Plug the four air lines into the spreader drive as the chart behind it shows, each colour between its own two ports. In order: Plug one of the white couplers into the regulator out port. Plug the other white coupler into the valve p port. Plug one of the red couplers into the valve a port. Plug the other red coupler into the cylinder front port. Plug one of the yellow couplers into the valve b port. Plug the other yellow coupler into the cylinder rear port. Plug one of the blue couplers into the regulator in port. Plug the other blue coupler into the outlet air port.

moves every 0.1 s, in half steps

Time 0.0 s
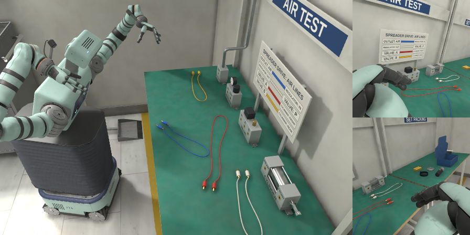C541 R411638461568565534545500411080t513490603i518589604m503590605e342650412 L464649571490556418402510518080t513510603i518411604m503411605e410677654

R497498500 L497498500
R494490500 L494490500e493488501
R492474500500500497500e474476508 L490472501500500497500e479464504
R487458501e459454511 L489454502e470442503
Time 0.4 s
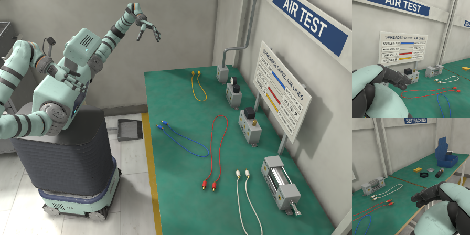C541 R411634461568565534545500411080t513490603i518589604m503590605e339648413 L463645571491556418402511518080t513510603i518411604m503411605e408673655

R484448501e457440513 L489444502e477434502
R492442500e460434516 L493442501e492442497
R501450499500500500500e468438513 L500452500e500454497
R506458497e476442509 L504460499e500460497
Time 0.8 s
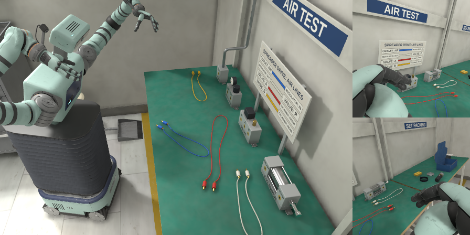C541 R409622461568565534545499411080t513490603i518589604m503590605e330634417 L462633571491556418402511518080t513510603i518411604m503411605e404660654

R504462499e477444508 L504462499e500462497
R501462499500500500500e476442509 L501462499e500462497
R501468499e479444506 L501470499e496464498
R503482497501500501500e484454504 L503484500e494472500
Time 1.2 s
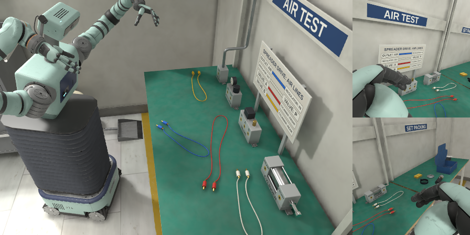C541 R411615461568565534545500411080t513490603i518589604m503590605e324622419 L463626571491556418402511518080t513510603i518411604m503411605e403651654

R504496499e491476505 L504498499500500503500e500490500
R504500499e498494504 L504502499
Re501502501
L497494500
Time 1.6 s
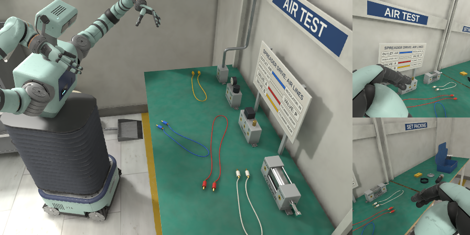C541 R412616461568565534545500411080t513490603i518589604m503590605e323619419 L464628571490556418402509518080t513510603i518411604m503411605e403650654

hold
R492494500
Li499500500m500511500
Li497500500m500533492
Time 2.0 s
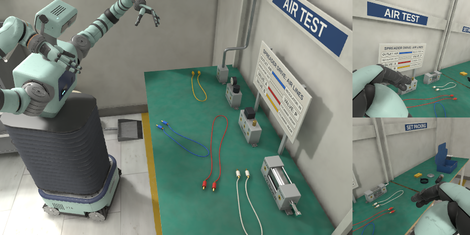C541 R411615461568565534545500411080t513490603i518589604m503590605e323619419 L464627571490556418402509518080t513510603i517411604m503416605e403649654

Li496500500m501548473
Li496500500m502540461
Lm502521465
Lm501506481
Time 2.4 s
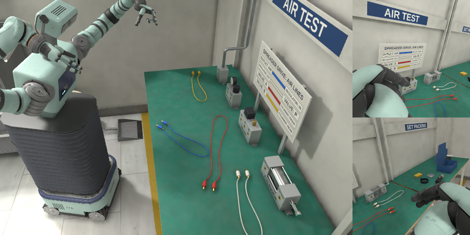C541 R412616461568565534545500411080t513490603i518589604m503590605e323619419 L464627571490556418402509518060t513510603i513412604m505463566e403649654

hold
hold
L497496500t500496501i500505501m500500499
L497494500t500490501i500510501
Lt500488501i500512501
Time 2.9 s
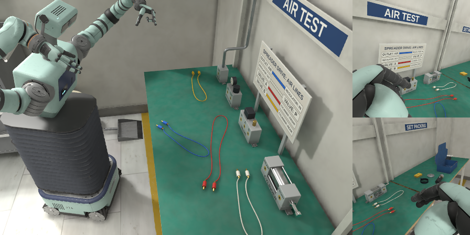C541 R412615461568565534545500411080t513490603i518589604m503590605e323619419 L464627571490556418402509518053t513507604i513418606m505463563e403649654

Lt500487500i500509499
L497496500t500488500i500508499
Lt500488500i500510500
Lt500487500i500512500
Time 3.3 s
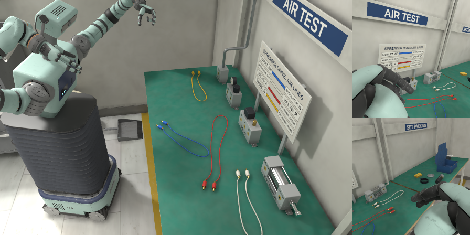C541 R411615461568565534545500411080t513490603i518589604m503590605e323619419 L464627571490556418402509518035t513493605i513429605m505463563e403649654

Lt500489500i500512500
L496496498t500491500i500505500
L494494500t500498500i500505500
Lt500497500
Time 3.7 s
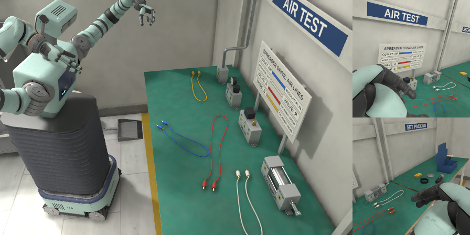C541 R412615461568565534545500411080t513490603i518589604m503590605e323619419 L463627571490556418402509518016t513481605i513440606m505463562e403649654

Lt500490498i501513497m500500499
Lt500499500i500501500m500501500
Lt499500500m500501500
Lt500503501m500500501 B501499500
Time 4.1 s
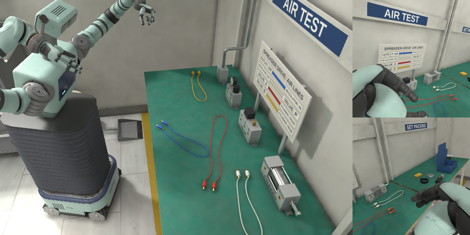C541 R411615461568565534545500411080t513490603i518589604m503590605e323619419 L463626571490556418402509518009t513476604i513446605m505464562e403649654

B503495502
B507489504
R499500493500500500500 B511482505
B515476507
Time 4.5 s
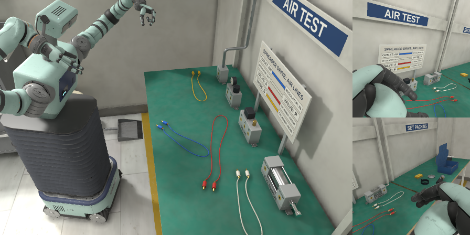C541 R414615458568565534546500411080t513490603i518589604m503590605e327619414 L465626568491556417402510517013t513479605i513443606m505464563e404649650

B519471509
B522465511
B525460512
B529456513
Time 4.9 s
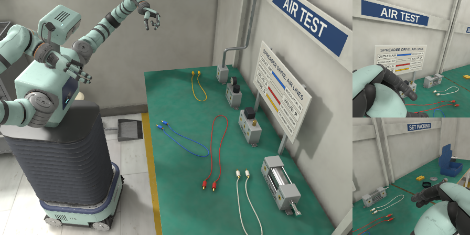C541 R424615444566565537548500413080t513490603i518589604m503590605e338619398 L471626556494556417401510514013t513479605i513443606m505463563e408649636

B531452515
B533449516
B535446517
B537443517
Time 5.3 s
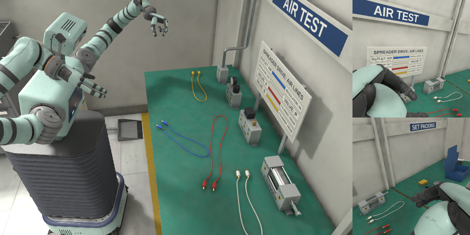C541 R440615424565565540553500415080t513490603i518589604m503590605e356619375 L482626538498556417401510509013t513479605i513443606m505463563e414649615

B538442518
B539441518
B539440518
B538440518
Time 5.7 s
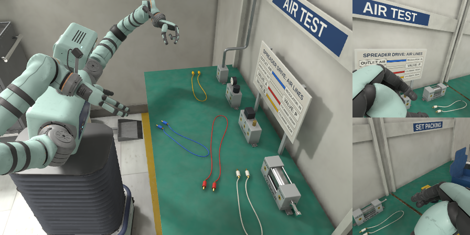C541 R460616402562565543557500418080t513490603i518589604m503590605e378619348 L495626518502556417401509504013t513479605i513443606m505463563e423649592

B538442518
B537444518
B535446517
B533449516
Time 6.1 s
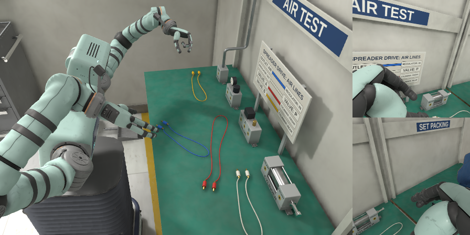C541 R480616382560565547562500421080t513490603i518589604m503590605e401619324 L509626500507556417400509498013t513479605i513443606m505463563e433649570

B531452515
B528456513
B526461512
B522466511
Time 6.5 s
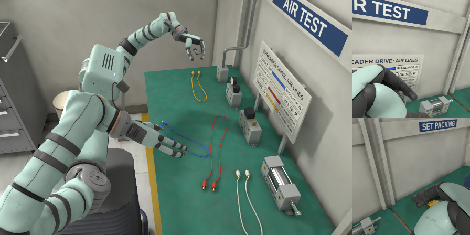C541 R496616367558565549565500424080t513490603i518589604m503590605e420619306 L520626486510556418401509494013t513479605i513443606m505463563e441649553

B518471509
B515476507
B512482505
B507489504
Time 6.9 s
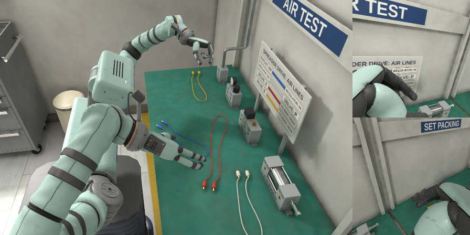C541 R505616359557565551567500425080t513490603i518589604m503590605e430619296 L526626479512556418401509492013t513479605i513443606m505463563e446649544

B503495502
hold
hold
hold
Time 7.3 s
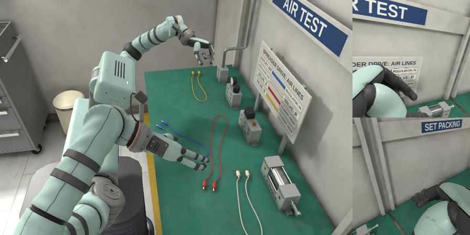C541 R506615359556565551567500426080t513490603i518589604m503590605e432619295 L527626479512556418401510492013t513479605i513443606m505463563e447649543

hold
hold
hold
hold
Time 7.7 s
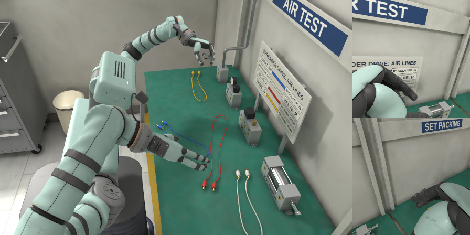C541 R506616359556565551567500426080t513490603i518589604m503590605e432619295 L527626478512556418401509492013t513479605i513443606m505463563e447649543

hold
hold
hold
L501500499
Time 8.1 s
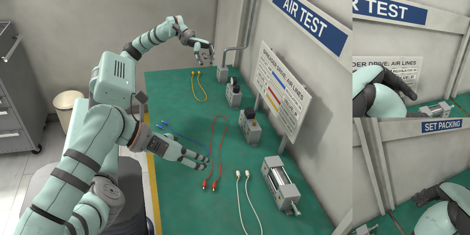C541 R506615359556565551567500426080t513490603i518589604m503590605e432619295 L527626479512556418401509492013t513479605i513443606m505463563e447649543

L513512502503500503500
L530530505505500506500e537522495
L551552504508498512500e553536492
L568576499512498516500e571542482
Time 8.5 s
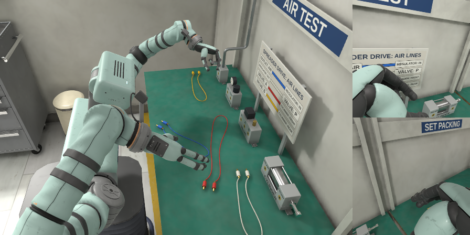C541 R506616359556565551567500426080t513490603i518589604m503590605e432619295 L536636480509560421400503491013t513479605i513443606m505463563e454653542

L580598488518500519500e586552472
L589618472526500522500e600556455
L589638452535502525500e608556437
L583652430544504527500e612554417
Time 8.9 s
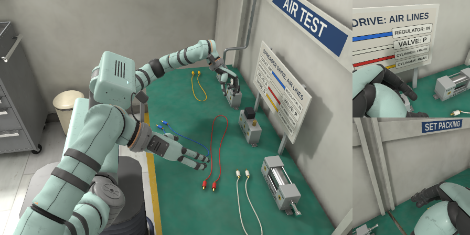C541 R506615359556565551567500426080t513490603i518589604m503590605e432619295 L555665473495576435401486492013t513479605i513443606m505463563e474665532

L572656410554506526500e611552396
L557652394562508522500e604546377
L539638384569512518500e591538363
L519618380575514509500e575530352
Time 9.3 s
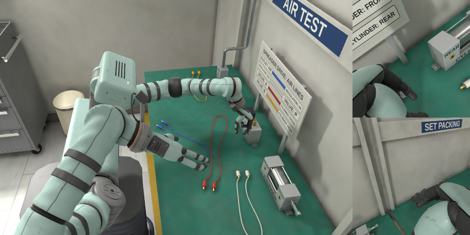C541 R506616358556565551567500426080t513490603i518589604m503590605e432619295 L566698451476595478404474491013t513479605i513443606m505463563e497675507

L504592384576516500500e556524349
L494562391575518492500e537518350
L488536399571518488500e521512359
L483518409563516482500e508508374
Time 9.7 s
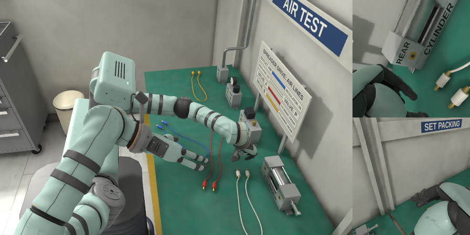C541 R506616358556565551567500426080t513490603i518589604m503590605e432619295 L565711430482593533402484491013t513479605i513443606m505463563e505679476

L480502420554514479500e498506392
L479490434544514480500e491502415
L483488453532510484500e491502437
L487488471517506489500
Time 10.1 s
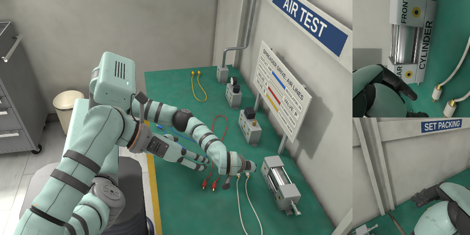C541 R506616358556565551567500426080t513490603i518589604m503590605e432619295 L562709417497580560400499497013t513479605i513443606m505463563e504679457

L490494490509502495500
hold
hold
hold
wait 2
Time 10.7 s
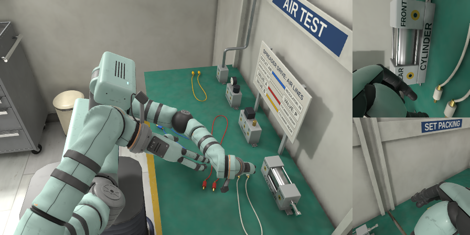C541 R506616358556565551567500426080t513490603i518589604m503590605e432619295 L562709417498579562400500497013t513479605i513443606m505463563e504680455

hold
L498496504
hold
hold
L494510508500502500500
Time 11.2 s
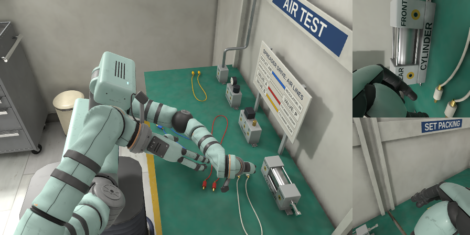C541 R506616358556565551567500426080t513490603i518589604m503590605e432619295 L562709417498579562400500497013t513479605i513443606m505463563e504680455

L494524517
L495542521
L495552521497502500500
L495554518
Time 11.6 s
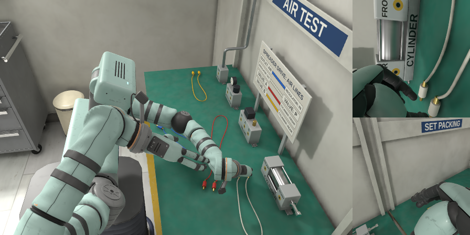C541 R506616358556565551567500426080t513490603i518589604m503590605e432619295 L562720421499579561400500499013t513479605i513443606m505463563e503685460

L495546515
L497528508
L497512506
L497502503
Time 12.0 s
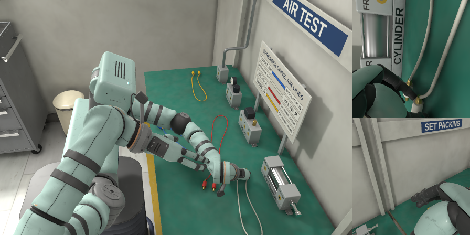C541 R506616358556565551567500426080t513490603i518589604m503590605e432619295 L561726423499579561400500499013t513479605i513443606m505463563e502688461

hold
hold
Lt500493500i500506500
hold
Lt500493500i500506500
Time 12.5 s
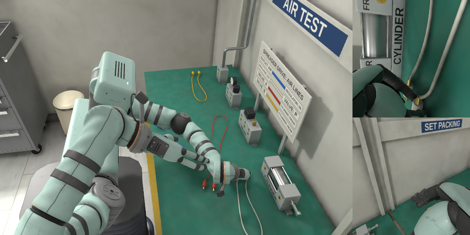C541 R506616358556565551567500426080t513490603i518589604m503590605e432619295 L562726423499579561400500499006t513474605i513447606m505463563e502688461

Lt500494500i500507500
Lt500497499i500503499
Lt501491497i502510497m500500498
Lt502484494i503516493m500500497
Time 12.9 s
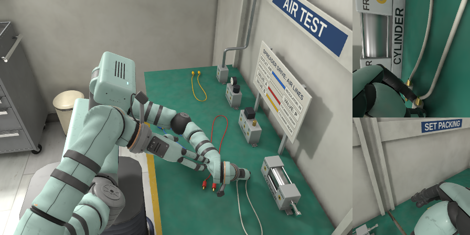C541 R506616358556565551567500426080t513490603i518589604m503590605e432619295 L562726423499579561400500499003t513472605i513449606m505463562e502688461

Lt501489496i502511496
L497496503m500500497
L497492503m500500497
L497478511500504500500
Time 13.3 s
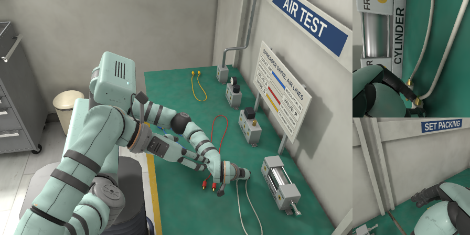C541 R506616358556565551567500426080t513490603i518589604m503590605e432619295 L561725423500579561400500500003t513471604i513449605m505463558e503688462

L493458528500510500500
L490448553500520500500m500500497e507484578
L486448582500530500500t501489496i501511496
L481454600500536500500t502486495i502513495
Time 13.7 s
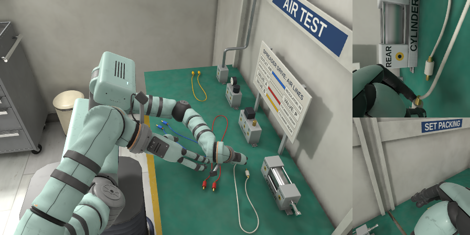C541 R506616358556565551567500426080t513490603i518589604m503590605e432619295 L560715436511579560402500518003t513472604i513449605m505463556e503686479

L480462607500538500500t502484494i503515494m500500498
L480472610501538501500t502482493i503517493m500500498
L478476611501538501500t502480492i503519492
L478480611500538500500t502478491i503521491m500499498
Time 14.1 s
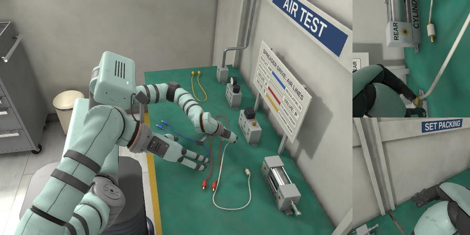C541 R506616358556565551567500426080t513490603i518589604m503590605e432619295 L557710457526579555409500542002t513471604i513450605m506463554e493682509

L479484613500540500500
L479488613501540501500e400458610
L481490611501538501500e395454593
L482492613500538500500
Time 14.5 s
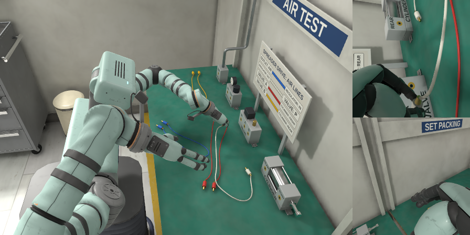C541 R506615359556565551567500426080t513490603i518589604m503590605e432619295 L552707484542579544429499570002t512470604i514449605m505462552e472674533

L484494614500540500500
L484498611500540500500
L488500610499538501500t504479492
L492504612500538500500
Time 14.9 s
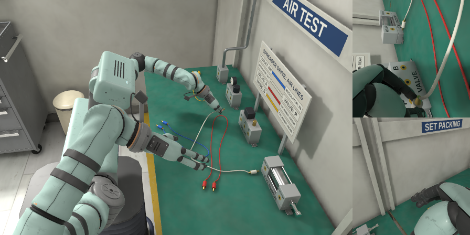C541 R506615359556565551567500426080t513490603i518589604m503590605e432619295 L550708508553580530452499588002t512470604i514449605m505462552e452663543

L496506613501538499500
L501512612501536499500
L508518608499536499500
L517522594499532499500
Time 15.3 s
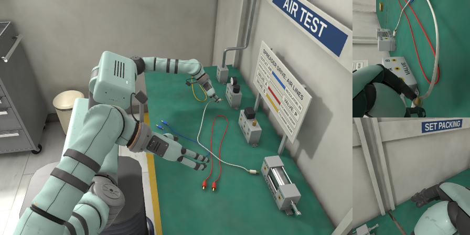C541 R506615359556565551567500426080t513490603i518589604m503590605e432619295 L551711530559579516474500597002t512470604i514449605m505462552e449668544

L526526569501524499500
L527522540503516500500
L518512513
L507504499
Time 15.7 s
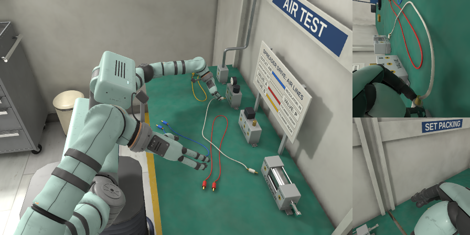C541 R506616359556565551567500426080t513490603i518589604m503590605e432619295 L556716540561579508486500599002t512470604i514449605m505462552e459676540

L502498496t504482493i502519492
Lt504489496i501512496
Lt504491497i501510497
Lt502491497
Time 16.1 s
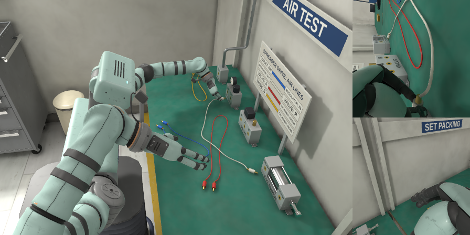C541 R506615359556565551567500426080t513490603i518589604m503590605e432619295 L556716540561579509486500599003t515471604i513449605m506462552e460676540

Lt500491497
hold
L499494496
hold
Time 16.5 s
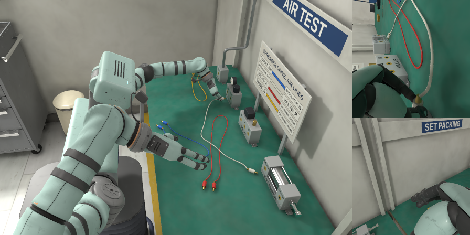C541 R506615359556565551567500426080t513490603i518589604m503590605e432619295 L556716540561579509486500599003t515471604i513449606m506462552e460676540

L499496496
hold
Lt499491497
hold
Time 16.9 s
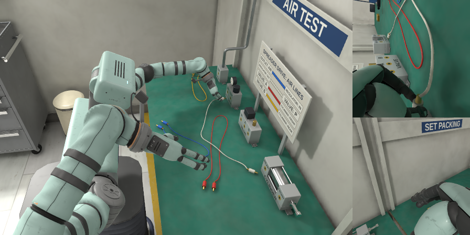C541 R506615359556565551567500426080t513490603i518589604m503590605e432619295 L557716540560579509486500599003t515471604i513449606m506462552e460676540

L501496499499504499500
L506496500500508497500
L514496503502508496500
L518498502502510496500
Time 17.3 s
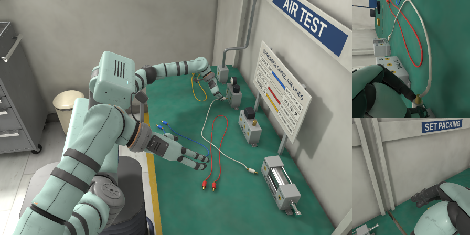C541 R506615359556565551567500426080t513490603i518589604m503590605e432619295 L559716540563578505492500600003t514471604i513449606m506462552e463677538

L518498502500508497500e539516477
L517496501500504497500e535514478
L513496499t498491497e526508484
L508494500
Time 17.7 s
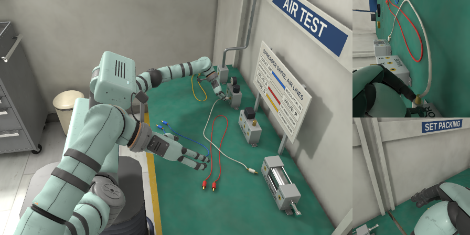C541 R506615359556565551567500426080t513490603i518589604m503590605e432619295 L563716541564577503495500600003t514471604i513449606m506462552e469680534

L508496500
L508494500t499489497i502512496
L510496499t499487496i502514495
L510498499t499485495i502516494
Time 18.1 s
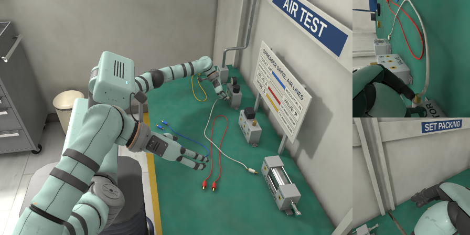C541 R506615359556565551567500426080t513490603i518589604m503590605e432619295 L564716541564577503495500600002t514471604i513449605m506462552e472679532

L507498499t499483494i503518493
Lt499482493i504520492
Lt499479491i504522490e509506492
L499496499
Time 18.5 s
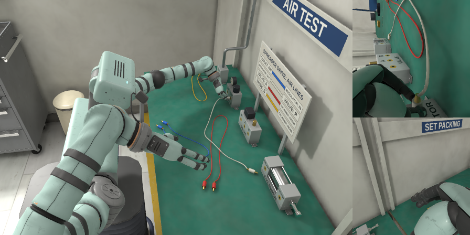C541 R506615359556565551567500426080t513490603i518589604m503590605e432619295 L565716541564577503495500600002t514470604i513449605m506462552e473680531

hold
Lt499480492
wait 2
L497496497500500500500t499488496i502513495
L494496497t500499500i500501500
L490494498t500501500i500499500
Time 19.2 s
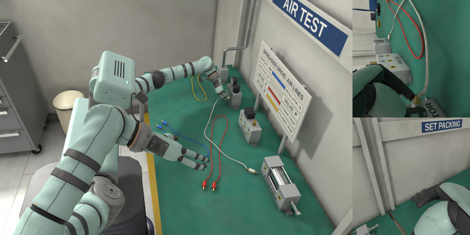C541 R506615359556565551567500426080t513490603i518589604m503590605e432619295 L564716541564577503495500600003t514471605i513449605m506462552e473680532

L483494497t500501500i500498500
L479492495t501501499
L477492496t501502500i500498500
L484496498
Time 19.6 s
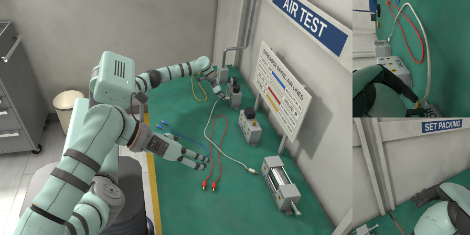C541 R506615359556565551567500426080t513490603i518589604m503590605e432619295 L561715541564577504495500600006t514473604i513447605m506462552e467681535

L494498497t500502500i500499500m500501504
Lt499502500
Lm500501507
Lt498497500i500503500m500500507
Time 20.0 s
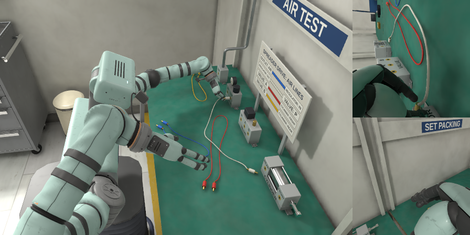C541 R506616359556565551567500426080t513490603i518589604m503590605e432619295 L561716540564577503495500600008t514475604i513445606m506463557e467681535

L494496497t499495500i500505500
Li500506500
L497496497t500495500i501506500
L500496497t500496500i501506500
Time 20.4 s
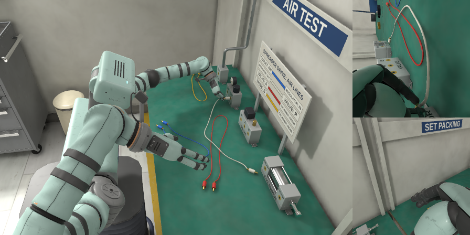C541 R506615359556565551567500426080t513490603i518589604m503590605e432619295 L560716540564577503495500600002t513471604i513450606m506463562e466681535

Lt500496500i501506500
Li500501499
Lt500495499i501507498
Lt501490497i502512496m500500498
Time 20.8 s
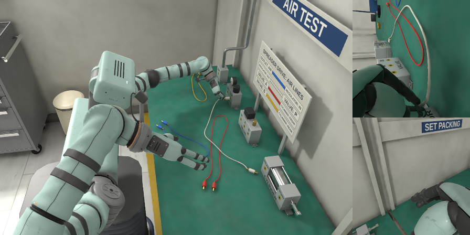C541 R506615359556565551567500426080t513490603i518589604m503590605e432619295 L560716540564577503495500600000t513469605i514452606m506463562e467681535

Lt501487495i503515495m500500497
Li502515495
L500500500m500500497
L501502499
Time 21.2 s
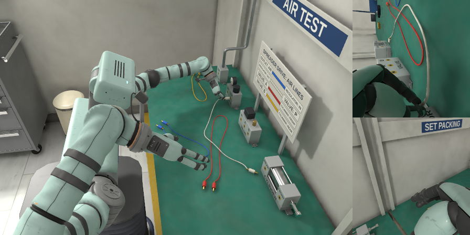C541 R506615359556565551567500426080t513490603i518589604m503590605e432619295 L560716540564577503495500600000t514469605i513454606m506463559e467681535

L504500499m500500497
L507498499
L511498498m500500497
L514498498
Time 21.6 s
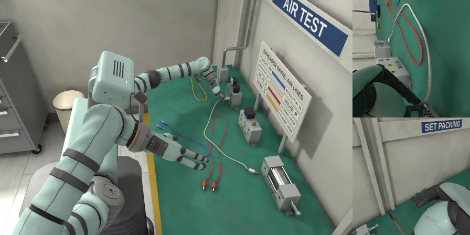C541 R506615359556565551567500426080t513490603i518589604m503590605e432619295 L561716540564577503495500600000t515468605i513454606m506463556e468681534

L514498500
L514498500m500499498
hold
hold
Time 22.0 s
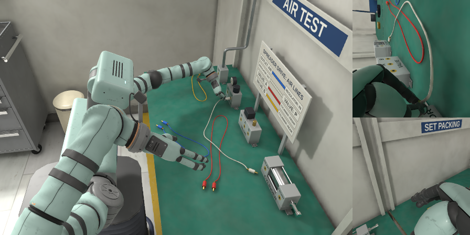C541 R505615358557565551567500426080t513490603i518589604m503590605e432619295 L562716540563577503495500600000t518468604i513453606m506462554e471681533

hold
L501498504
L497496506
hold
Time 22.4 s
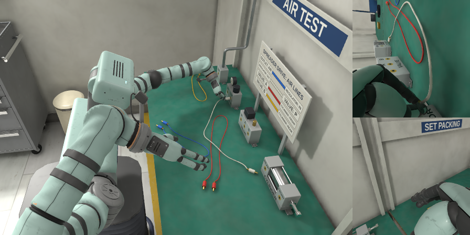C541 R506616358556565551567500426080t513490603i518589604m503590605e432619295 L562716540563577503495500600000t517468604i513453606m506462553e470681533

L506496503
L511496500
L513498499
L514500500
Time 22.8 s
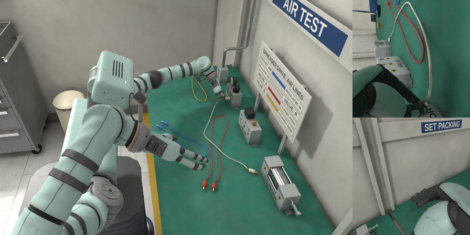C541 R505615358557565551567500426080t513490603i518589604m503590605e432619295 L562716540563577503495500600000t517468604i513453606m506462553e471681533

hold
hold
hold
L513500505
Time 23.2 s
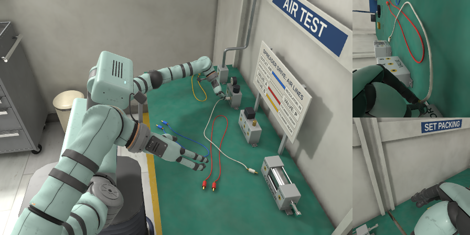C541 R505615358557565551567500426080t513490603i518589604m503590605e432619295 L562716540563577503496500600000t518468604i513453606m506462553e471681532

L514500506
L515500505
L517500503
hold
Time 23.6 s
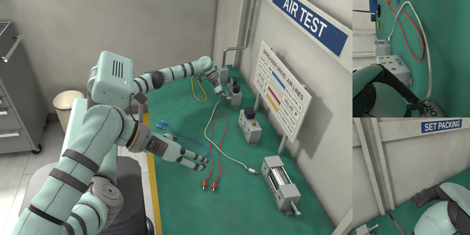C541 R506615358556565551567500426080t513490603i518589604m503590605e432619295 L563716541563577503496500600000t517468604i513453606m506462553e473680531

hold
hold
L503500500
L494502500
L490502501
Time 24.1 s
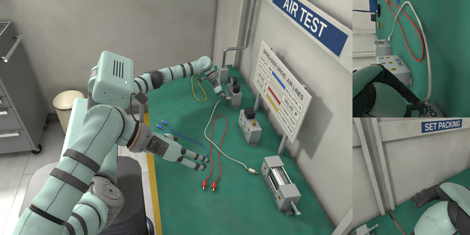C541 R506616358556565551567500426080t513490603i518589604m503590605e432619295 L563716541564577503495500600000t517468604i513453606m506462553e471681533

L489500500
hold
hold
hold
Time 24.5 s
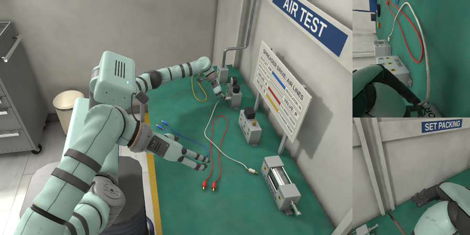C541 R506616359556565551567500426080t513490603i518589604m503590605e432619295 L562716541564577503495500600000t513468604i513453606m506462553e469681534

hold
L494496500
Lt500494498i501509497m500501502
Lt500503500i500498499m500500505
Lt500510500i500490499m500502507
Lt500511500i500489499m500501507
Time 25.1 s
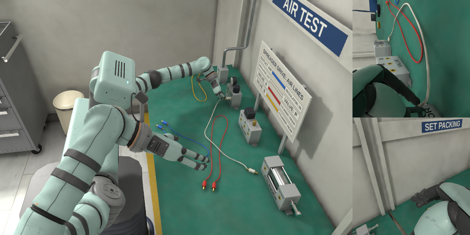C541 R506615359556565551567500426080t513490603i518589604m503590605e432619295 L562716541564577503495500600001t513471604i513451606m506463557e469681534

Li500490499
Lt500504500i500496500
Li499499500
hold
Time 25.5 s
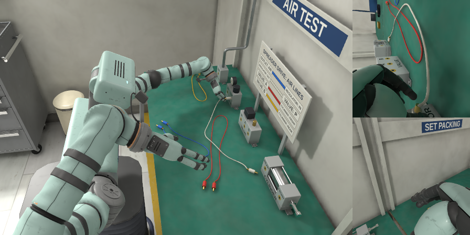C541 R506615359556565551567500426080t513490603i518589604m503590605e432619295 L562716541564577503495500600013t513479604i513442605m506464562e469681534

L494492497
L490484493
L482470475500504500500
L477458453500508500500
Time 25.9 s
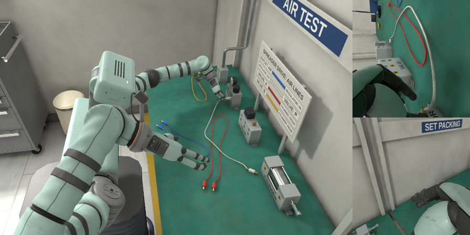C541 R506615359556565551567500426080t513490603i518589604m503590605e432619295 L560713538564577503496500600014t513479604i512442605m506464562e466681536

L478458427500512497500
L486466406499514496500e481492512
L493476397497516497500
L499482394499518499500
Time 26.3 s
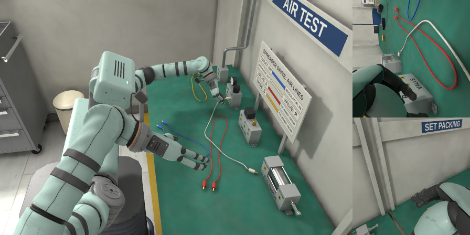C541 R506615359556565551567500426080t513490603i518589604m503590605e432619295 L557706520565576497505500600014t513479604i512442605m506464562e461679539

L505486394500518497500
L506490393499518496500
L508492394497518497500
L509494396497518497500
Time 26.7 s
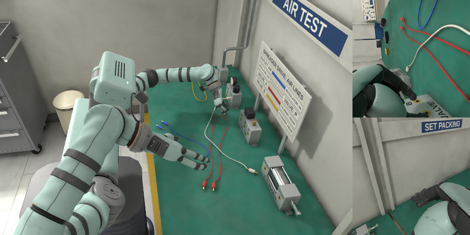C541 R506616359556565551567500426080t513490603i518589604m503590605e432619295 L559705499566575489517500599014t513479604i512442605m506464562e466681535

L509498396497518497500e543512470
L510500397497516497500e545510466
L512500396500516497500e549514459
L513504397500516497500e552516454
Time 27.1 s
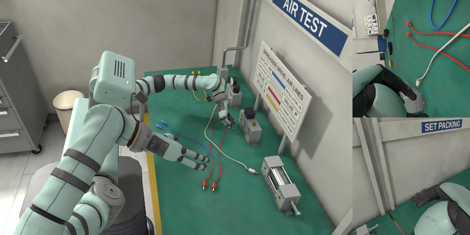C541 R506615359556565551567500426080t513490603i518589604m503590605e432619295 L562705473565573479531500595014t513479604i512442605m506464562e476684528

L516506397497516497500e551516449
L516506397497516497500
L515510399497514497500
L517516401499512499500
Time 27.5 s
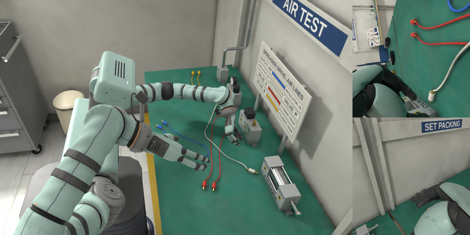C541 R506616358556565551567500426080t513490603i518589604m503590605e432619295 L566708450563572470542501591014t513479604i512442605m506464562e487687516

L518518409500512497500
L515520420500510497500
L513520447
L508516473499502499500
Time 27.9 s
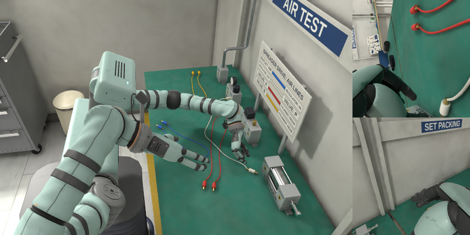C541 R506616358556565551567500426080t513490603i518589604m503590605e432619295 L570713433561571466548500588014t513479604i512442605m506464562e494690503

L502508490
hold
hold
hold
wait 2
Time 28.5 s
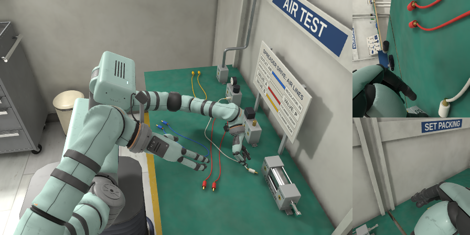C541 R506616358556565551567500426080t513490603i518589604m503590605e432619295 L570714432562571465548501587014t513479604i512442605m506464562e494691502

L497498503
L498498504
hold
hold
hold
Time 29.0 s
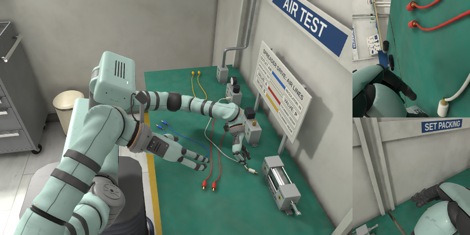C541 R506616358556565551567500426080t513490603i518589604m503590605e432619295 L571714432562571465548501587014t513479604i512442605m506464562e494691502

L504510496
L513526493
L516542491501500499500
L516550491
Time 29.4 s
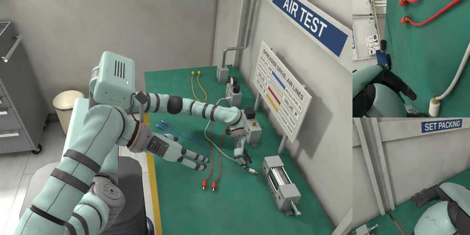C541 R506616358556565551567500426080t513490603i518589604m503590605e432619295 L573719431562571465549501587014t513479604i512442605m506464562e495693498

L509536495
L501516499
hold
hold
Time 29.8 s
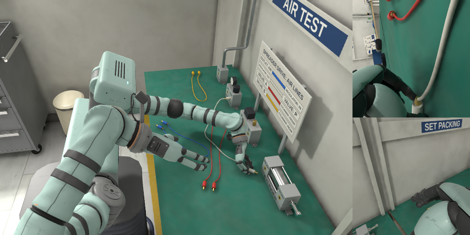C541 R506616358556565551567500426080t513490603i518589604m503590605e432619295 L575726430562571466549500587014t513479604i512442605m506464562e495696495

hold
hold
Lt500495500i500505500
hold
Lt500495500i500505500
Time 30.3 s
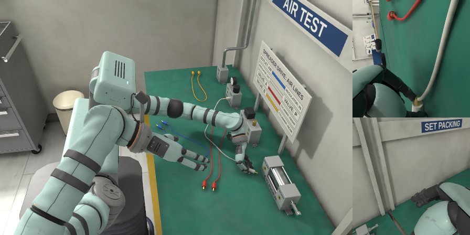C541 R506616358556565551567500426080t513490603i518589604m503590605e432619295 L575726430562571466549500587009t513476604i512445605m506464562e495696495

Lt500496500i501506500
Lt500496500i501505500
Lt500496500i501506500
Lt500496499i500505498
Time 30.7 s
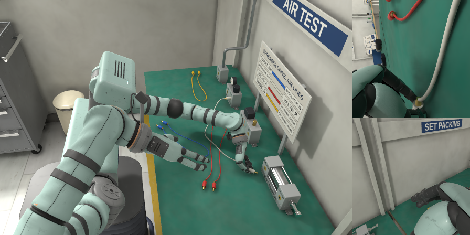C541 R506616358556565551567500426080t513490603i518589604m503590605e432619295 L575726430562571466549500587004t513473605i513449606m506464562e495696495

Lt501488496i502513495m500500498
Lt502480492i504520491m500500497
Lt502484494i503514494
L497494500t501491497i501508497m500500497
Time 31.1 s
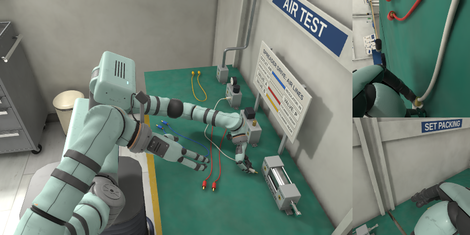C541 R506616358556565551567500426080t513490603i518589604m503590605e432619295 L575726430562571466549500587002t513472604i513450605m506464559e495696495

L497490500m500500497
L497478506i501509497
L494460514500496500500m500500497
L488446534500490500500e493476545
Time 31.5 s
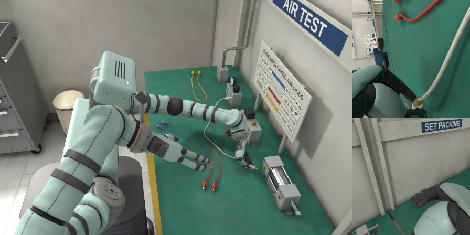C541 R506616358556565551567500426080t513490603i518589604m503590605e432619295 L574720432563571467546500589003t513472604i513450605m506463556e495694497

L477440557500482500500
L469446575500478500500t501489496i502511496m500500498
L465456585500476500500t501487495i502514495m500499498
L463466589499474501500t502485495i503516494
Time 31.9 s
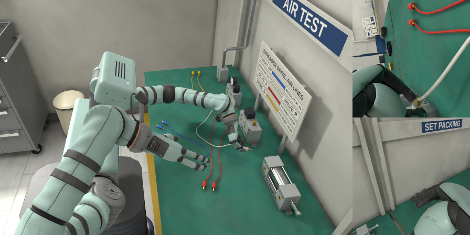C541 R506615358556565551567500426080t513490603i518589604m503590605e432619295 L568710449568571479530499595003t513472604i513450605m506463553e488689515

L463476592499474501500t502483494i503518493
L465484594500474500500t502481493i503519492
L466490595500474500500t503479492i504520491
L469496595500472500500
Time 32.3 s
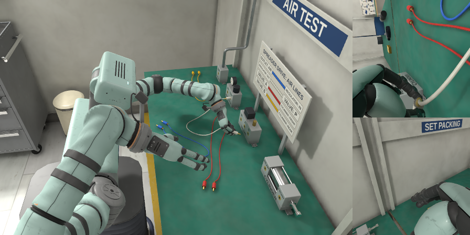C541 R506616358556565551567500426080t513490603i518589604m503590605e432619295 L561707467570571491513500599002t511471604i519451605m506462553e473685530

L473504594500472500500i498520490
L483512593500474500500e442484535
L494522593500476500500i504519491
L507530578500480500500t504485495i503513495
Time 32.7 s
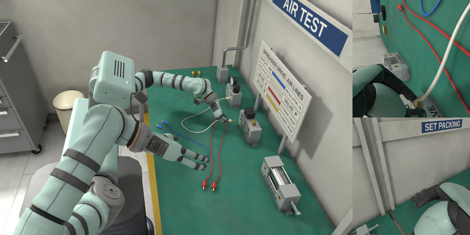C541 R506615359556565551567500426080t513490603i518589604m503590605e432619295 L558710489571571505493500600003t512472604i513451605m506462553e460682538

L522534556500486500500t503491497i501508497m500500499
L527524532500492500500t503489496i502510496
L517512512t501487495i501513495
L507502502t501489496i502511496
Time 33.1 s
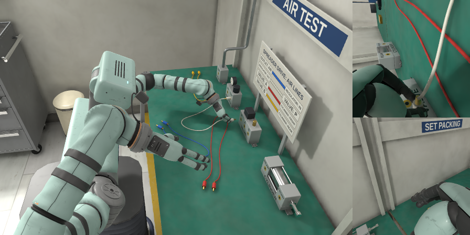C541 R506616359556565551567500426080t513490603i518589604m503590605e432619295 L562716497570571509486500599003t515472604i513450605m506462552e461686537

L500496500t500491497i501509497
hold
hold
hold
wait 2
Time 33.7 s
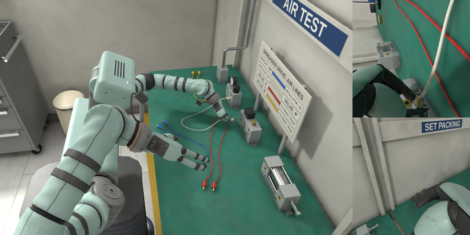C541 R506616359556565551567500426080t513490603i518589604m503590605e432619295 L563716497570571510486500599003t514472604i513450605m506462552e461686537

L499496496
hold
hold
hold
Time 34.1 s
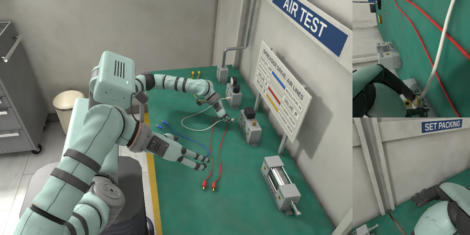C541 R506616359556565551567500426080t513490603i518589604m503590605e432619295 L563716497570571510486500599003t514472604i513450605m506462552e461686537

L507498502500502497500t499491497
L516498502502506496500
L521498502502506496500
L524498502502504496500
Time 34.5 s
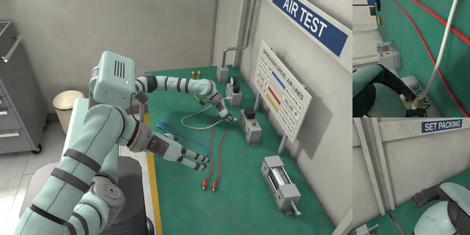C541 R506616359556565551567500426080t513490603i518589604m503590605e432619295 L567717498572569508490500599004t513472604i513450605m506462552e464688535

L518496502
L513494502
L508496503
L507496502t500490497i502510496
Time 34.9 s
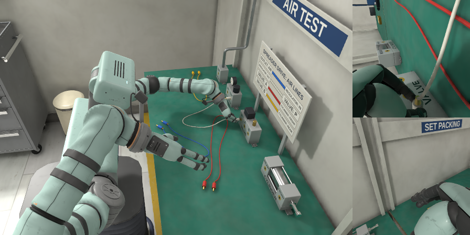C541 R506615359556565551567500426080t513490603i518589604m503590605e432619295 L569716498573568507490500600003t514472604i513450605m506462552e466688533

L510496502t500488497i502512496
L510498502500500500500t500486496i503514495
L507498502t500483494i503516494
Lt500482493i503519492
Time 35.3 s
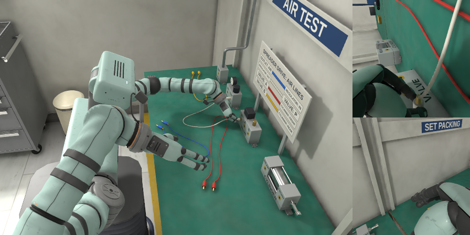C541 R506615359556565551567500426080t513490603i518589604m503590605e432619295 L571716498572569507490500600003t515472604i515450605m506462552e468689532

L500496500t500480492i502521491
L499498499
hold
Li503520491
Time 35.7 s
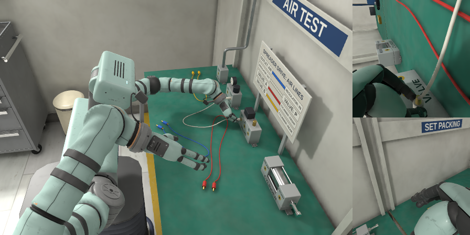C541 R506615359556565551567500426080t513490603i518589604m503590605e432619295 L571716498573568507490500600003t514472604i514450605m506463552e468689532

hold
L500496500
hold
Lt500485495i503515494
L499496501t500495498i501505498
L497496500t500501500i500499500
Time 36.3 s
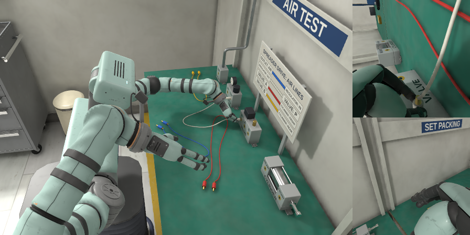C541 R506615359556565551567500426080t513490603i518589604m503590605e432619295 L571716498573568507490500600003t514472604i514450605m506463552e467689532

L490498498i499499500
L484498498t500502500i499499500
L479496498t500502500i500499500
L479496498
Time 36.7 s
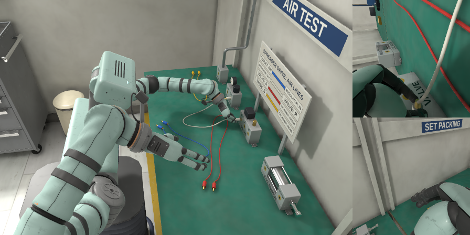C541 R506616359556565551567500426080t513490603i518589604m503590605e432619295 L568716498573568508490500600007t514474604i513448605m506463552e465688534

Lt500501500i500499500
L494498500m500500503
Lt499500500m500502505
Li500499500m500501507
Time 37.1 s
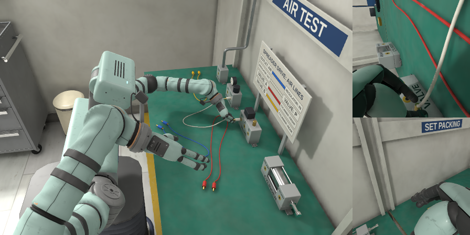C541 R506616359556565551567500426080t513490603i518589604m503590605e432619295 L567717498573568507490500600008t514475604i513447605m506463554e464688535

Lt499498500i500503500m499500508
Lt499496500i500505500
hold
Lt500496500i501506500
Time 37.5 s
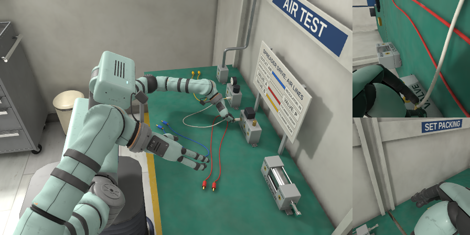C541 R506615359556565551567500426080t513490603i518589604m503590605e432619295 L566717498573568507490500600004t513473604i513449606m505463562e464688535

Lt500496500i501506500
Li500501499
Lt500496500i500500499
Lt500495500
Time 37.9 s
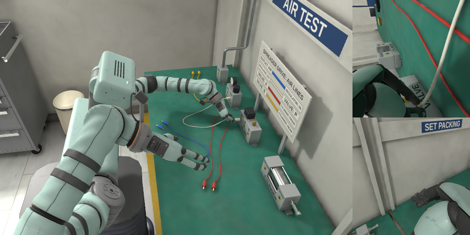C541 R506615359556565551567500426080t513490603i518589604m503590605e432619295 L566717498573568507490500600000t513470605i513451606m505463562e464688534

Lt500495500
Lt500494500
L499496499t500493500
Lt500495499
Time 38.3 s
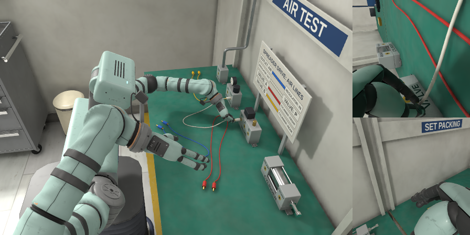C541 R506615359556565551567500426080t513490603i518589604m503590605e432619295 L566717498573568507490500600000t513467606i513450606m505463562e464688535

Lt501492497i501508498m500500499
Lt501487495i502514496m500500497
Lt501485495i502516495
L499496499m500500497
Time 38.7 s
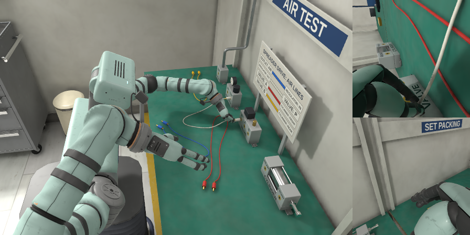C541 R506616359556565551567500426080t513490603i518589604m503590605e432619295 L567716498573568507490500600000t513466605i513450606m505463560e464688534

L501496499m500500497
L506496500
L510498502m500500497
L516498502
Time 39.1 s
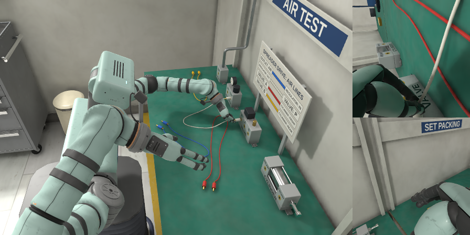C541 R506615359556565551567500426080t513490603i518589604m503590605e432619295 L567716498572569507490500600000t514465605i513450606m505463557e465688534

L518496502
L520498503i503516495m500500498
L518498505
hold
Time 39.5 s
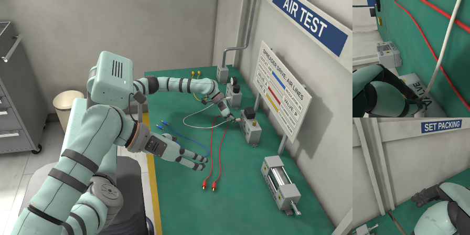C541 R505615358557565551567500426080t513490603i518589604m503590605e432619295 L568716498572569507491500600000t518464605i514449607m505463555e467689533

Lm500500498
hold
hold
L504500504
L496500507
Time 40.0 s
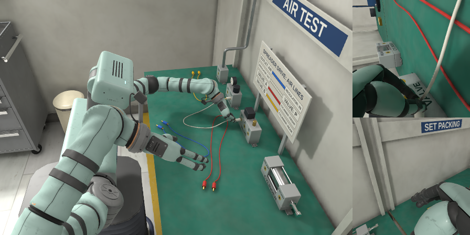C541 R506615358556565551567500426080t513490603i518589604m503590605e432619295 L568716498572569507491500600000t518464605i514449607m505463553e466689533

L501500507
L508496503
L514494503
L518498505
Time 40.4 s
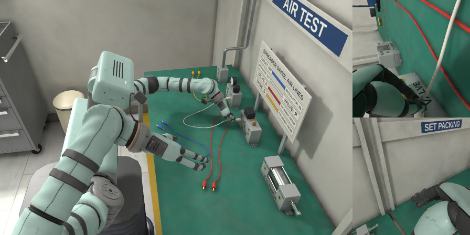C541 R505615358557565551567500426080t513490603i518589604m503590605e432619295 L569716499572569507491500600000t517464605i515449607m505463553e466689533

L518500505
hold
hold
hold
L503500500
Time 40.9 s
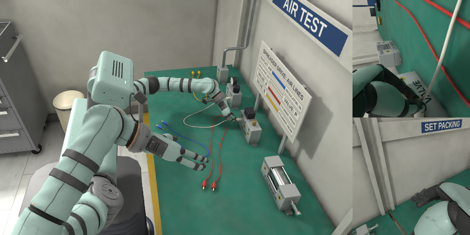C541 R506615358556565551567500426080t513490603i518589604m503590605e432619295 L569716499572569507491500600000t517464605i515449607m505463553e467689532

L494500497
L492500497
L492500497
L492498497
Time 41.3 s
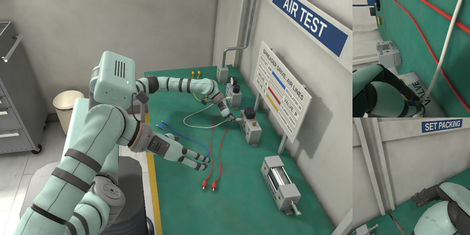C541 R506616359556565551567500426080t513490603i518589604m503590605e432619295 L568716498572569507490500600000t514465606i514450607m505463553e465689534

hold
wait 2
Lt501492497i501510496m500500502
Lt500504499i499500498m500500504
Lt501512499i499493499m500500506
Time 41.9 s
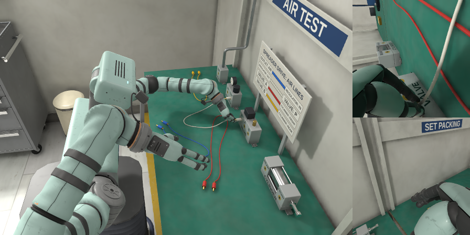C541 R506616359556565551567500426080t513490603i518589604m503590605e432619295 L568717498572569507490500600000t512467606i514451606m505463555e465689534

Lt501513499i499491499
Lt501512499i499491500
Lt500506500i500496500m500500502
Lt500501500i500499500m500500502
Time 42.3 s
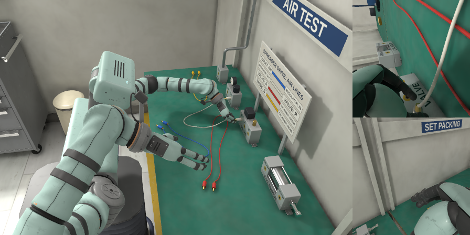C541 R506615359556565551567500426080t513490603i518589604m503590605e432619295 L567716498573568507490500600014t513479604i513442605m505463559e465689534

hold
L496494498m500500502
L490486493
L482472478e495480510
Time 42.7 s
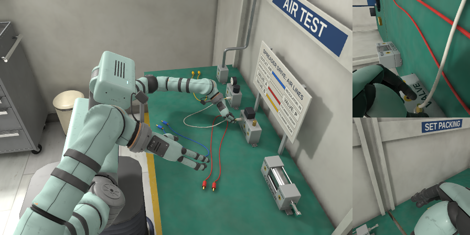C541 R506616359556565551567500426080t513490603i518589604m503590605e432619295 L567716498573568507490500600014t513479605i513442605m505463561e464688534

L476458460
L478448436
L483446417
L490448408
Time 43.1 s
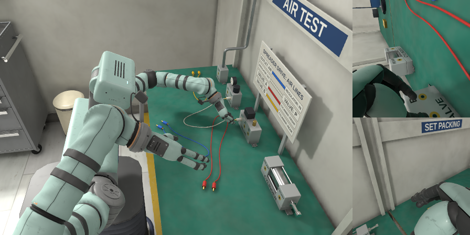C541 R506615359556565551567500426080t513490603i518589604m503590605e432619295 L563707487573568508490499599014t513479605i513442605m505463562e465681536

L493450402
L496454402
L496456402
L497458401
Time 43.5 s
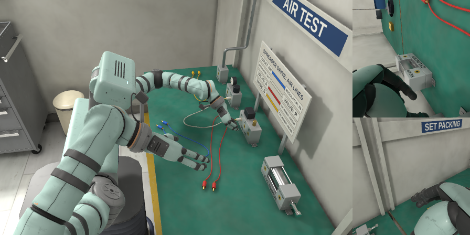C541 R506616359556565551567500426080t513490603i518589604m503590605e432619295 L562696463573568508490499599014t513479605i513442605m505463562e476678530

L499460400
L499462400
L499464400
L500468398
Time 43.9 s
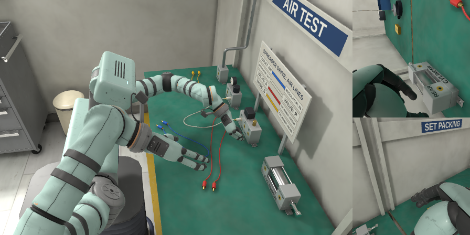C541 R506616358556565551567500426080t513490603i518589604m503590605e432619295 L563689444572569508490499599014t513479605i513442605m505463562e489675518

L500470398
L499476405
L497482415
L496488438
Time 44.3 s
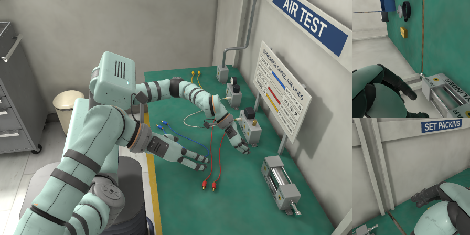C541 R506616358556565551567500426080t513490603i518589604m503590605e432619295 L563684422572569508490499599014t513479605i513442605m505463562e499672502

L495492463
L496494484
hold
hold
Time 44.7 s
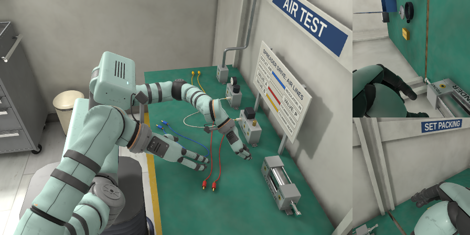C541 R506616358556565551567500426080t513490603i518589604m503590605e432619295 L563683415572568508490499599014t513479605i513442605m505463562e501671498

hold
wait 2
L497498503
L497498506
hold
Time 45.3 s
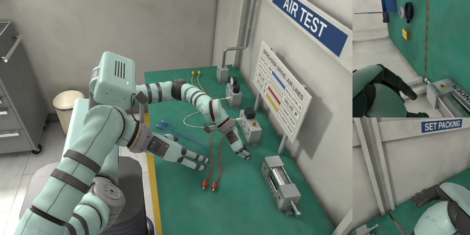C541 R506616358556565551567500426080t513490603i518589604m503590605e432619295 L563683415573568508490499600014t513479605i513442605m505463562e501672498

hold
hold
L497496500499500499500
L503492497497500497500
L510486493493500493500
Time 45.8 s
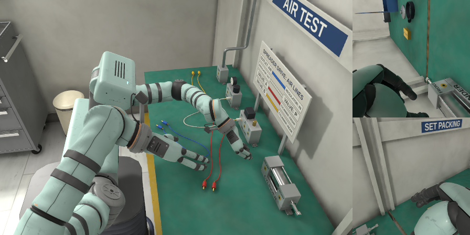C541 R506616358556565551567500426080t513490603i518589604m503590605e432619295 L564682415574567506490501600014t513479605i513442605m505463562e501672498

L517478489488500487500e501502499
L523470487482502481500e500500500
L529460481477504475500e500502497
L530450477474506469500e502504496
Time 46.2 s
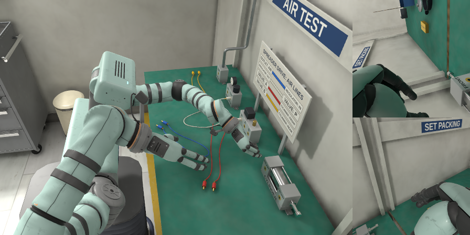C541 R506616358556565551567500426080t513490603i518589604m503590605e432619295 L570675410583556496493517598014t513479605i513442605m505463562e501672498

L528444474474510464500e502504496
L522438471473514457500e502506496
L512432469475520453500e500506494
L497434467479528448500e500506494
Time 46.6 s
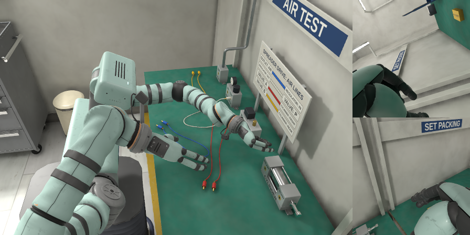C541 R506616358556565551567500426080t513490603i518589604m503590605e432619295 L575661403594524477514534593014t513479605i513442605m505463562e502673497

L480438464483536447500e500506494
L462454462490544446500
L445472461497552448500e502506493
L430496464506556451500e503506492
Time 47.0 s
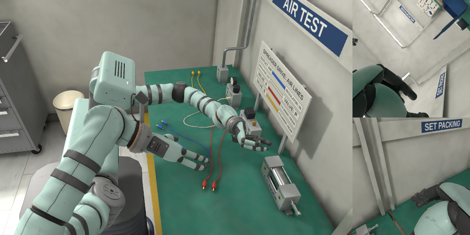C541 R506616358556565551567500426080t513490603i518589604m503590605e432619295 L566652393582487445557525579014t513479605i513442605m505463562e502673496

L419526469518560455500e503506492
L416552480527564461500e503504492
L417576493538564470500e503502489
L422592510545560477500e503502489
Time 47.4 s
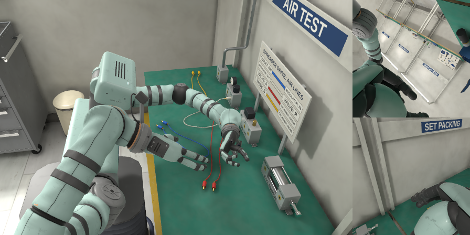C541 R506616358556565551567500426080t513490603i518589604m503590605e432619295 L547665389544486411588491546014t513479605i513442605m505463562e502674494

L431604526551556487500e503500489
L441608542555552495500e505500487
L453602555558546500500e505500487
L461590564558538506500e505500487
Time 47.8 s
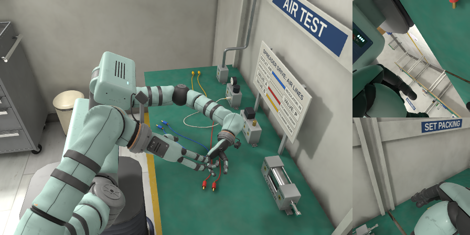C541 R506616358556565551567500426080t513490603i518589604m503590605e432619295 L534690398510524403598479505014t513479605i513442605m505463562e503675493

L470576567558530509500e503498489
L475562567555524512500e503498489
L481548562549516514500e503498489
L484536553542512513500e503498492
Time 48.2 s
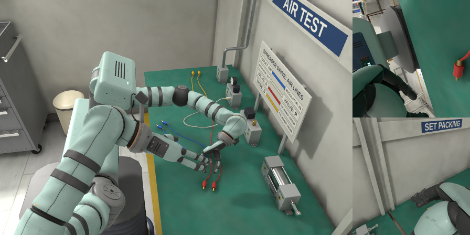C541 R506615358556565551567500426080t513490603i518589604m503590605e432619295 L529704413492558419598490483014t513479605i513442605m505463562e503675492

L487526545535508511500e503498492
L490518534527504508500e502500493
L494508522517502506500e502498493
L494502514510502505500e502498493
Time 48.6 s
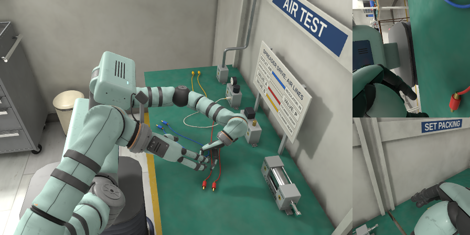C541 R506616358556565551567500426080t513490603i518589604m503590605e432619295 L528708419486569429598499480014t513479605i513442605m505463562e503675492

hold
hold
L497512494
L496526487
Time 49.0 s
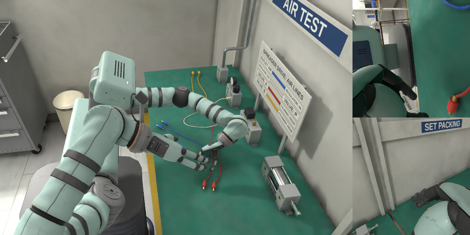C541 R506616358556565551567500426080t513490603i518589604m503590605e432619295 L527710419485571431598500479014t513479605i513442605m505463562e503676491

L493544484501502499500
L494556481
L495558486
L496550490499500499500
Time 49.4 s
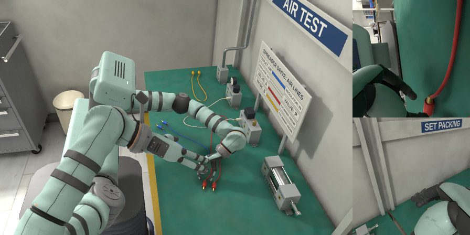C541 R506616358556565551567500426080t513490603i518589604m503590605e432619295 L527721415484571431598500478014t513479605i513442605m505463562e503681486

L495530494
L496514498
hold
hold
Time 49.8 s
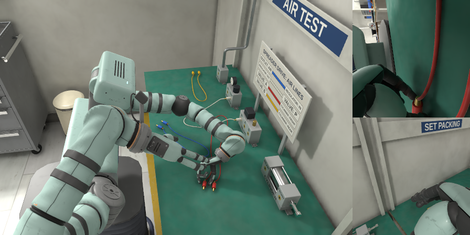C541 R506616358556565551567500426080t513490603i518589604m503590605e432619295 L526726414485571431598500478013t512479605i513442605m505463562e503684485

Li500501500
hold
L497498500t500497500i500502500
Lt500495500i500505500
hold
Lt500495500i500505500
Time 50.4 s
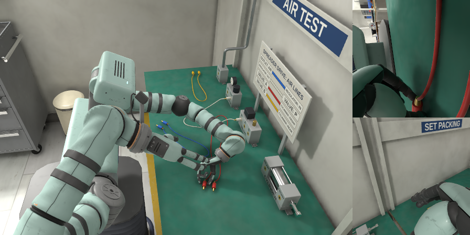C541 R506616358556565551567500426080t513490603i518589604m503590605e432619295 L526726414485571431598500478010t512476605i512443605m505463562e503684485

L499498501t501495500i501506500
Lt501495500i501506500
Lt501495500i501507500
Lt501499500i501504499
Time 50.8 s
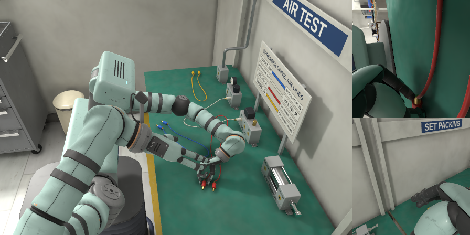C541 R506616358556565551567500426080t513490603i518589604m503590605e432619295 L526726414485571431598500478004t512471605i512446607m505463562e503684485

Lt501491497i502512496m500501499
Lt502483493i504520492m500500497
Lt503478490i505524489
L499494501i504523490m500500497
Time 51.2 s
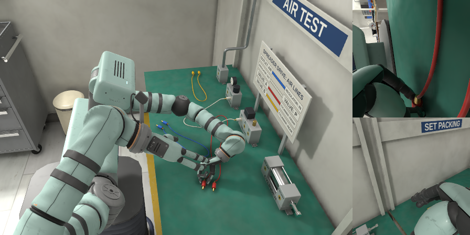C541 R506616358556565551567500426080t513490603i518589604m503590605e432619295 L526726414484571431598500478001t513470604i514448606m505463560e503684485

L501488504i504524490m500500497
L504468513500490500500t502484494i503517494
L505450526500480500500t501490497i502511496m500500497
L509446544500464500500t501489497i502513496
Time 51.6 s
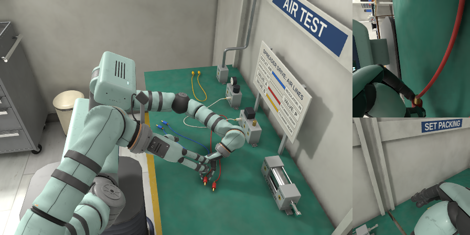C541 R506616358556565551567500426080t513490603i518589604m503590605e432619295 L528722416488571431599500483002t513470604i513449606m505463557e502682490

L514448561500450500500t501486496i502515495m500500498
L519456570500444500500t502483494i503517494m500500498
L520466571499442501500t502481492i503519492m500500498
L519474570499440501500t502483494i503517494m500500498e442528576
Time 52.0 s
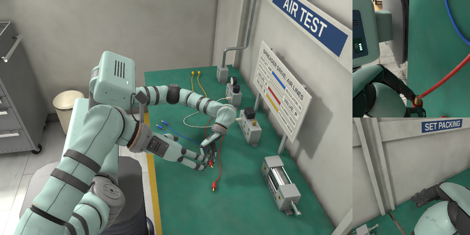C541 R506615358556565551567500426080t513490603i518589604m503590605e432619295 L532712429515571431598499521002t512471605i513449606m505463555e492685510

L519478570500440500500t502486495i503515495m500499498
L520484571500440500500t501489496i502511496
L522488570500440500500
L525492570500440500500
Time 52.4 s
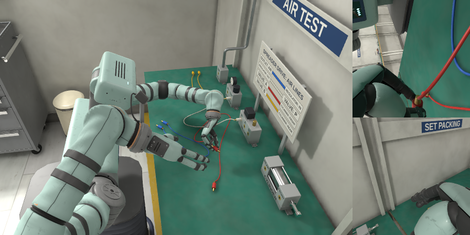C541 R506615358556565551567500426080t513490603i518589604m503590605e432619295 L539708447547571448574499567003t513471604i513449606m505462552e479689524

L525494570497442500500
L528498570499442499500
L532502569500442500500
L535506569500442500500
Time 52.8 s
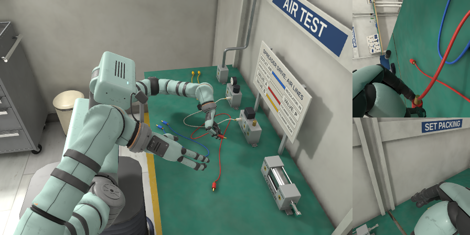C541 R506615359556565551567500426080t513490603i518589604m503590605e432619295 L545708462564571470543499590003t513471604i513449606m505462552e468690532

L539510568500442500500t502487496i502514496
L546518567500444500500t502484495i503516495
L552524564500450500500t502482493i503518493
L554528551501462499500t502480492i503520492
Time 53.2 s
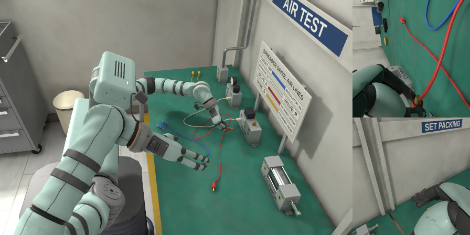C541 R506615359556565551567500426080t513490603i518589604m503590605e432619295 L555711478570571498502500600002t513470604i513449606m505462552e463690534

L548528534501474499500t503478491i504522490
L532518517t503477490i504523490
L515506505501496501500
L504500499t502480492i503519492
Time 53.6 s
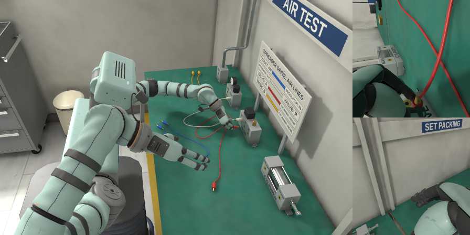C541 R506616359556565551567500426080t513490603i518589604m503590605e432619295 L564716485570571510486500599002t513470604i514449606m505462552e466692532

Lt502487495i501513495
Lt502489496i502511496
Li502511496
hold
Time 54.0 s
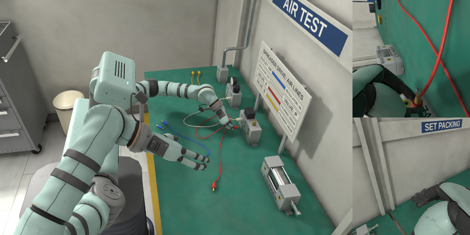C541 R506615359556565551567500426080t513490603i518589604m503590605e432619295 L565717485569571510486500599003t513471604i513448606m505462552e466692532

hold
L499496499
L499496496
hold
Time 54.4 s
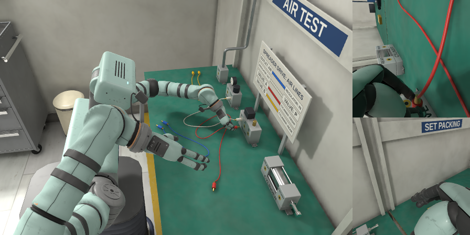C541 R506616359556565551567500426080t513490603i518589604m503590605e432619295 L565717485569571510486500599003t513470604i513448606m505462552e467692532

hold
hold
L507496504500502497500
L517496506500504497500
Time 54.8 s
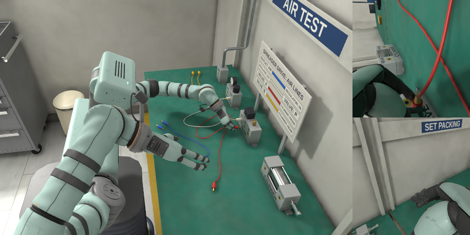C541 R506615359556565551567500426080t513490603i518589604m503590605e432619295 L566716485570570510487500599003t513470604i513448606m505462552e467692531

L522498506500504497500
L524498505
L518498502500502500500
L513496502
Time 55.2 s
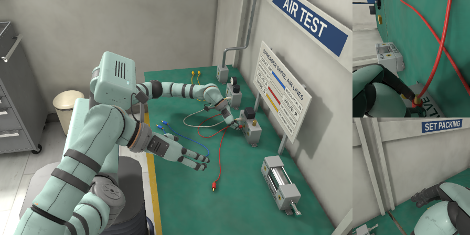C541 R506616359556565551567500426080t513490603i518589604m503590605e432619295 L571717486571570508489500599003t513470604i513448606m505462552e471693529

L508496503
L508494503t500489497
L510496502t499487496i502514496
L511498503t499485495i502516495
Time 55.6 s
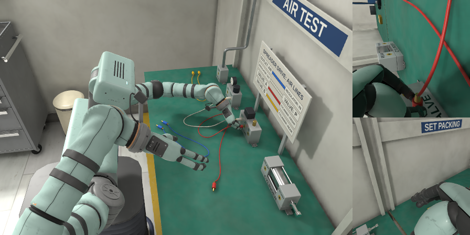C541 R506615358556565551567500426080t513490603i518589604m503590605e432619295 L572716486571570508489500599002t515470604i513448606m505462552e472692528

Lt499483493i503518493
Lt499482493i504521492
L503498503t499480491i504523490
L501498501t499479491i505524490
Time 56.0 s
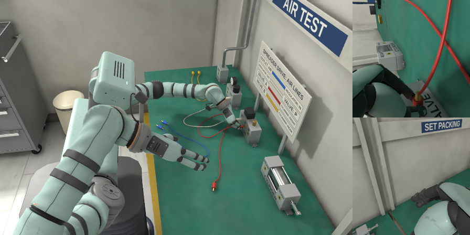C541 R506615358556565551567500426080t513490603i518589604m503590605e432619295 L572716486571570508489500599002t515469604i513448606m505462552e473692528

L501498501
hold
hold
L506496503t499476489i505526488
L510494505i505527487
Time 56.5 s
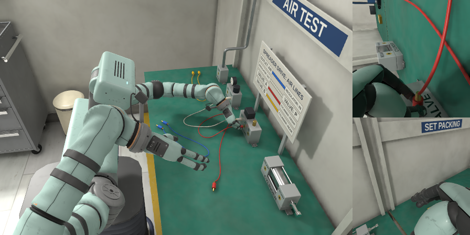C541 R506615358556565551567500426080t513490603i518589604m503590605e432619295 L573716486571570508489500599001t515469604i513448606m505462552e473692528

L513496505
L511498503
L511498503
hold
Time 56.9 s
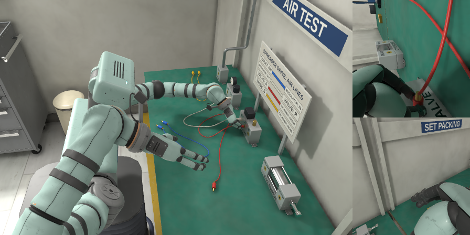C541 R506615358557565551567500426080t513490603i518589604m503590605e432619295 L574716487571570508489500599001t515469604i514448606m505462552e474692527

L504498502
L501498501
L501498501
hold
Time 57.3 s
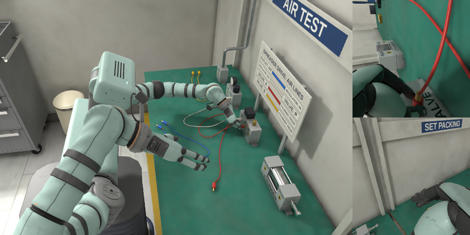C541 R506616359556565551567500426080t513490603i518589604m503590605e432619295 L573716486571570508489500599001t515469604i514448606m505462552e473692527

hold
L500496500t499487495i502515495
L497496500t501500500i500501500
L490498498t500501500i500499500
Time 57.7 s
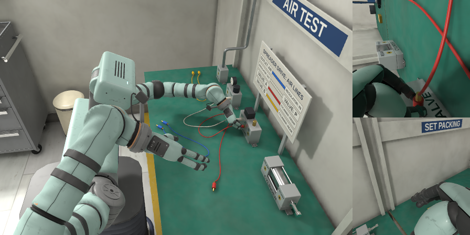C541 R506616359556565551567500426080t513490603i518589604m503590605e432619295 L573716486571570508489500599004t515471605i514447606m505462552e473692527

L482498498t500501500i500499500
L475498496t500501499i500498499
L473496495t500502500i500498500
L482498495t500503500i500497500
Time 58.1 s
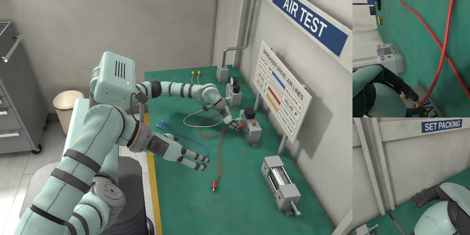C541 R506615359556565551567500426080t513490603i518589604m503590605e432619295 L569716486571570508489500599006t515472604i514445606m505462552e470692530

Lt499503500i499499500m500501504
Li499501499m500501505
Lt499502500
Lt498498500i499504499m500501507
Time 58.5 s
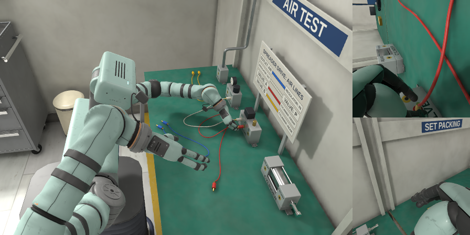C541 R506616359556565551567500426080t513490603i518589604m503590605e432619295 L569717485571570508489500599008t514475604i513445605m505463557e469693530

L499498499t499496500i500504500
Li500504500
L499498499t500496500i501504500
L499498499t500496500i501504500
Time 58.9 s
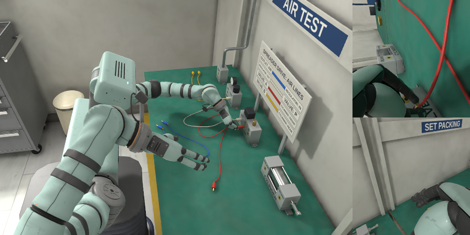C541 R506616359556565551567500426080t513490603i518589604m503590605e432619295 L569717485571570508489500599001t513471604i513450605m505464562e469693530

Li500504500
Lt500496500i500504500
Lt500496500i499500500
Lt500498499i501503499
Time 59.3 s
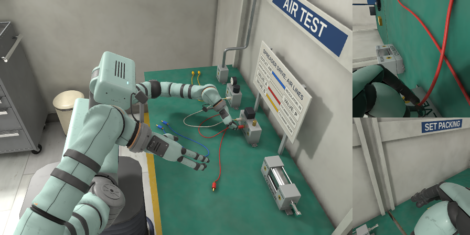C541 R506615359556565551567500426080t513490603i518589604m503590605e432619295 L569717485571570508489500599000t513469605i513451606m505464562e469693530

Lt500493498i501508498m500500499
L500496500t500489496i502513496m500500497
L500494500
L503494503i502512495m500500497
L507494502m500500497
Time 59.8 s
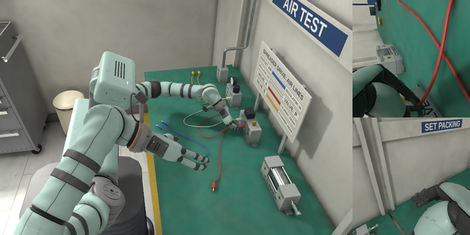C541 R506615358556565551567500426080t513490603i518589604m503590605e432619295 L569717485571570508489500599000t513468604i513453606m505464560e469693530

L510496502
L514496503t500489496m500500497
L518498505
L520498506
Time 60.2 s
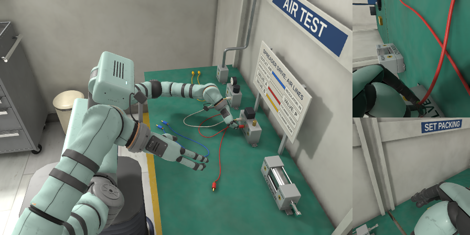C541 R505615358557565551567500426080t513490603i518589604m503590605e432619295 L570716485570571508489500599000t515468604i514453605m506464556e471692529

L521500505i502511496m500500498
L520500506
hold
Lm500499498
hold
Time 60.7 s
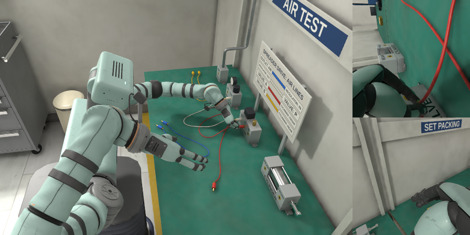C541 R505615358557565551567500426080t513490603i518589604m503590605e432619295 L570716485570571507490500599000t517468604i514453605m506463554e472692528

hold
L518502508
L522502509
L522502509
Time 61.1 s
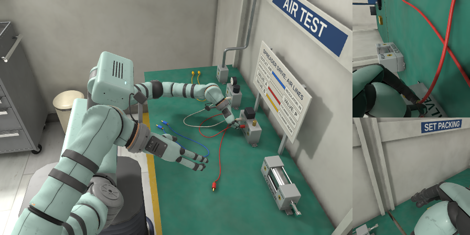C541 R505615358557565551567500426080t513490603i518589604m503590605e432619295 L571716486570571507490500599000t516468604i514453605m506462553e472692528

L517502506
hold
hold
hold
L504502504
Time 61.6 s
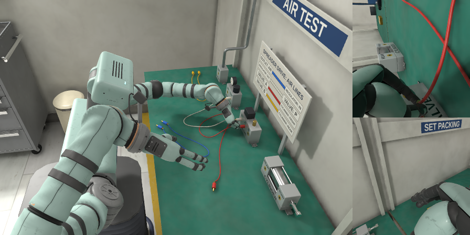C541 R505615358557565551567500426080t513490603i518589604m503590605e432619295 L571716486570571507490500599000t517468604i514453605m506462553e473692528

L496500501
L492500500
L490498498
hold
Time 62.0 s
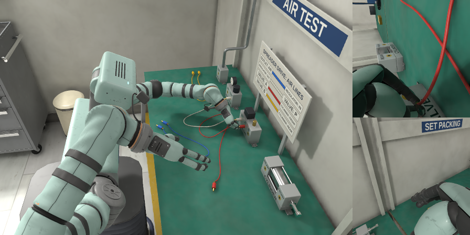C541 R507616359556565551567500426080t513490603i518589604m503590605e432619295 L571717486571570508489500599000t514468604i514453605m506462553e471692529

L493496498t500492498i501509498
Lt500491497i501510497
Lt501490496i502511496
Lt501489496
Lt501494498i501506498m500500502
Lt501503499i500497499m500501506
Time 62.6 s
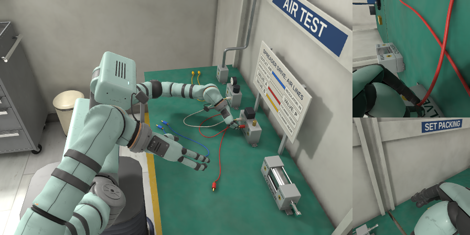C541 R506616359556565551567500426080t513490603i518589604m503590605e432619295 L570717486571570508489500599000t512468604i514453606m506463553e470692529

Lt501510500i499490500
Lt501511500i499489500m500501507
Li499491500
Lt500504500i500497500m500500504
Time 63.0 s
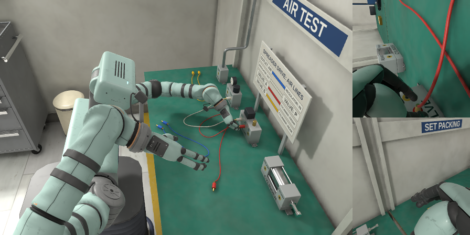C541 R506615359556565551567500426080t513490603i518589604m503590605e432619295 L570716486571570508489500599010t513477604i513444605m506464560e470692529

hold
hold
L494492500
L489484497500502500500
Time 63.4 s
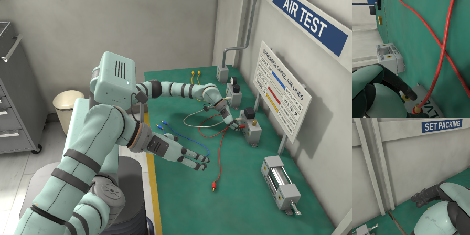C541 R506616359556565551567500426080t513490603i518589604m503590605e432619295 L569716486571570508489500599014t513479604i513442605m506464563e470692529

L474470484500512500500
L460456469500526500500
L455458455500540503500
L455464443501552504500
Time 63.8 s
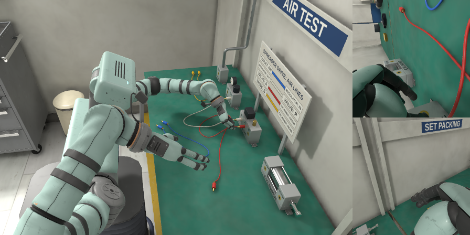C541 R506615359556565551567500426080t513490603i518589604m503590605e432619295 L562709479571571495507499600014t513479604i513442605m506464563e469689531

L461474438501560504500
L465482437500562506500
L468486437500562506500
L469490435501564504500
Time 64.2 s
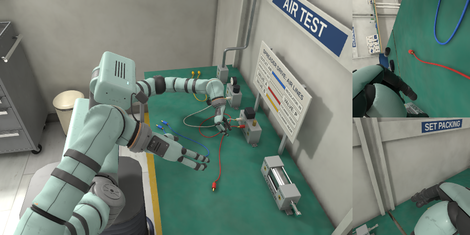C541 R506616359556565551567500426080t513490603i518589604m503590605e432619295 L554705465559573466550500587014t513479604i513442605m506464563e477685527

L472492435503562503500
L475494436503562503500
L477498434503562503500
L477500431503560503500
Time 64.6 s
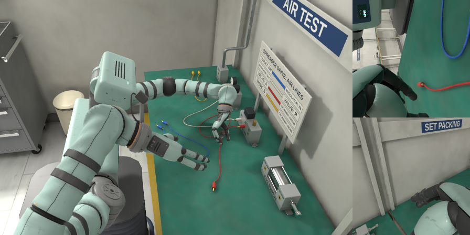C541 R506616359556565551567500426080t513490603i518589604m503590605e432619295 L548705450536575444584500554014t513479604i513442605m506464563e490680516

L477504429504560502500
L477506429504560502500
L475510424504558502500
L476514421504556499500
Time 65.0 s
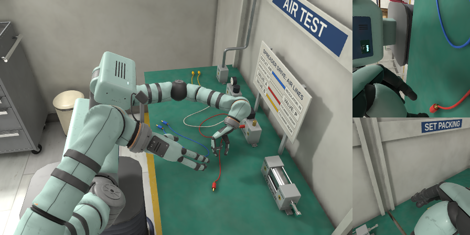C541 R506616358556565551567500426080t513490603i518589604m503590605e432619295 L543707433506577437599501511014t513479604i513442605m506464563e501673498

L475518424503550497500
L475522430503540500500
L480522450501526499500
L487520471500512497500
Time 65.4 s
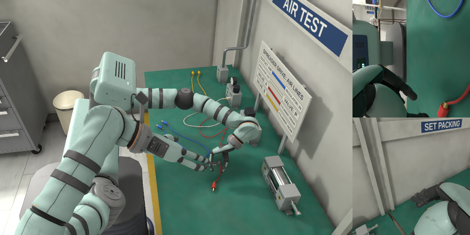C541 R506616358556565551567500426080t513490603i518589604m503590605e432619295 L538712418488578439598501481014t513479604i513442605m506464563e507670479

L492510491500504500500
Lt500499500
hold
hold
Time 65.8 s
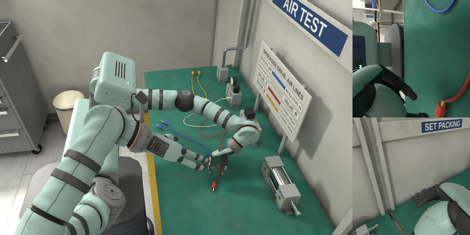C541 R506616358556565551567500426080t513490603i518589604m503590605e432619295 L537714417486578439598501479013t513479604i513442605m506464563e507671477

hold
hold
hold
L496498504
hold
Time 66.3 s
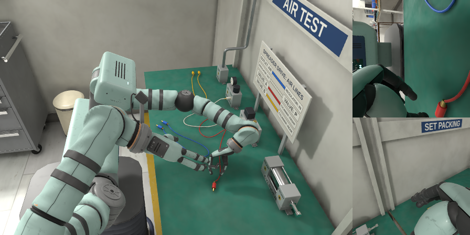C541 R506616358556565551567500426080t513490603i518589604m503590605e432619295 L537714417486578439598501479013t513479604i513442605m506464563e507671477

hold
hold
L495510491
L492526483500500497500
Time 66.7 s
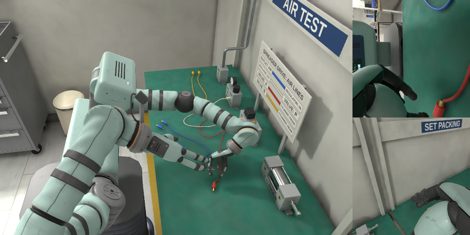C541 R506616358556565551567500426080t513490603i518589604m503590605e432619295 L537716416486578439598501479013t513479604i513442605m506464563e507672477

L491542481
L491550481501500499500
L493536490
L496516496
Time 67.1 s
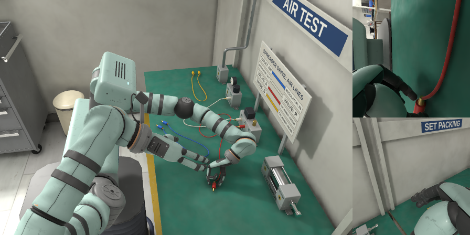C541 R506616358556565551567500426080t513490603i518589604m503590605e432619295 L536725412487579440598500479013t513479604i513442605m506464563e506677473

L497504500
hold
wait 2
Lt500496500i500505500
hold
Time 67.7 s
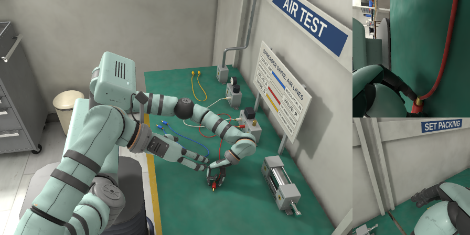C541 R506616358556565551567500426080t513490603i518589604m503590605e432619295 L536726412487579440598500479011t513477604i513444606m506464563e506677472

Lt500496500i500506500
Lt500496500i501506500
Li501506500
Lt500497500i501507499
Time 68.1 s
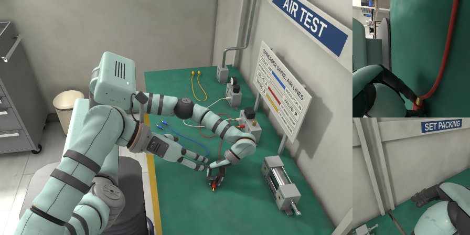C541 R506616358556565551567500426080t513490603i518589604m503590605e432619295 L536726412487579440598500479005t513474604i513448606m506464563e506677472

Lt499500500i500504499
Lt501490497i502512496m500500498
Lt502481493i504520492m500500497
Lt503475489i505525488
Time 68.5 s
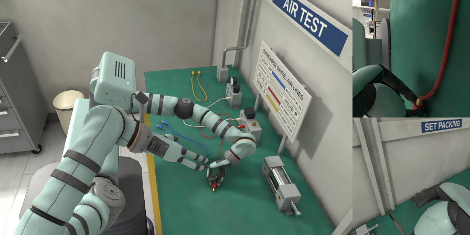C541 R506616358556565551567500426080t513490603i518589604m503590605e432619295 L536726412487579440598500479003t513473604i513451606m506464561e506677472

L496496501m500500497
L497492503t502478491i504523489m500500497
L500478500500494500500t501485495i503516494
L504456496500484500500t501490497i502512496m500500497
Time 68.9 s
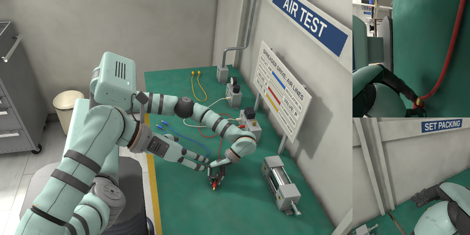C541 R506616358556565551567500426080t513490603i518589604m503590605e432619295 L536723412489579440598500482002t513472604i514451606m506464558e506677473

L514446489499470499500
L523448481499454499500t501488496i501514495m500500497e495514527
L530458477500442500500t502485495i502516494
L532468476499436501500t502482493i503519492m500500498
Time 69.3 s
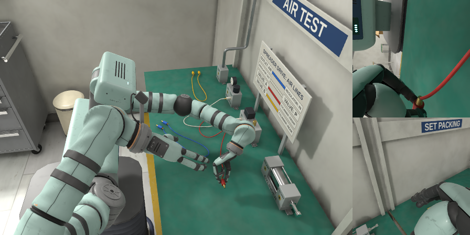C541 R506616358556565551567500426080t513490603i518589604m503590605e432619295 L543713407512579440598499519003t513473604i513451606m506463555e505678479

L533476474497436500500t503480492i504521491m500499498
L535482473499436499500t503478491i504523489
L535488473500436500500t503476489i504525487
L535492470500436500500
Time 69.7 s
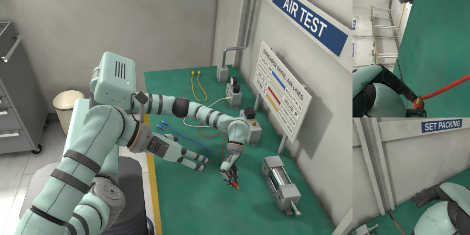C541 R506616358556565551567500426080t513490603i518589604m503590605e432619295 L552710402538580453578499562003t513472604i514451606m506462553e503684483

L536496469499436499500
L539500469499436499500e493526484
L541502470499436499500e495522474
L542506469499436499500
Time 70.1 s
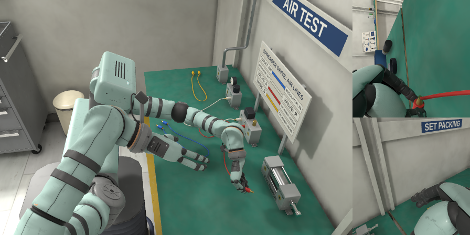C541 R506616358556565551567500426080t513490603i518589604m503590605e432619295 L561710396554579473545500589003t513472604i514451606m506462553e502689480

L543508467500436497500
L548512469501438499500
L550516472501442499500
L547520477501452499500e507480444
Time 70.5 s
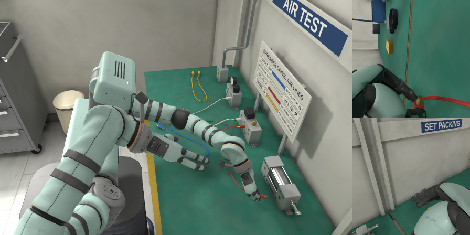C541 R506616358556565551567500426080t513490603i518589604m503590605e432619295 L574714390561580502497500600002t513472604i514451606m506462553e503689469

L537516487500468497500e508472459
L521508496500484497500e505480476
L508500500t504476490i504524488e502490487
Lt504479492i503522490
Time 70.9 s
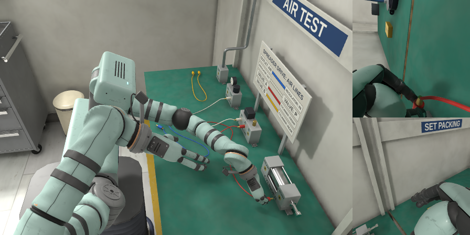C541 R506616358556565551567500426080t513490603i518589604m503590605e432619295 L578716388560579509486500599003t513472604i514451606m506462553e504684464

Lt503486495i502514494
L497498503t502489497i501511496
Li501511496
L503498503501500499500
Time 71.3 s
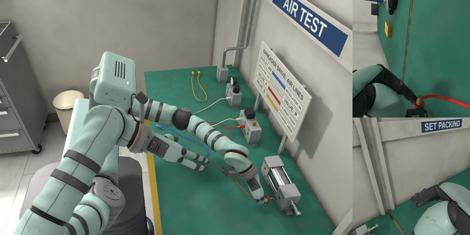C541 R506616358556565551567500426080t513490603i518589604m503590605e432619295 L578716389561579509486500599004t514473604i513451606m506462553e504684464

L511498503
L520498503500498497500e503482483
L525496504e503478480
L523496504
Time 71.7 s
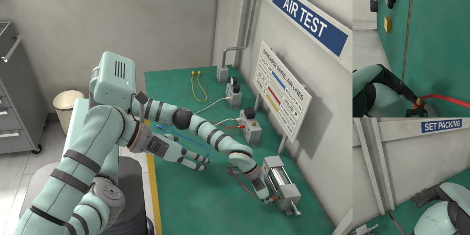C541 R506616358556565551567500426080t513490603i518589604m503590605e432619295 L583717389562578510485499599004t514473604i513451606m506462553e504681461

L514496503
L510496507
L510494507
L510494507t500485495i502514495
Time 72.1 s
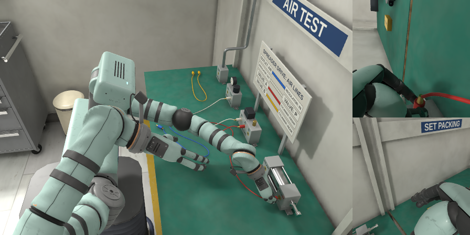C541 R506616358556565551567500426080t513490603i518589604m503590605e432619295 L586716389561578510485500599004t515473604i513451606m506462553e504680459

L512496507t500483494i503517494
L512498507t499481493i503519492
Lt499479491i504522490
L500500506t499477490i503524488
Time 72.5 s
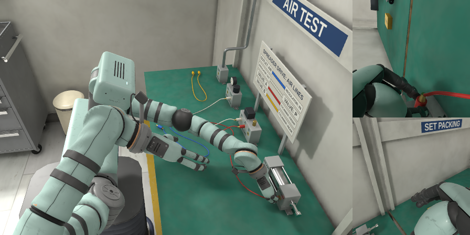C541 R506616358556565551567500426080t513490603i518589604m503590605e432619295 L588716390562578510485500599003t517472604i519451606m506462553e504679457

L494500503t498476489i499525487
L496498501t500476490
L497496503
hold
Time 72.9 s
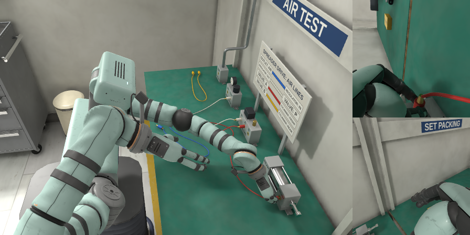C541 R506616358556565551567500426080t513490603i518589604m503590605e432619295 L587716390562578510485499599002t515472604i514451606m506462553e504680458

hold
L497498503t500487496i501513495
L496498501t500501500i500501500
L490498501i500499500
L483498502t500501500i501498500
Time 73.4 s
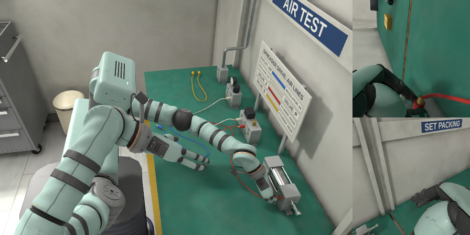C541 R506616358556565551567500426080t513490603i518589604m503590605e432619295 L587717390562578510485499599005t514474604i513450606m506462553e504680458

L476498501t500501500i500498500
L476498501t500502500i500498500
L483498502t501503500i500498500
Lt500501500i500497500m500501504
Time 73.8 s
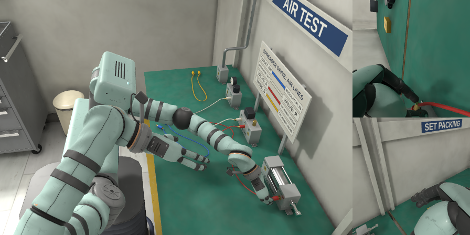C541 R506616358556565551567500426080t513490603i518589604m503590605e432619295 L583717390562578510485499599008t514475604i514447606m506462553e505682462

Lt499500500i499498499m500501506
Li499499499m500501506
Lt499497500i500505499m499500506
L496496501t499495500i500505500
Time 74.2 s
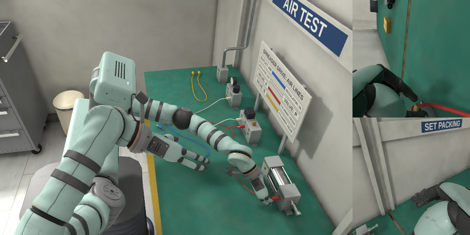C541 R506616358556565551567500426080t513490603i518589604m503590605e432619295 L583717389562578510485499599008t513476604i513445605m506464559e505682462

L494496500
L497496500t499495500i500504500
L500496500t500496500i501505500m500500501
Lt500495500i501505500
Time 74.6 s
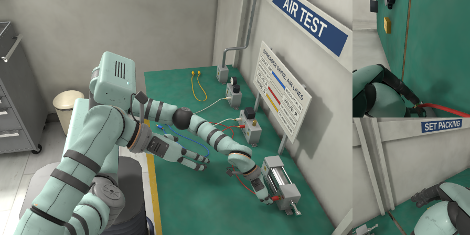C541 R506616358556565551567500426080t513490603i518589604m503590605e432619295 L583717389562578510485499599000t513470605i513451605m505464562e504682462

Lt500495500
Lt500496499i500504499
Lt501491497i501509497m500500498
Lt501487495i502513495m500500497
Lt501487495i502514495
L500496503m500500497
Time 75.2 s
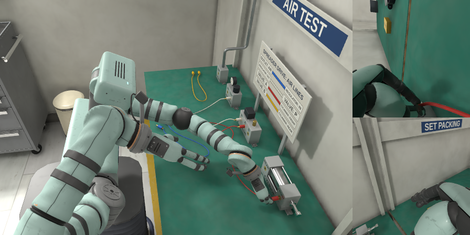C541 R506616358556565551567500426080t513490603i518589604m503590605e432619295 L583717389562578510485499599000t513468605i513453606m505464560e504682462

L501494504
L507494507m500500497
L512496510
L517498512
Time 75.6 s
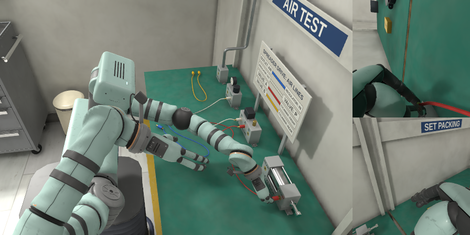C541 R506615358556565551567500426080t513490603i518589604m503590605e432619295 L583716389562578509485500599000t515469605i513454606m505463557e505681461

L521500513m500500497
L524502513
L525502515
L524500516m500499498
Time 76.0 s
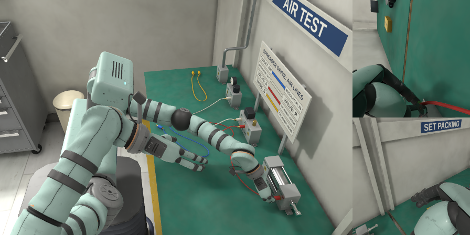C541 R505615358557565551567500426080t513490603i518589604m503590605e432619295 L585716389561578509486500599000t516469605i513454606m505463555e504680459

hold
hold
L505502509
L496500504
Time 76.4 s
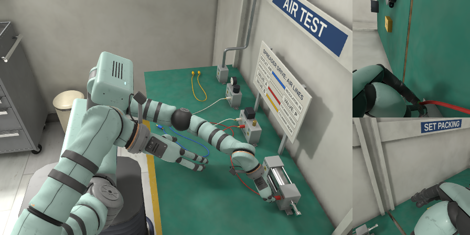C541 R505615358557565551567500426080t513490603i518589604m503590605e432618295 L585716389561578509486500599000t516469605i513454606m505462553e504681459

L491500503
L490498501
hold
L493496501
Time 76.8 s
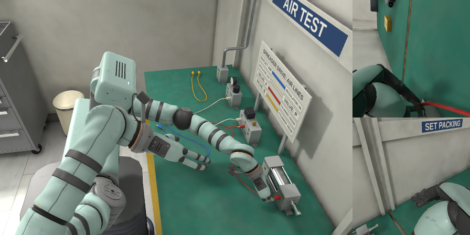C541 R507616358556565551567500426080t513490603i518589604m503590605e432619295 L584717390562578510485500599000t513468604i513453606m505462553e505681461

hold
hold
Lt501488496i502513495
Lt501493498i501507497m500500502
Lt500503500i500497499m500503504
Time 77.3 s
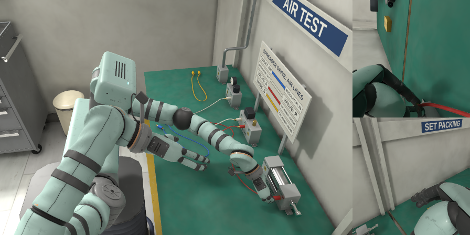C541 R506616358556565551567500426080t513490603i518589604m503590605e432619295 L584717389562578510485499599000t512469605i513453606m505462554e505681461

Lt500510500i499490499m500501508
Lt500510500i499489500
Lt501509500i499490500
Lt501504500i500496500m500500502
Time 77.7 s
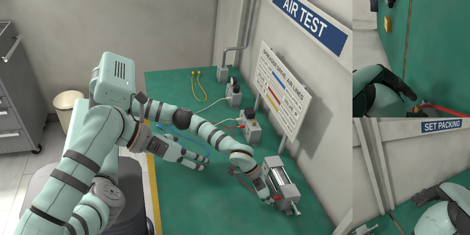C541 R506616358556565551567500426080t513490603i518589604m503590605e432619295 L584716389562578510485499599013t512479605i513443605m505463561e505681461

Li500499500
Lm500500501
L494492503
L488484508500498500500
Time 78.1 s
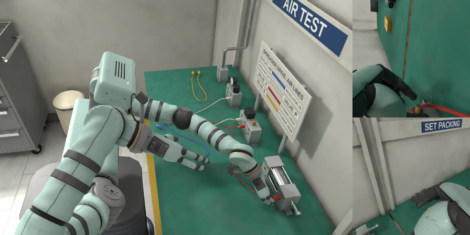C541 R506616358556565551567500426080t513490603i518589604m503590605e432619295 L583716390562578510485499599014t513479605i513442605m505464562e505681461

L475472529500494500500e506488547
L463466554500488500500e506486577
L459468579500484500500e500490593
L459474596500480503500
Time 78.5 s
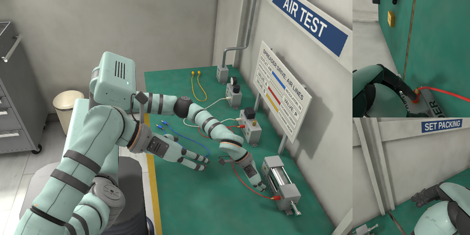C541 R506616358556565551567500426080t513490603i518589604m503590605e432619295 L576710403561578516475500597014t513479605i513442605m505464562e505679477

L461478605498478504500
L464482608498476504500
L467484608500476503500
L468486607500476503500e469488584
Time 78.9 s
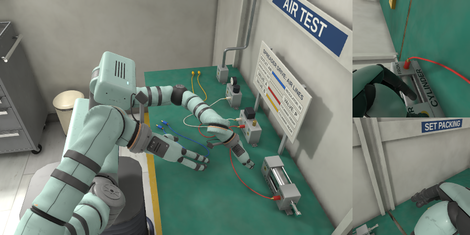C541 R506616358556565551567500426080t513490603i518589604m503590605e432619295 L568707426555579525459500591014t513479605i513442605m505464562e501678497

L470490608500476503500e464486581
L471492609500476503500e459488577
L472492611500476503500
L472492611500476503500
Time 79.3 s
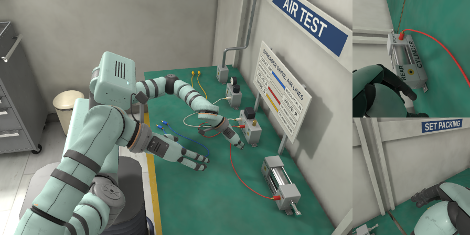C541 R506616358556565551567500426080t513490603i518589604m503590605e432619295 L563706447550580533445500584014t513479605i513442605m505464562e491676515

L472492611500476503500
L471494609500476503500e443484562
L472496611500476503500e439480558
L474494610499476501500e439482552
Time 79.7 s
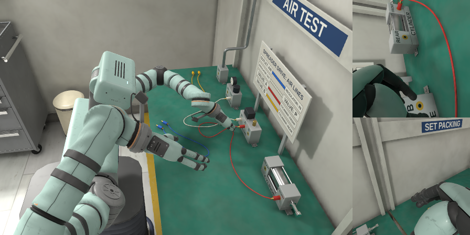C541 R506615358556565551567500426080t513490603i518589604m503590605e432619295 L556705474541581541430500571014t513479605i513442605m505464562e478673529

L475496608499476501500e438482548
L475498608499476501500
L475496608499476501500
L475496608500478503500
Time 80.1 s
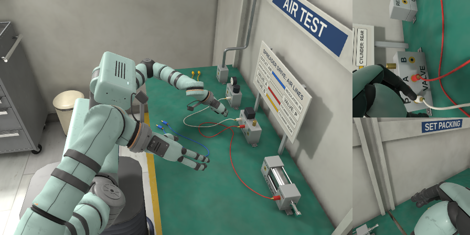C541 R506616359556565551567500426080t513490603i518589604m503590605e432619295 L551705498533583546418500558014t513479605i513442605m505464562e464669539

L475498608500478503500
L475498608499476501500e444470519
L475498608499476501500e449468515
L475500608499478501500e453470511
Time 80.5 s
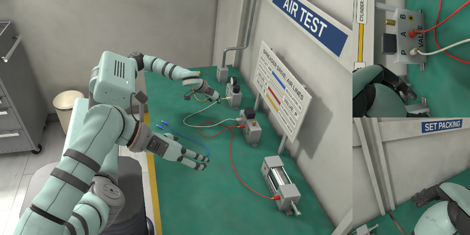C541 R506615359556565551567500426080t513490603i518589604m503590605e432619295 L546705519524584549411500545014t513479605i513442605m505464562e450662544

L477502607499478501500
L477500607499478501500
L475502608499478501500
L475500608500478500500
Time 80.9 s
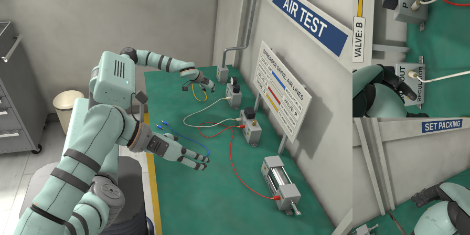C541 R506616359556565551567500426080t513490603i518589604m503590605e432619295 L541706544515585551404499530014t513479605i513442605m505464562e441657545

L477500607500480500500
L477502607499480501500
L475504608499480501500
L475504608500480500500
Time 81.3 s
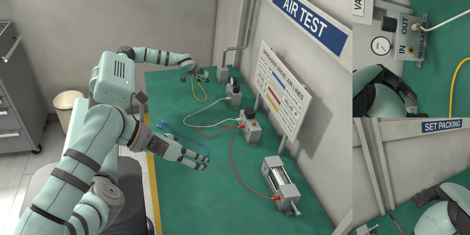C541 R506615359556565551567500426080t513490603i518589604m503590605e432619295 L535708571506586551401499513014t513479605i513442605m505464562e438655545

L475504605499480499500
L475506605500480500500e514514500
L477508607500482500500
L477508607500484500500
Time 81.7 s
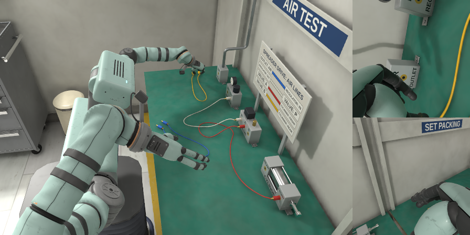C541 R506615359556565551567500426080t513490603i518589604m503590605e432618295 L529710595499586550400499499014t513479605i513442605m505464562e440658545

L477514598500484500500
L482514586500486500500
L487514559
L492512532503496500500
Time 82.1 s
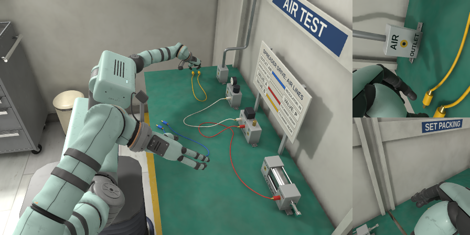C541 R506615359556565551567500426080t513490603i518589604m503590605e432619295 L526714612495587549400499491014t513479605i513442605m505464562e447666544

L495506513
hold
L499496496500500500500
hold
L500498497
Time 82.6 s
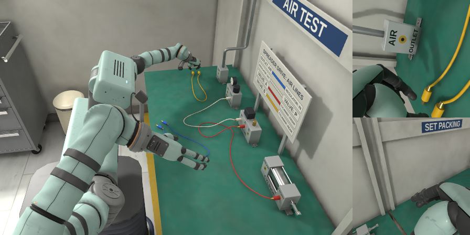C541 R506615359556565551567500426080t513490603i518589604m503590605e432619295 L525715613494587550400499490014t513479605i513442605m505464562e449667544

L498510504
L497524511499502499500
L497538514
L498546513501502499500
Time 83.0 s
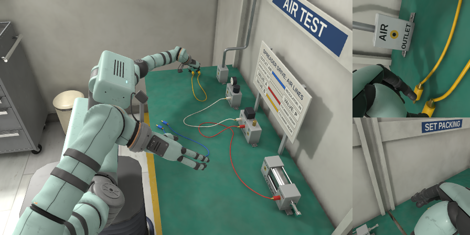C541 R506615359556565551567500426080t513490603i518589604m503590605e432619295 L525722615496587549400500491014t513479605i513442605m505464562e453672543

L498534507
L497514503
hold
hold
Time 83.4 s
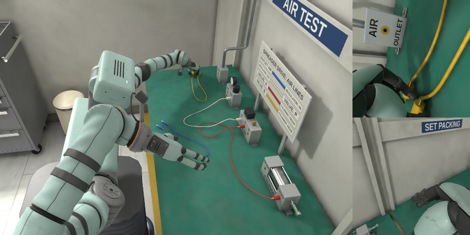C541 R506615359556565551567500426080t513490603i518589604m503590605e432619295 L525725616496587550400500492014t513479604i513442605m505464562e456675541

hold
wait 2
L499496496t500499500
L499496493
Lt500499500
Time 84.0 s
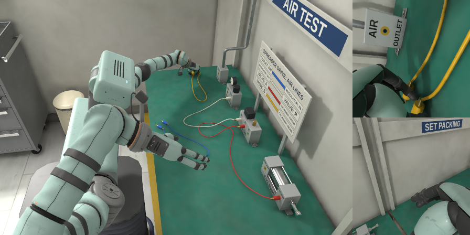C541 R506615359556565551567500426080t513490603i518589604m503590605e432619295 L525726616496587550400500492013t513479605i513442605m505464562e455675541

L499494496
hold
hold
L494496500t500499500i500501500
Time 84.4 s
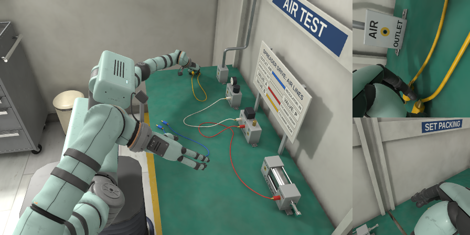C541 R506615359556565551567500426080t513490603i518589604m503590605e432619295 L526725616496587550400500492013t513478604i513442605m505464562e455675541

L491496503t500495500i500505500
hold
Lt500495500i500505500
Lt500496500i500505500
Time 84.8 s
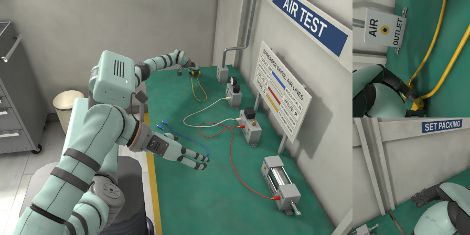C541 R506615359556565551567500426080t513490603i518589604m503590605e432619295 L525726617496587550400500492006t513474605i513447605m505464562e455675541

Lt500496500i500505500
Lt500499500i500501500
Lt501491497i502509497m500500499
Lt502481493i503518492m500500497
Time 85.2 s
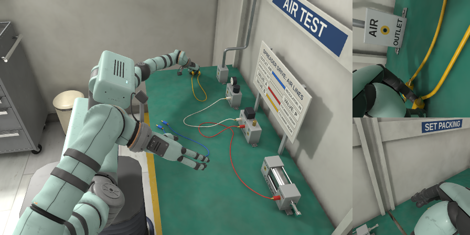C541 R506615359556565551567500426080t513490603i518589604m503590605e432619295 L525725616496587550400500492004t513473605i513449606m505463562e455675541

Lt503475489i505524488
Lm500500497
Lt503475489i505523489m500500497
L497490497
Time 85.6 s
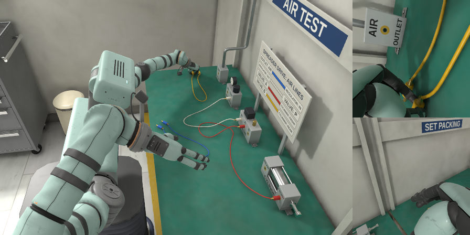C541 R506615359556565551567500426080t513490603i518589604m503590605e432619295 L525726616496587550400500492002t513471604i513450605m505463559e455675541

L500484494m500500497
L503470480500506500500
L505454462500512500500
L509450434500520500500m500500498
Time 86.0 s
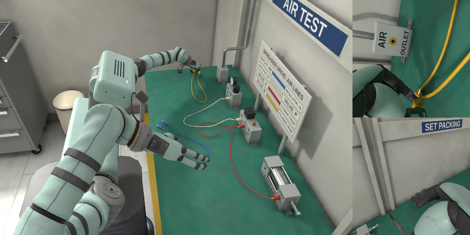C541 R506615359556565551567500426080t513490603i518589604m503590605e432619295 L526719611499587550400500498002t513471604i513450605m505463556e450671543

L514454410500528500500
L516460397499532499500
L518468393499532499500m500499498
L519474392497534500500
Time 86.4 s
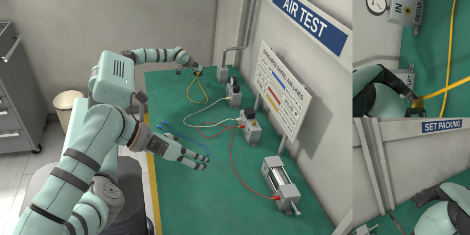C541 R506615359556565551567500426080t513490603i518589604m503590605e432618295 L531712589511586549402500521002t513471604i513450605m505463554e439661546

L518476393499534501500
L518480393500532500500
L519482392499532499500
L519484392497534500500
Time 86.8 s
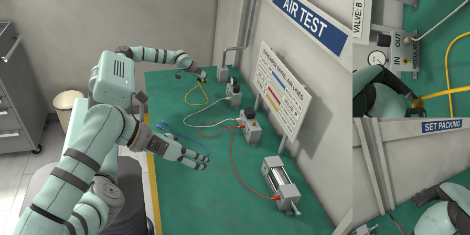C541 R506615359556565551567500426080t513490603i518589604m503590605e432618295 L535709569520586546409500541002t513471604i513450605m505462553e435655545

L519486392497534500500
L519488392499534499500
L519490392500532500500
L520492393500532500500
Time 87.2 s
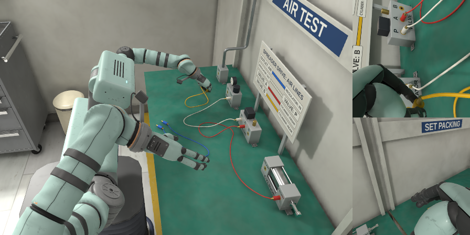C541 R506615359556565551567500426080t513490603i518589604m503590605e432618295 L540707543532586539423499564002t513471604i513450605m505462553e437656545

L520492393499532499500
L522494395497532500500
L523496393497532500500
L523500393500532500500
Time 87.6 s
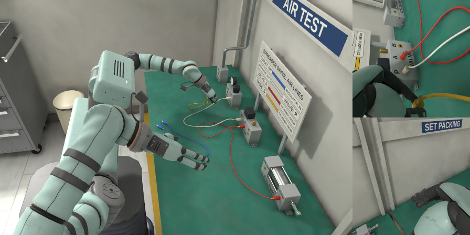C541 R506615359556565551567500426080t513490603i518589604m503590605e432618295 L545707522539587531438500579002t513471604i513450605m505462553e444662545

L523500396500532500500
L524502397499532499500
L527504398499530499500e564532478
L531508399500530500500e572530471
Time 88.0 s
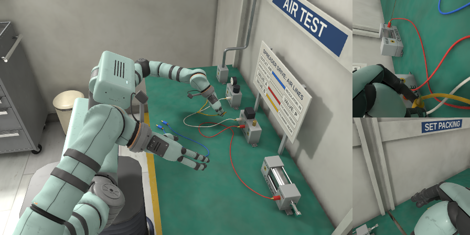C541 R506616359556565551567500426080t513490603i518589604m503590605e432619295 L552708497546587520461500592002t513471604i513450605m505462553e457670541

L533510401500530500500e573532464
L537514402499528499500e575534457
L541518409499526499500
L545522431500522500500
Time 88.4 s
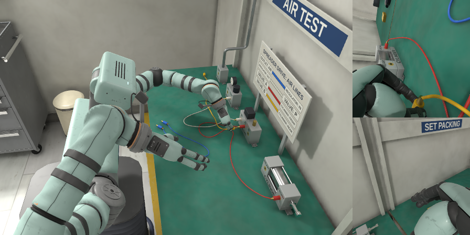C541 R506616359556565551567500426080t513490603i518589604m503590605e432619295 L561713476549587509481500598002t513471604i513450605m505462553e473677532

L543520452500514500500
L529514475499508499500
L513506493
hold
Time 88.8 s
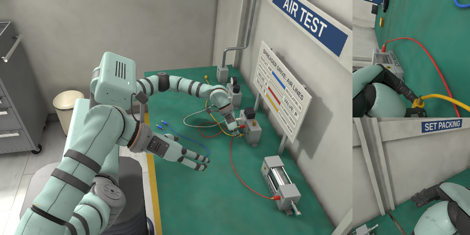C541 R506616358556565551567500426080t513490603i518589604m503590605e432619295 L567716471549587506487500599002t513471604i513450605m505462553e480680526

hold
hold
hold
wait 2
L497498503
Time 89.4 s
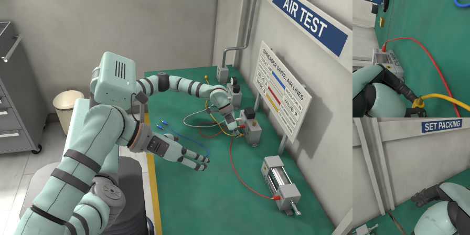C541 R506616358556565551567500426080t513490603i518589604m503590605e432619295 L567716471549587507486500599002t513471604i513450605m505462553e480680526

hold
L499496501
hold
hold
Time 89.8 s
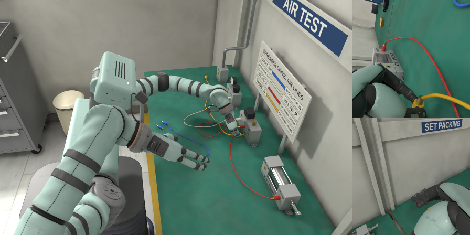C541 R506616359556565551567500426080t513490603i518589604m503590605e432619295 L567716472549587507486500599002t513471604i513450605m505462553e480680526

L506498503500498500500
L515498505500496500500
L521498505
L521498505500498500500
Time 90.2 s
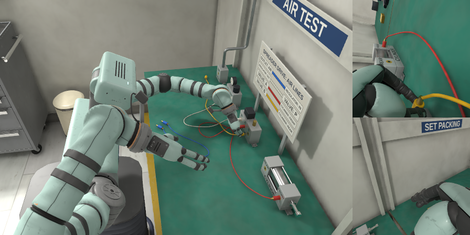C541 R506616359556565551567500426080t513490603i518589604m503590605e432619295 L571716473549587507484500599002t513471604i513450605m505462553e482680524

L516496502
L510496502
L508496503
L510496505
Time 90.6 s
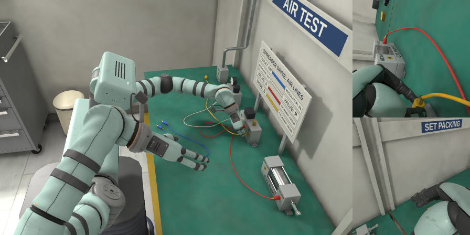C541 R506615358556565551567500426080t513490603i518589604m503590605e432619295 L573716473549587507484501599002t514471604i513450605m505462553e484680522

L511496503
L513498505
hold
hold
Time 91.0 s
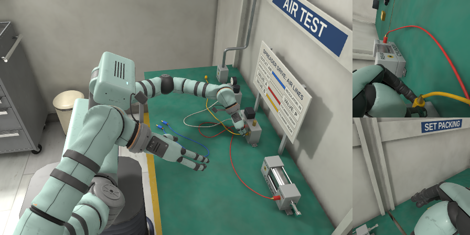C541 R506615358556565551567500426080t513490603i518589604m503590605e432619295 L575716473549587507484501599002t514471604i513450605m505462553e485680521

L501498501
L499498501
hold
hold
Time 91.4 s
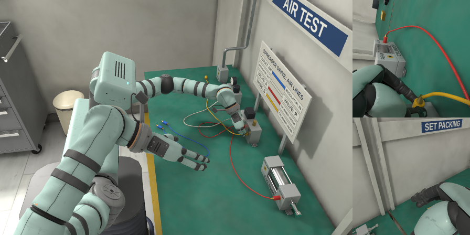C541 R506616358556565551567500426080t513490603i518589604m503590605e432619295 L575716473549587507484500599002t514471604i513450605m505462553e485680521

hold
L499498501t500487496i502512496
L497498500t501500500i500501500
L492498500t500501500i500499500
L484498498t500501500i500499500
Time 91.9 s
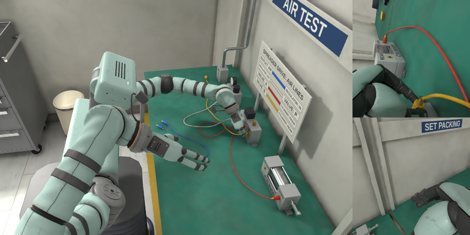C541 R506616358556565551567500426080t513490603i518589604m503590605e432619295 L574716473549587508484500599005t514473605i513448605m505462553e484680522

L480498497t500501500i500498500
L480496497t501502500
L487496498
Lt500502500m500500503
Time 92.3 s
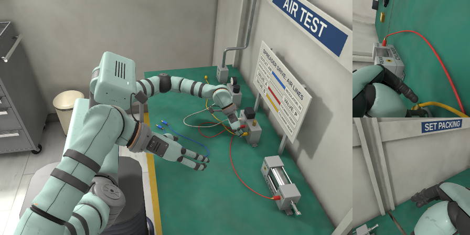C541 R506615359556565551567500426080t513490603i518589604m503590605e432619295 L571716473549587508484500599008t514475605i513447605m505462553e482680524

L497498500t499501500m500501506
Li500499500m500501504
Lt499496500i500503500m500501507
Lt499494500i500505500
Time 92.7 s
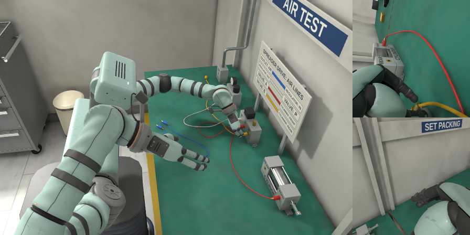C541 R506616359556565551567500426080t513490603i518589604m503590605e432619295 L571716473549587508484500599006t513474605i513447606m505464560e482680524

L496498498i500506500
L497498500t500494500i501506500
Lt500495500i501506500
Lt500494500i501504500
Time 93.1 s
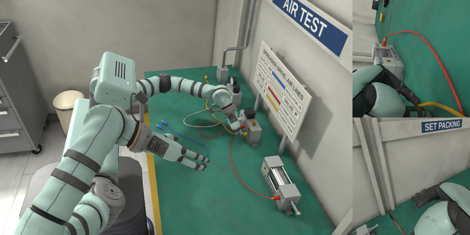C541 R506616358556565551567500426080t513490603i518589604m503590605e432619295 L571717473549587508484500599000t513469605i513452606m505464562e482680524

Lt500496499i501505499
Lt500490497i501511497m500500499
Lt501486495i502516495m500500497
Lt501485495
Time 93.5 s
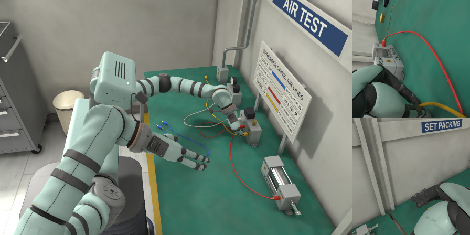C541 R506616358556565551567500426080t513490603i518589604m503590605e432619295 L571717473549587508484500599000t513469605i513454606m505464561e482680524

Li503515494m500500497
L501496501m500500497
L503494503
L506496503t500485495i501515494m500500497
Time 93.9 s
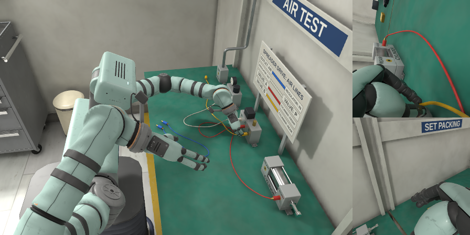C541 R506616358556565551567500426080t513490603i518589604m503590605e432619295 L571716473549587508484500599000t514468605i516454606m505463558e482680524

L510496502
L514496503
L518496505m500500498
L521498505
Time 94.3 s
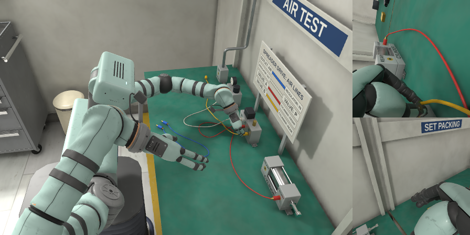C541 R506615358557565551567500426080t513490603i518589604m503590605e432619295 L573716473549587507484501599000t516469606i515453606m505463555e484680522

L520500506
L514500506m500499498
hold
hold
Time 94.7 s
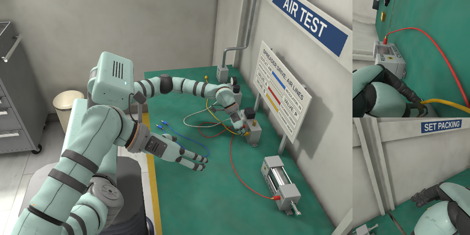C541 R505615358557565551567500426080t513490603i518589604m503590605e432619295 L573716473548587507484501599000t516469606i515453606m505463553e485680521

hold
L503500503
L493500501
L489500500
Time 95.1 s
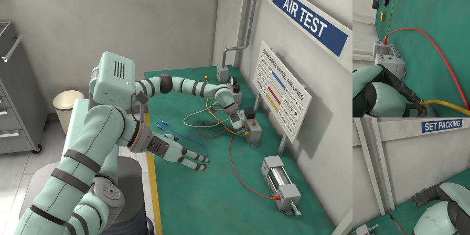C541 R506616358556565551567500426080t513490603i518589604m503590605e432619295 L573716473549587508484500599000t514468606i515453606m505462553e484680522

L489498500
hold
hold
hold
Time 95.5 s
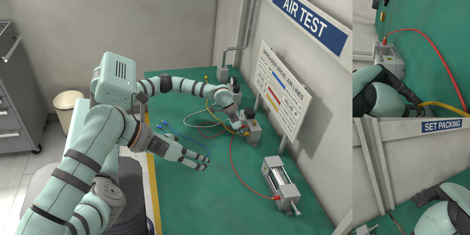C541 R506616359556565551567500426080t513490603i518589604m503590605e432619295 L572716473549587508484500599000t512468605i514453606m505462553e483680523

L496496498
hold
Lt502491497i501509497m500500502
Lt501502499i499498499m500500505
Lt501510499i498490499m500501509
Lt501511499i498489499
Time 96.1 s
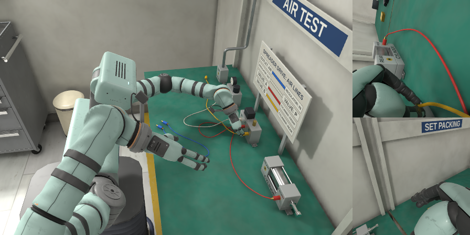C541 R506616359556565551567500426080t513490603i518589604m503590605e432619295 L572716473549587508484500599001t512471605i514451606m506463557e483680523

Lt501510499i499490499m500501504
Lt500505500i499495500m500500502
Lt500501500i500499500
L497496500
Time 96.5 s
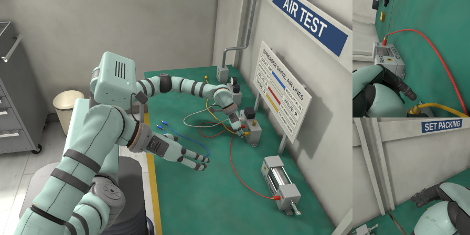C541 R506616359556565551567500426080t513490603i518589604m503590605e432619295 L572716473549587508484500599014t513480604i512442605m506464562e483680523

L494492500
L489484505500498500500
L475470523501492499500
L462460544500484497500
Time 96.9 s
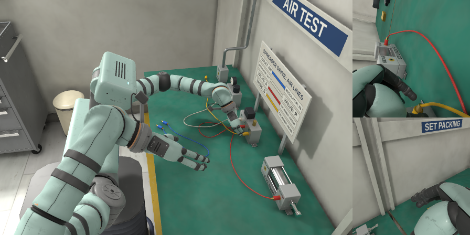C541 R506616358556565551567500426080t513490603i518589604m503590605e432619295 L570714474549587508483500598013t513479604i513442605m506464562e480678526

L458460569502476496500
L462468591503470494500
L466478601502468493500
L470484602502466493500
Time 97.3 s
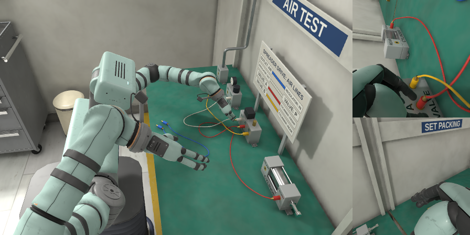C541 R506615359556565551567500426080t513490603i518589604m503590605e432619295 L561706494550584521461500592013t513479604i513442605m506464562e466673537

L473488602503466494500
L474490604506466495500
L477494604506464495500
L478496605506464495500
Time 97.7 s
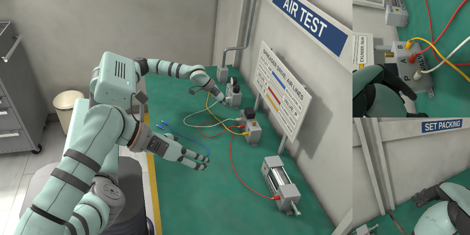C541 R506615359556565551567500426080t513490603i518589604m503590605e432619295 L556705518546581536438500579013t513479604i513442605m506464562e453668543

L480496604506466495500e463474510
L481498606506466495500
L481500606506466495500
L481502606506466497500
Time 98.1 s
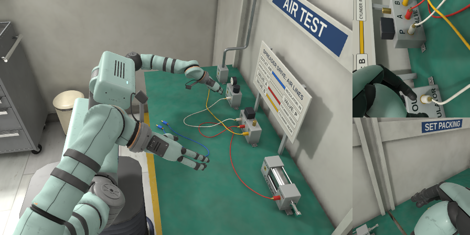C541 R506615359556565551567500426080t513490603i518589604m503590605e432619295 L551705542538578550420501560013t513479604i513442605m506464562e445663545

L482502607506466497500
L484504606507468496500
L484506606509468497500
L484508606507470499500
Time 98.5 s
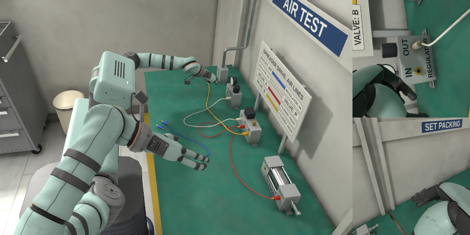C541 R506615359556565551567500426080t513490603i518589604m503590605e432619295 L548707566526575561408500539013t513479604i513442605m506464562e443663545

L484512606507470499500e514514498
L485514604507472499500
L487516597507476499500
L487520586504480499500
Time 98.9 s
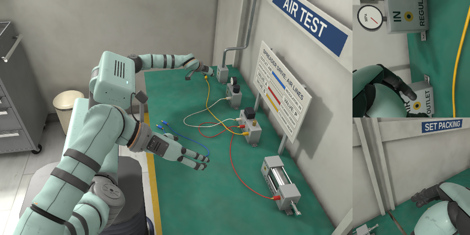C541 R506615359556565551567500426080t513490603i518589604m503590605e432619295 L544710589513572568402500519013t513479604i513442605m506464562e446667545

L492520559504488499500
L498516532503494500500
L498508513
hold
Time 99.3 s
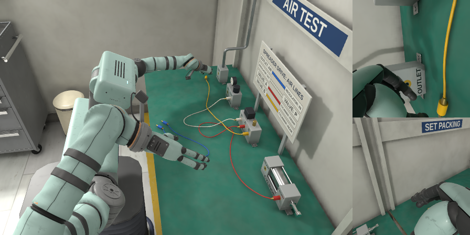C541 R506615359556565551567500426080t513490603i518589604m503590605e432619295 L543714599509571570401500513013t513479604i513442605m506464562e450671544

hold
hold
hold
L500494497
L500494494
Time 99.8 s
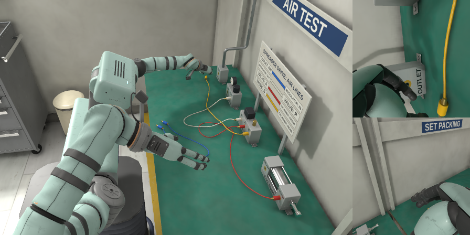C541 R506615359556565551567500426080t513490603i518589604m503590605e432619295 L543714598509571570401500513013t513479604i513442605m506464562e450671544

hold
hold
hold
L500510508501500499500
L499526517
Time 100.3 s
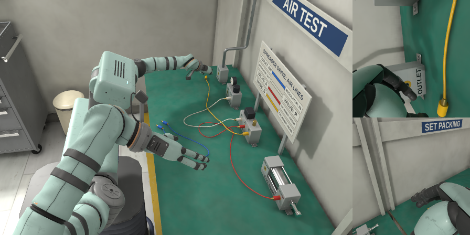C541 R506615359556565551567500426080t513490603i518589604m503590605e432619295 L543715598509571570401500513013t513479604i513442605m506464562e450672543

L499542520500502500500
L501548518
L500534511501500499500
L498514504501500499500
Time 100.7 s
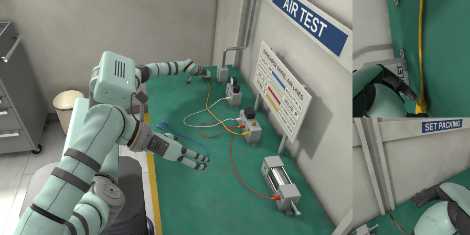C541 R506616359556565551567500426080t513490603i518589604m503590605e432619295 L544725603510571570401500514013t513479604i513442605m506464562e454678541

L497502500
hold
hold
hold
Lt500495500i500505500
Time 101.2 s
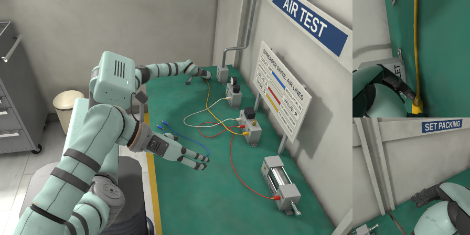C541 R506615359556565551567500426080t513490603i518589604m503590605e432619295 L544726603510571570401500514013t513479604i513442605m506464562e455679541

hold
Li500505500
Lt500496500i500505500
Lt500496500i501505500
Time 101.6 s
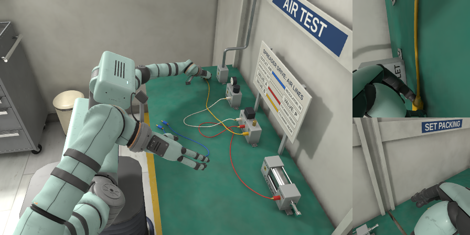C541 R506615359556565551567500426080t513490603i518589604m503590605e432619295 L544726603510570570401500514006t513474604i513448605m506464562e455679541

Li501505500
Lt501496499i501505498
Lt501487495i502514494m500500498
Lt503478490i504522489m500500497
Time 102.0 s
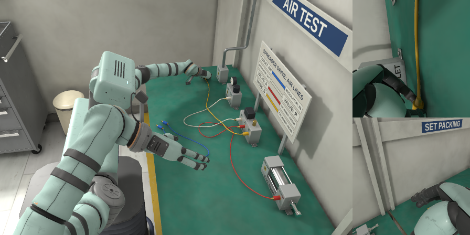C541 R506615359556565551567500426080t513490603i518589604m503590605e432619295 L544726603510570570401500514004t513473604i513450605m506463562e455679541

Lt503476489i505523489
L497494497t503476490m500500497
L497490497m500500497
L499478487500502500500
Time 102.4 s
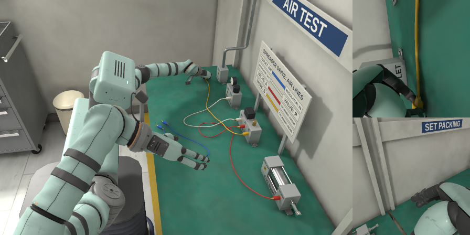C541 R506615359556565551567500426080t513490603i518589604m503590605e432619295 L544725603510571570401500514002t513472604i513451605m506463558e454679541

L501464472500506500500m500500497
L505456446500512500500
L505456421500518500500
L506460404500520500500m500500498e467462512
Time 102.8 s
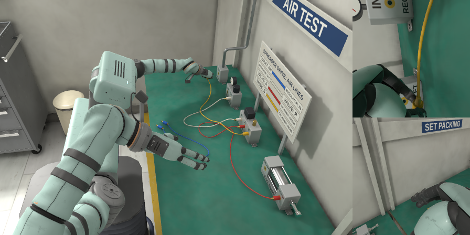C541 R506615359556565551567500426080t513490603i518589604m503590605e432619295 L545717590517570569403500524002t513472604i513451605m506463555e448673544

L506468395499522499500e473464509
L506474393497522500500
L506478393499522501500m500499498
L505480394500522500500
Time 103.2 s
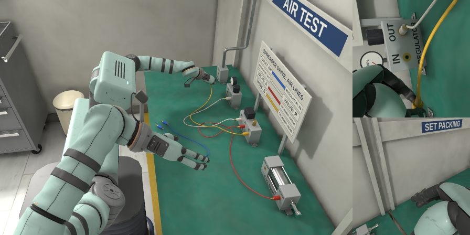C541 R506615359556565551567500426080t513490603i518589604m503590605e432619295 L547712567528570565408500540003t513472604i513451605m506463553e443666545

L505484394499524499500
L506484393497524500500
L508486394499522501500e507498499
L508488394500522500500e514502498
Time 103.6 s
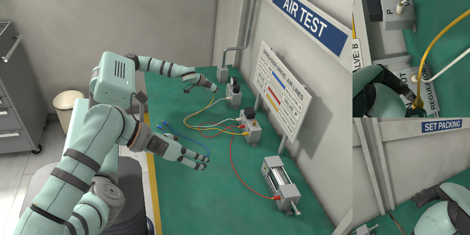C541 R506615359556565551567500426080t513490603i518589604m503590605e432619295 L550709544539570560416500554003t513472604i513451605m506462553e442665545

L506488393500522500500e519510496
L506490393499522501500e527516494
L508492394497522500500e531520492
L508492394499524499500e531524492
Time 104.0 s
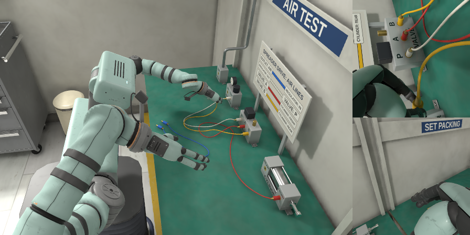C541 R506616359556565551567500426080t513490603i518589604m503590605e432619295 L552708521548571552426500567003t513472604i513451605m506462553e447668544

L509492396500522500500e539526488
L509494396500522500500e546526484
L509494396500522500500e549526482
L509496396499522501500e555528476
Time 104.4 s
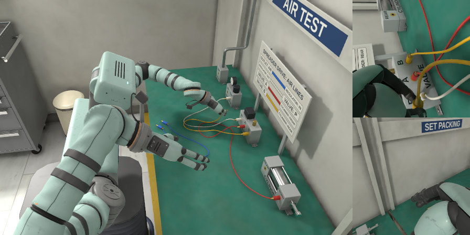C541 R506616359556565551567500426080t513490603i518589604m503590605e432619295 L555707497556570544438500579003t513472604i513451605m506462553e457673541

L509496396499522499500e553528472
L509498396499522499500e555526468
L510498397500522500500e559524464
L510500397500520500500e561524459
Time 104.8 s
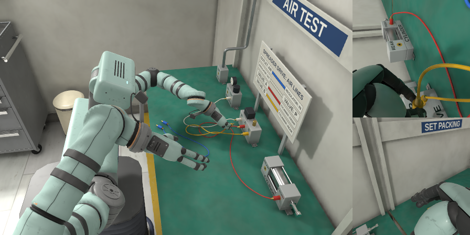C541 R506616359556565551567500426080t513490603i518589604m503590605e432619295 L557707474562570534452500588003t513472604i513451605m506462553e469679534

L513502397500520500500e559522455
L515504399499522501500e558520448
L515504399500522500500e555518445
L517506399499522499500e554518441
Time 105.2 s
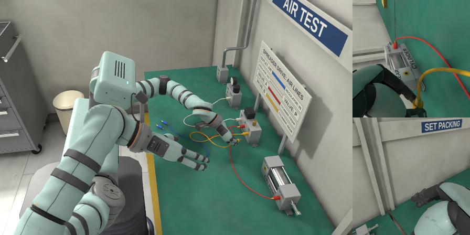C541 R506616358556565551567500426080t513490603i518589604m503590605e432619295 L561709451567570524466500594003t513472604i513451605m506462553e482683523

L520508399499520499500e553518437
L523512402500520500500e549516432
L527516403500520500500e545514428
L532518418499518499500e536512430
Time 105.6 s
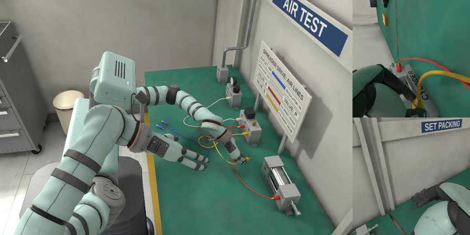C541 R506616358556565551567500426080t513490603i518589604m503590605e432619295 L568713429569571514481499598003t513472604i513451605m506462553e493686508

L536520439497514500500e527512441
L529516464497508500500e518508458
L517510486
L508502500
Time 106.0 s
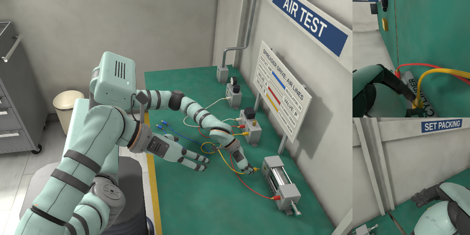C541 R506616358556565551567500426080t513490603i518589604m503590605e432619295 L573716422570571510486500599003t513472604i513451605m506462553e497687499

hold
hold
hold
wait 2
L497498503
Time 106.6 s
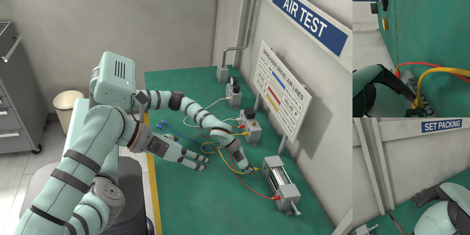C541 R506616358556565551567500426080t513490603i518589604m503590605e432619295 L574716422570571510486501599003t513472604i513451605m506462553e497687499

L497498506
hold
hold
hold
L508496500
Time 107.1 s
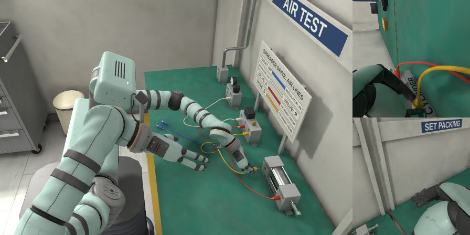C541 R506616358556565551567500426080t513490603i518589604m503590605e432619295 L574716423570571510486501599003t513472604i513451605m506462553e497688500

L517496501
L521498502500498500500
L524498502
L518496502
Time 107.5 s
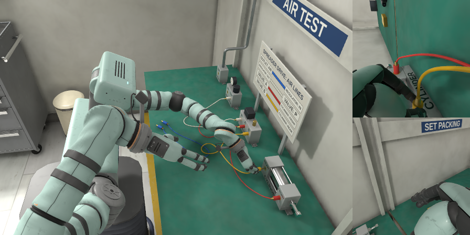C541 R506616358556565551567500426080t513490603i518589604m503590605e432619295 L578717423570571510485501599003t513472604i513451605m506462553e498687497

L511496503500500500500
L510496505
L510496505
L511496506
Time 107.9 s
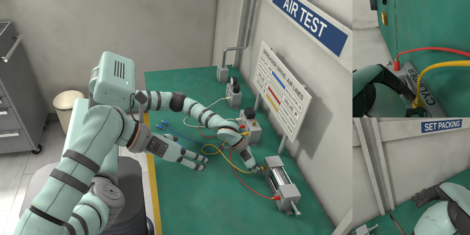C541 R506615358556565551567500426080t513490603i518589604m503590605e432619295 L581716423570571510485501599003t514472604i513451605m506462553e499686495

L512498507
hold
hold
L501498504
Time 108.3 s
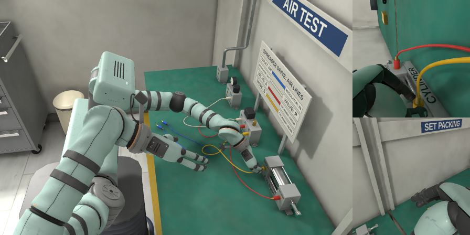C541 R506616358556565551567500426080t513490603i518589604m503590605e432619295 L582716423570571510485501599003t515472604i513451605m506462553e499686495

L497498503
Lt500476489i504522490
hold
hold
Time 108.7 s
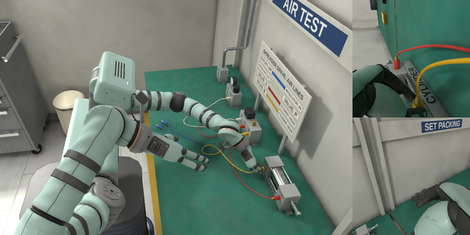C541 R506616358556565551567500426080t513490603i518589604m503590605e432619295 L582716423570571510485501599003t514472604i513451605m506462553e499686495

Lt500482493i502517493
L497496500t500494498i500506498
L492496500t500501500i501500500
L486496500t500501500i500499500
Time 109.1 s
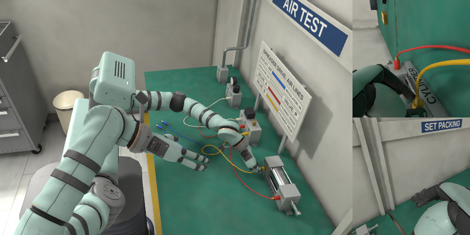C541 R506616358556565551567500426080t513490603i518589604m503590605e432619295 L582716423570571510485500599004t514472604i513450605m506462553e499686495

L479498498t501502500i500499500
L476496498i500499500
hold
Lt500501500i500498500m500501504
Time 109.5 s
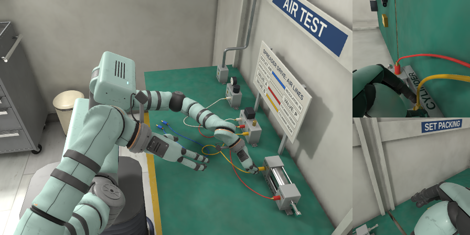C541 R506615358556565551567500426080t513490603i518589604m503590605e432619295 L578716423570571510485501599007t514475604i513448605m506462553e498687497

L497498503t499501500
Lm500501507
Lm500500504
Lt499499500i500502500m499500506
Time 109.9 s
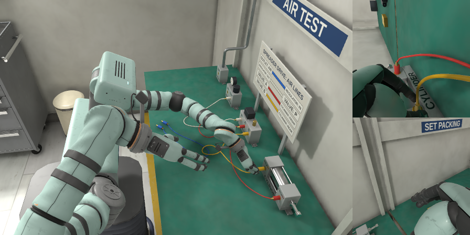C541 R506616358556565551567500426080t513490603i518589604m503590605e432619295 L578716423570571510485500599008t514475604i513446605m506464559e498687497

Lt499497500i500505500
hold
Lt499497501i500505500m500500501
Lt500497500i501505500
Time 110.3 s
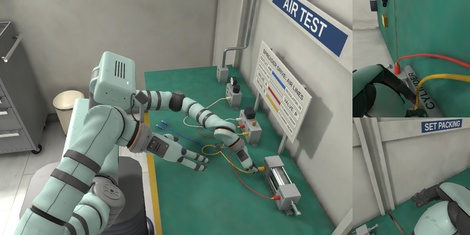C541 R506616358556565551567500426080t513490603i518589604m503590605e432619295 L578716423570571510485500599003t513473604i513451605m505463563e498687497

Lt500496500i501505500
Lt500495500i501506500
Lt500499500i500502499
Lt501494498i501507497m500500499
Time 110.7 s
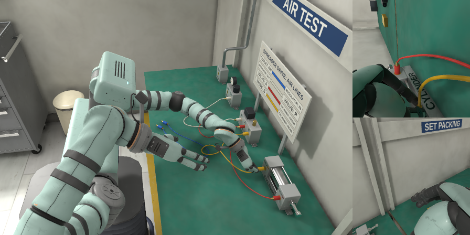C541 R506616358556565551567500426080t513490603i518589604m503590605e432619295 L578716423570571510485500599000t513471605i514454606m505464563e498687497

Lt501489497i502512496m500500497
Lt501487496i502514496
L499498501m500500497
L503500503t501487496m500500497
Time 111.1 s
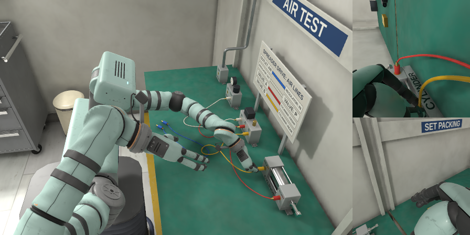C541 R506616358556565551567500426080t513490603i518589604m503590605e432619295 L578716423570571510485501599000t513471605i514456606m505463560e498687497

L507500504t501486496i502513495
L512498507m500500497
L518498508
L521498508
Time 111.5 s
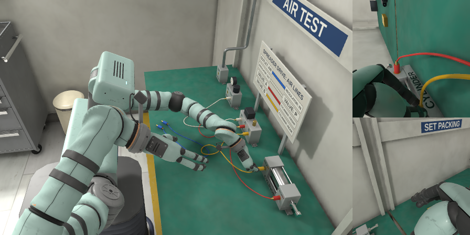C541 R506615358556565551567500426080t513490603i518589604m503590605e432619295 L578716423569571510485501599000t514472605i514457606m505463557e498687496

L524500511m500500498
L527500511
hold
Lt499484495m500499498
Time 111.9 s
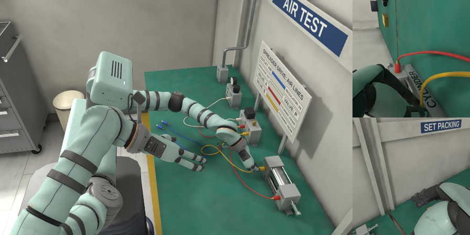C541 R505615358557565551567500426080t513490603i518589604m503590605e432619295 L579716423569571510485501599000t515472606i514458605m505463555e499687495

L524504513
hold
L521504513
L508506506
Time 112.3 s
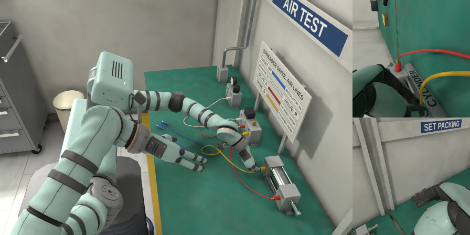C541 R505615358557565551567500426080t513490603i518589604m503590605e432619295 L580716423570571510485501599000t515471605i514457606m505462553e499687495

L496506501e498498504
L500504503
L508502506
L515502508
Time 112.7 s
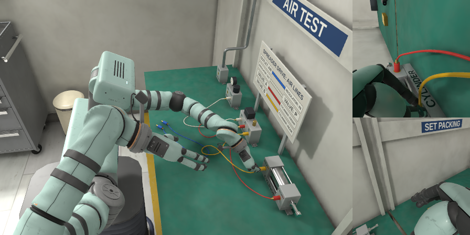C541 R506616358556565551567500426080t513490603i518589604m503590605e432619295 L580716423570571510485501599000t514471605i514456606m505462553e499686496

L521502511
L521502511
hold
hold
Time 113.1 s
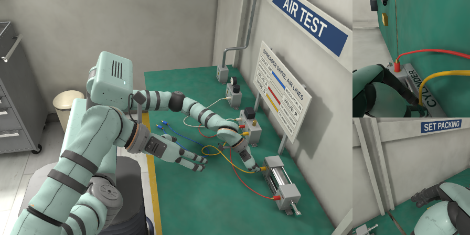C541 R505615358557565551567500426080t513490603i518589604m503590605e432619295 L580716423569571510485501599000t516471605i514456606m505462553e499686495

L507502507
L494500505
L491500503
L491500503
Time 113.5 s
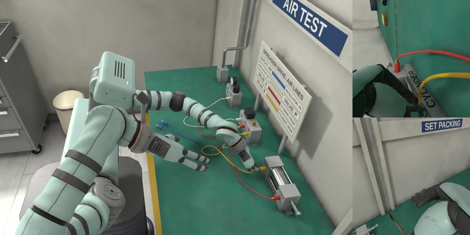C541 R507616358556565551567500426080t513490603i518589604m503590605e432619295 L580716423570571510485501599000t514470605i514455606m505462553e499686496

L491498503
hold
hold
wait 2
Lt501492497i502508497m500500502
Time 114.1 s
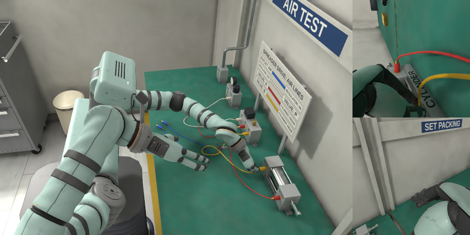C541 R506616358556565551567500426080t513490603i518589604m503590605e432619295 L579716423570571510485501599000t513470605i514455606m505462553e499686496

Lt500502499i500497499m500501506
Lt500508499i499489499m500500507
Lt500509500i499488499m500500505
Lt500508500i499488499m500499503
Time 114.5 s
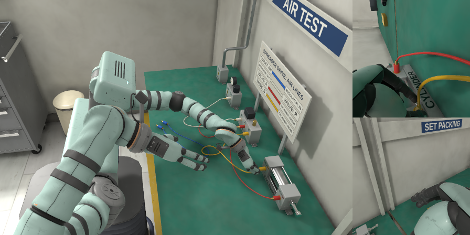C541 R506616358556565551567500426080t513490603i518589604m503590605e432619295 L579716423570571510485500599010t513477604i513445605m505463560e499687497

Lt500504500i499495500m500500502
hold
hold
L494494500i500501500m500501501
L487488504
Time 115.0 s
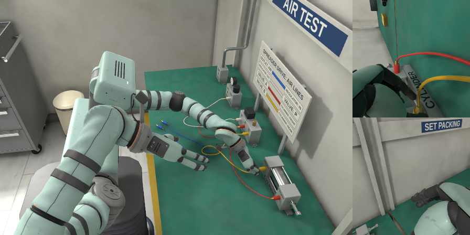C541 R506616358556565551567500426080t513490603i518589604m503590605e432619295 L579716423570571510485500599014t513479604i512442605m505463561e498686497

L471474516
L454460533500500503500
L442454555
L435454574500502503500e461470581
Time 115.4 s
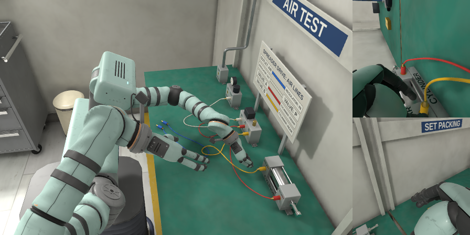C541 R506616358556565551567500426080t513490603i518589604m503590605e432619295 L572710428569571510485500599014t513479604i513442605m505464562e495683507

L435458586500502503500e452466586
L438462589498500504500
L441466592500500506500
L442466593501502504500
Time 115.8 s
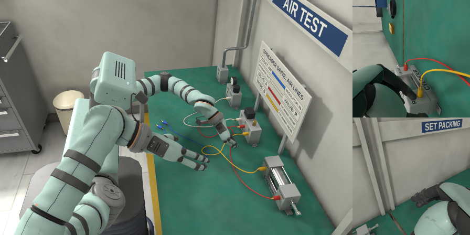C541 R506616358556565551567500426080t513490603i518589604m503590605e432619295 L556701448568573510486500599014t513479604i513442605m505464562e482677525

L442470593501502504500
L442472596500502506500e413456562
L442474596e406450555
L443478594500500503500e402450545
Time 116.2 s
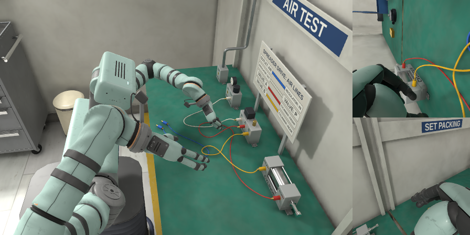C541 R506615359556565551567500426080t513490603i518589604m503590605e432619295 L545696466566575509487500599014t513479604i513442605m505464562e462668539

L446482589501500504500
L451486579
L463490557500500503500
L476494536
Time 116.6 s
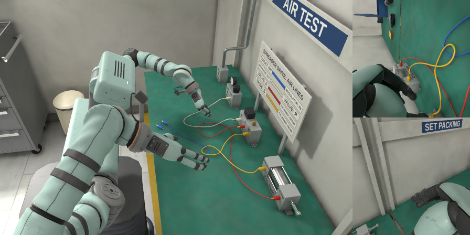C541 R506615359556565551567500426080t513490603i518589604m503590605e432619295 L534693485565576509487500599014t513479604i513442605m505464562e444657545

L488498517
hold
hold
hold
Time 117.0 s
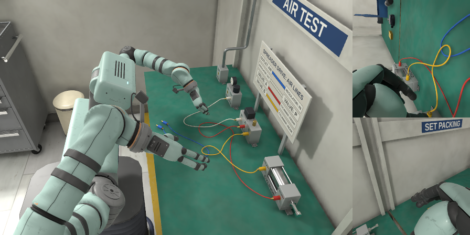C541 R506616359556565551567500426080t513490603i518589604m503590605e432619295 L532693487564576509487500599014t513479604i513442605m505464562e441655545

L497496500
hold
Rm500499500
Ri498500500m500487500
Ri497500500m500460488
Ri496500500m501453471
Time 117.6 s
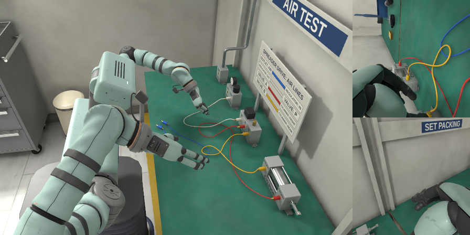C541 R506615359556565551567500426079t513490603i516589604m503574604e432619295 L532693487564576509487499599014t513479604i513442605m505464562e441655545

Ri497500500m502463460
Ri498500500m502483468
hold
hold
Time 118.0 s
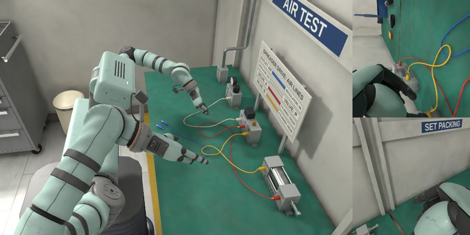C541 R506615359556565551567500426061t513490603i513589604m505537566e432619295 L532693487564576509487500599014t513479604i513442605m505464562e441655545

hold
Rt500505501i500495501m500500499
R499494499t500511501i500489501e511500498
Rt500512501i500489501e513500496
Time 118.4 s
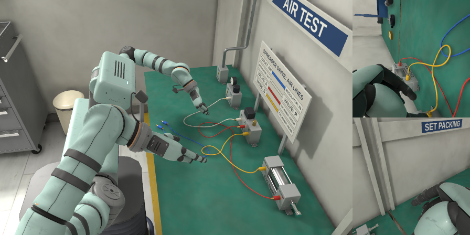C541 R506615359556565551567500426049t513497605i513581605m505537562e433619295 L532693487564576509487500599014t513479604i513442605m505464562e441655545

Rt500513500i500488500
Rt500512500i500487500
R496498498t500512500i500488500
Rt500513500i500488500
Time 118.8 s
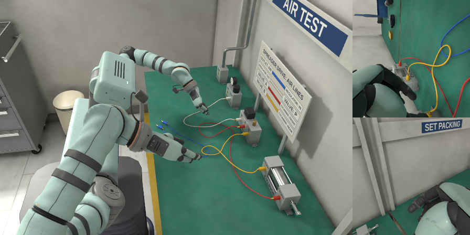C541 R506615359556565551567500426028t513511605i513566605m505537562e433619295 L532693487564576509487500599014t513479604i513442605m505464562e441655545

Rt500511500i500490500
Rt500508500i500495500 B500504500
Rt500502500i500496500 B500512500
Ri499500500 B500521500
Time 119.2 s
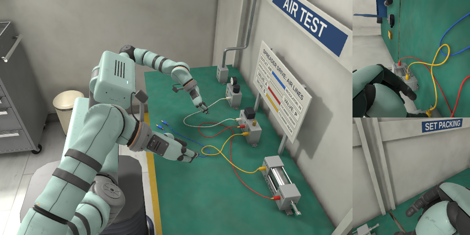C541 R506615360556565551567501426016t513519605i513559605m505536562e433619297 L532693490564576509487499599014t513479604i513442605m505464562e441655547

Rt501512497i501486497m500500499 B500529500
Rt500502500i500499500m499500500 B500536500
Rt501512497i502488497m500500499 B500543500
Rt499496501i499506501m500500501 B500550501
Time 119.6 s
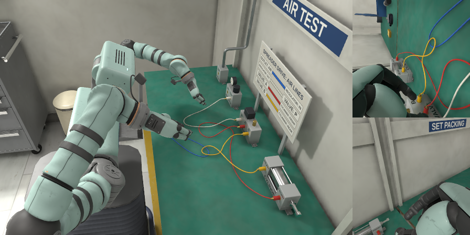C541 R504615378556565551567500426004t514527603i514551604m505536562e431619312 L530693507564576509487499599014t513479604i513442605m505464562e439655562

B500556501
B500560500
B500564500
B500567500
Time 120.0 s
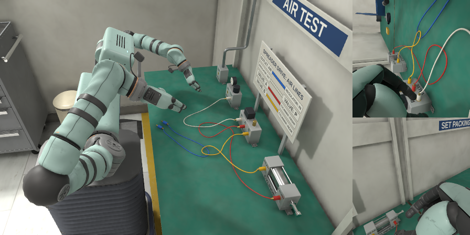C541 R500615402556565551567500426012t513522604i513557605m505536563e428619338 L527693531564576509487499599014t513479604i513442605m505464562e435655588

B501569501
B501570501
B500570500
B500568500
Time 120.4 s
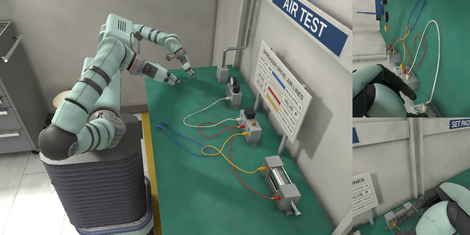C541 R496615437556565551567500426013t512521604i513558605m505536563e424619369 L522693565564576509487500599014t513479604i513442605m505464562e431655618

B500565501
B500562501
B500558500
B500553500
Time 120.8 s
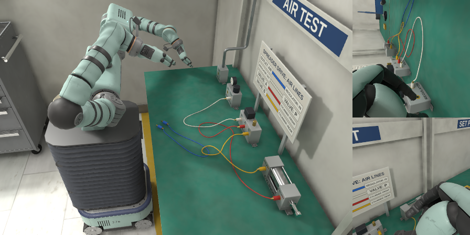C541 R493615463556565551567500426013t512521604i513558605m505536563e421619396 L518693592564576509487500599014t513479604i513442605m505464562e428655646

B500547500
B500540500
B500532500
B500524500
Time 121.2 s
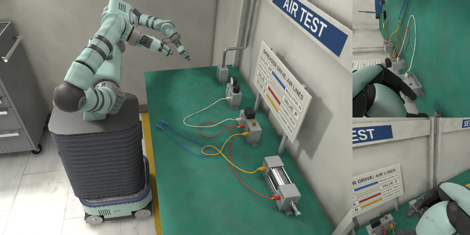C541 R490615480556565551567500426013t512521604i513558605m505536563e418619414 L516693609564576509486500599014t513479604i513442605m505464562e425655664

B500516500
B500507500
hold
hold
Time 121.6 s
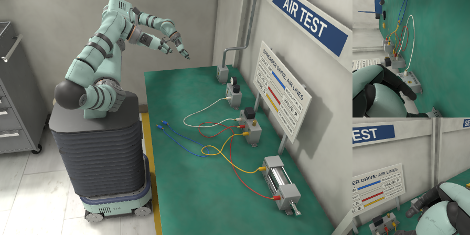C541 R490615482556565551567500426013t512521604i513558605m505536563e418619418 L516693611564576509487500599014t513479604i513442605m505464562e425655668

hold
hold
hold
hold
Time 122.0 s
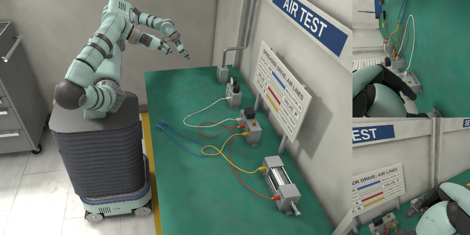C541 R490615482556565551567500426013t512521604i513558605m505536563e418619418 L516693611564576509486500599014t513479604i513442605m505464562e424655668

hold
hold
hold
R503504494506502503500
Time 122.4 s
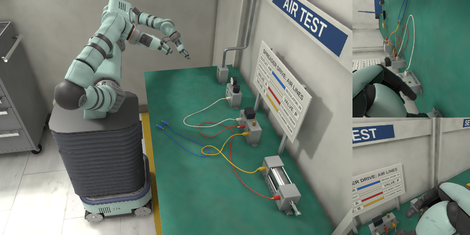C541 R490615482556565551567501426013t512521604i513558605m505536563e418619418 L516693611564576509486499599014t513479604i513442605m505464562e424655668

R515518483515506513500
R529536470526510525500
R542558460537516537500
R551584461545522551500e569542468
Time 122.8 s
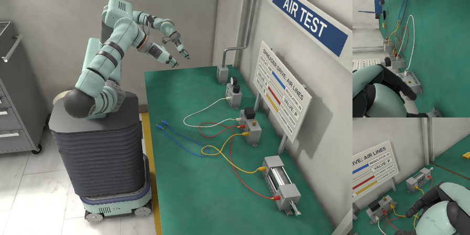C541 R498626476547564561556532424013t512521604i513558605m505536563e425624413 L516693611564576509486500599014t513479604i513442605m505464562e425655668

R553610472548526562500e587550470
R549634487543528575500e598558476
R537650507536528585500e609564488
R519662526524526590500e622572501
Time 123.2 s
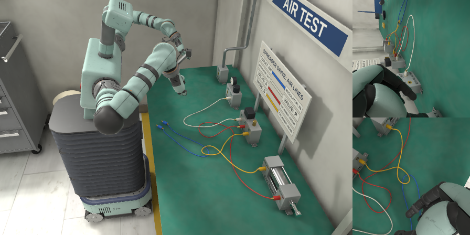C541 R507656476522563574507575434013t512521604i513558605m505536563e446636408 L516693611564576509486499599014t513479604i513442605m505464562e424655668

R497664544508524594500e624570515
R474654554491520593500e622562534
R454638557477514587500e616556545
R442620549466508578500e603556554
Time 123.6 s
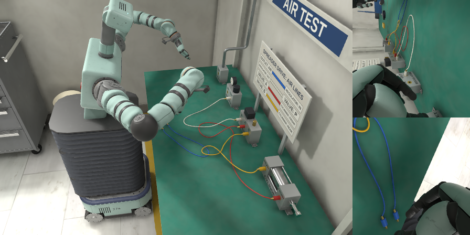C541 R501687486490571569455559433013t512521604i513558605m505536563e471650415 L516693611564576509486499599014t513479604i513442605m505464562e424655668

R438598539461504567500e587546558
R440576526460502554500e570536557
R447554517462498541500e555522553
R457538510467496529500e542518545
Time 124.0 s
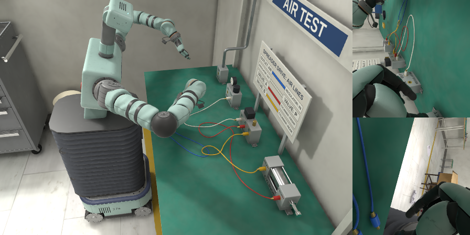C541 R487706492456578544438509422013t512521604i513558605m505536563e487658427 L516693611564576509486499599014t513479604i513442605m505464562e424655668

R473522503477498516500e527510532
R486510500490500507500
R494500500499500501500
hold
hold
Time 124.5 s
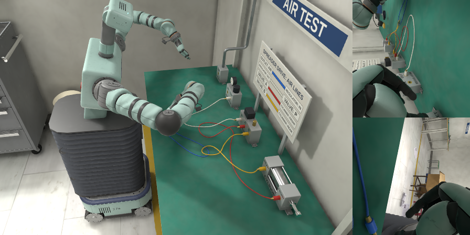C541 R484708492452579538438500421013t512521604i513558605m505536563e490659430 L516693611564576509486499599014t513479604i513442605m505464562e424655668

hold
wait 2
R497496497
hold
R497496500
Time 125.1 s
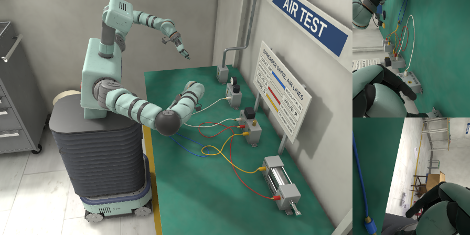C541 R484708492452579538438500421013t512521604i513558605m505536563e490659430 L516693611564576509486500599014t513479604i513442605m505464562e424655668

hold
hold
R493510501
R487526507
R484544509
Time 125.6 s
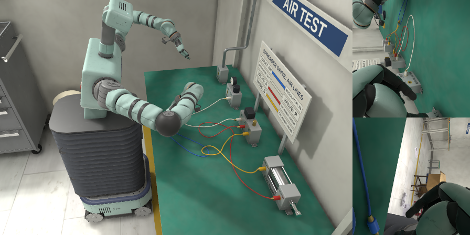C541 R483711493452579538438500421013t512521604i513558605m505536563e490661430 L516693611564576509486500599014t513479604i513442605m505464562e424655668

R484556509500498500500
R486558508
R489550505
R491532503
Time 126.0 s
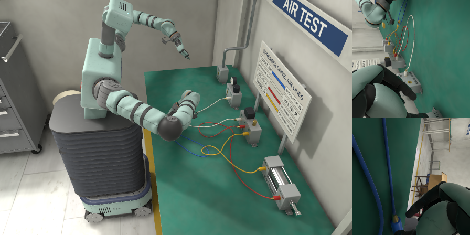C541 R480724495451579537439500421013t512521604i513558605m505536563e492669432 L516693611564576509486500599014t513479604i513442605m505464562e424655668

R496514501
hold
R497498500
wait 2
Rt501504500i500498500
Rt501506500i500496500
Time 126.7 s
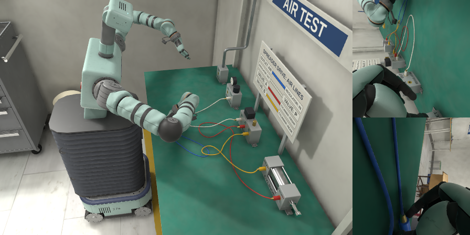C541 R480726495451579537439500421013t512522604i513557605m505536563e492670433 L516693611564576509486500599014t513479604i513442605m505464562e424655668

hold
Rt500505500i500495500
Rt500505500i500495500
Rt500505500i500495500
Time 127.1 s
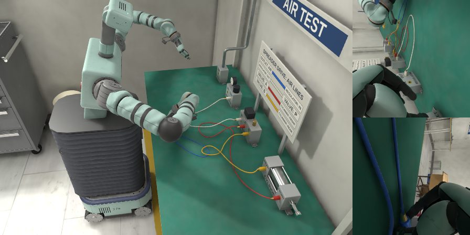C541 R480726495451579537439500421004t512527605i513553606m505536563e492670433 L516693611564576509486500599014t513479604i513442605m505464562e424655668

Rt501501500i500499500
Rt502510497i502490497m500500498
Rt502518492i503482492m500500497
Rt502515494i503486494
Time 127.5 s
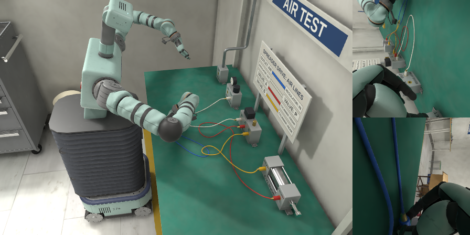C541 R480726495451579537439500421002t512529604i513551605m505537561e492670433 L516693611564576509486500599014t513479604i513442605m505464562e424655668

Rt501511496i502489496m500500497
R499494499i501490497m500500497
R500488500500502500500t501512496i501489496
R507470504500510500500t501511497i501490497m500500497
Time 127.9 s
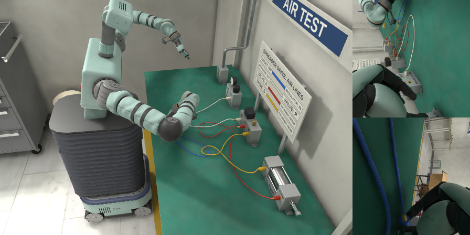C541 R480724495452579538438500422002t512529604i513551605m505537558e492670433 L516693611564576509486500599014t513479604i513442605m505464562e424655668

R517456515500520500500
R530452526500536500500i502490497m500500497
R541454535500550500500
R547464541500556500500t501513495i502487495m500500498
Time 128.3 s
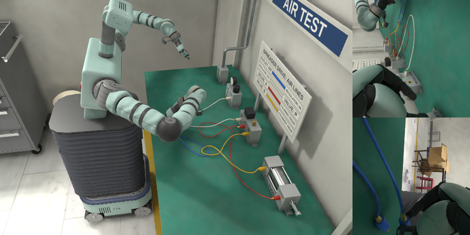C541 R488714502465579550417500444002t512529604i513551605m505537555e491669431 L516693611564576509486500599014t513479604i513442605m505464562e424655668

R550472544501558499500t502515494i502484494m500501498
R550478544501558499500t502518493i503482493
R548480545501560499500t503520492i504480492
R549484547500560500500t503522490i504478490
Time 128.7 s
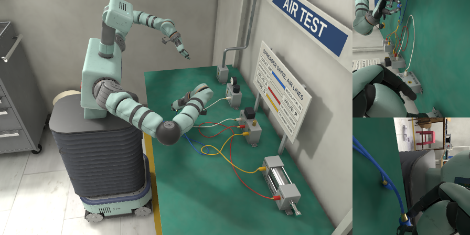C541 R500710513491579560401500485002t512529604i513551605m505538553e490672431 L516693611564576509486500599014t513479604i513442605m505464562e424655668

R549488547501558501500t503523489i504477489
R551490548501558499500
R549492550501560499500t503523490i504477489
R549494550501560499500
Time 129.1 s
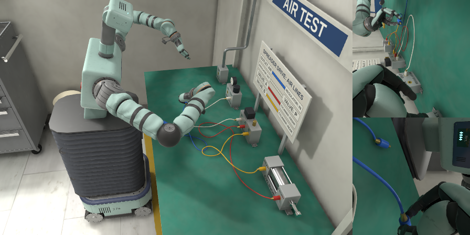C541 R511709522514579559403499523002t512530604i515551605m505538553e490676432 L516693611564576509486499599014t513479604i513442605m505464562e424655668

R552498550501558499500
R554500551500558497500
R554500551500558497500
R555502553501558499500
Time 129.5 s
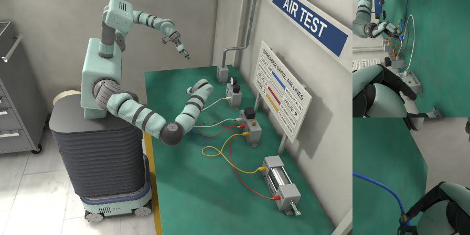C541 R526709534540580545425500567002t512530604i513551605m505538553e493679436 L516693611564576509486499599014t513479604i513442605m505464562e424655668

R558504553500558497500
R559506554500558497500
R561510553500556497500
R565514552500554497500
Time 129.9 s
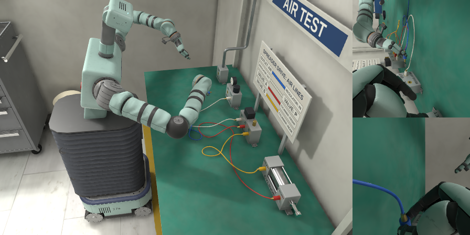C541 R540711545555580524460500591002t512530604i513551605m505538553e498679446 L516693611564576509486499599014t513479604i513442605m505464562e424655668

R568518552500550497500
R561518542500540497500
R551518528500528497500
R532512517500514497500
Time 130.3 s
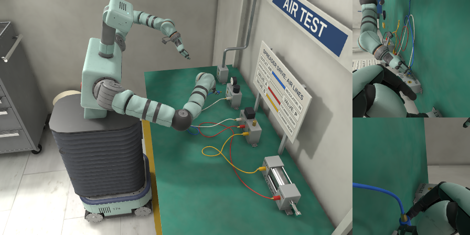C541 R553716553560580510485500599002t512530604i513551605m505538553e502682459 L516693611564576509486500599014t513479604i513442605m505464562e424655668

R514506506t505523490
Rt505520492i504480491
R499498499500500497500t504513496i502487495m500500499
Rt503510497i502490497
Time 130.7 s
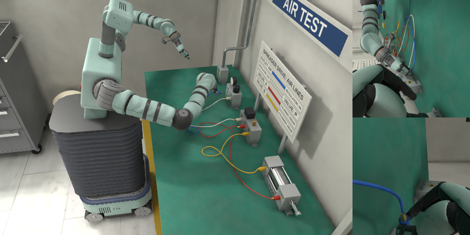C541 R555716554561579509486500599003t513529604i513550605m505538553e502683461 L516693611564576509486500599014t513479604i513442605m505464562e424655668

Rt502510497
R500498497
R509496497
R518496499
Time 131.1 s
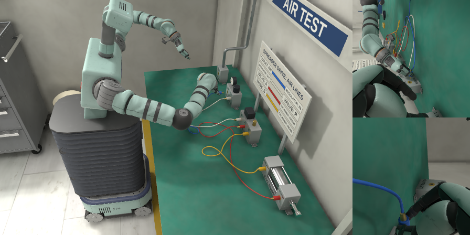C541 R556716554561579509485500599003t514528604i514551605m506538552e502683461 L516693611564576509486500599014t513479604i513442605m505464562e424655668

R523496501500500497500
R525496501
R520496501
R511496500
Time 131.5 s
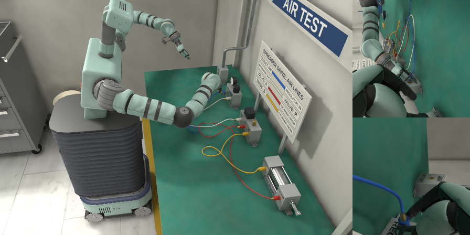C541 R561716554562578509485500599003t514528604i514551605m506538552e503682464 L516693611564576509486500599014t513479604i513442605m505464562e424655668

R510496499
R511494498
R511496498t499513495i501487495m500500501
R511498498t499516494i502485494
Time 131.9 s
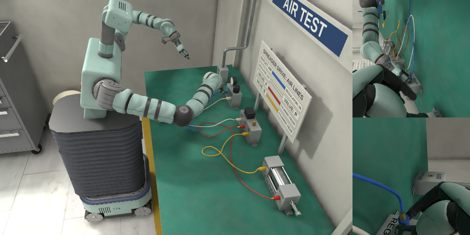C541 R563716554562578509485500599003t515529604i513551605m506538552e503682466 L516693611564576509486500599014t513479604i513442605m505464562e424655668

R509498497t500518493i503483493
R504498496t500520492i504480491
R500498497t500522491i503478490
R497498497t500523490i503477489
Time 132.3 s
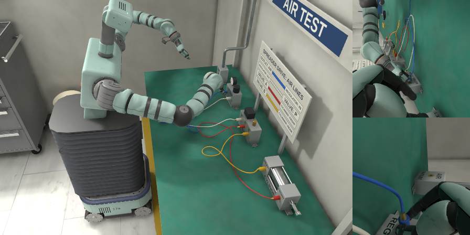C541 R563716555562578509485500599002t514529604i513550605m506538553e503682466 L516693611564576509486500599014t513479604i513442605m505464562e424655668

R497498497
hold
hold
R499498499t500512496i502488496
R497498500t500499500i500499500
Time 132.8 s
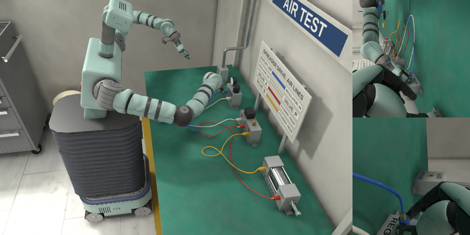C541 R563716555562578509485500599003t514529604i513551605m506538553e503682466 L516693611564576509486500599014t513479604i513442605m505464562e424655668

R490498498i500501500
R482498495t500499500i500502500
R478498494t500499500
R478496494e498496489
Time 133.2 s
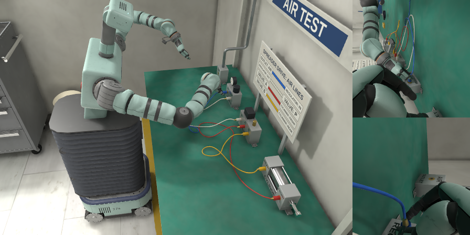C541 R561716554562578509485500599006t514527604i513553605m506538553e503683464 L516693611564576509486500599014t513479604i513442605m505464562e424655668

R485496495
Rt500498500m500500503
R497498497i500501500m500499506
Rm500499504
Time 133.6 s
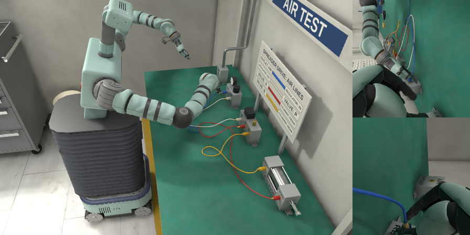C541 R559716554562578509485500599007t513525604i513553605m506537555e503682462 L516693611564576509486500599014t513479604i513442605m505464562e424655668

Ri500501500m500498504
Rt499500500m500499503
Rm500499503
R497496497
Rm500500502
Rm500501501
hold
Rm500501501
R497496500t500505500i500496500
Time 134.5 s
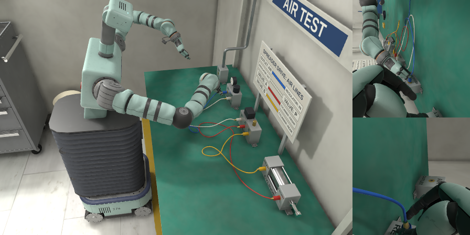C541 R559716553562578509485500599008t513525604i513554605m506536562e503682462 L516693611564576509486500599014t513479604i513442605m505464562e424655668

hold
R499496501t500505500i500496500
Rt500505500i500495500
Rt500504500
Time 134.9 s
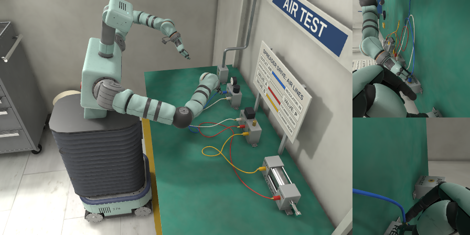C541 R559716554562578509485500599000t513530605i513549605m506536562e503682463 L516693611564576509486500599014t513479604i513442605m505464562e424655668

Ri501495500
Rt500499500i501494500
Rt501505498i501495498
Rt501511497i502490497m500500498
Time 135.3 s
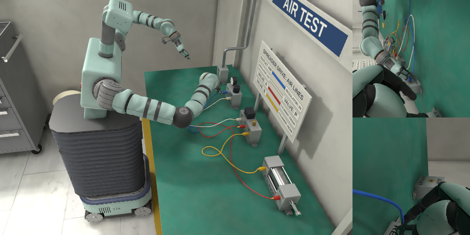C541 R559716554562578509485500599000t513529605i514546606m506536562e503682463 L516693611564576509486500599014t513479604i513442605m505464562e424655668

Rt501515495i502488495m500500497
hold
R500498497m500500497
R504498499m500500497
R509498497
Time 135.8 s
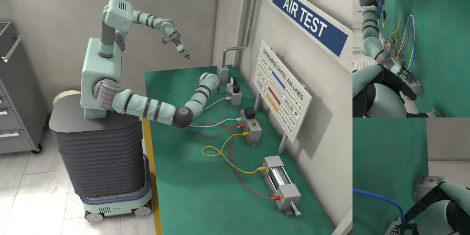C541 R559716554562578509485500599000t513531605i514546606m506537558e503682463 L516693611564576509486500599014t513479604i513442605m505464562e424655668

R514498498m500500497
R520498498500500500500
R523498498
R524498497m500500498
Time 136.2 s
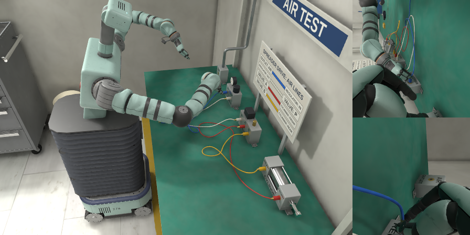C541 R561716554561579509485500599000t515531605i514547606m506537555e503682465 L515693611564576509486500599014t513479604i513442605m505464562e424655668

R521500496
hold
Rt498513496m500501499
hold
hold
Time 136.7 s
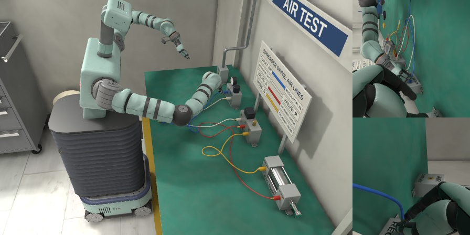C541 R561716554561579510485500599000t516532605i514547606m506537553e503681465 L515693611564576509486500599014t513479604i513442605m505464562e425655668

R506500495
R495500494
R490500495
R489500497
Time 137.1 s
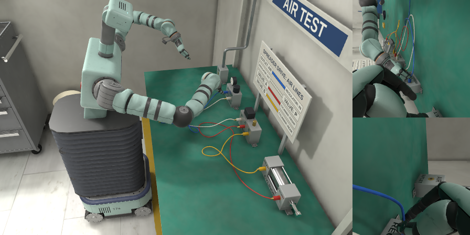C541 R561716554561578509485500599000t514532605i514547606m506538553e503682464 L516693611564576509486500599014t513479604i513442605m505464562e425655668

R492498497
hold
hold
hold
hold
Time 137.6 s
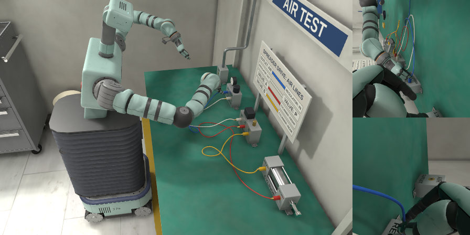C541 R560716554562578509485500599000t513533605i513548606m506538553e503682463 L516693611564576509486500599014t513479604i513442605m505464562e424654668

Rt500506498i501492497m500500502
Rt500496499i500502499m500498504
Rt500490500i500509499m499499508
Rt500489500i499510499
Rt500491500i499510499
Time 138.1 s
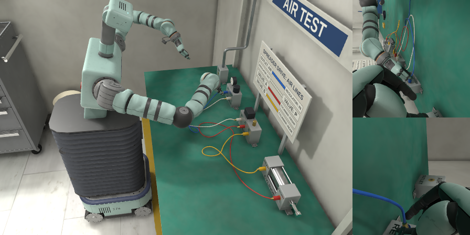C541 R560716554562578509485500599007t513525604i513554605m505536560e503682463 L516693611564576509486500599014t513479604i513442605m505464562e424654668

Rt500496500i499504500m500500502
hold
hold
R494492497
R487484495500496500500i500499500
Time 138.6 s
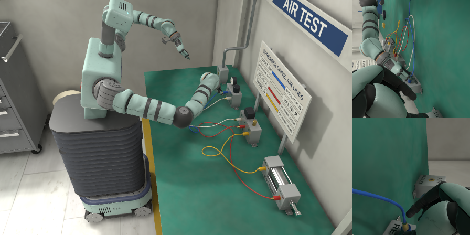C541 R560716554561578509485500599013t513521604i512558605m505536562e503682463 L516693611564576509486500599014t513479604i513442605m505464562e424655668

R471472486500484500500
R454462477501470499500
R444462467501456499500
R445470461501444499500
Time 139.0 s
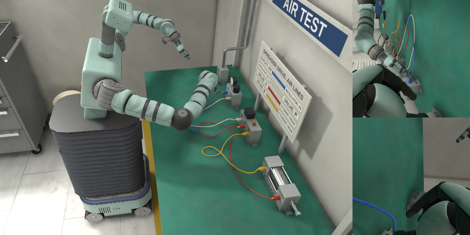C541 R551709550559578522465500594013t513521604i513558605m505536562e501679455 L516693611564576509487500599014t513479604i513442605m505464562e424655668

R448478459501438499500
R452482460501436499500
R453486462501436499500
R454488463503436500500
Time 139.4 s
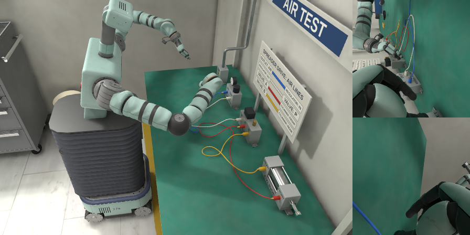C541 R541706543547577544431501572013t513521604i513558605m505536562e499678448 L516693611564576509486500599014t513479604i513442605m505464562e424655668

R457490463503434500500
R460492463503434500500
R460494463503436500500
R460494463503436500500
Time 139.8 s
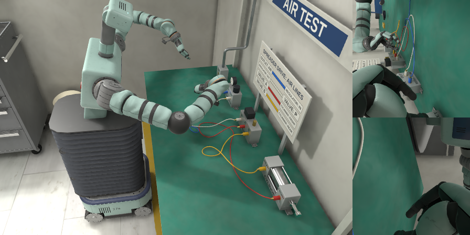C541 R531705535518575564403500526013t513521604i513558605m505536562e500675448 L516693611564576509486500599014t513479604i513442605m505464562e424655668

R460496463501436501500
R460498466501436501500
R461498468503434500500
R463498466503434500500
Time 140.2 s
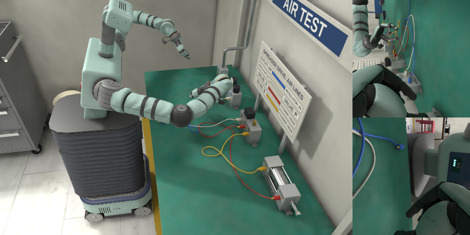C541 R521705528486574566402500478013t513521604i513558605m505536562e502669452 L516693611564576509486499599014t513479604i513442605m505464562e424655668

R460500466501436501500
R459502468501436501500
R457504466501436501500
R457504466500436500500
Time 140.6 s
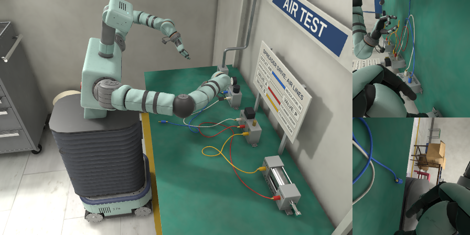C541 R512706520456572553423501436013t513521604i513558605m505536562e504661458 L516693611564576509486500599014t513479604i513442605m505464562e424655668

R456504467501436501500
R453506467500436503500
R450510467500438503500
R447514467501438501500
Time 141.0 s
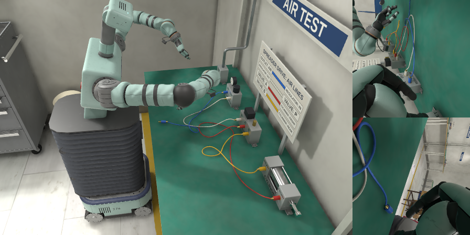C541 R502708513435571527462500408013t513521604i513558605m505536562e504652463 L516693611564576509486500599014t513479604i513442605m505464562e424655668

R444518467501444501500
R444522470499452501500
R458520479499468501500
R473518489500484500500
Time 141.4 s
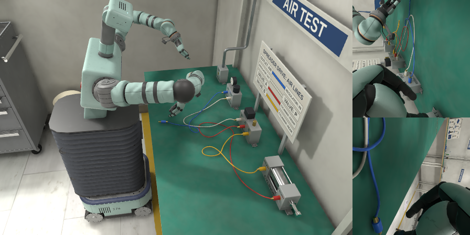C541 R491712506429571504495500400013t513521604i513558605m505536562e504650465 L516693611564576509486500599014t513479604i513442605m505464562e424655668

R486510494
hold
R499498499500500500500
hold
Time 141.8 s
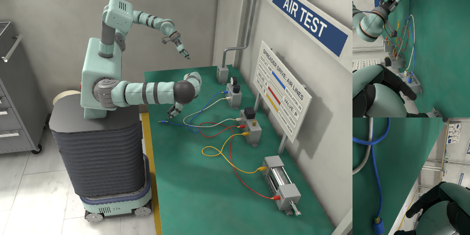C541 R489714505429571501499500400013t513521604i513558605m505536562e505651465 L516693611564576509486500599014t513479604i513442605m505464562e424655668

R497498500
R489510500
R480528499500498500500
R477544499
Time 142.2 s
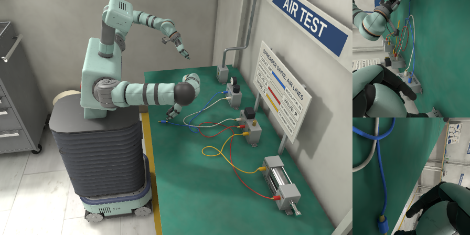C541 R488716506429571501499500400013t513521604i513558605m505536562e505654465 L516693611564576509486500599014t513479604i513442605m505464562e424655668

R479550501501498499500
R484536498
R492516497
R496504498500500500500
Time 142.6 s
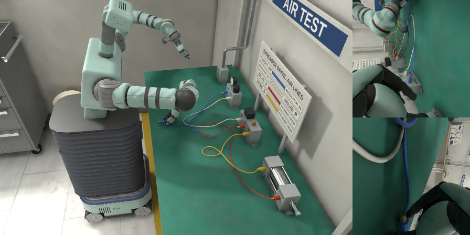C541 R484726506429571500500500400013t513521604i513558605m505536562e506661465 L516693611564576509486500599014t513479604i513442605m505464562e424655668

hold
R499498499
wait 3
Rt500505500i500496500
hold
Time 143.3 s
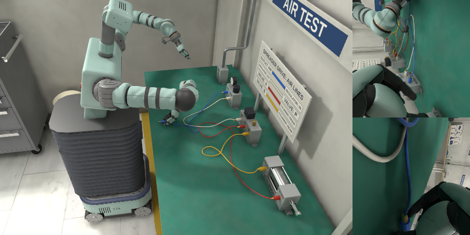C541 R484726506429571500500500400012t513522604i513557605m505536562e506661466 L516693611564576509486500599014t513479604i513442605m505464562e424655668

Rt500505500i500496500
Rt500504500i500495500
Rt500504500
Rt500504500i501495500
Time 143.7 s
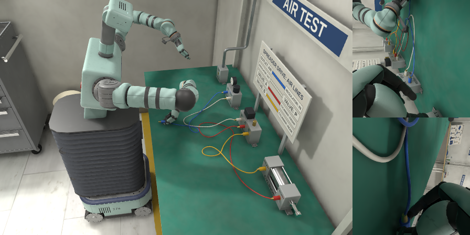C541 R484726506429571500500500400005t513527605i513552605m505536562e506661465 L516693611564576509486500599014t513479604i513442605m505464562e424655668

Rt501504499i501496499
Rt501513495i502487495m500500498
Rt503522490i504479490m500500497
Rt503524489i504477489
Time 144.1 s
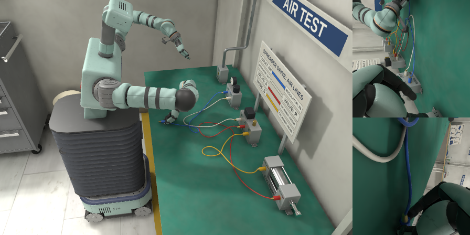C541 R484726506429571500500500400002t513529604i513550605m505536560e506661465 L516693611564576509486500599014t513479604i513442605m505464562e424655668

R499496499t503524489m500500497
R499492499
R501478504500508500500i504477489m500500497e500498497
R509462516500518500500e499494493
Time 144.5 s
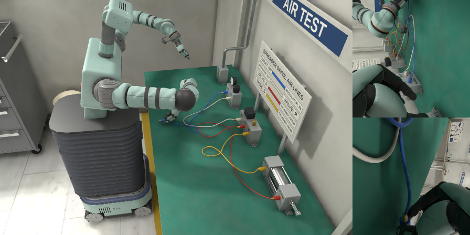C541 R485723507429571503496500400001t513529604i514550605m505536557e506660465 L516693611564576509486500599014t513479604i513442605m505464562e424655668

R519454529500534500500
R527454543500550500500m500500498
R530462552500558500500
R532468555500562500500
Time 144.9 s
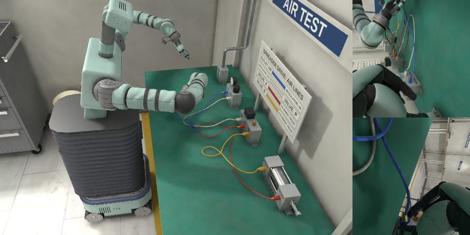C541 R492714518436571528459500409001t513529604i513550605m505536555e505662463 L516693611564576509486500599014t513479604i513442605m505464562e424655668

R531474556500562500500m500501498
R529478558503562500500
R528482559503562500500
R528484559500564500500
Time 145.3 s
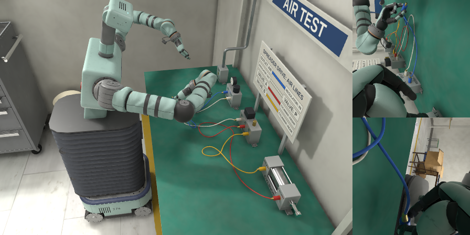C541 R499710532455571555422500437002t513529604i513550605m505537553e504671461 L516693611564576509486500599014t513479604i513442605m505464562e424655668

R529486560500564500500
R531488562501564499500
R529490563501562499500
R528492565501562499500
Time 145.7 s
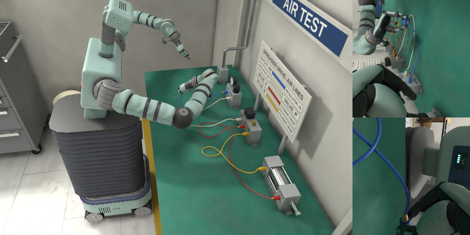C541 R507708547485571569402500479002t513529604i513550605m505537553e503680460 L516693611564576509486500599014t513479604i513442605m505464562e424655668

R529494566501564499500
R531494565501564499500e491542514
R532496566501564499500
R532498569501562499500
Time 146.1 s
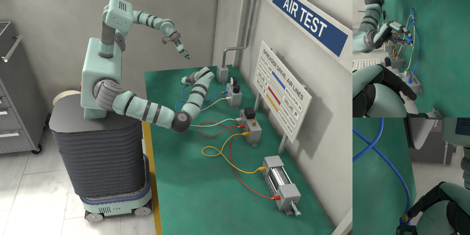C541 R516707562518572567404500527002t513529604i513550605m505537553e501688463 L516693611564576509486500599014t513479604i513442605m505464562e424655668

R532498569501562499500
R533498570503562497500
R535500572502562496500
R536502570500562497500
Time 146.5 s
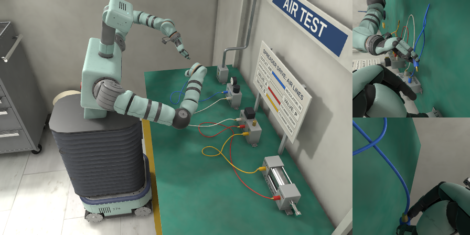C541 R525708577547572552426500567002t513529604i513550605m505537553e501691471 L516693611564576509486500599014t513479604i513442605m505464562e424655668

R540506572500562497500
R542508573502560496500
R546512572502558496500
R551516572502556496500
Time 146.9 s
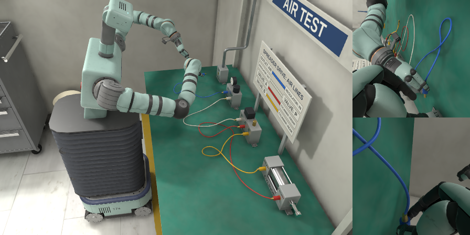C541 R537711592564572526462500593002t513529604i513550605m505537553e501691488 L516693611564576509486499599014t513479604i513442605m505464562e424655668

R555520564500550497500e483488596
R551522548500536497500e486472579
R539516530500522494500e491470555
R521506513500510494500e495480530
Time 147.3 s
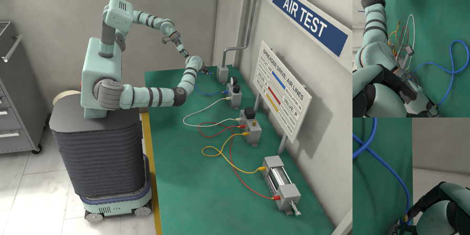C541 R547716601569571510485500599002t513529604i513550605m505537553e498686504 L516693611564576509486500599014t513479604i513442605m505464562e424655668

R508500503e498490513
hold
hold
hold
R504496499
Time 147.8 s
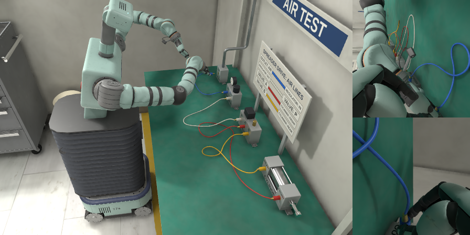C541 R548716601570571510486500599002t513529604i513550605m505537553e498685505 L516693611564576509486500599014t513479604i513442605m505464562e424655668

R516496499e498486513
R521496499500500503500e499480517
R523496501e495484518
R517496501e495490518
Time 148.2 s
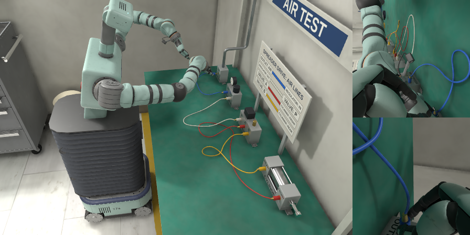C541 R553717602569572510486500599002t513529604i513550605m505537553e498682508 L516693611564576509486500599014t513479604i513442605m505464562e424655668

R510494499
R510494496
R511494495
R511496495
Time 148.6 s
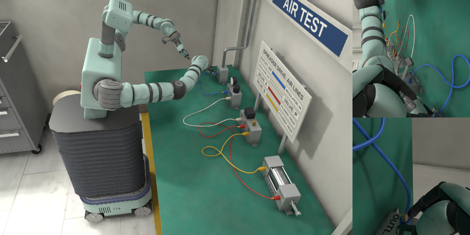C541 R555716602569572510485500599002t514529604i513550605m505537553e497680509 L516693611564576509486500599014t513479604i513442605m505464562e424655668

R513498496
hold
hold
R500498494t500523490
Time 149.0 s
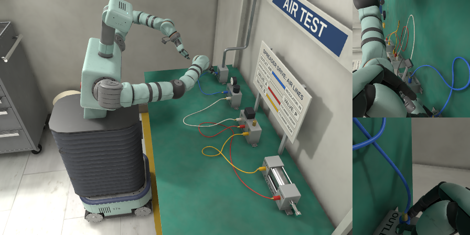C541 R556716602569572510485500599002t515529604i513550605m505537553e497680510 L516693611564576509486500599014t513479604i513442605m505464562e424655668

R497500494
hold
R499498496
hold
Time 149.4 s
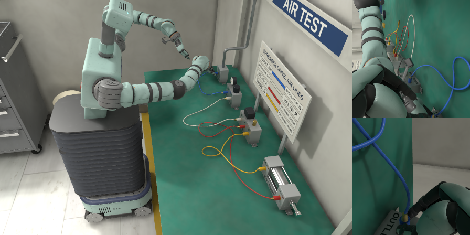C541 R556716602569572510485500599002t514529604i513550605m505537553e497680510 L516693611564576509486500599014t513479604i513442605m505464562e424655668

hold
R497496497t500512496i502488496
R496496498t500501500i500499500
R489498497t500499500i500501500
R482498495t500499500i500502500
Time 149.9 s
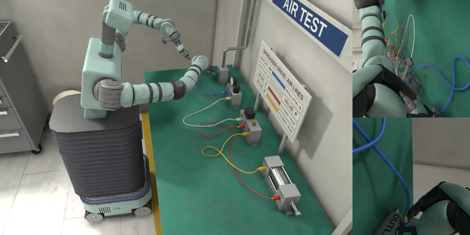C541 R555716602569572510486500599005t513527604i513552605m505537553e497680509 L516693611564576509486500599014t513479604i513442605m505464562e424655668

R479498495t500499499i500502499
R479496495
R485496495
Rt500498500m500500502
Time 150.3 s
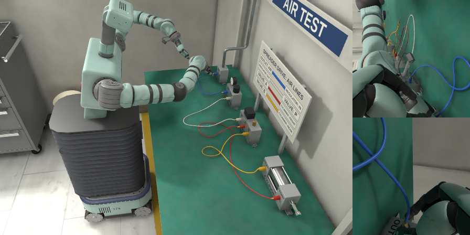C541 R551716602569571510486500599006t513527604i513554604m505537553e498682507 L516693611564576509486500599014t513479604i513442605m505464562e424655668

Rt500498501i500500501m500499506
Ri500500501m500499504
Rt500501501i500500501m500500507
Rt499504500i500496500m500500505
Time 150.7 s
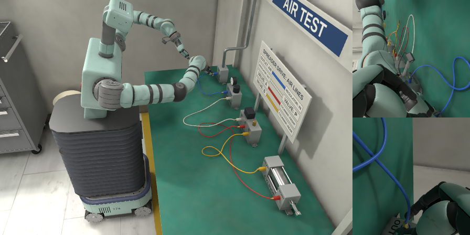C541 R552716602569572510486500599007t513525605i513554606m505536560e498682507 L516693611564576509486500599014t513479604i513442605m505464562e424655668

Rt499505500i500495500
Rt499505500i500494500
Rt500505500i500495500
Rt501505500i501494500
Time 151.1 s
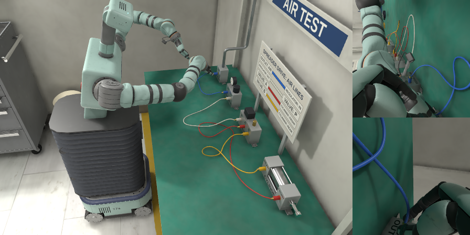C541 R551716602569572510486500599000t512530605i513549606m505536562e498682507 L516693611564576509486500599014t513479604i513442605m505464562e424655668

Rt501500500i501494500
Ri501493499
Rt500500499i501492498
Rt500504499i501495499
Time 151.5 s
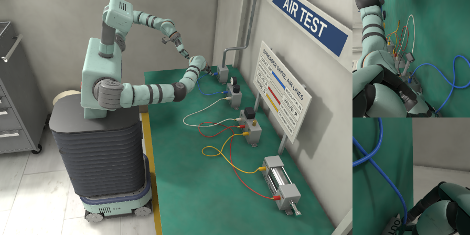C541 R551716602569572510486500599001t513527605i514544606m505536562e498682507 L516693611564576509486500599014t513479604i513442605m505464562e424655668

Rt500509498i501493498m500500499
Rt501514496i502489496m500500497
Rt501516495i502487495
R500496497m500500497
R503496497m500500497
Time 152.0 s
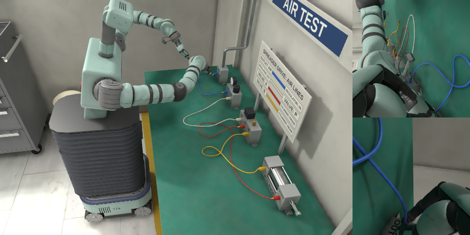C541 R552716602569572510486500599000t513528605i514544606m505536560e498682507 L516693611564576509486500599014t513479604i513442605m505464562e424655668

R507496496
R513498496m500500497
R520498495
R524500494
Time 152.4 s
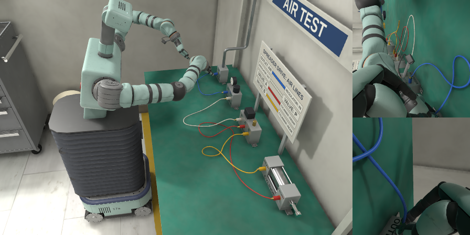C541 R553716602569572510485500599000t515528605i514544606m505537556e498681508 L515693611564576509486500599014t513479604i513442605m505464562e424655668

R527500494m500500498
R526500492
R522502491
R520502489500500497500m500501498
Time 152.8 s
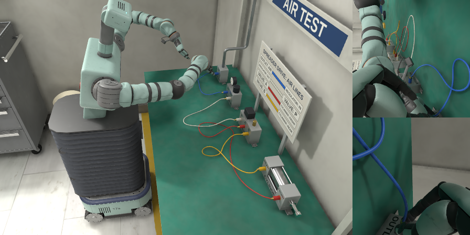C541 R554716602569572510485500599000t515529605i514544606m505537554e497681510 L515693611564576509486500599014t513479604i513442605m505464562e425655668

hold
hold
R506502492
R496500493
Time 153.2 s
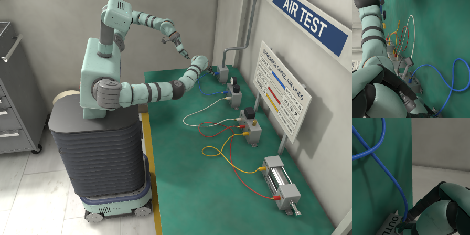C541 R554716602569571511484500599000t515530605i514545606m505538553e497681509 L515693611564576509486500599014t513479604i513442605m505464562e425655668

R492500494
R490498495
R492496497
hold
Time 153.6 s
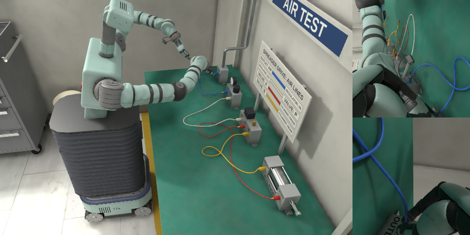C541 R553716602569571510485500599000t513530605i514545606m505538553e498681508 L516693611564576509487500599014t513479604i513442605m505464562e425655668

hold
hold
hold
Rt500508497i501492497m500500502
Rt500498499i500503499m500500505
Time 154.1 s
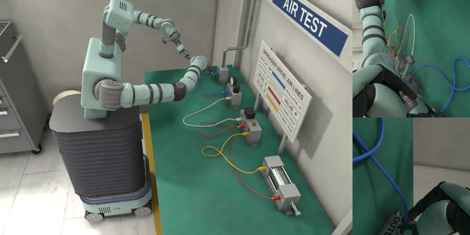C541 R553716602570571510485500599000t513530605i514546606m505538553e498681508 L516693611564576509487500599014t513479604i513442605m505464562e424655668

Rt500492499i499511499m500499509
Rt500491500i499512499
Rt500492500i499511499
Rt500496500i500505500
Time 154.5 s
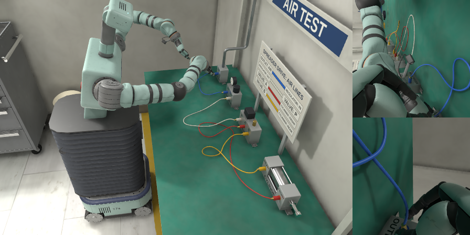C541 R553716602569571510485500599012t513522604i513556605m505536561e498681508 L516693611564576509486500599014t513479604i513442605m505464562e424655668

R497496497t500499500m500500501
hold
R494492497i500499500
R487486495
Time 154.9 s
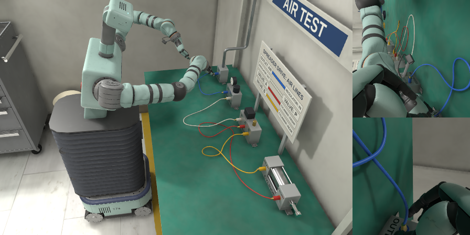C541 R552716602569571510485500599014t513521604i513558605m505536562e498681508 L516693611564576509486500599014t513479604i513442605m505464562e424655668

R475472494
R461454490
R448436488
R438426490e515458478
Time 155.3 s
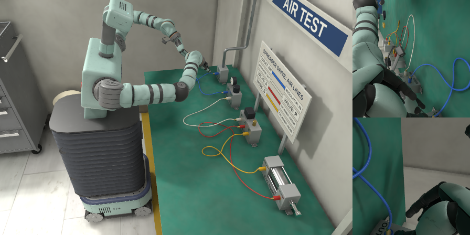C541 R546709601570571510485500599013t513521604i513558605m505536562e501678503 L516693611564576509487500599014t513479604i513442605m505464562e424655668

R434420491
R432422489
R434430488
R437440488
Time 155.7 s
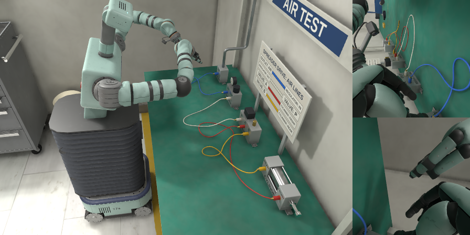C541 R531691599570571511485500599013t513521604i513558605m505536562e503668499 L516693611564576509487500599014t513479604i513442605m505464562e424655668

R449462490
R466482493
R483492497
R493496498
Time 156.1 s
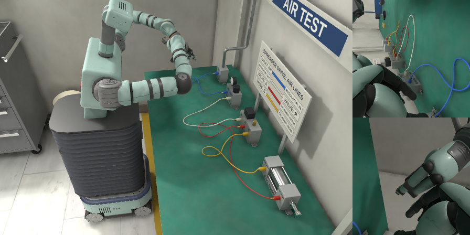C541 R523686598570571510485500599013t513521604i513558605m505536562e504664498 L516693611564576509487500599014t513479604i513442605m505464562e424655668

R496496498
hold
hold
Lm500499501
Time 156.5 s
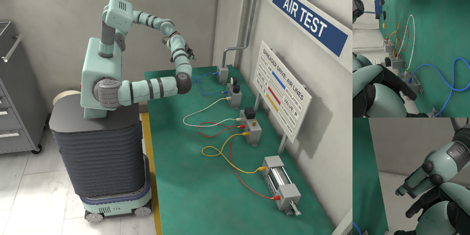C541 R523686598569571510485500599013t513521604i513557605m505536562e504664498 L516693611564576509487500599014t513479604i513442605m505464562e424655668

hold
hold
Ri499500501
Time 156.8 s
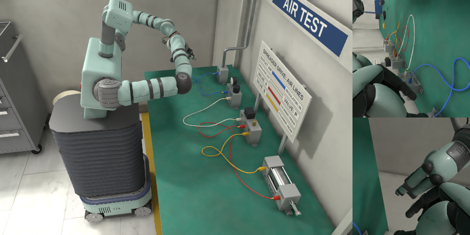C541 R523686598569571510485500599013t513521604i513558605m505536562e504664498 L516693611564576509487500599014t513479604i513442605m505463563e424655668

hold
hold
hold
hold
Ri500499499 Lm500501500
hold
Lm500501499
hold
Ri501501500 Lm499500499
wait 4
Ri499501500
Lm500499501
hold
hold
Lm501500500
hold
hold
Ri500500501
hold
Ri500499500
done
